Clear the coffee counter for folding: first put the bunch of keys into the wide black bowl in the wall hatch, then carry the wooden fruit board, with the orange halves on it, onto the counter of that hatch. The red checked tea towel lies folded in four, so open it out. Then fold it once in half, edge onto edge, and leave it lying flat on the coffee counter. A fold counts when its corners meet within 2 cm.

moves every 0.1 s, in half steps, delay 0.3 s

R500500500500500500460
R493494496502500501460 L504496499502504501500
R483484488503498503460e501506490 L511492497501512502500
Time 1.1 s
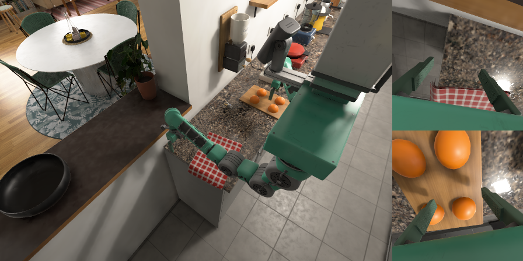C552 R630754528500600500561500580104e644714438 L463754422500600500561500579104e535712365

R466476475505496506500e501510482 L523484494503522505500
R450472466504494507460e501510475 L531478493504530507500
R437474460504492507467 L534474491503534509500
R433482461504492507500 L532476491503536509500
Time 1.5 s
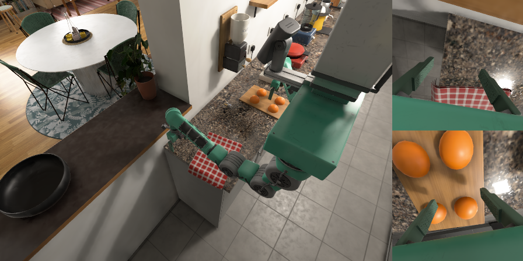C552 R626752526498600502560500580091e645715435 L465753422498600501567500575104e537713363

R431490460503494509500 L531478493502536509500
R427494459505494510500 L532476491502538509500
R423494458505492510500e507508477 L534476491502538509500
R422496455504492507500e508506481 L532476491502536507500
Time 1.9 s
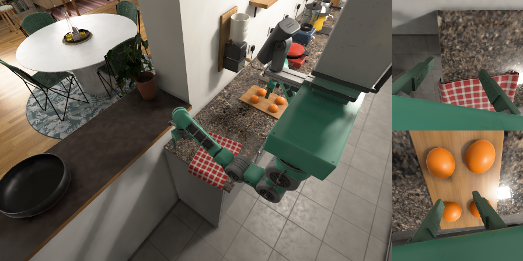C552 R614747518493600505556500583058e645717430 L472747420492600505582504557104e544715359

R423494458504494507500e506506487 L531476493500534506500
R427496459504494507500e505510489 L531478493500534508500
R441496467504494507500 L527480494500528506500
R457498476 L520488496501520504500
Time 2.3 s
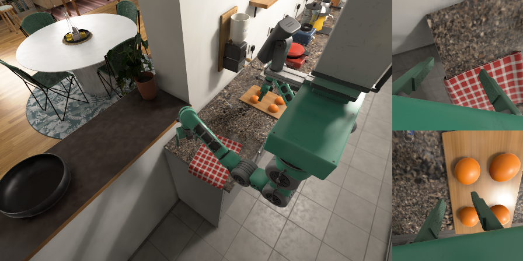C552 R598747509487599508552500586058e646719426 L478743418489599508594508534104e550716355

R476498489501498504500 L509492498501512502500
hold
R499500498
R500500500
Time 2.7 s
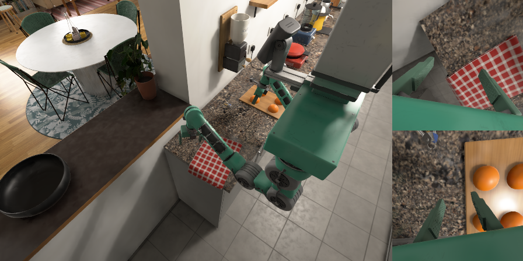C552 R589746504484598509549500587058e647720425 L482740418486598511597512519104e554717352

hold
hold
R496500499
R475506499499500498500 L504498499499506502500
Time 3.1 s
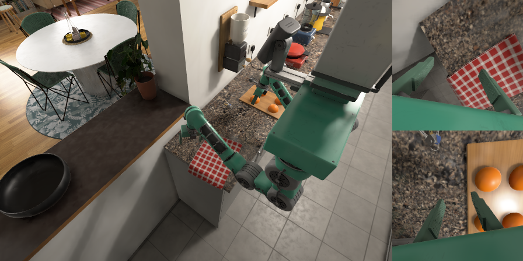C552 R589746504483598509549500587058e647720425 L482740418486598511597512519104e554717352

R449512497497502495500 L509494497499514504500
R419518498495502490500 L514490496498524506500
R402520499493502488500 L516486496498530508500
R392526511493502488500 L520484498497534510500
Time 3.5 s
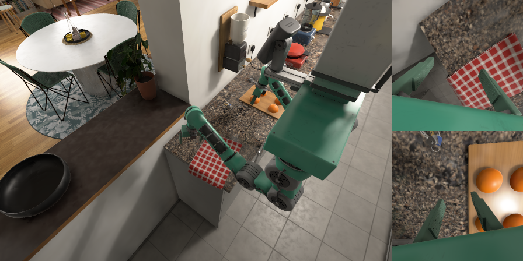C552 R584747504485598508549500587058e645720428 L483739417485598511598513515104e555717351

R396532525493502489500 L520484496497534510500
R405538544493502489500 L521486494497532510500
R416540556495502490500 L518486495498530508500
R437532550496502493500 L513488498498524506500
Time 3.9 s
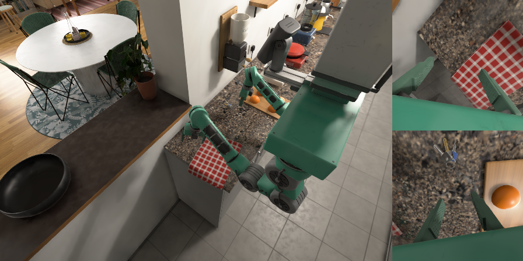C552 R565752506494600504551500586058e632719440 L487736416482597513598519493104e558717349

R458524535497502495500 L509492498499516504500
R479512521 L507496498499508502500
R493506508
hold
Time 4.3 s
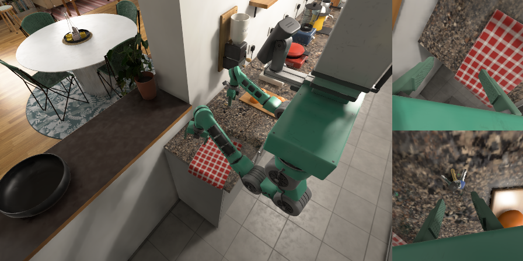C552 R551758515500600500552500585058e619715452 L489734416480597515594524476104e561717347

L500502500
hold
R498510501
R495526503500502500500
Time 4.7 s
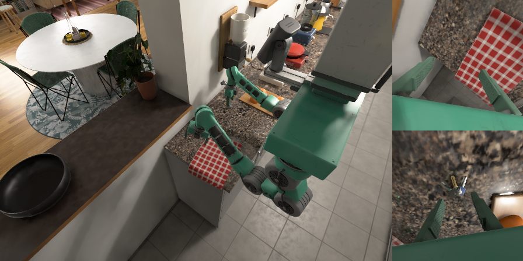C552 R550759516500600500552500585058e618715453 L490734416480597515594524475104e561717346

R493536502
R495534503500502500500e500506500
R498530501e502504499
R499528502e502506499
R500520500e502508499
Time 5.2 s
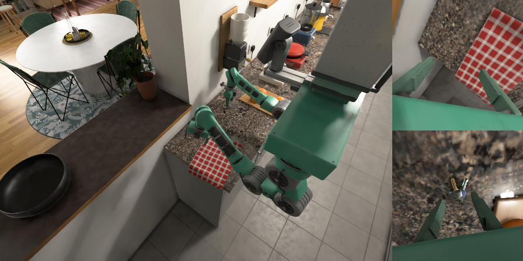C552 R549764516500600500553500585058e617717453 L490734416480597515594524475104e561717346

Re502504499
R500502500
hold
hold
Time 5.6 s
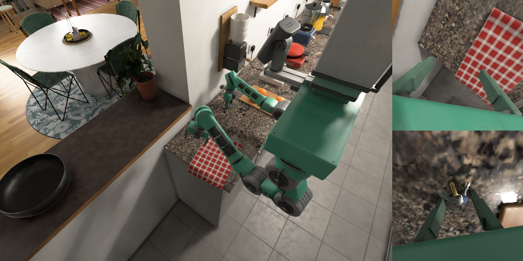C552 R549769517500600500553500585058e618718453 L490734416480597515594524475104e561717346

R500504500500500500462
hold
R500506500
hold
hold
R500506500
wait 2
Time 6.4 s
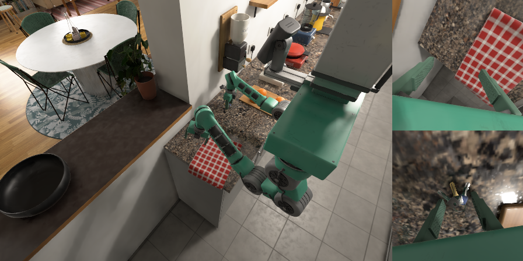C552 R549769517500600500553500585052e618718453 L490734416480597515594524475104e561717346

R500500500 L500496500
R500486500e502482499 L500482500e501478498
R500468500e502464499 L500464500e502460499
R499452502e500450500 L500452500e502448499
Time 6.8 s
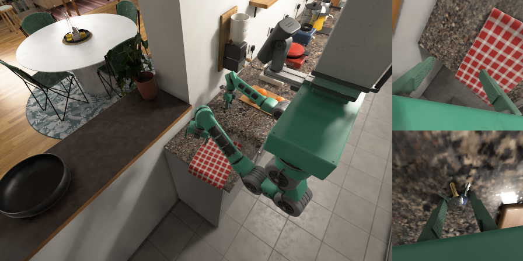C552 R549769517500600500553500585049e618718453 L490734416480597515594524475104e561717346

R500454500e500454500 L500456500e501454498
R500464500e500464500 L500466500e500466500
Le499484502
hold
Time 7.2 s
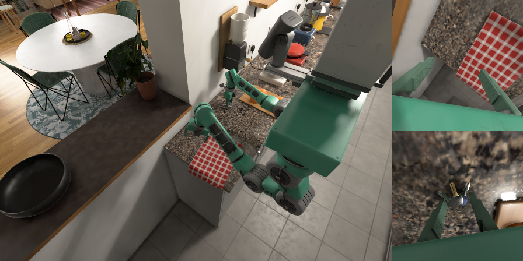C552 R549763517500600500553500585049e618710453 L490727416480597515594524475104e562708346

hold
hold
R500498500
hold
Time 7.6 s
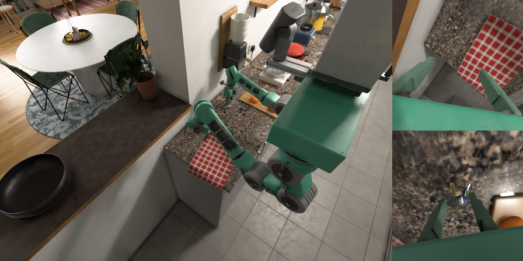C552 R549760517500600500553500585049e618708453 L490724416480597515594524475104e561706346

R497488495 L500498500
R491470489 L504496499
R479446479501498502500 L507494498500502500500
R468428467503494505500 L509494497499506502500
R458420458506488508500 L507494498498510501500
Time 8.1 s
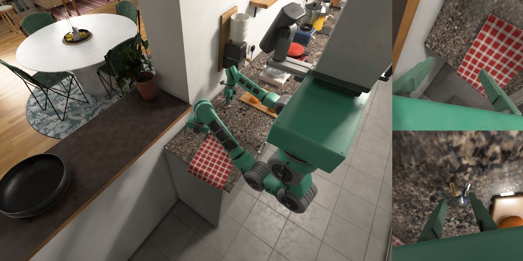C552 R549758516500600500553500585049e617707453 L490723416480597515594524475104e561706346

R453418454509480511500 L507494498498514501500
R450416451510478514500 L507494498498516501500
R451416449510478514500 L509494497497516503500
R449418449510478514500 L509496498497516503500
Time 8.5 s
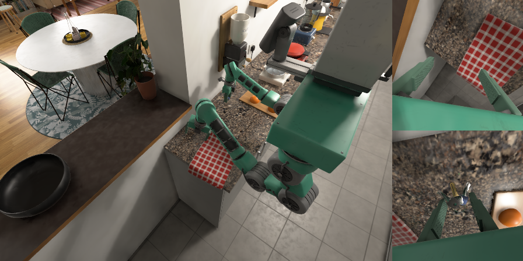C552 R542744509496600503548499587049e616704450 L491722415480597515593524471104e562706345

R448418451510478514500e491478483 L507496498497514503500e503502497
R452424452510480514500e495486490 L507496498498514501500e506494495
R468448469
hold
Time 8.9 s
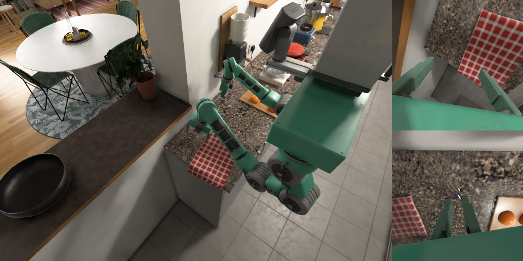C552 R532728500485598509534496594020e614701446 L493721415479597516588525460104e563706345

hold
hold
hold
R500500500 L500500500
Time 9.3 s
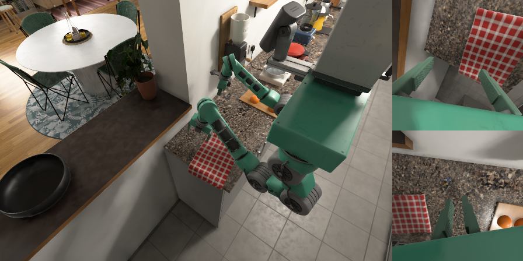C552 R527719494480597512528494596020e613700445 L494721414480597516586525456104e564705344

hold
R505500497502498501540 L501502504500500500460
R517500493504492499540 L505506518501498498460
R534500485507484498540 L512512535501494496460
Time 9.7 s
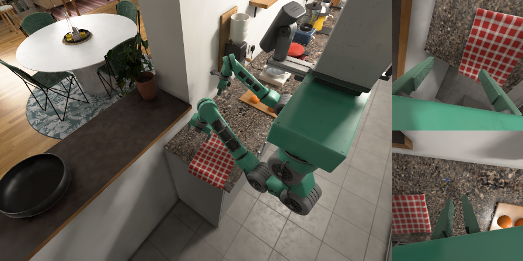C552 R527719494480597512528494596020e613700445 L494721414480597516586525456104e564705344

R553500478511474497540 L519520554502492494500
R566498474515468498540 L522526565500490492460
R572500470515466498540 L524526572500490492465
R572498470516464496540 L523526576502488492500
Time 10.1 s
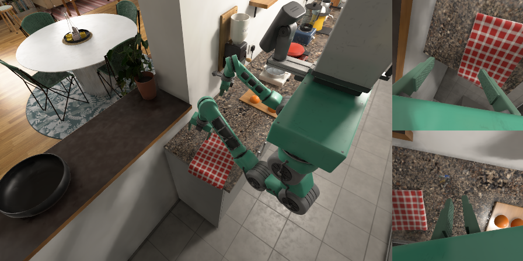C552 R532719492479597514518489598021e619702442 L496723421481597516588523459093e562705347

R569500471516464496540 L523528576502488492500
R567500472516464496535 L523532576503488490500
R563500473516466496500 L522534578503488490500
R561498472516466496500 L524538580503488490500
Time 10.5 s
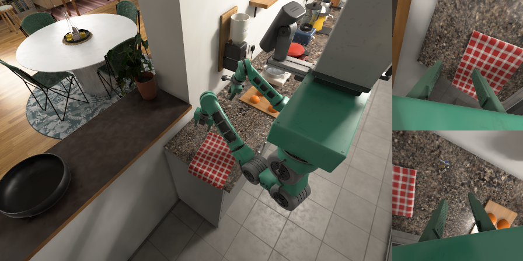C552 R547719486476595520494478597054e633706434 L500728435486598515592518466058e559705355

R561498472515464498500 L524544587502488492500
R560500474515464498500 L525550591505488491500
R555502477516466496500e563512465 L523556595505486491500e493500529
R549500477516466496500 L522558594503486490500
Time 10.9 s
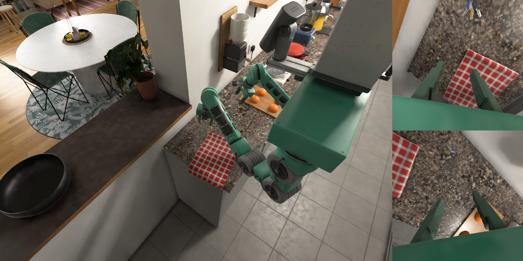C552 R559718481472593524471468590071e647708426 L505736451491599515596512474058e556705365

R546500478516466496500 L521560596503486490500
R546498480515466498500 L521556596503486490500
R544500480513468498500 L521558590505486491500
R539500481513472498500 L519552581505488491500
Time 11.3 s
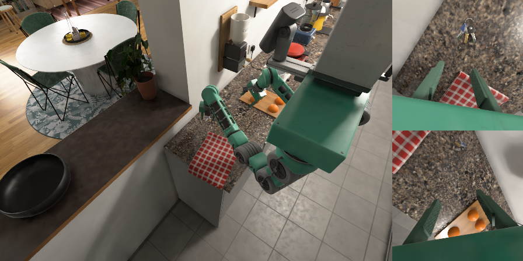C552 R569718476467590527450459577080e660710419 L510747470496599515598506483058e553703377

R529500488509478497500 L513538560504492495500
R519500491505486497500 L509524538503496497500
R507498496502494501500 L503512518
hold
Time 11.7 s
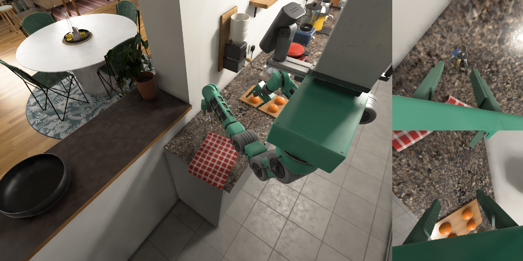C552 R577718472463588529436454561080e671709412 L514757486501599517600501492058e551697388

R500500500500500500500 L498500499500500500500
hold
hold
R500502500 L499518504
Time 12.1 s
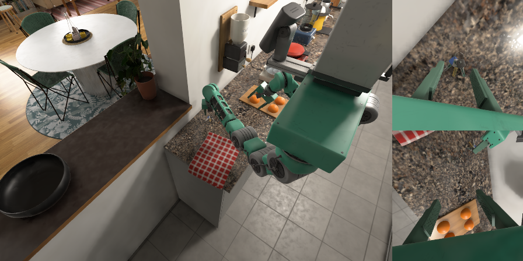C552 R578718472462588529434453559080e672709410 L514759488501598517600500492058e550697390

L500536506
L501542504
L501532504
L499526502
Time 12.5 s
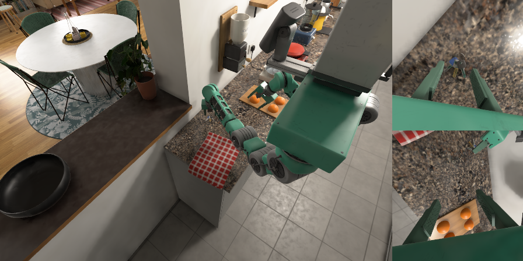C552 R578718472463588529434453559080e672709411 L514762488501599517600500492058e550696391

L500524500
L500516500
hold
hold
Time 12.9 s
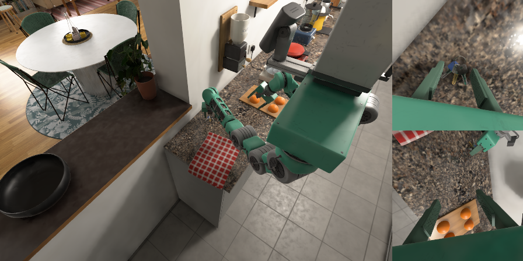C552 R578718472463588529434453559080e672709411 L514768489501599517600500492058e550697391

hold
L500504500502502501490
L500504500502502501490
L500506500500500500462
hold
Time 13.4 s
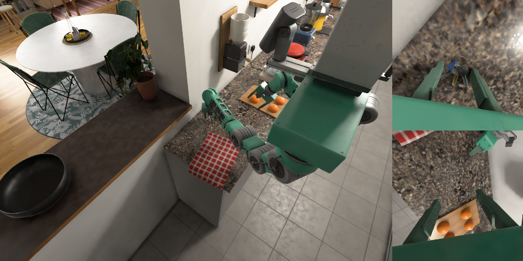C552 R578718472463588529434453559080e672709411 L514768489501599517600500492058e550697391

hold
hold
hold
hold
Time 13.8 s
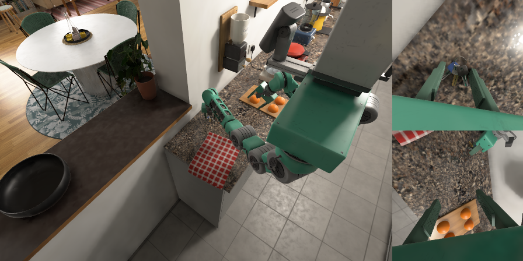C552 R578718472463588529434453559080e672709411 L514769489501599517600500492050e550697391

hold
hold
hold
hold
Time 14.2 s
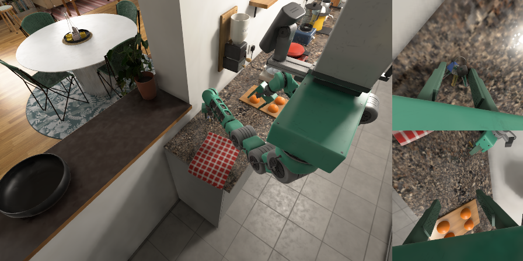C552 R578718472463588529434453559080e672709411 L514769489501599517600500492049e550697391

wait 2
Re497508503 L497480495
L495454488
Re494512505 L485420481
L480406469
Re493514504 L472402456501500502500
R500502500 L466408446502500507500
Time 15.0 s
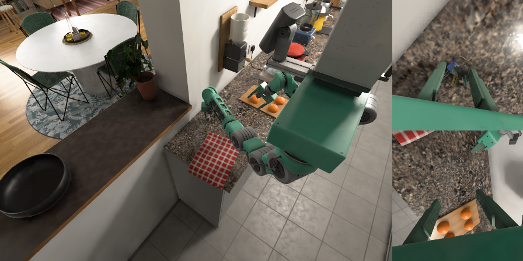C552 R578718472463588528434453559080e671710411 L513761487501598517600500492049e550698389

Re494512505 L459414435503498511500
L456416432505498512500
Re494510505 L455420428503498511500
R501502498 L455422428503500511500
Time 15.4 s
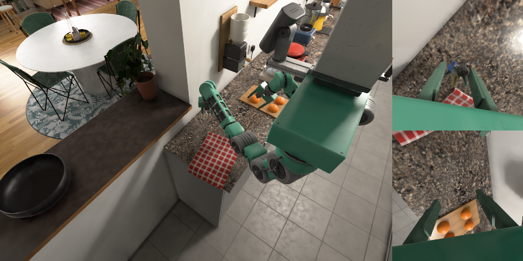C552 R578718472463588528434453559080e670712412 L506742477497598520600505492049e550699382

Re492512506 L455420428503500511500
L455422428503500511500
Re492512506 L453422429503498511500e498482464
R500500500 L454422430503498511500e497480468
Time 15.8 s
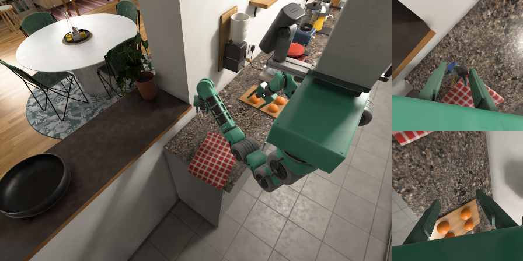C552 R578718472463588528434453559080e669714412 L498727463489597523599513493049e550701373

Re493510504 L458424433503498511500
L460432438503498509500
L470448453502498507500
L480466471501500504500
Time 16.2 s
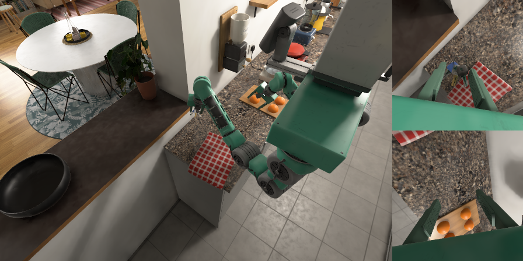C552 R578719472462588528434453559080e668716413 L489711449481595525598521495049e549698367

L491486487
hold
hold
L500500500
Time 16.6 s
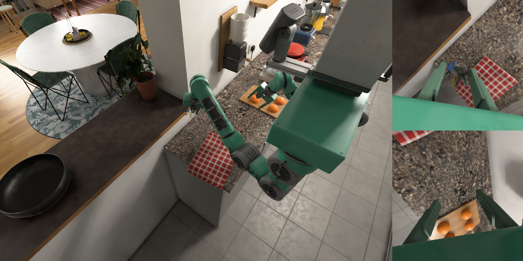C552 R578719472463588529434453559080e668717413 L484704442478594526597524495049e548696365

hold
B502501501
B506505503
B513510507
B520516510
R498500501 B527522514
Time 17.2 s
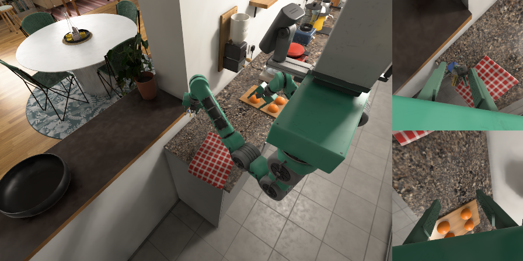C552 R577719472463588528434453559080e667717413 L483704442478594526597524496049e547696364

B534527517
B540532521
B544535523
B548539525
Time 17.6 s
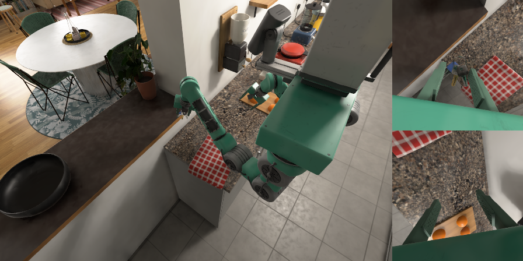C552 R560719470461588527432453556080e652717415 L468704436477594525597524499049e535696362

B552542527
B555545529
B556546530
B558548531
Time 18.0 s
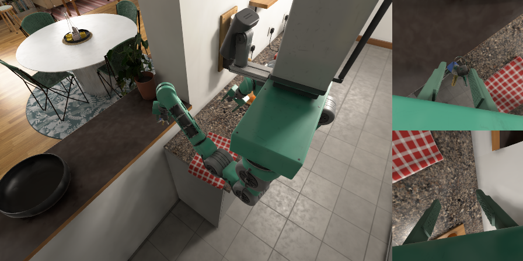C552 R529719466460588524428453551080e625717417 L439704425475594524597524506049e511696355

B558548531
B558547531
B555545529
B553544528
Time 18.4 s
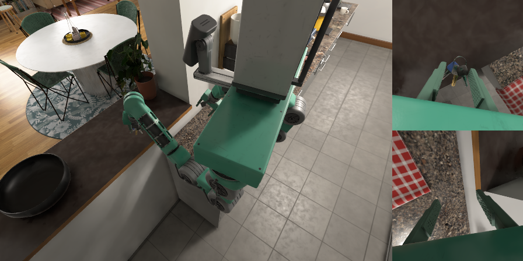C552 R491719457458588521424453545080e591717416 L405704409473594521596524514049e483696345

B550541526
B546537524
B541533522
B536529519
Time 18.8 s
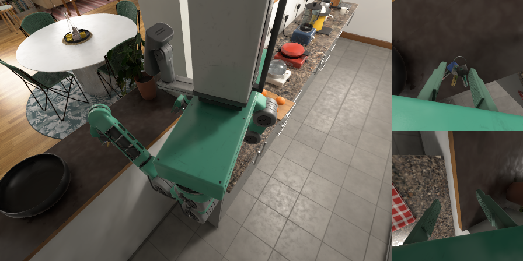C552 R457719445456588517421453539080e560717413 L375704391472594519595524522049e458696334

B530524516
B523518512
B516513509
B509507505
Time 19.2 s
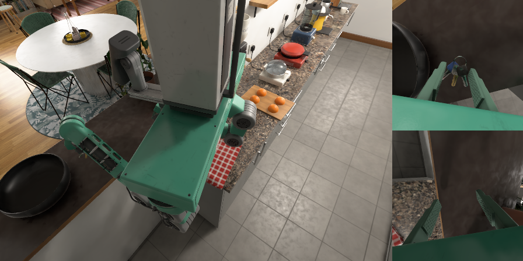C552 R434719436455588515419453534080e538717410 L355704377471594518593524527049e442696325

hold
hold
hold
hold
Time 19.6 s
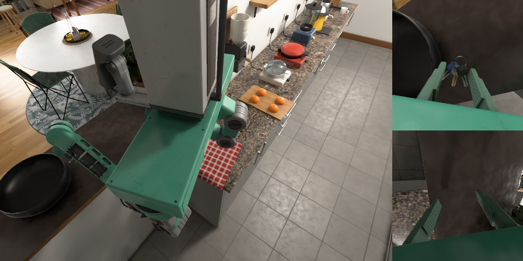C552 R427719433455588514418453533080e532717409 L350704373470594517593524529049e437696322

hold
L481500488499500498500
L456502474499500496500
L429502460498500491500
L415502451499502489500
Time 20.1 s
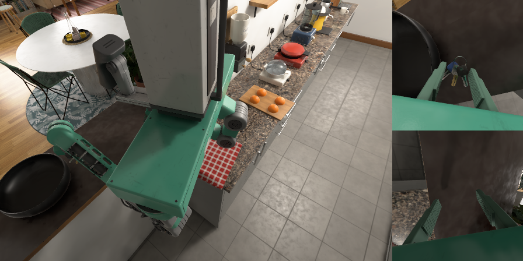C552 R428719433455588514418453533080e532717409 L350704373470594517593524529049e436696322

L406500446499502489500
L404502444498502491500
L402504443498500491500
L404508444498500491500
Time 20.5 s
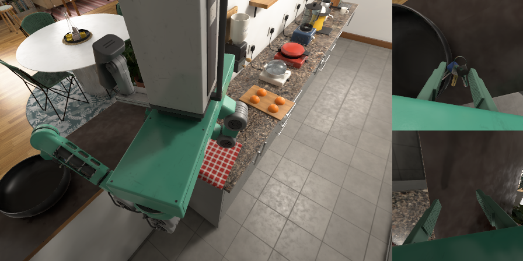C552 R428719433455588514418453533080e532717409 L336704365477596516594518528049e424689321

L411518448498500491500
L420532453498502493500
L436548464
L450562472
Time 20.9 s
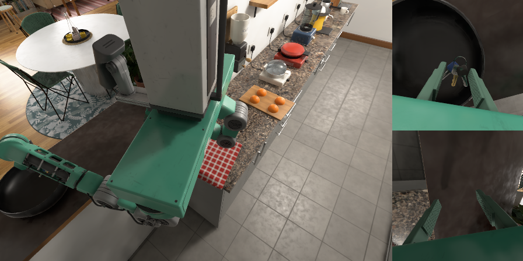C552 R428719433455588514418453533080e532717409 L317706354484598515596511527049e410678319

L462572480
L469570484
L480556492
L489544495
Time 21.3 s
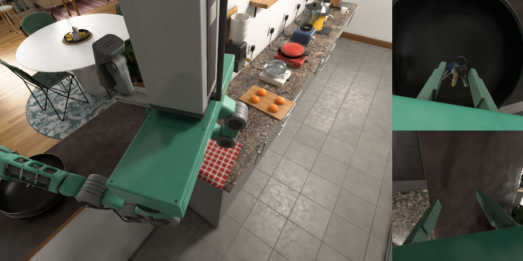C552 R428719433455588514418453533080e532717409 L305715346487598515596509526049e403675317

L496532499
L500528500
L499516502
L499506502
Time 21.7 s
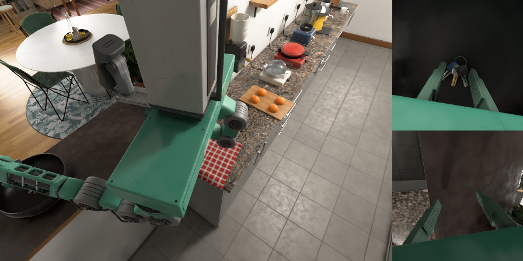C552 R428719433455588514418453533080e532717409 L301726345487598515596509526049e402678316

hold
hold
hold
hold
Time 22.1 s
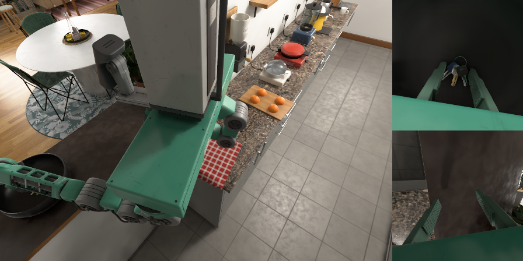C552 R428719433455588514418453533080e532717409 L301729345486598515596509526049e402679316

L500500500500500500523
hold
hold
hold
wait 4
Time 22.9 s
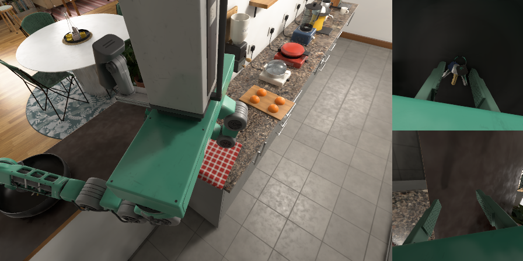C552 R428719433455588514418453533080e532717409 L301728345486598515596510526059e402678316

hold
hold
L510486501499500498508
Re496506501 L516458503
L520420504e510480501
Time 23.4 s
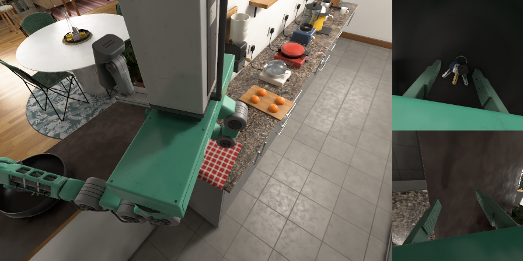C552 R427719433455588514418453533080e532717409 L301727345486598515596510526072e402678316

R500500500e491512502 L529400502e516474501
L549400504499502504500e529488500
L570416504496506505500
R502500501 L589444508493514508500
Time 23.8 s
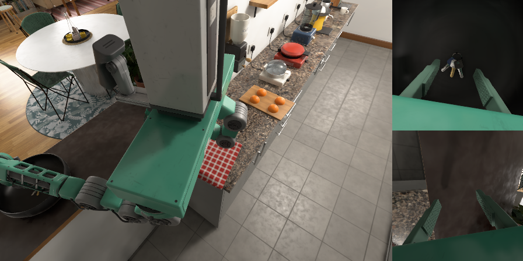C552 R428718433455588514418453533080e532717409 L305714345487598514596509526079e403675316

R500502500 L600472509490518512500
L606494507488520513500
L610500508487520515500
L610512508488520513500
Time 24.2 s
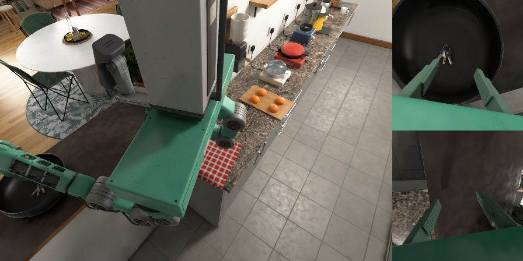C552 R428719433455588514418453533080e531718409 L321702346481597512597517519079e415681317

L612526509489522509500
R500502500 L610542508491524503500
L606554509492526500500
L601562510492528498500
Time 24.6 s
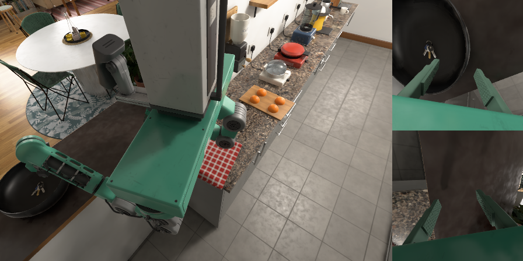C552 R428719433455588514418453533080e531718409 L342703348473596507596527504079e435692315

L598566509493526496500
L577556507495520496500
L555540506497514497500
L530524505499510498500
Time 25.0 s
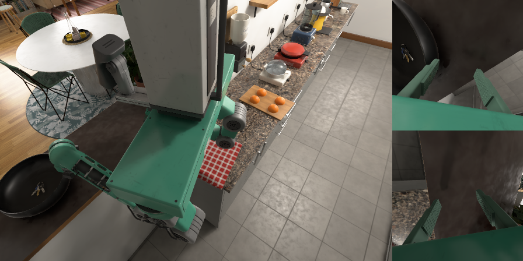C552 R428719433455588514418453533080e531718409 L363714350474596507595527485079e453701310

L512512502499504498500
L502504499
hold
hold
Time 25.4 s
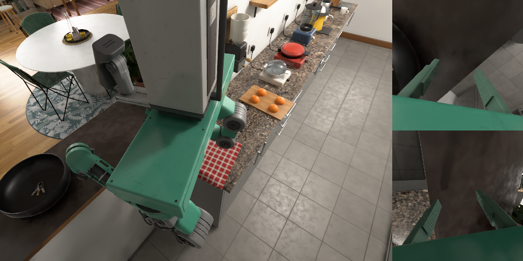C552 R428719433455588514418453533080e532718409 L370720350475597508594526478079e459704308

B499499500
B495497498
B489493496
B483488493
B477484490
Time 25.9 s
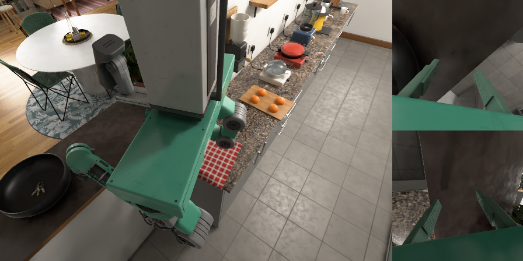C552 R428719433455588514418453533080e532718409 L370720350476597507594525478079e460704308

B470480488
B464476486
B459472484
B455470481
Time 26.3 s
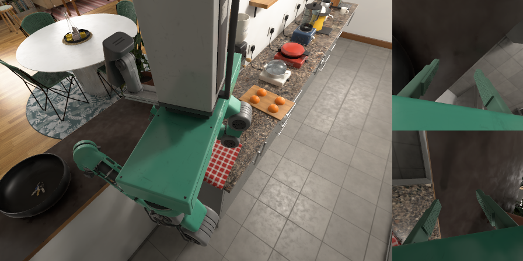C552 R438719437455588515419453535080e544718411 L379720356476597508594525476079e469704312

B450467479
B445464478
B443462477
B439460476
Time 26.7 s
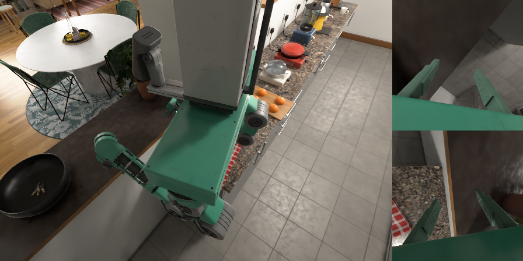C552 R462719445456588517421453539080e568718414 L398720367476597509593525472079e487704319

B438459475
B437459475
B436458474
B435458474
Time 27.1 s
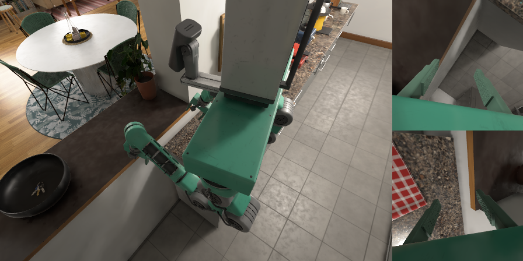C552 R496719455457588520423453544080e599718416 L427720380477597511590525466079e513704327

B436459474
B438460475
B441461476
B443462477
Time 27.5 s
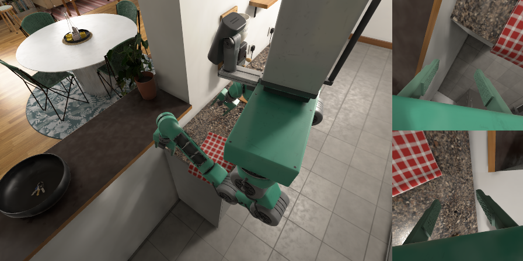C552 R533719462459588523427453549080e634718416 L459720393478597512588525459079e541704334

B447465479
B451468480
B456471482
B461474484
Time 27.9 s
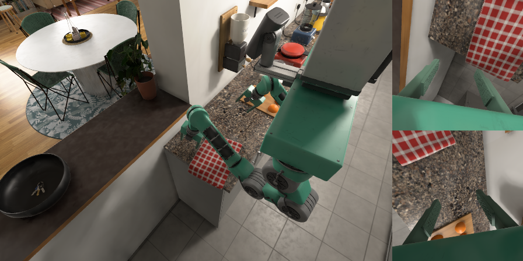C552 R568719467461588526430453554080e664718414 L490720403479597514585525453079e566704338

B467477486
B472481488
B478485491
B484490494
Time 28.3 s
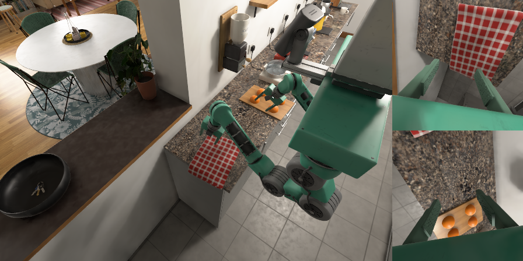C552 R593719468462588528433453558080e686718411 L512720409479597515582525449079e584704340

B491494497
hold
hold
hold
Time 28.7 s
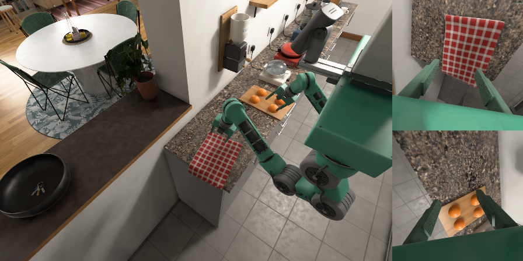C552 R606719469463588529434453559080e695718410 L523720411480597515581525447079e592704340

hold
hold
R506504514501500496524 L512504514501500498524
R514510531500502492500 L527508533499502498500
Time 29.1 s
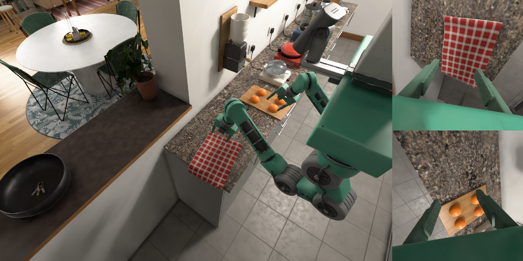C552 R606719469463588529434453559080e695718410 L523720411480597515581525447079e592704340

R522516553500502485500 L548516556497504495500
R528520565501502482500 L560518570498504493500
R534522575503504478500 L567522581498504491500
R535522578503504476500 L573522585499506489500
R535522578501504475500 L573522585499506489500
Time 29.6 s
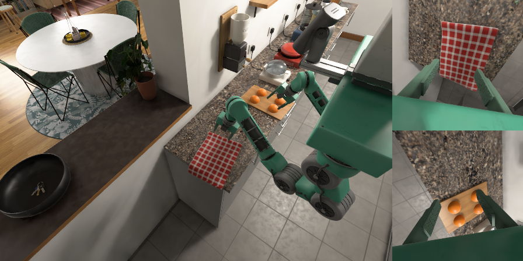C552 R609721476469591529432458560081e690718411 L530722418482597514581523446081e592704344

R535522578501504477500 L573522585498506491500
R535522578503504478500 L571522584498504491500
R537522578503504478500 L573522585498504491500
R535522578503504478500 L571522584499504489500e500490554
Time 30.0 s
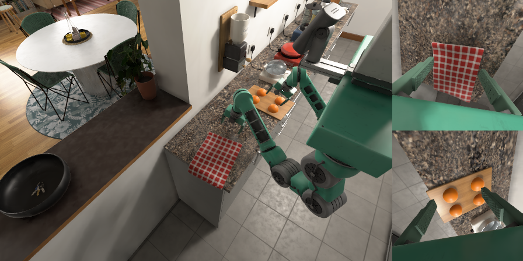C552 R616726491485594530427468561104e681716416 L544726435489598514580517443103e591705352

R535522578503502478500 L573524585499506489500e502486555
R535520578503502478500 L571522584498506491500
R537522578503504476500 L571522582498506491500
R534520579503504476500 L571522584498504491500
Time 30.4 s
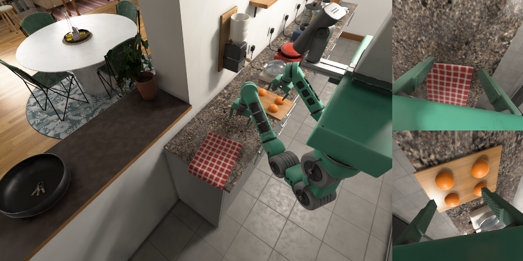C552 R623730506500595532425479563104e675714422 L558731452496599512579511440103e591703363

R534520575503504478500 L571522584499504489500
R534520575503502478500 L571524584499506489500
R534524575503502478500 L569526582498506491500
R532528574503502484500 L567534581500504494500
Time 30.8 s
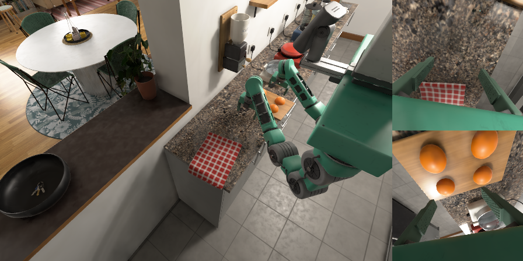C552 R630735522516593532424491564104e669713431 L572735468502599510578505437103e592700376

R529534571500502492500 L565542580
R525536568 L559548574
R521538563 L554548569
R517530549502500501500 L542540555
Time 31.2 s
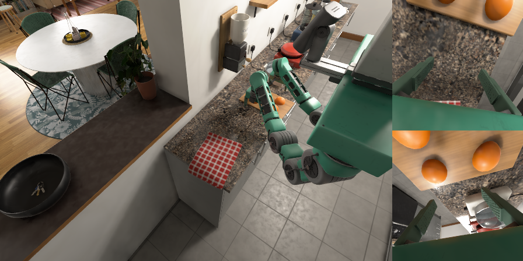C552 R637740537528590533424500565104e664713440 L586741485508599508576500435103e595694389

R513522533 L528528538
R506512516 L513514521
hold
hold
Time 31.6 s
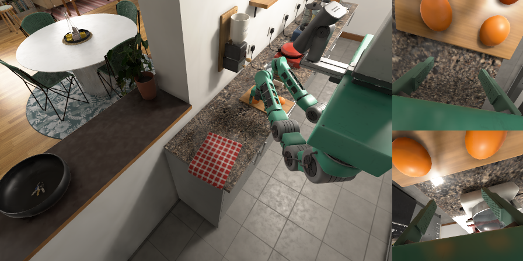C552 R641746548529590533424500565104e663714446 L596750497508599509576500435104e598688398

hold
hold
L498500499
R500502500 L498502499
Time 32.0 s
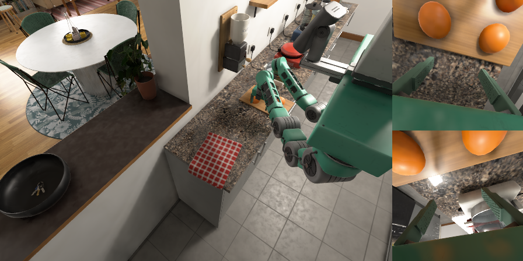C552 R641747549529590533424500565104e663714446 L598751498508599509576500435103e598688398

R498522499 L498518499
R497542497 L498532501
R497558497 L498546499
R497556497 L498546499
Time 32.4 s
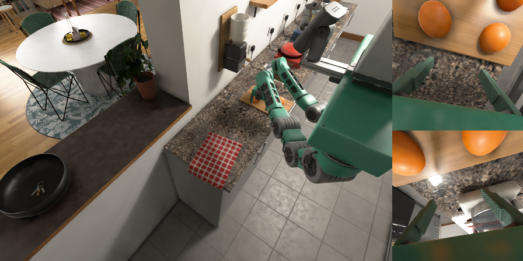C552 R641749550528590533424500565104e663714446 L597752499508599509576500435103e598688398

R496552499 L498546499
R497544497 L499540502
R495534496 L498532501
R494522494 L499524498
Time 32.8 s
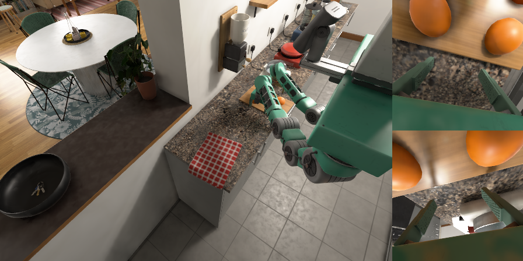C552 R640760549529590533424500565104e664717444 L597761498508599509576500435103e598689399

R492512491497498503500 L495512494
R492504491494500506500 L495504494
R490500491486500510500 L494500494
R489504488480500517500 L492502491
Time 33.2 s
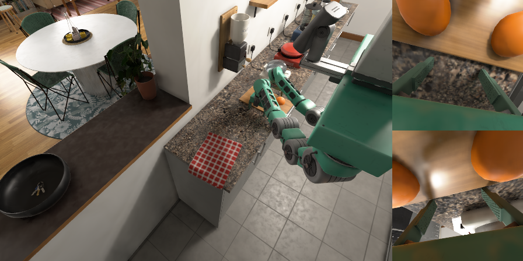C552 R639765548528590533424500565104e664719443 L596766498508599509576500435104e598690399

R488506486475500522500 L490500491
R488506484472500525500 L493500489
R485506481470500524500 L491500487
R485504481470500524500 L491500489
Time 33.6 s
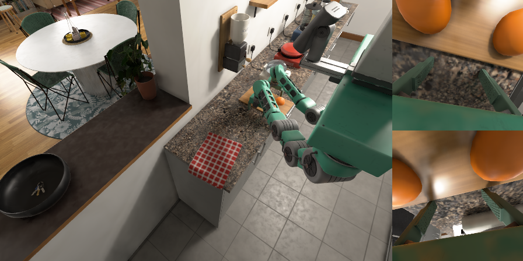C552 R638765546519596522424500565104e664717446 L595766497508599509576500435103e597692397

R483504480472500525500 L492500491
R485502481474500523500 L492502491
R488500484480500519500 L494500494
R490498491486500512500 L495500494
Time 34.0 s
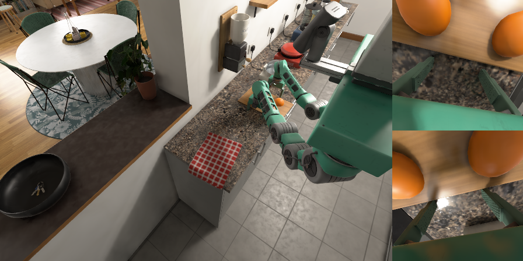C552 R635766543502600502424500565104e664714453 L593766495508599509576500435103e597695395

R495498496492500506500
hold
hold
hold
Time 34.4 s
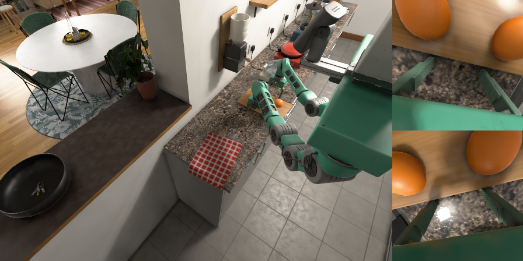C552 R633766541493599491424500565104e665713456 L593766494508599509576500435103e596696394

hold
R494500494 L503500505
R490500491 L506500508
R488500486 L507500511
R488500486 L508500509
R484500483 L513498512
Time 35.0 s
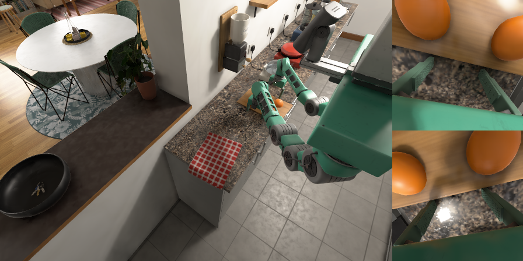C552 R633766540493599491424500565104e664713456 L593766494508599509576500435103e597695395

R481500480 L516498517
hold
hold
R481504480491500508500
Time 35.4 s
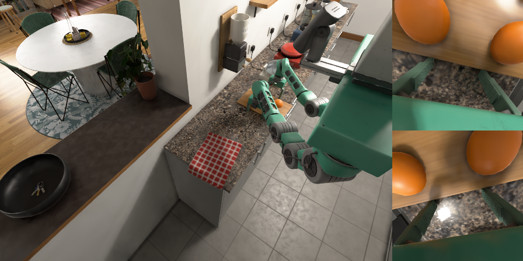C552 R633766540495600494424500565104e664713454 L593766495506600507576500435103e597692397

hold
hold
R481488480 L518484518
R480472477 L516468515
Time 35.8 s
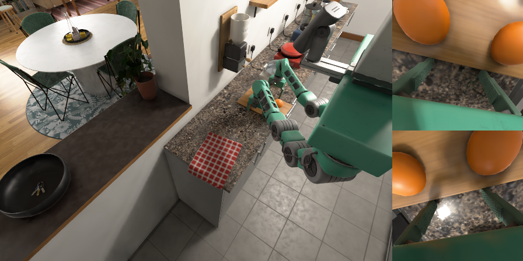C552 R633766540496600495424500565104e664713454 L593766495506600506576500435103e597692397

R475458473 L514448510
R469452470 L506430506511498493500
R456450458491498508500 L496426493
R445452441491496508500 L485430474511496493500
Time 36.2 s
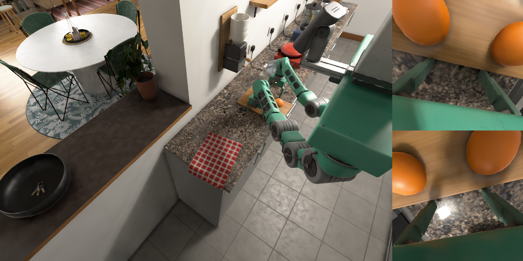C552 R632761539496600494424500565104e664712454 L593764493505600505576499435103e597692396

R432456429491494508500 L476436461509494492500
R425462423491494508500 L470440453509494492500
R420468419491494508500 L465446450511494493500
R417472416491492508500 L462450447511492493500
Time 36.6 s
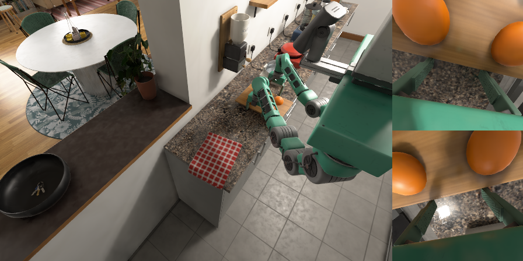C552 R626751532496600495422500563104e663710450 L587754486505600505578500437103e595698389

R413474413489492507500 L461458444509492492500
R412476413489492509500 L459458444508492494500
R412476413489492509500 L459460444510492495500
R414478411489492507500 L459460444511492493500
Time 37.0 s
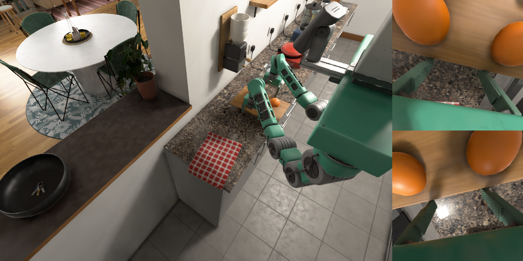C552 R613745520497600495420500560104e661709445 L577747472505600506580500440103e592704378

R413476409489492507500 L457462443511492493500
R412478411489494507500 L456462445511494493500
R410478410489492509500 L454464444511492493500
R410478410 L454466446511492493500
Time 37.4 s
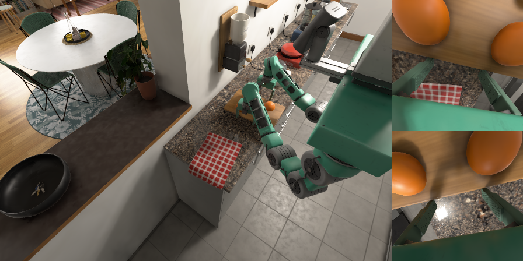C552 R599741507497600495417500556104e659708441 L565743457504600506583500444103e590707367

R410478410488494507500 L454468446
R411478408488494507500 L452468446511494493500
R410478410489494507500 L451468448510494495500
R412478411489494507500 L451470448510494495500
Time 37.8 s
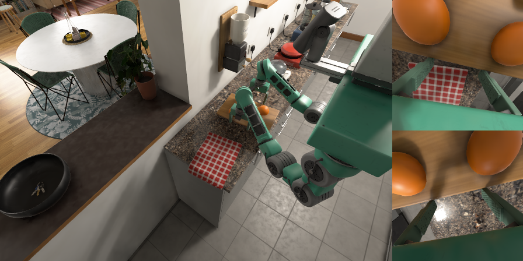C552 R585737493497600495415500553104e655707440 L553738442504600506585500447103e589707358

R411480408488494507500 L451472448510494495500
R410480410488494507500 L449474449511494493500
R411480408488494507500 L449474449512494493500
R411478408488494507500 L447474448512494493500
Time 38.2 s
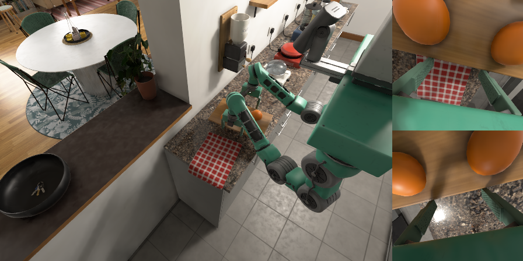C552 R571734481497600495413500549104e648706439 L540735428503600506587500450104e587706352

R411478408 L448476451510494495500
R411478408489496507500 L446476450
R413478409489496507500 L448476451512494495500
R413476409489494507500 L448476451
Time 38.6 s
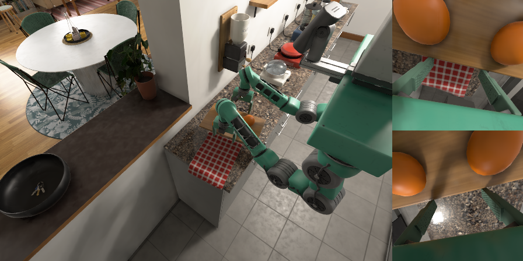C552 R556732468497600494411500546104e638704438 L527732414504600506589500454104e586704347

R413476409488494505500 L448478451512494495500
R413474409488496505500 L446478452510496495500
R413476407488496505500 L446478452510496495500
R415476407488496505500e462490488 L446480452512496495500e476478489
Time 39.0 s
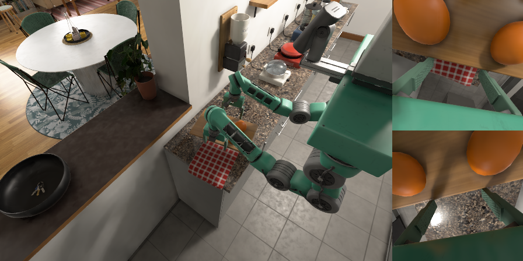C552 R541730455497600494410500543104e627701436 L514729401503600506590500457104e583701344

R415474407490496505500 L446480452512496495500
R415474407490496505500 L445480454512496495500
R415472409490496505500 L444478456511496497500
R415474407488496505500 L445480454511496497500
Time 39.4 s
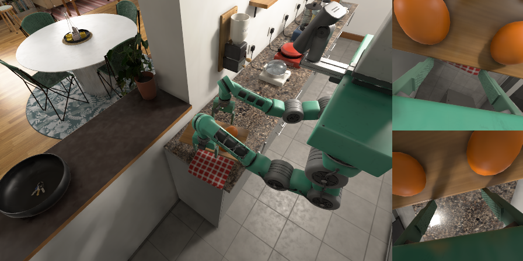C552 R526727442497600493408500540104e615696432 L501727387503600506592499460104e578696342

R417474408490496505500 L445480454511496497500
R418474410 L446480457
R427472417490498505500 L452482465511498497500
R440474430 L463486476
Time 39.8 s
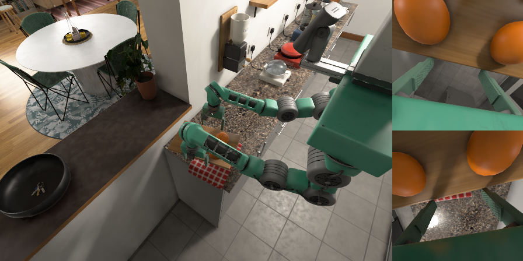C552 R511725429498600493407500537104e604686427 L488724373503600506593499463104e570692340

R455478442490500505500e481452488 L476488491511500497500e480484492
R468482453490500505500 L489490503511500497500
R479484464 L500494515
hold
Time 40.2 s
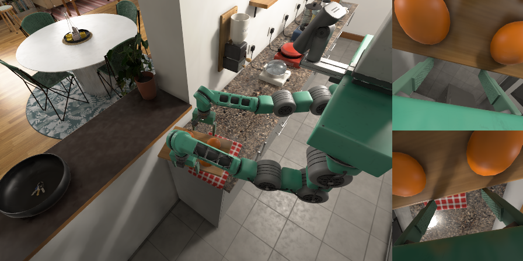C552 R500723419498600493406500535104e596671423 L479721363503600507594499465104e564689338

R489486474
hold
hold
hold
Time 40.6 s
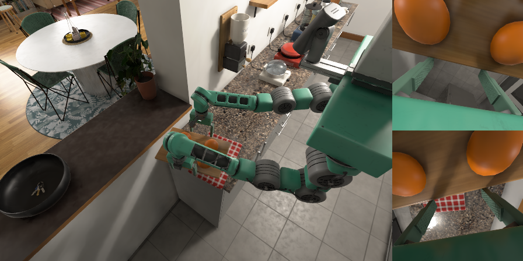C552 R499722418498600493406500534104e595668423 L478721362503600506594499466104e563688338

B502501500
B507503500
B515506500
B524509500
B533512500
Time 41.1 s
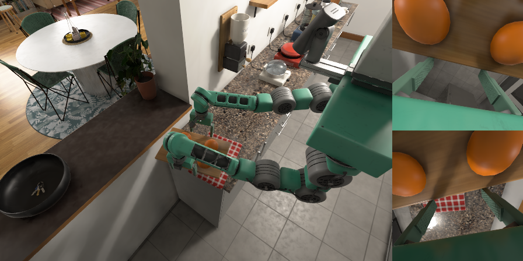C552 R498723418498600493406500534104e594668423 L477721362503600506594499466104e562688338

B541516500
B548519500
B555521500
B560522500
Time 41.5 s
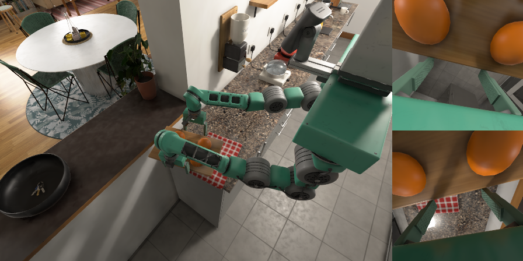C552 R486723422498600493406500534104e581668427 L464721366503600506594500466104e550688342

B564524500
B567525500
B570527500
B569527500
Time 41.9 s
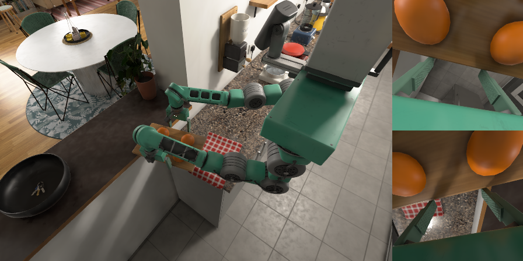C552 R461722430498600493406500534104e557668434 L440721373503600506594500466104e526688349

B569527500
B568526500
B566524499
B561523499
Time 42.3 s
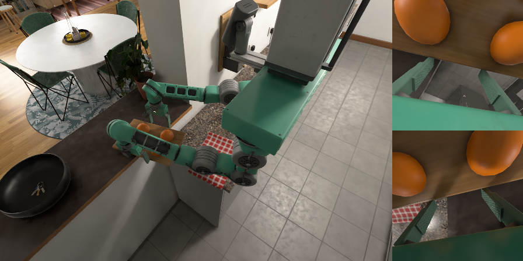C552 R432723438498600493406500534104e528668443 L411721382503600506594500466104e496688358

B556521500
B550519500
B544517500
B536514500
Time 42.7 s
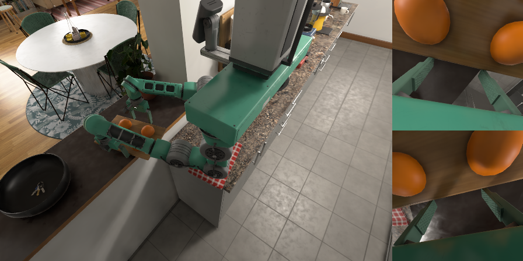C552 R406722446498600493406500534104e502668451 L384721390503600506594500465104e470688366

B528511500
B519507500
B510504500
hold
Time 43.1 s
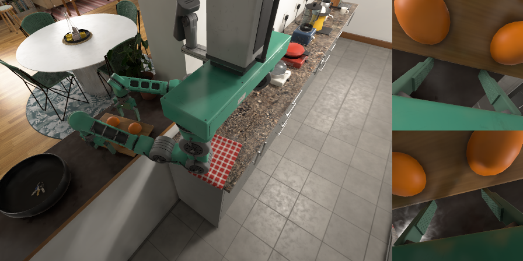C552 R390722451498600493406500534104e485668456 L368721395503600506594500465104e454688371

hold
hold
hold
hold
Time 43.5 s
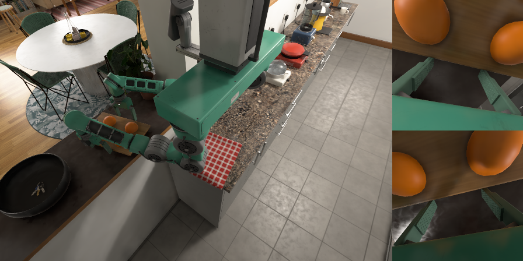C552 R387722452498600493406500534104e483668456 L366721395503600506594499465104e451688372

R490490470491508503500 L496500526511508497500
R491496466491516503500 L484504526512516495500
R489500461490524505500 L470508529512524495500
R489502461490526505500 L468510530512526495500
R486500464490522505500 L474512532511522497500
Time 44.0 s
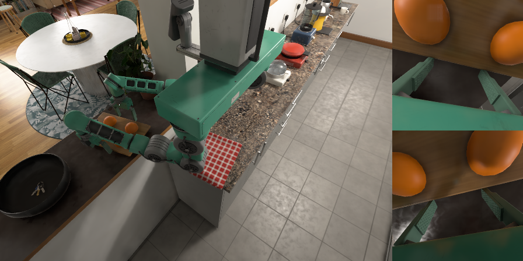C552 R387723451498600493408500538104e483669456 L364722396503600506592499462104e449688372

R486500469492516506500 L487512529512516495500
R487502473 L500514529
R489502476 L507516525510506495500
R488502478 L509516526
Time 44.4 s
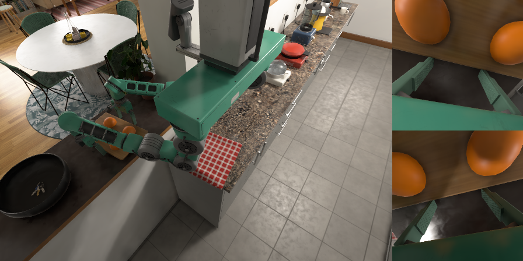C552 R387727449497600494413500550104e483671455 L356725397504600506587499450104e443686373

R488504478 L511514524
L513510525
hold
R490504478492502506500
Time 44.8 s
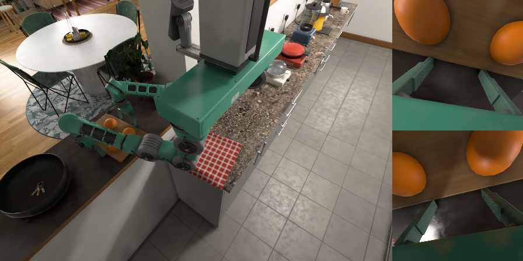C552 R387728448496600494414500551104e484672454 L356728397504600506586500449104e443688373

hold
hold
R495502488 L508502515
R502502499 L501502502
R510502509 L494500492
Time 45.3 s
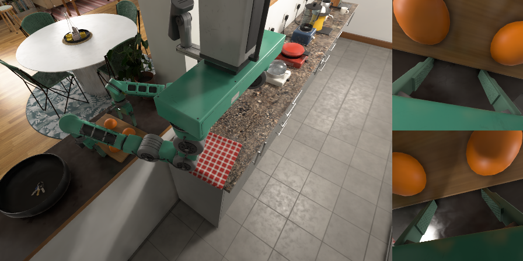C552 R387728448496600493414500551104e484672455 L356728397504600506586500449104e443689373

R515500519 L489498480
R518486522500502506500 L493482475506500502500
R521468513504502507500 L502470473506500506500
R529454500507500511500 L514454475509500511500
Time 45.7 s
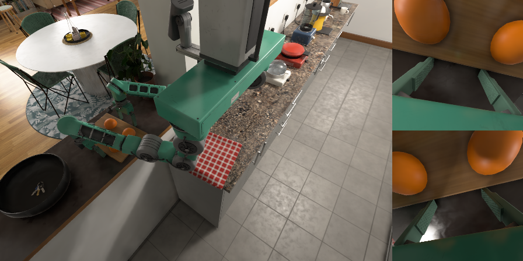C552 R388729449495599491414500551104e486679456 L355729396506599509585500448103e441688372

R534448491509502511500 L523450473511498512500
R546454480510510514500 L536450469510490514500
R554464474512518514500 L548462465510482514500
R564472467512526514500 L562470460510474514500
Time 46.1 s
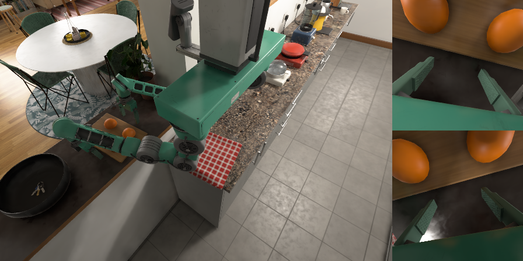C552 R393722451488599494415493552104e492689455 L356722391501599514585507448103e445688369

R570474461514532515500 L570476456510470514500
R576478456514534515500e534528477 L572476455510468514500e585552482
R576478456514532515500e560538466 L571478453512468514500e584548486
R573478459514532517500 L570478454512468514500
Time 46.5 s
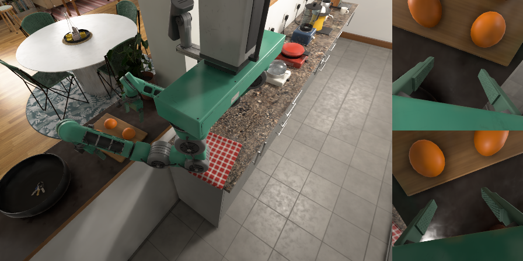C552 R404714446478597504424480562104e502700450 L366714383489597521590519461103e460695364

R570480463512530514500 L565480457511470512500
R553484470509524511500 L550484467508476509500
R536490479506516506500e531500486 L532490476505484506500
R516496490503508503500e516494494 L516498490
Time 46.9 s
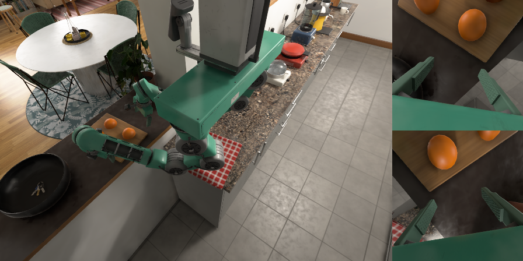C552 R419710438470594518442467574104e514707444 L380710374474593525594531483103e477704362

R505498497e507494498
Re500500500 L500502500500500500500
R500500500
hold
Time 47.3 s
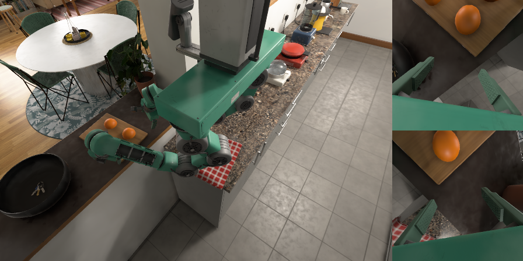C552 R425708434467591525451461578104e518707442 L386708370468591525594535494103e482706362

hold
B498501500
B492505500
B484512500
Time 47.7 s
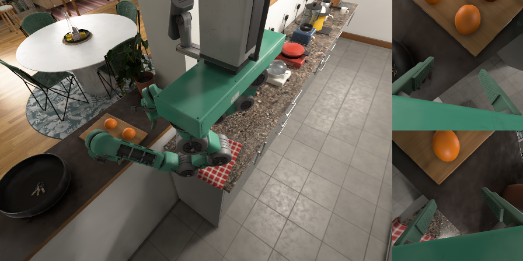C552 R425708434468591525451462578104e518707442 L386708370468591525594535494103e482706362

B476519500
B468525500
B460530500
B454535500
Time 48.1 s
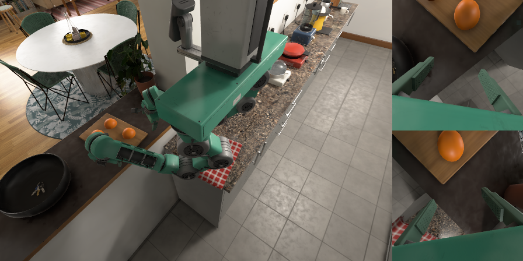C552 R427708428468591524451462578104e520707435 L388708364468591525594535494103e484706355

B449539500
B446542500
B444543500
B443544500
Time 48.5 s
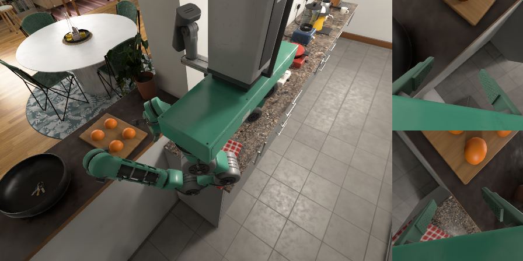C552 R433708406468591524451462578104e526707414 L394708342468591525594535494103e490706334

B443544500
B444543500
B447540500
B451537500
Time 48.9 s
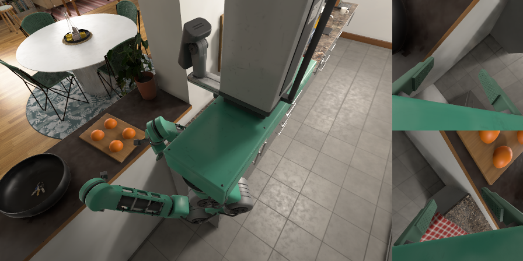C552 R441708378468591525451462578104e533707385 L401708314468591525594535494103e498706305

B457533500
B464528500
B471522500
B478516500
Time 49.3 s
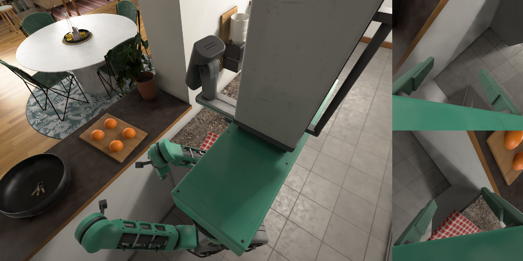C552 R447708352468591524451462578104e540707360 L408708289468591525594535494103e504706281

B487510500
hold
hold
hold
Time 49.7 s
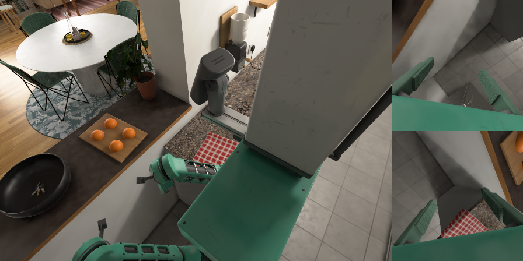C552 R451708341468591524451462578104e543707349 L411708277468591525594535494103e507706269

hold
hold
R514508515499498498476 L509506513498502499460
R530516532e531508522 L519512527497504497460e508506502
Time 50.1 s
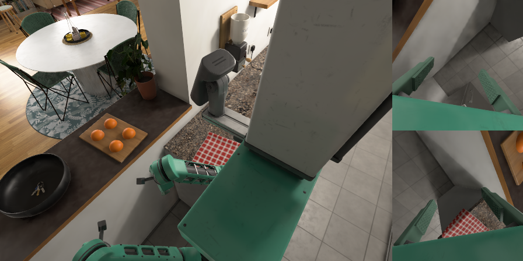C552 R450708341468591525451462578104e543707349 L411708277468591525594535494103e507706269

R552528556496496493500e528508517 L534522546495506496460e530508505
R565534570494494492500 L541526558495508496500
R572542580495494490500 L548532569494510494460
R577544584495494490500 L549530571494510494460
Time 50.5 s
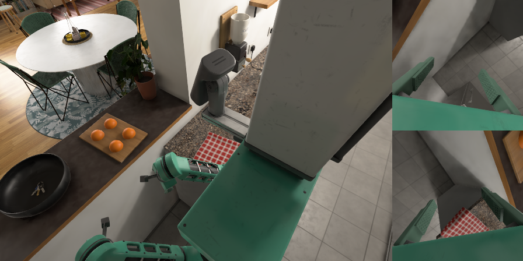C552 R456711347469592523449464578104e548709352 L414710282469592523594533491097e510707270

R578542582495494488500 L549530571493510496462
R579542583495494488500 L550530570493510496500
R577542584495494488500 L550532570494510494500
R575542583495494490500 L548530569494510494500
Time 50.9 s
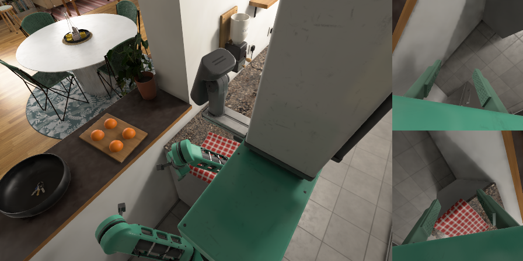C552 R470719363474595518443471577080e562715360 L424716296474594521594530483062e518709269

R577542584495494490500 L547530571494510494500
R579544585495494488500 L549530571494510494500
R577542584495494488500 L549530571494510494500
R577542584495494490500 L550530570493512496500e500498492
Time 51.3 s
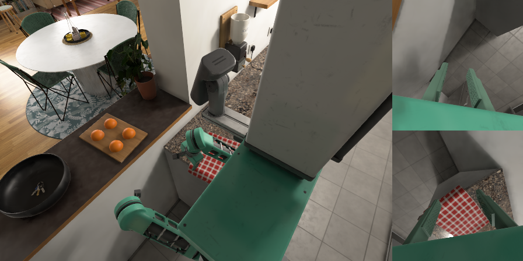C552 R486727379480597513438478575080e576719364 L433722309479596518594525475041e521710267

R578540582495494490500 L548530569494512494500
R578542582495494488500 L548530569494510494500
R576542581495494488500 L548530569494510494500
R577542584495494488500 L550530570493510496500
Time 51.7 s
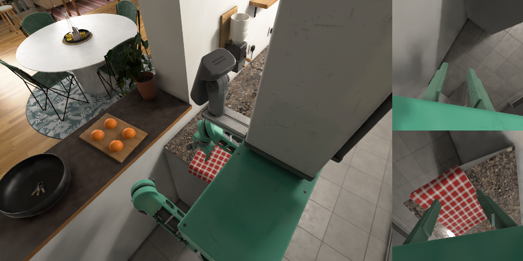C552 R501735396487599508433485573080e586721364 L443728323484598514592520467041e521711266

R577540584495492490500 L548530569493510496500
R577542584495492490500 L548530569494510494500
R571546576495494490500 L543528563494510494500
R560552564497496491500 L538522555494508494500
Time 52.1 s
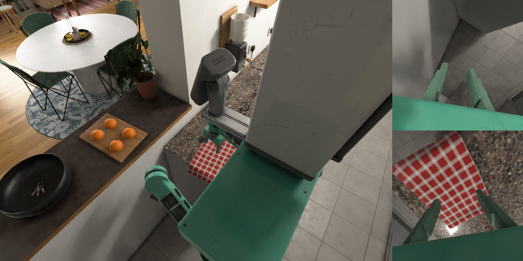C552 R516743412494600503429493570080e591720361 L453734337487599510590515460041e518712267

R540558546498496493500 L524514537497506497500
R523564526 L514508521
R510566509
R503560503
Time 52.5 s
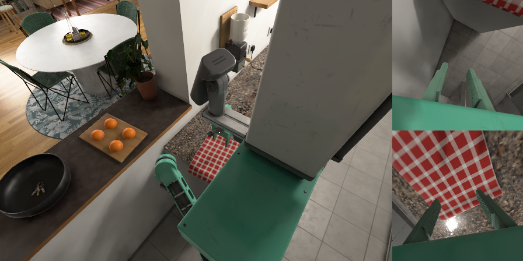C552 R528753425499600500426500567080e590721360 L460738348492599506588510455041e514712272

R500548500
R500534500 L500500500
R498518499
hold
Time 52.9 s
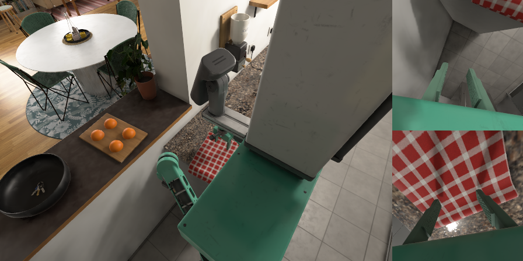C552 R530766426500600500426500567080e592725359 L461739349492599506588510454041e514713272

hold
Re509464490
Re509464490
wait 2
R509506511
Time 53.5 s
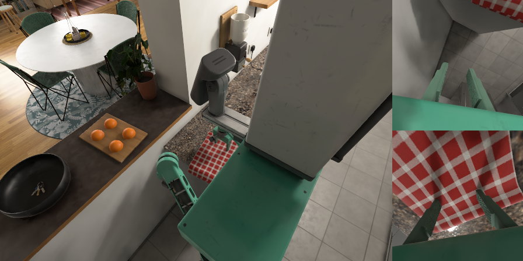C552 R529767426500600500426500567080e592725359 L461739349492599507588510454041e514713272

R520504525
R531504543
R537504551
R539504556
R541504558
R541504558
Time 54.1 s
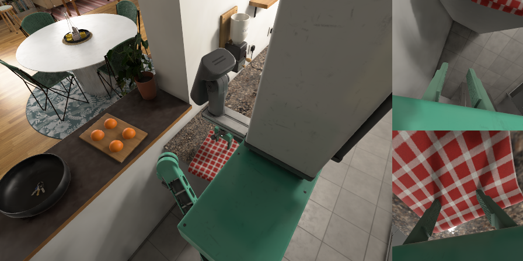C552 R533767432500600500426500567080e590725360 L461739349492599507588510454041e514713272

R541504558
R541504556
R539504556
R534504548
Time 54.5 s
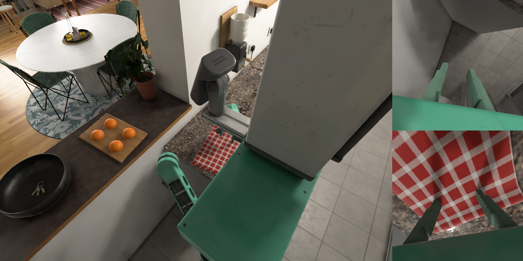C552 R541767443499600500426500567080e587725365 L461739349492599507588511454041e514713272

R526504537
R516504522
R508504509
hold
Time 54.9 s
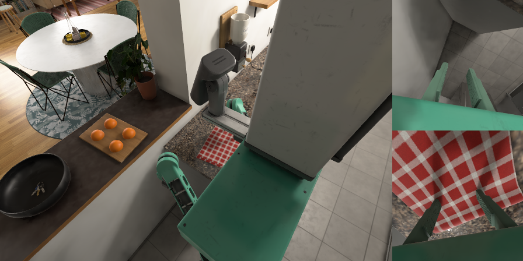C552 R547767454499600500426500567080e585725370 L461739349492599507588511454041e514713272

hold
R502480499501500498490
R499454496501500498490
R481432482500498500490
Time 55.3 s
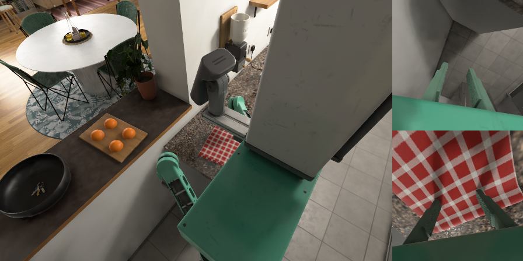C552 R549767456500600500426500567080e584725371 L461739349492599507588510454041e514713272

R459430463500494500500
R437454439500490500470
R423478424500488500500
R417496416498488499500
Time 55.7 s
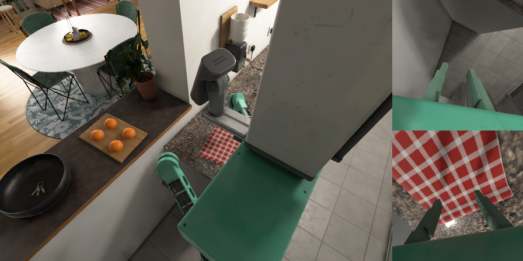C552 R545756452500600500425500566070e584722371 L461739349492599507588510454041e514713272

R416496418499486502500
R416496418499486502500e504490487 Le500502500
R416498418499486502500
R416498418498488499500
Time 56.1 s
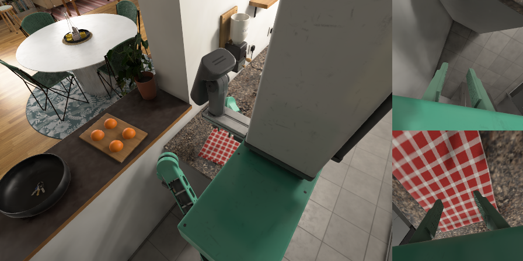C552 R530753437500600501420500559061e585722367 L461739349492599506588510454041e514713272

R417500421498488499500
R421496424499488502500
R425496429499488502500
R443498445498490501500
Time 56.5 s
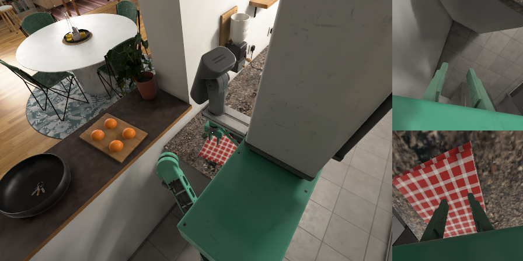C552 R513752421501600500415500552043e584720366 L461739349492599506588510454041e514713272

R463500464
R484500483
hold
hold
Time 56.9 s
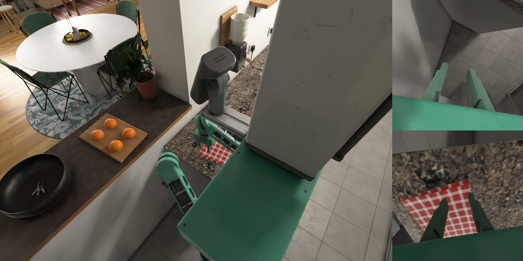C552 R502752409500600500411500546043e580721367 L461739349492599506588511454041e514713272

hold
hold
R502520507502498501500
R507540512
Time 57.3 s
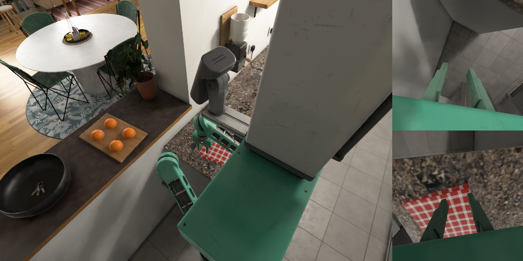C552 R501752409500600500411500546043e580721367 L461739349492599507588510454041e514713272

R510558516500498500500
R509562517500498500500
R507554512
R506540508
R501526504
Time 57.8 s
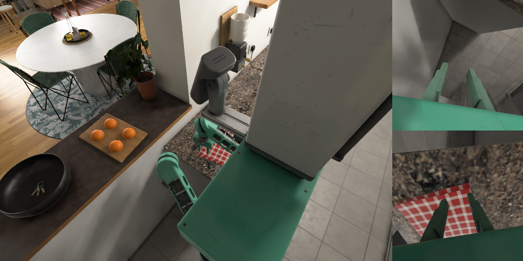C552 R502760411500600500411500545043e582724366 L461739349492599507588510454041e514713272

R501524502
R500514500
hold
hold
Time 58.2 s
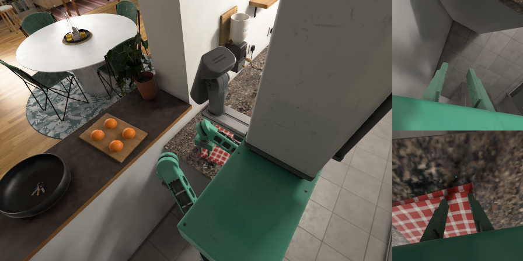C552 R503768413500600500411500545043e583726366 L461739349492599507588510454041e514713272

R502510499500500500490
R502512499500500500490
R502514499501500498490
R502518499
R502520499
R503520497500500500490
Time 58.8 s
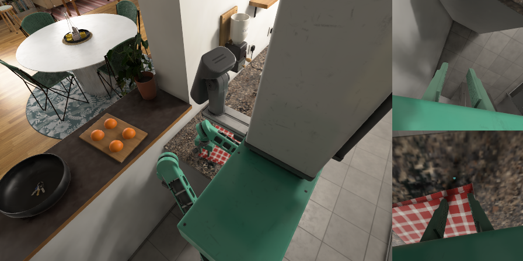C552 R503768413499600500411499545042e583726366 L461739349492599507588510454041e514713272

R505518497500500500490
R506518495499500498490
R505516497499500498490
R503514497501498498490
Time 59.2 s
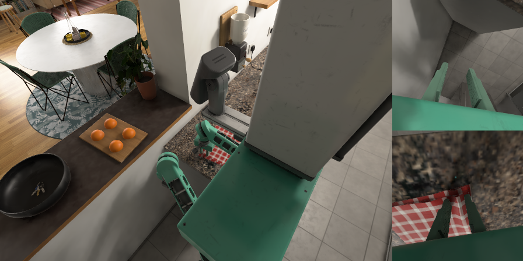C552 R503769413499600501411499545025e583726366 L461739349492599507588510454041e514713272

R503512497500500500492
R503510497500500500495
R503510497
hold
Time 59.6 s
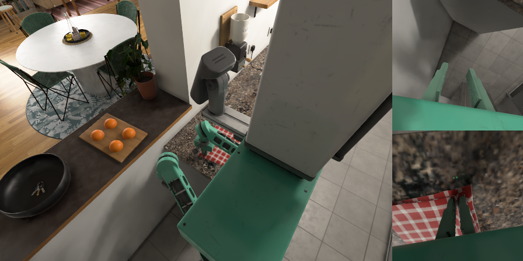C552 R503770413500600501410499544007e583726366 L461739349492599507588511454041e514713272

hold
R516490496499508498490
R528470498499516498500
R540456500500526500500
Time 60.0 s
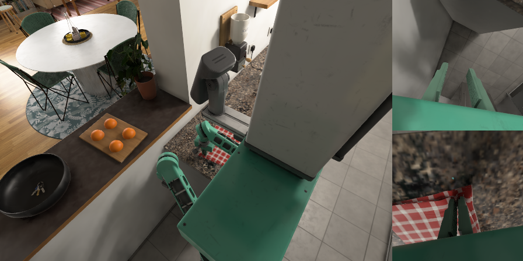C552 R503770413499600501410499545006e583726366 L461739349492599507588510454041e514713272

R546456501500532500500
R549470502500536500500
R548484502500538500500
R548496502500540500500
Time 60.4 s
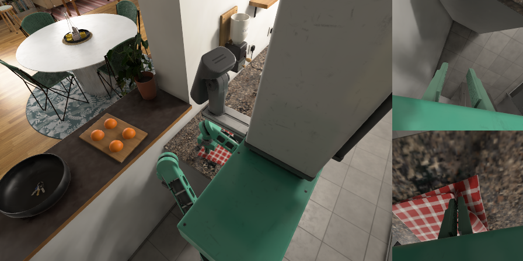C552 R510763413500600501418499558005e587725364 L461739349492599507588510454041e514713272

R548502500499540498500
R549508502499536498500
R549514502500534500500
R543520503500526500500
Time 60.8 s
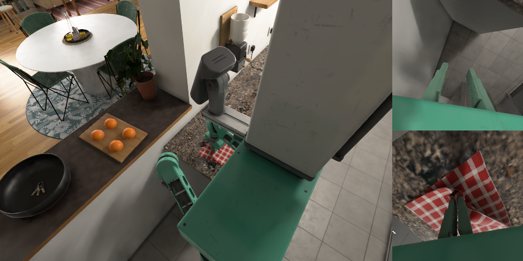C552 R519761413500600501436499577005e593725359 L461739349492599507588510454041e514713272

R531520501500520500500
R516514501
hold
hold
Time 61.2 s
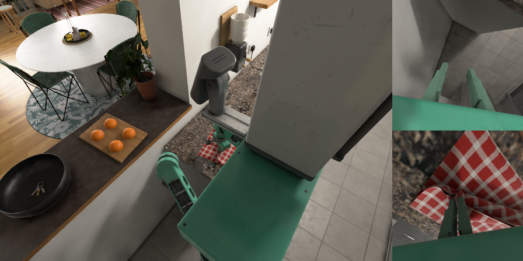C552 R527764414500600500452500588005e598725355 L461739349492599507588510454041e514713272

R498500499500502500500
hold
hold
hold
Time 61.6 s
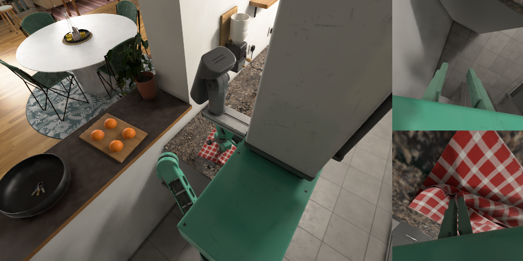C552 R528765413500600500453500588005e598725354 L461739349492599507588510454041e514713272

R500498500500500500537
hold
R500496500
R501494498500502500500
R498486499500508500500
R496476499500516500500
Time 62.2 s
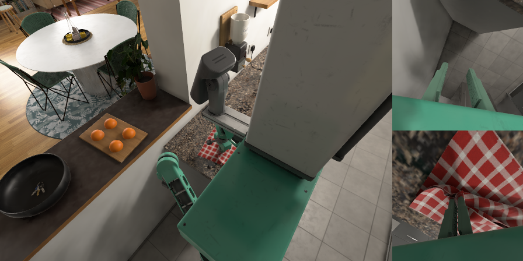C552 R528765413500600501454499589005e598725354 L461739349492599507588510454041e514713272

R492462500500526500500
R492454500498534499500
R494460500498538499500
R498474501500538500500
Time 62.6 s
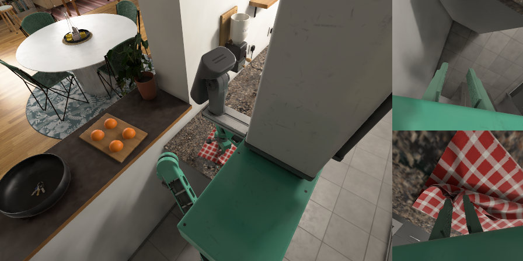C552 R528761413500600501460499592033e597725355 L461739349492599507588510454041e514713272

R502484499500540500500e499488502 Le500502500
R502486499500540500500
R504488501500540500500
R502490501500540500500
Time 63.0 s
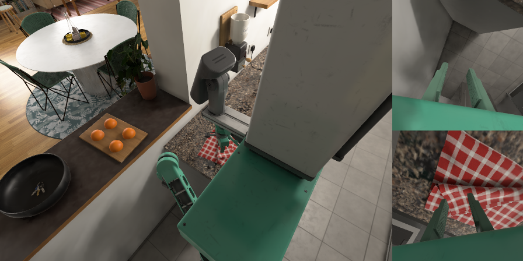C552 R527754413500600500485500599042e595723357 L461739349492599507588510454041e514713272

R504490499500540500500
R504490499500540500500
R507492498500538500500
R507492498500538500500
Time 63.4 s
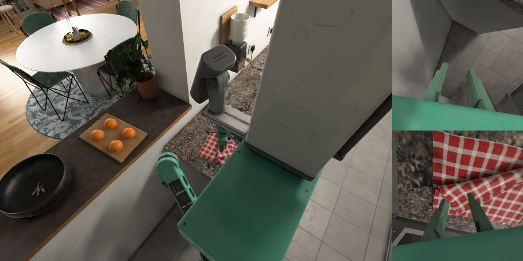C552 R527752413500600500513500599042e595723357 L461739349492599507588510454041e514713272

R509494497498540499500
R509496497498540499500
R509498497500540500500
R510498495500538500500
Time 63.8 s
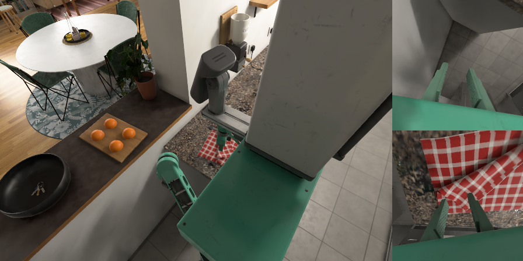C552 R529750413500600500539500592042e596723356 L461739349492599507588510454041e514713272

R512500493500538500500
R514500494500538500500
R514502494500540500500
R515502492500540500500
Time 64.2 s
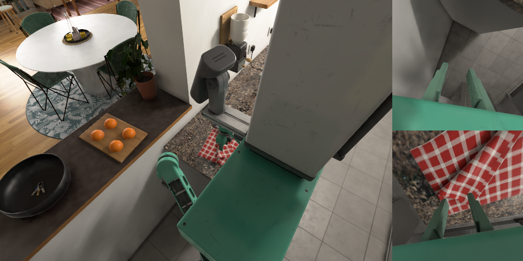C552 R530750412500600500562500578042e597723355 L461739349492599507588510454041e514713272

R513504491500540500500
R515504492501538498500
R512502493501538498500
R513502491500534500500
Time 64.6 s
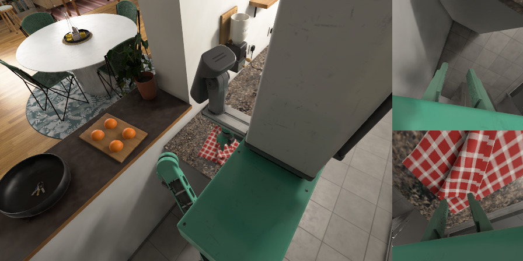C552 R533750410500600500581500558042e599723353 L461739349492599507588510454041e514713272

R510502495500526500500
R507502498500516500500
R502500499500508500500
hold
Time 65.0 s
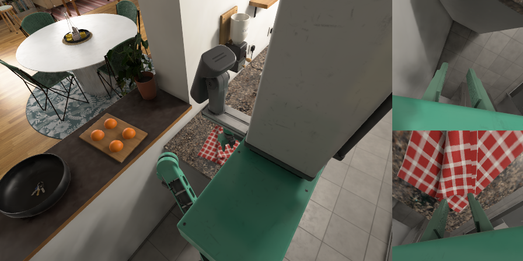C552 R536750409500600500593500536042e601723351 L461739349492599507588510454041e514713272

hold
hold
R503522503500502500500e504500495
R506544506500504500500
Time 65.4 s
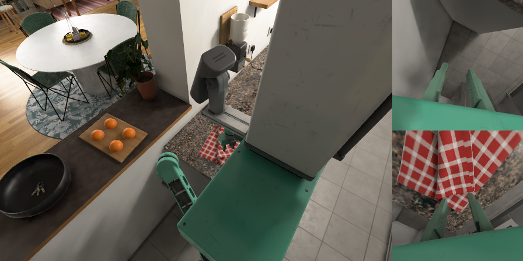C552 R537750409500600500595500531042e602723351 L461739349492599507588510454041e514713272

R508564507498506499500
R508564509499506502500
R506556506
R505542504
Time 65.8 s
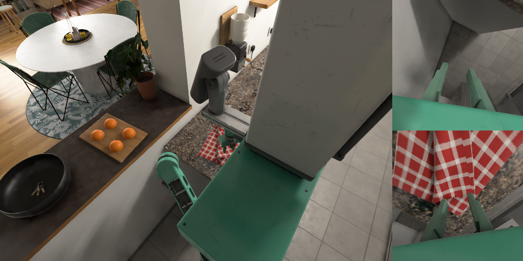C552 R538758410500600500596500529042e603725349 L461739349492599507588510454041e514713272

R501530502500502500500
R499524502
R500514500
hold
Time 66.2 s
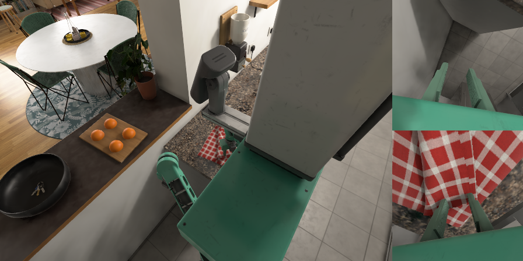C552 R539767410500600499596500527042e604726347 L461739349492599507588510454041e514713272

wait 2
R501508498500500500490
R501510498500500500490
R501512498500500500490
R501514498
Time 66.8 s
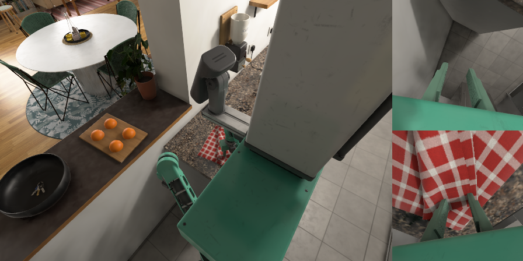C552 R538768411500600500596500527042e605726346 L461739349492599507588510454041e514713272

R502516499500500500490
R503516497498500499490
R503514497498500499490
R501512496498498499490
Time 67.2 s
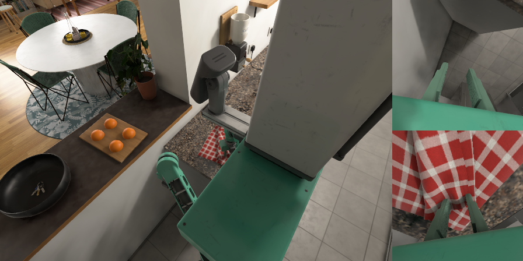C552 R538769411499600500596500527031e605726346 L461739349492599507588510454041e514713272

R501510496501498498491
R501510496501500498493
hold
R502506499498500499495
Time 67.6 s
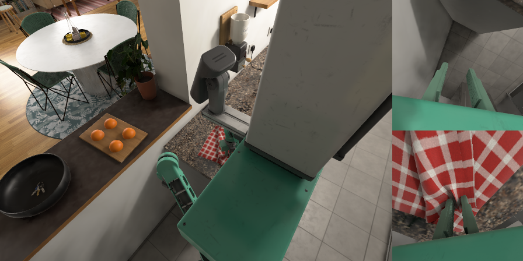C552 R538770411500600500596501527010e605726346 L461739349492599507588510454041e514713272

hold
hold
R501506496500500500500
hold
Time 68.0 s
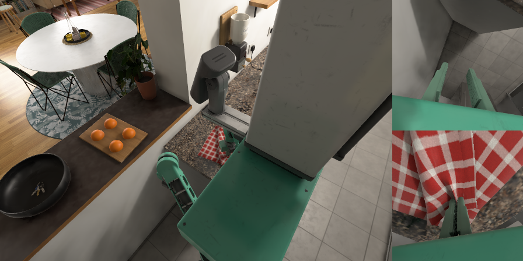C552 R538770411500600500596500527003e605726346 L461739349492599507588510454041e514713272

hold
hold
R506486508500496500500
R509464519500490500500
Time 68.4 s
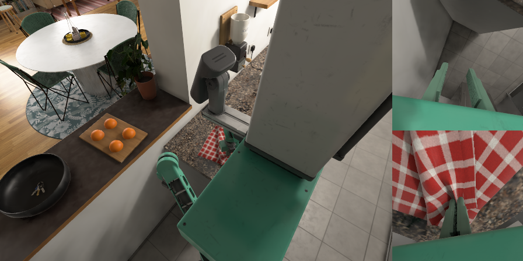C552 R538770411500600500596500527002e605726346 L461739349492599507588510454041e514713272

R512444531500488500500 L501500502
R511438533498486499500 L503500505
R513442533498480499500 L505500510
R511450533500474500500 L510502516
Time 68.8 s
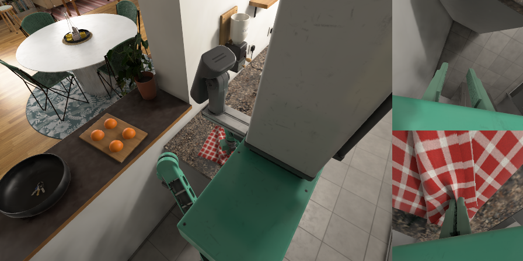C552 R539766413499600500595500531002e602726347 L461739349492599507588510454041e514713272

R512456535501466498500 L514502521
R512458535501462498500 L516502524
R514458538500458500500 L518502529
R514460538502458501500 L518502531
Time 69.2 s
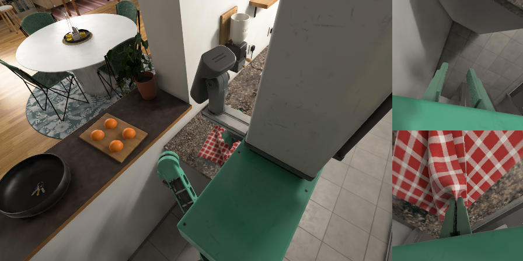C552 R542754420499600500590501544002e597724352 L463739351492599507588510454041e513713273

R514460538502458501500 L520502531
R514460538500458500500 L520502531
R514460538500460500500 L520502531
R511460539500460500500 L520502531
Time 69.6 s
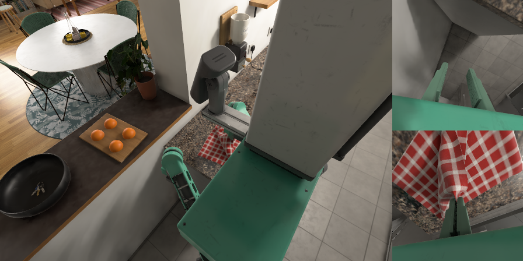C552 R544746427500600500574500567002e593719355 L466739357492599506588510454041e512714276

R511460539502458501500 L522504532
R513464540502458501500 L521504534
R513468540502458501500 L522504536
R513470540501460498500 L522504536
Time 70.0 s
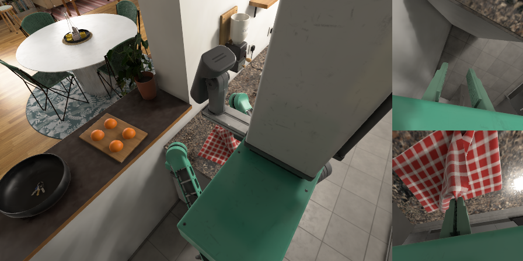C552 R547739435500600499553501585002e590710359 L470740363492599506588510454041e511714280

R514474538501460498500 L524506537
R515476540502458501500e492464520 L524506539e498502514
R514480542504458501500 L525508541499500498500
R513482541506460502500 L527510542
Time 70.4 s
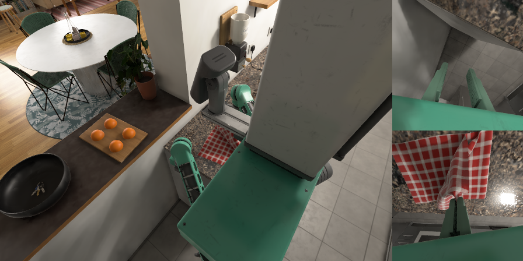C552 R549732442500600500527500596002e587704364 L474741370492599506588510454041e510714285

R512486543508460502500e491504524 L530512545497500497500
R514486544508460502500e492504527 L532512545499500498500
R514492544506460502500e492502525 L531510549499498496500
R514492544506460502500e494498527 L533512550499500496500e499488537
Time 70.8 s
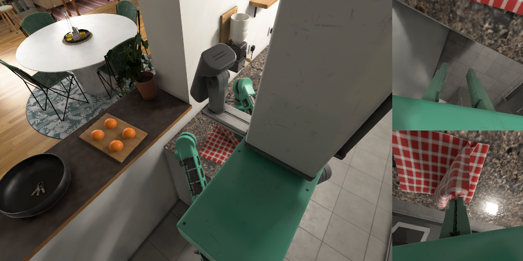C552 R552728450499600502499498600002e585700368 L480743378492600505588509454041e510713291

R513496546506460502500e495498524 L533514550497500497500
R513498546508460502500e496500526 L535516550499500498500e501486523
R512502543508460502500e498500514 L533516550499500498500e502494542
R514500544508460502500e498500527 L535516550499500498500e500498527
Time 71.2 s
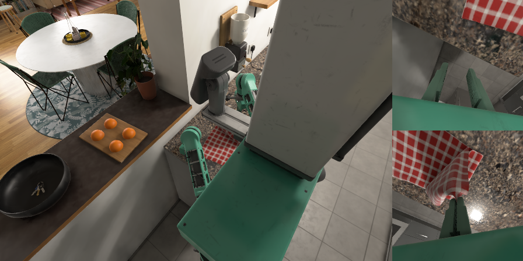C552 R555727459497600505471494596002e584700374 L486745387495600504589506454041e509712299

R514498544506460502500 L534512554497498497500
R512498543505460504500 L534514552
R512500543507460504500 L532514552499500496500
R514500544508460502500 L534516548499500496500
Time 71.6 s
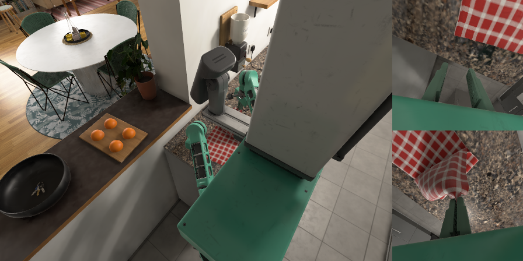C552 R558727468493599509447489584002e584700379 L493748397496600503589504455041e510710307

R513500540506462502500 L532514547
R510500536506466502500 L528512544499500498500
R506500527504476501500 L522510532
R504500516504486501500 L513506519
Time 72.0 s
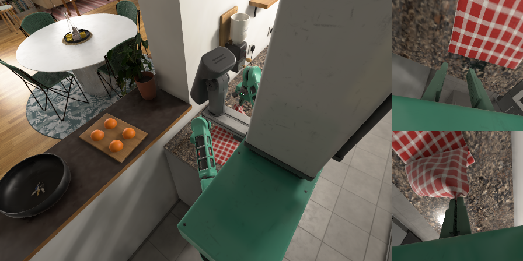C552 R560727476489599510426485566002e584698385 L499751407499600500589501455041e511707316

R502500507502492501500 L505502510
hold
hold
R500500500
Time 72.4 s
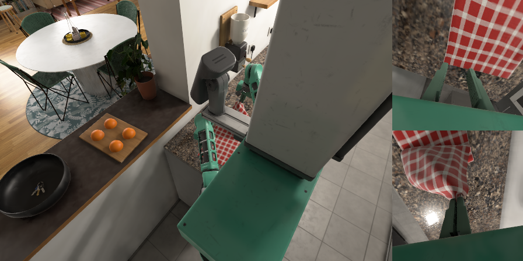C552 R561726481486598511417483553002e584698387 L503753413500600500589500455041e511705321

hold
L499504498
L495522494
L493542489
L490558484
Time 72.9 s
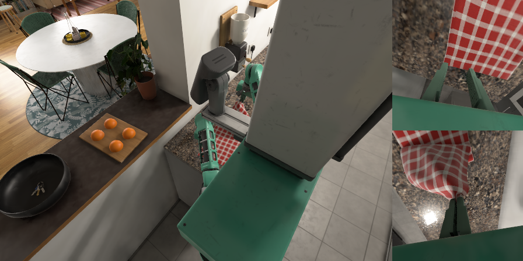C552 R561727481486598510417483553002e584698387 L503753414500600500589500455041e511705320

L488560486
L491552489
L495538494
L499526498
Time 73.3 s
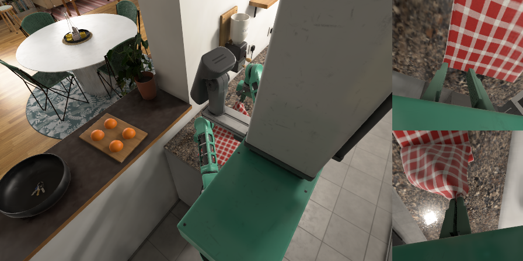C552 R561727481486598510417483553002e584698387 L502761411500600500589500455041e511709317

L500522500
hold
L501508498
hold
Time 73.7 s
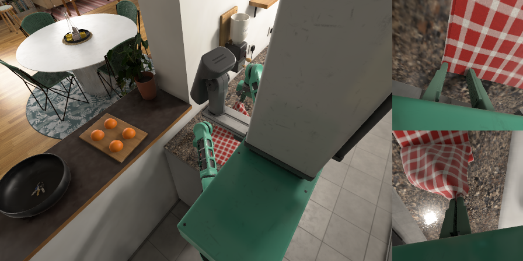C552 R561727481486598510417483553002e584698387 L501769410500600500589500455041e511711316

hold
L501512496498500499490
L501514496498500499490
L501516496498500499490
L501518496
L502520494498500499490
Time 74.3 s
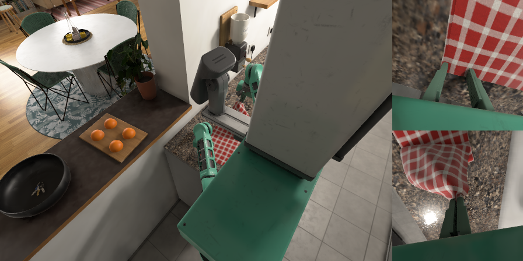C552 R561727481486598510417483553002e584698387 L501769411500600500589500455041e511710317

L502520494498500499490
L502518494498500499490
L502518492498500499490
L502516492498500499491
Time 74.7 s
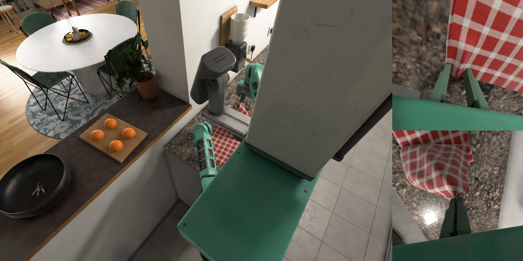C552 R561727482486598510417483553002e584698387 L501770411500600501589500455026e511710317

L502514492498500499493
hold
hold
L500510494498500499495
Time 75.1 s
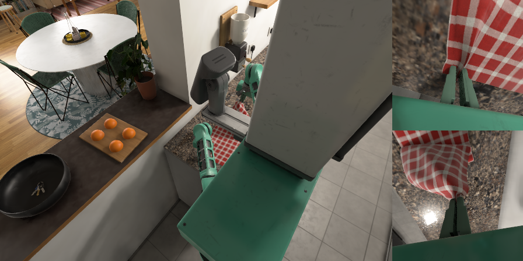C552 R561727482486598510417483553002e584698387 L501770411500600501589500455006e511711317

hold
R499492496501500502500 L496494486501500504500
R496482493505500506500 L488474478504500507500
R493468488509500511500 L481442467509502513500
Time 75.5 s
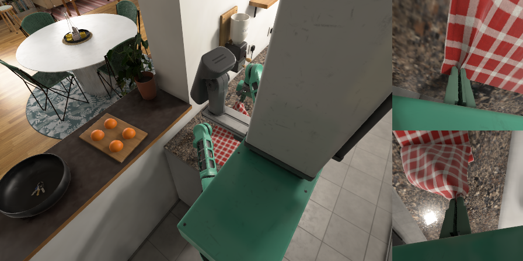C552 R561727482486598510417483553002e584698387 L501771411501600501589500455003e511711316

R490458484512500516500 L472416462512502516500
R489450482513502519500 L470402455511502518500
R489450482513502519500 L467398450511502520500
R489448482513500519500 L466396452513504521500
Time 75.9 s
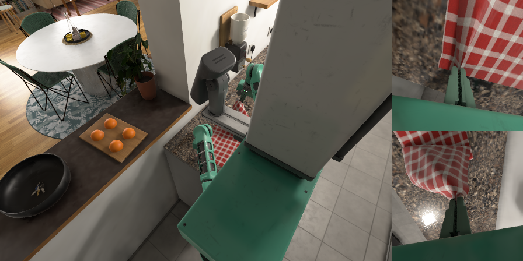C552 R560722480481597514418476552002e585699384 L498763406495600505589507455002e511714309

R489450482513500519500 L468398453513504521500
R489448482513500519500 L467396450513502521500
R489448482513500519500 L467398450513502521500
R491444483513502519500 L464398447513502521500
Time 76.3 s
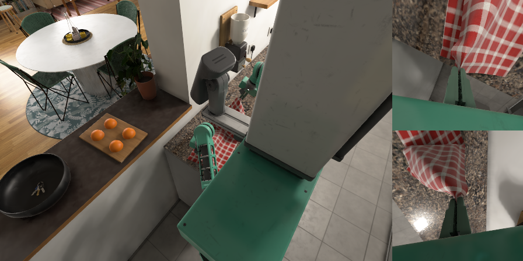C552 R558712476469592523422462550002e586701379 L492743397482597514586522454002e513714298

R491444483513502519500 L462400445513502521500
R490442484514502517500 L463400443514502521500
R490442484512500516500 L464404441514502521500
R492440485510500516500 L460406438513502521500
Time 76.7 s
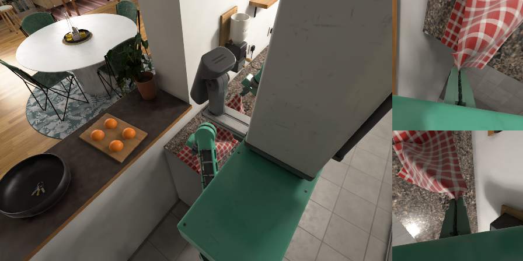C552 R556702473458585532428448546002e587703375 L485723387470592523581538456002e513713290

R492438485510500516500 L458406437513500521500
R492436485510502516500 L459410435513500521500
R492434485510502516500 L458408433514500523500
R492434485510500516500e501498504 L458412431512502522500e505494457
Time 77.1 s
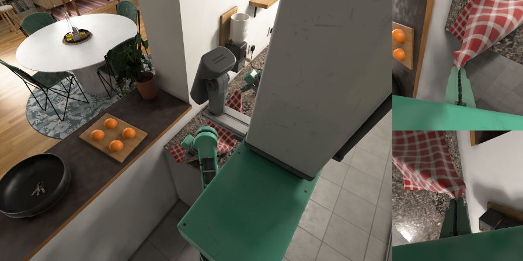C552 R554690470450577538435437542002e587704374 L478704375458585533574553459002e514712282

R493434488510500514500 L460412433513502521500
R493434488510500516500 L460412433513502521500
R493436488510502516500 L460410433514500521500
R492436485508502515500 L462412434513500521500
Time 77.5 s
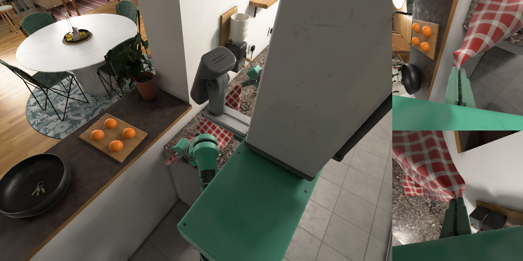C552 R553677466443569544442428538002e588704377 L470686361447574541565566463002e515711274

R494442486507500512500 L465418437513500521500
R495452490505500510500 L473438452510500516500
R497468495505500506500 L481458467507500511500
R499484498503500503500 L490478484
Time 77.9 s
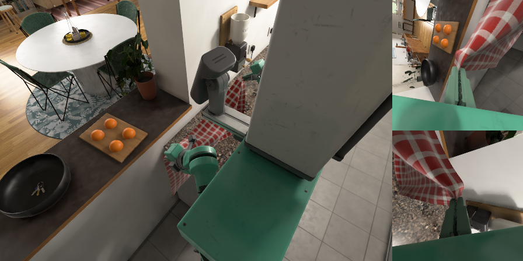C552 R552664464437560549450420534002e589710391 L462669348438563548555578470002e515710271

L495490494501500502500
hold
hold
hold
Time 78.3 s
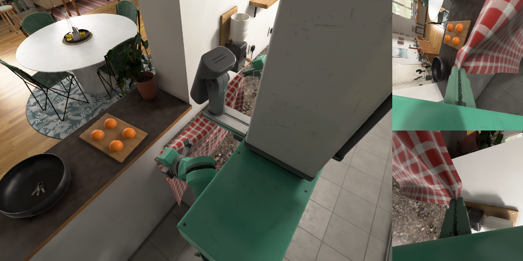C552 R551658463435556550453417531002e590711396 L459661342435556550550582473002e515710272

hold
hold
R499500502
hold
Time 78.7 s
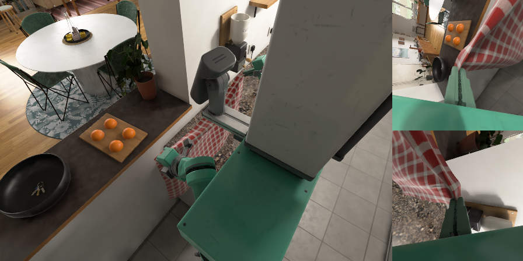C552 R551658463435556550453417531002e590711396 L459661342434556550550582473002e515710272

hold
hold
B500499500
B498496500
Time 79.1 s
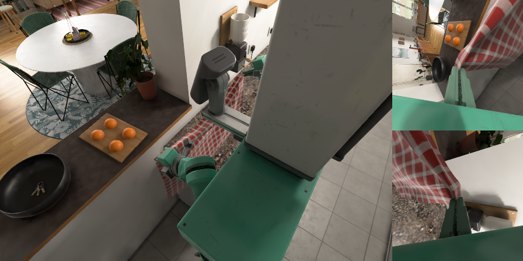C552 R551658463435556550453417531002e590711397 L459661343435556550550582473002e515710272

B496490500
B492482500
B489474500
B485467500
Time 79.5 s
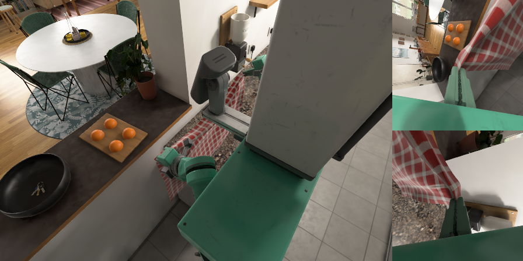C552 R552658463435556550453417531002e592711397 L459661343435556550550582473002e516710272

B482460500
B479454500
B477449500
B475444500
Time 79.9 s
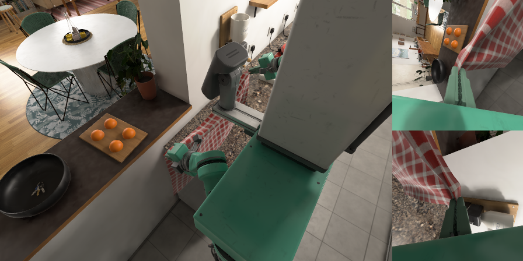C552 R562659469435556550453417531002e604711404 L470661349435556550550582473002e529710279

B473440501
B472436501
B471434500
L500500500 B470432500
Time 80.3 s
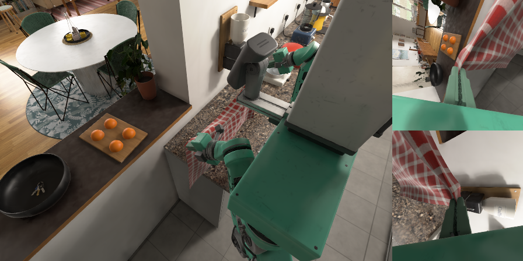C552 R583659480435556550453417531002e625711416 L491661360435556550550582473002e550710291

B469432500
B468431500
B469431500
B470432500
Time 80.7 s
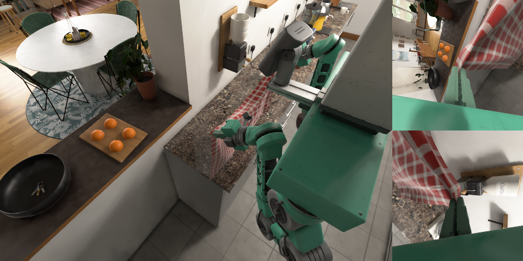C552 R609658495434556550453417531002e652711430 L517661374434556550550582473002e577710305

B471434501
B472437500
B474442500
B475446500
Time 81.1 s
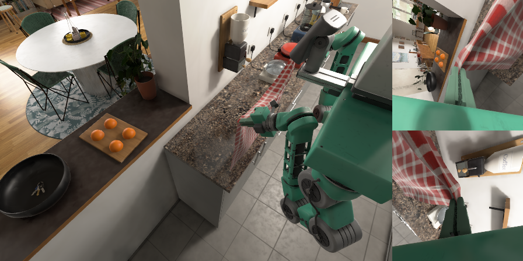C552 R636658509434556550453417531002e679711445 L544661389434556550550582473002e604710319

B478451501
B481457500
B484463500
B486470500
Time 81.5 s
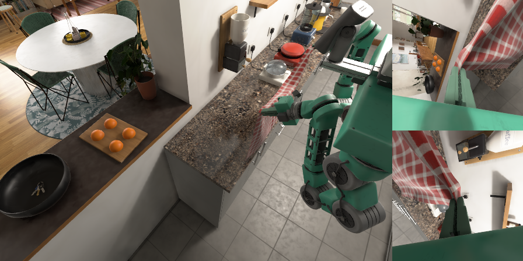C552 R659658522434556550453417531002e701711457 L567661401434556550550582473002e626710331

B489476500
B492483500
B496491500
hold
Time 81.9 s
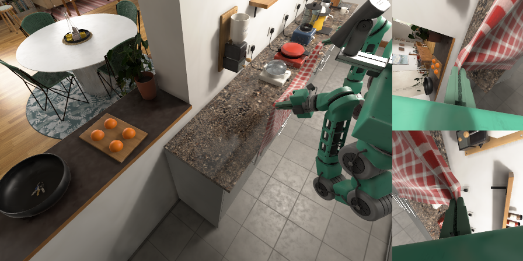C552 R673658529434556550453417531002e713711463 L581661408434556550550582473002e638710338

hold
hold
hold
hold
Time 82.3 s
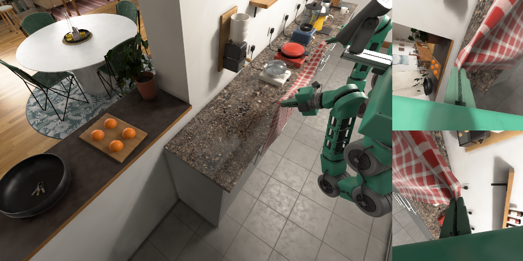C552 R676658531434556550453417531002e715711465 L584661410434556550550582473002e641710339

R494524494499500498500 L494522494499500498500
R486552490495500494500 L486548490495500494500
R479584481492500491500 L478576483490500491500
R475598480491500489500 L475588480489500488500
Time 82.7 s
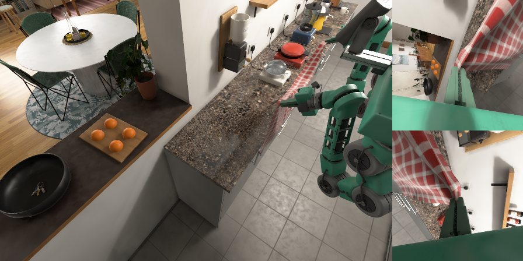C552 R676659531434556550453418531002e715711464 L584661410434556550550582473002e641711339

R470608482490500486500 L470598482490500486500
R466608490490500486500 L464600489490500486500
R458602500490500486500 L458598500490500486500
R450602506488500486500 L452598508490500486500
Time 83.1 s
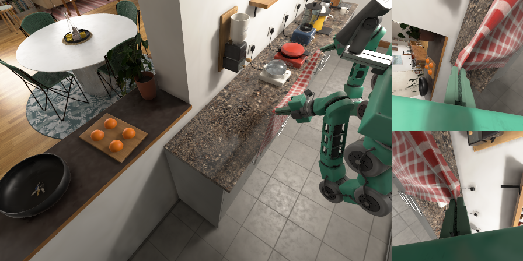C552 R672675527438563547448422535002e712719450 L580676407439563547555577468002e644717332

R443598516488500486500 L445596517488498484500
R441592524488500486500 L439590523488498484500
R436590531490500484500 L435588528490500486500
R435588535490500484500 L434588532490500486500
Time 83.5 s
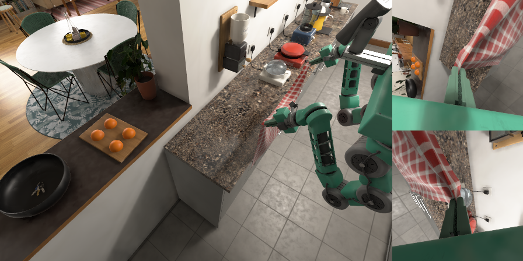C552 R663696527445572542440431541002e710723442 L571696407445572542562569463002e646721332

R436586533490500486500 L436586533490500486500
R435584535490500486500 L435586535490500486500
R435584535490500486500 L435584535490500486500
R435582537490500486500 L436584537490500486500
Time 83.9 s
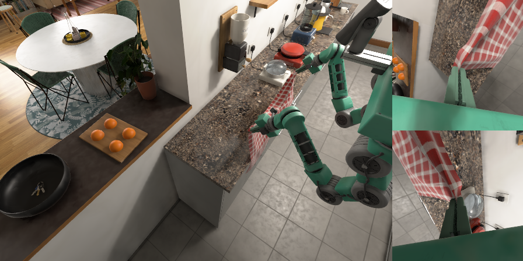C552 R651714533453581536434441546002e707724445 L558714413453581536569559458002e639722340

R436578539491500489500 L436578539491500489500
R438574540493502489500 L440574540493500489500
R442570539494502492500 L442570541494500492500
R442568541494500492500 L442568541494500492500
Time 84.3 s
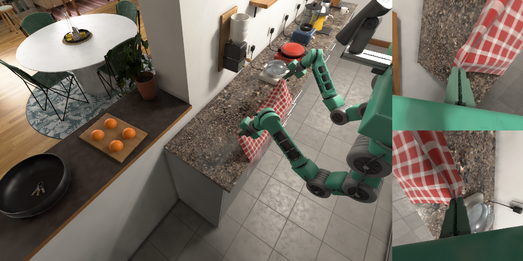C552 R637731540461587529428451550002e701723452 L545731420461587529575548454002e630723348

R443564543494500492500 L444566541494500494500
R442564545494500492500 L440564545494500492500
R442564545495500494500 L442564545496500493500
R442564545495500494500 L442562545496500493500
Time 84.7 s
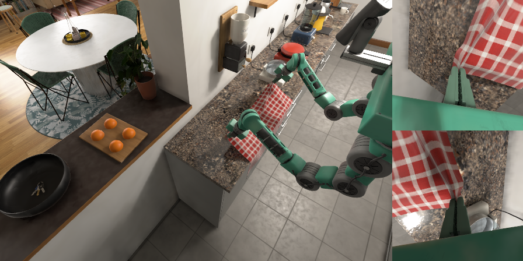C552 R626745548467591525426459552002e694721460 L534745428467591525578541452002e620721355

R443564543496500493500 L445564544494500494500
R445560544496500493500 L443560543494500494500
R456546535495500494500 L456546535
R470534524 L470534524499500498500
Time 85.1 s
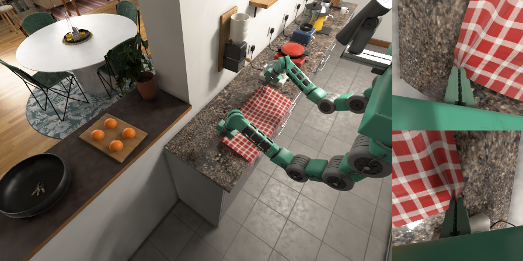C552 R614759557472594521424465554002e685714469 L522758437472594521580535451002e609716365

R486518512 L486518512499500498500
L494506505
hold
hold
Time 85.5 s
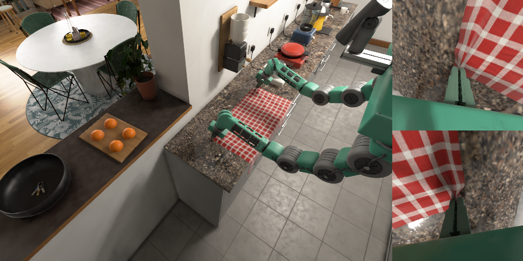C552 R606767563475595519422469555002e679708476 L514767443475595519581531450002e602710371

hold
B504500500
R500500500499500498500 B515500500
B531500500
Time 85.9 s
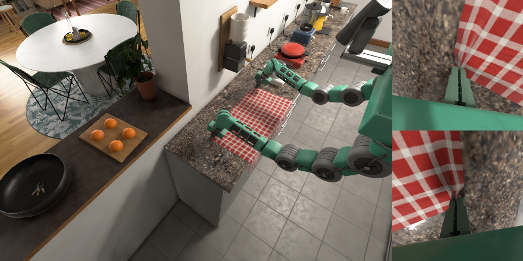C552 R606768564475595519422468555002e679708476 L514767443475595519581531450002e602710371

B545500500
B554500500
B555500501
B550500501
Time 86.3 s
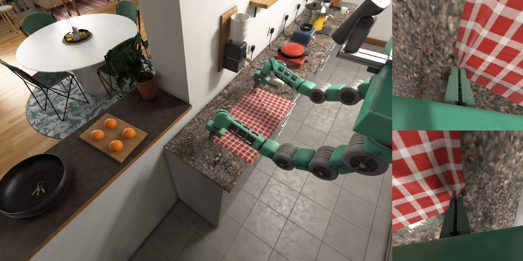C552 R600768568476595519422469555002e670707483 L508768448475595519581531450002e593710377

B537500500
B520500500
hold
hold
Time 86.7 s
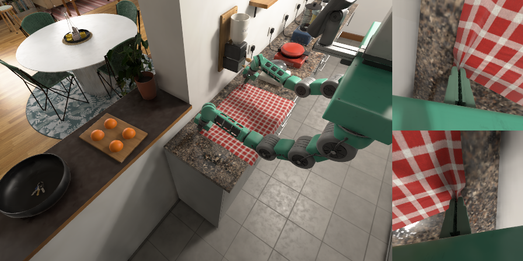C552 R582767581476595519422469555002e654707495 L490767461475595519581531450002e577710389

hold
hold
hold
hold
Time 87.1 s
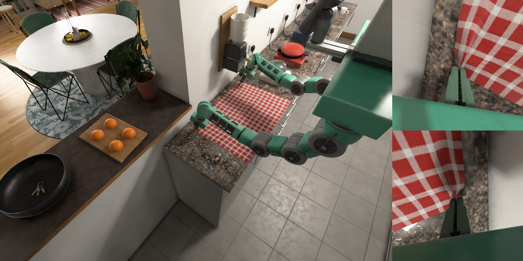C552 R580768583476595518422469555002e653707496 L488768462475595518581531450002e576710390

R499502502500500500540 L499502502500500500540
R501506504 L497506503
R501508504 L497508503
R501506504 L495508503
R503502511 L489504507
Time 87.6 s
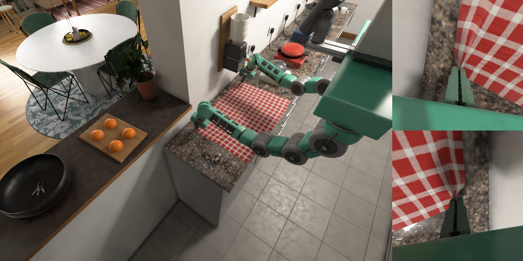C552 R580768583475595519422469555002e653707496 L488768463475595519581531450002e576710390

R507504519 L484502512
R513508525 L481508515
R516512524 L481512515
R516510522 L483508514
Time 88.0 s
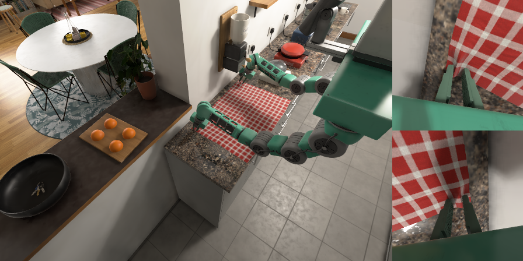C552 R580768585475595519422469555030e652705498 L486768464475595519581531450028e574708392

R516498517 L489498509
R515476511 L495476503
R513450504 L503450497
R519434493501500498500 L518434489498502499500
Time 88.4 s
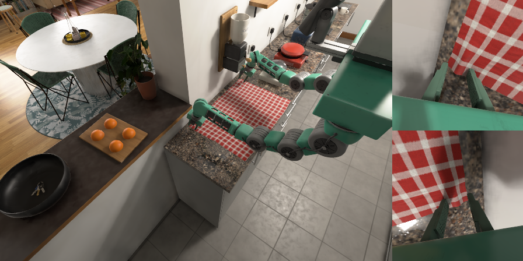C552 R581767590475595518422469555042e652702502 L482766468476595518581530450042e570703395

R534444479498502491500 L540442479495502494500
R557460463496502486500 L565460465493504489500
R571470453495502482500 L582472456490504486500
R581478445494504479500 L593480449488506484500
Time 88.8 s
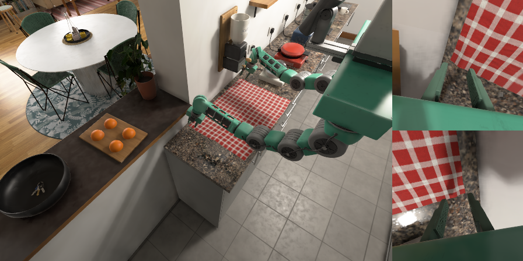C552 R585757590477595519422470555042e654704500 L484757466476595518581530449042e572704394

R582480443494504479500 L595482449486506483500
R582480443494504479500 L595480449486506483500
R582480443494504479500 L595480449486506483500
R579480445494504479500 L590480450486506483500
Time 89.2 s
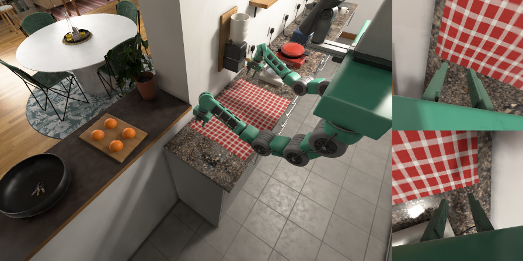C552 R599751581488598516420481557042e659710493 L500751458485598512581519445042e580710388

R576480448496504480500 L585480453488506486500
R560486462496502484500 L567486464491504489500
R541490475497502489500 L547490475492502491500
R521496487 L522496488
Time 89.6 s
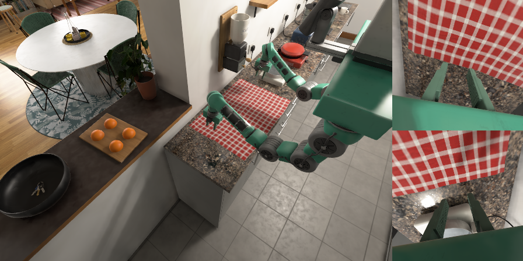C552 R615747570501599513420493560042e664714486 L518747448495600504580506441042e588712383

hold
R501502498499500498500
hold
R500500500
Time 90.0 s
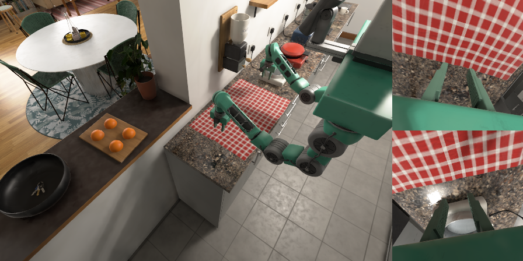C552 R622745565508599512421499561042e666714483 L526745443499600500580500439042e591712381

L502500501
hold
hold
hold
R501500498
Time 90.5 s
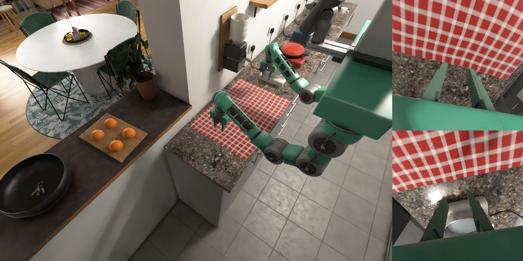C552 R622745565509599511421500561042e666714483 L526745443500600500580500439042e591712381

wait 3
R496518493503500497500 L498518499500502500500
R493538483508502494500 L498540499
R490558472511502491500 L499560498500502500500
R486564469513502491500 L499568498500504500500
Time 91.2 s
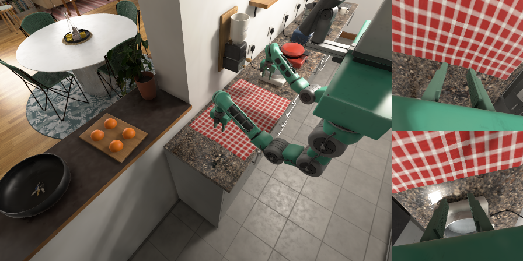C552 R622745565509599511421500561042e666714483 L526745443500600500579500439042e591712381

R485568468514502490500 L496572499
R486566471512504489500 L497568497500504500500
R488554478509502492500 L496556499
R493540488506502495500 L498540499502502501500
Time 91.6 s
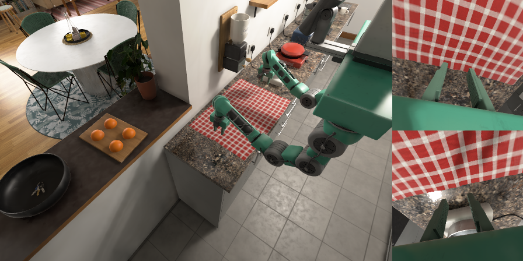C552 R620756560514597519422500562042e667720475 L526757443500600500578500437042e592717380

R497528495 L500530500
R499524498 L500526500
R500516500 L500516500
hold
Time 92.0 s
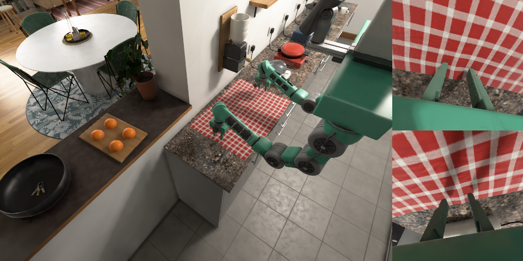C552 R618766556520595524423500563042e668722472 L525767443500600500577500436042e593719378

hold
hold
R502508499500500500490 L503510497500500500490
R504510499500500500490 L503514497500500500490
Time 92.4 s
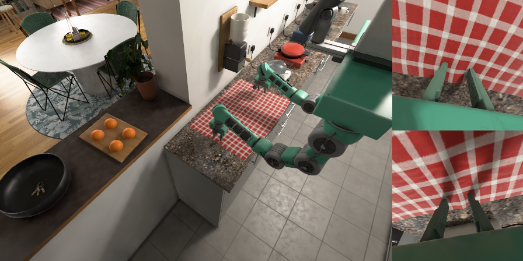C552 R617768556520595524423500564042e668723472 L525769443500600500577500436042e593719379

R504512499500500500490 L503516497500500500490
R504516499 L503518497
R504518499 L503520497
R505518497498500499490 L506520495501500498490
R505516497498500499490 L506520495501500498490
R505514497498500499490 L506520495500500500490
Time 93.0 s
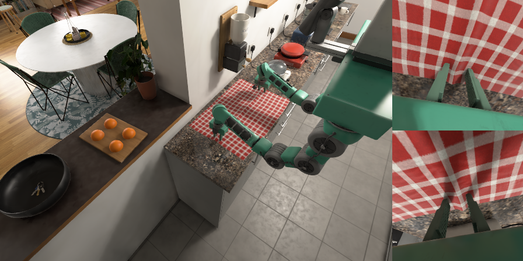C552 R617769556520595525423500563032e668723472 L524770443499600500577501436032e593719379

R506512495500500500490 L506520495498500499490
R506512495500500500492
R505510497500500500494 L506518495501500498490
R505508497498500499500 L506516494501500498490
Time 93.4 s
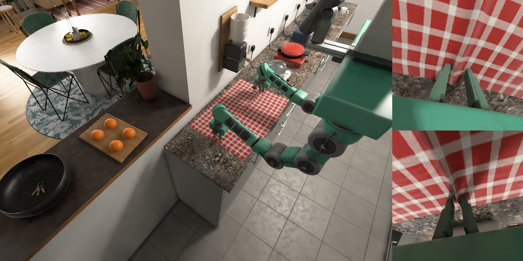C552 R617770557520595524423500563011e668723472 L524770443500600500577500437028e593719379

L506514494501500498491
L506512495500500500494
hold
L506510495499500498495
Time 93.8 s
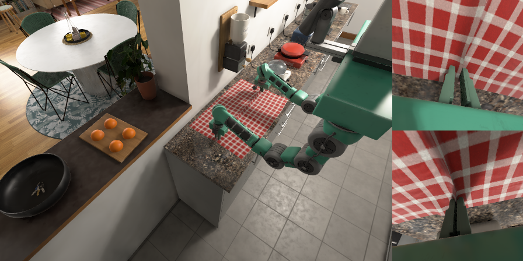C552 R618770556519595524423500563003e668723472 L524771443500600500577500437008e593719379

L506510495499500498500
hold
R503504497 L506506495
R502486499500500500500 L503488497500500500500
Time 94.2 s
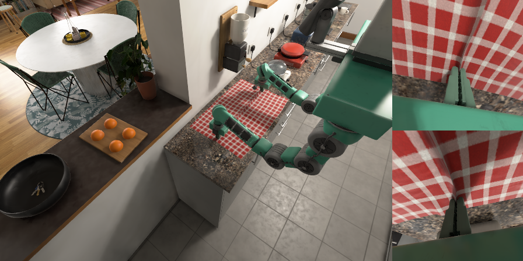C552 R618770556519595524423500563003e668723472 L524771443500600500577500437002e593719379

R500464500501500502500 L501466498501500502500
R496438505505500506500 L493438502503500503500
R493426508505500506500 L490424505505500506500
R493422508503500505500 L488420505505500506500
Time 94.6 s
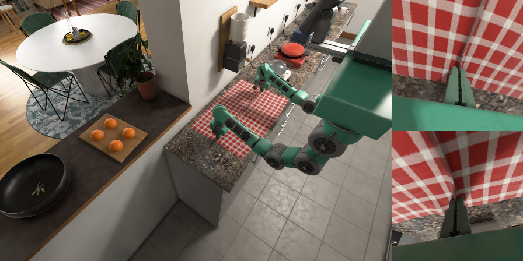C552 R618767556519595524423499564003e668723472 L525768443499600501577501437002e593719378

R491422508503500505500 L491422503505500506500
R491422510505500506500 L489420503503500505500
R488422511505500506500 L488420505505500506500
R483420516506500508500 L485420508506500508500
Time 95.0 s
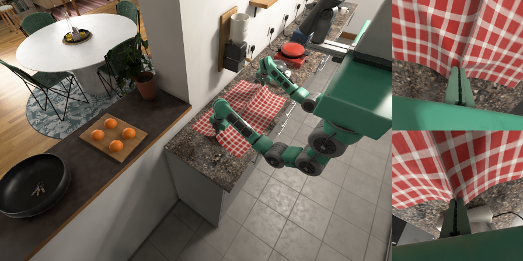C552 R616752558515595527423494563003e667720473 L523753444495600504577506437002e592716379

R477416520507500511500 L482416511507500511500
R475418522509500511500 L479416513509500511500
R472418525509500511500 L479418514509500511500
R469420526509500511500 L479420513509500511500
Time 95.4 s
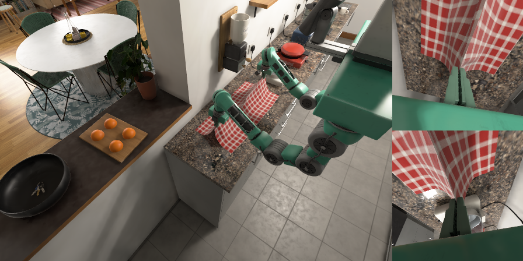C552 R613736561510595531423487563003e664716477 L520737445490599508577513437002e590712381

R469422526509500511500 L479422513507500511500
R477438520508500509500 L484438510505500510500
R484458512505500506500 L488458507504500507500
R492478506 L494478505
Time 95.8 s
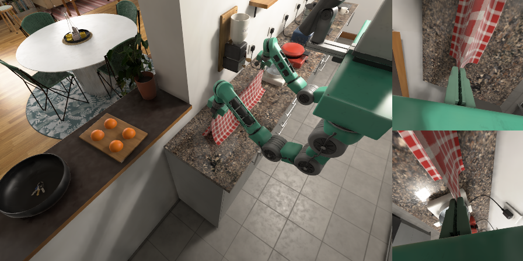C552 R607720566503593537425478562003e659711482 L516721448483598514575522438002e587707384

R497490503501500502500
hold
hold
L500500500502500501500
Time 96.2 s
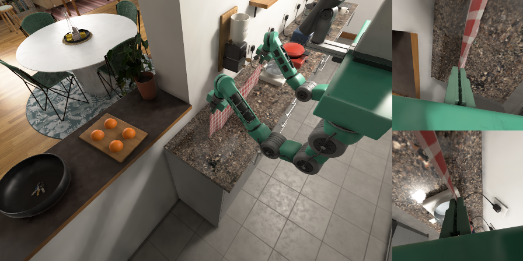C552 R605714567500592539425474561003e658708484 L514715449480597515575526439002e585705385

hold
hold
hold
R514512490501500502500 L514512490501500502500
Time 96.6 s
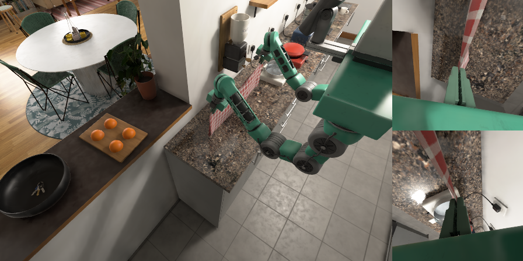C552 R605714567500592539425474561003e658709484 L514715449479597516575526439002e586706385

R528524477505500506500 L528524477503500505500
R543540467506500506500 L543538467504500507500
R546542466506500508500 L546542466506500508500
R546546464506500508500 L546546464506500508500
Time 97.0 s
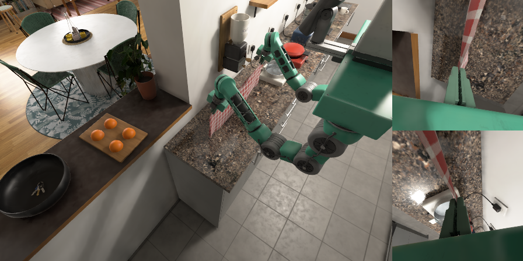C552 R608716565498592540426472561003e661712481 L517717447478596517574528439002e588709382

R548550465506500508500 L546552464506500508500
R546558464505500506500 L546556464506500508500
R546560466505500506500 L546558464505500506500
R546560464505500506500 L546560464505500506500
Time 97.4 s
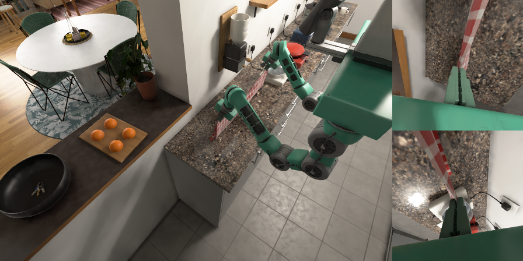C552 R617725558493590544428465560003e672721470 L526726440473594521572534440002e600718372

R546562464505500506500 L546562466505500506500
R546562464505500506500 L546564466504500507500
R546562466505500506500 L544562465504500507500
R546560466505500506500 L546560464505500506500
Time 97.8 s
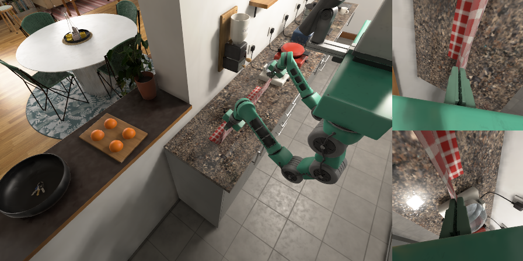C552 R626737551490588547429461558003e684727456 L535738433469592524571539441002e614725359

R544560465505500506500 L546558466505500506500
R541554469505500506500 L541554469505500506500
R538548472505500506500 L536548471505500506500
R535544475 L533544473
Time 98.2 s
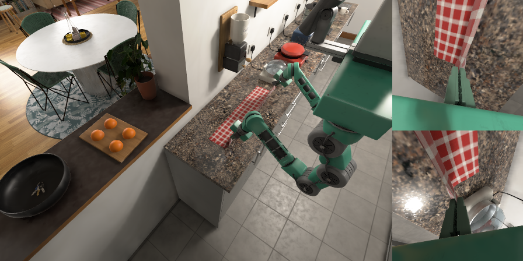C552 R635749544486586549431456557003e695728440 L544750426465590526569544443002e628725344

R535544473503500503500 L535544473503500503500
R535544475503500503500 L535546473503500503500
R537544474 L535544473503500503500
R532538478501500502500 L530538478
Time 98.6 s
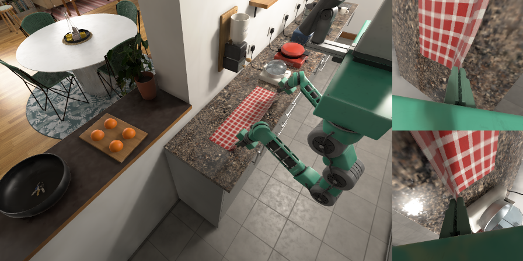C552 R642759539484584551432453556003e702725428 L551759420462588529568547444002e637722333

R524530482503500503500 L524530482501500502500
R514516490 L514518490
L506506495
R499500502
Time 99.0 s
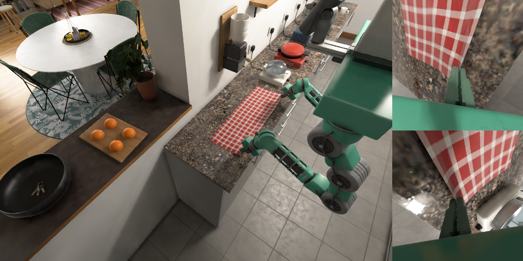C552 R649766534482583553433450555003e705721418 L558767416461587530567549444002e643717324

hold
hold
R501500498498500499527 L500500500500500500528
R502500499 L501500498
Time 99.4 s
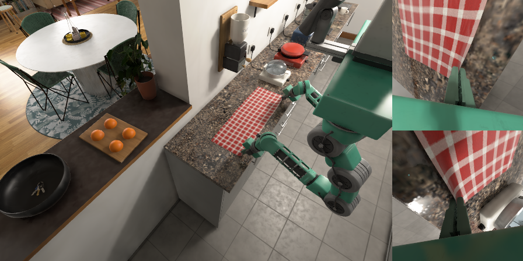C552 R649767534482583553433450555003e705721417 L558768415461587530567549445002e644717323

R504500499497500495500 L503500497497500497500
R505500497493500489500 L504502495492500491500
R505500497485500481500 L504502495487500481500
R507500498480500475500 L504502495481500473500
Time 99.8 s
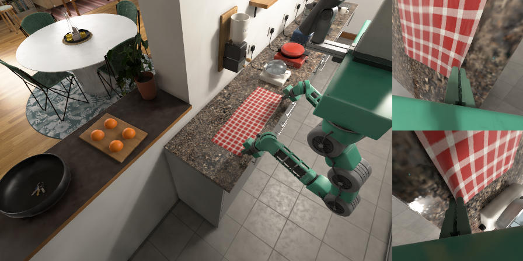C552 R650767533483584552432451556003e705721417 L559768415461587529567549444002e644717323

R507500496476500470500 L506500494478502470500
R511500493476502470500 L511502493476500470500
R514498490477502472500 L516504488477500472500
R519498487482500478500 L519500487482500476500
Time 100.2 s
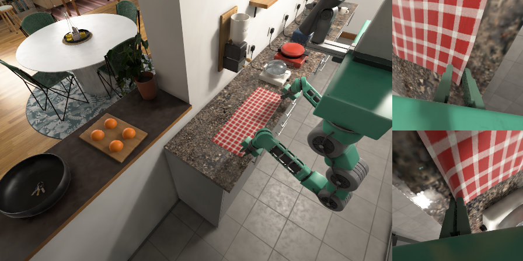C552 R651768533496591542426469560005e702724426 L559768414475595519573532439030e638721332

R529500480485500481500 L526500477485500481500
R537500474486500483500 L534498471488500484500
R540496472488500486500 L537494467490500486500
R535484475491500489500e501498496 L534484471491500487500e506482494
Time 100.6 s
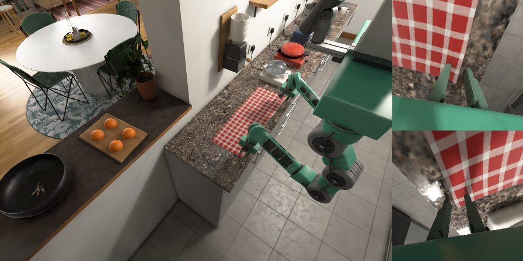C552 R655767530511595530423489563030e698726434 L563768411491599507577511437030e633723339

R521462486494500492500e499496502 L520462483494500492500e503488497
R503442497 L505442497
R478432512493500504500 L483430520
R454436520486498510500 L466434538498498499500
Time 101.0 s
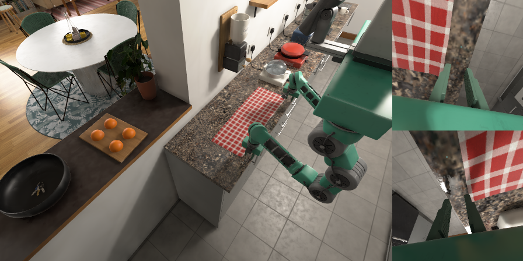C552 R661764525519595523423500563030e699725433 L570765405500600501577501436030e634721338

R431438529481498515500 L450438554
R419444534478498516500 L441440564500496500500
R414448535478498518500 L440442566
R419450534478496516500 L442444562500496500500
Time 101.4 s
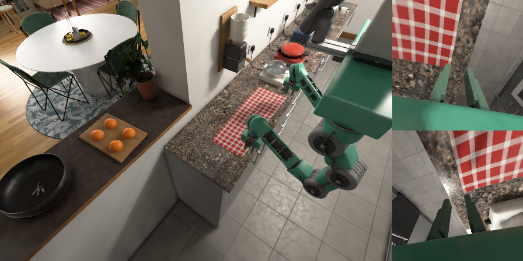C552 R654751529514598516422501563030e691725444 L564752411500600500578500437030e625720347

R436458525483498514500 L454456549
R453468517488498511500 L466470536
R477486508494500506500 L485486516
hold
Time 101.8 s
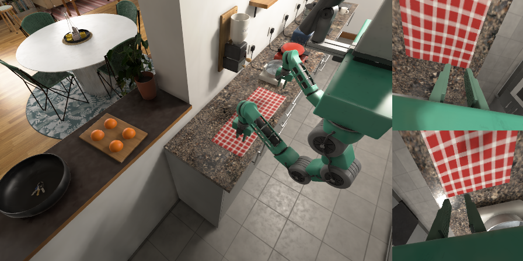C552 R638741535503600502421501561030e682715460 L553741423500600500579500439030e613714360

hold
hold
hold
hold
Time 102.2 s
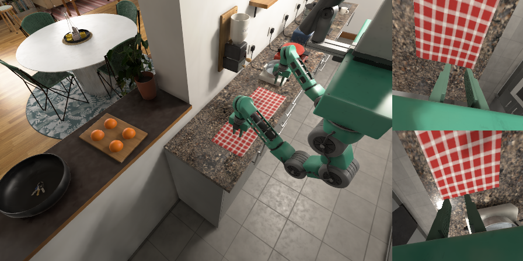C552 R635739536500600499421501561030e680712462 L551739426500600500579500439030e611712362

hold
hold
hold
hold
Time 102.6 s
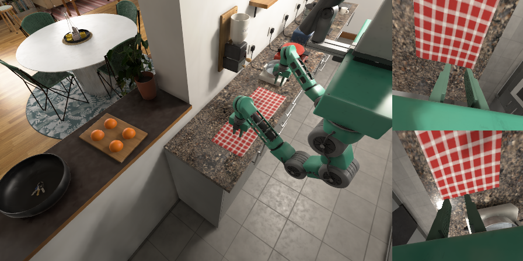C552 R635739536500600500421500561030e680712462 L551739426500600500579500439030e611712362

hold
hold
hold
hold
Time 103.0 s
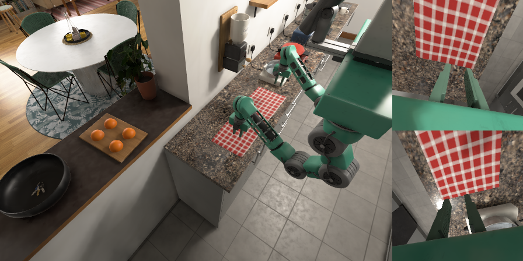C552 R635739536500600500421500561030e680712462 L551739426500600500579500439030e611712362

hold
hold
hold
hold
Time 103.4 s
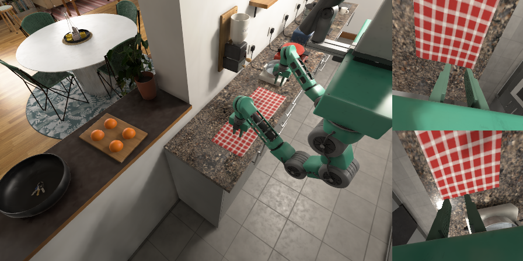C552 R635739536500600500421500561030e680712462 L551739426500600500579500439030e611712362

done
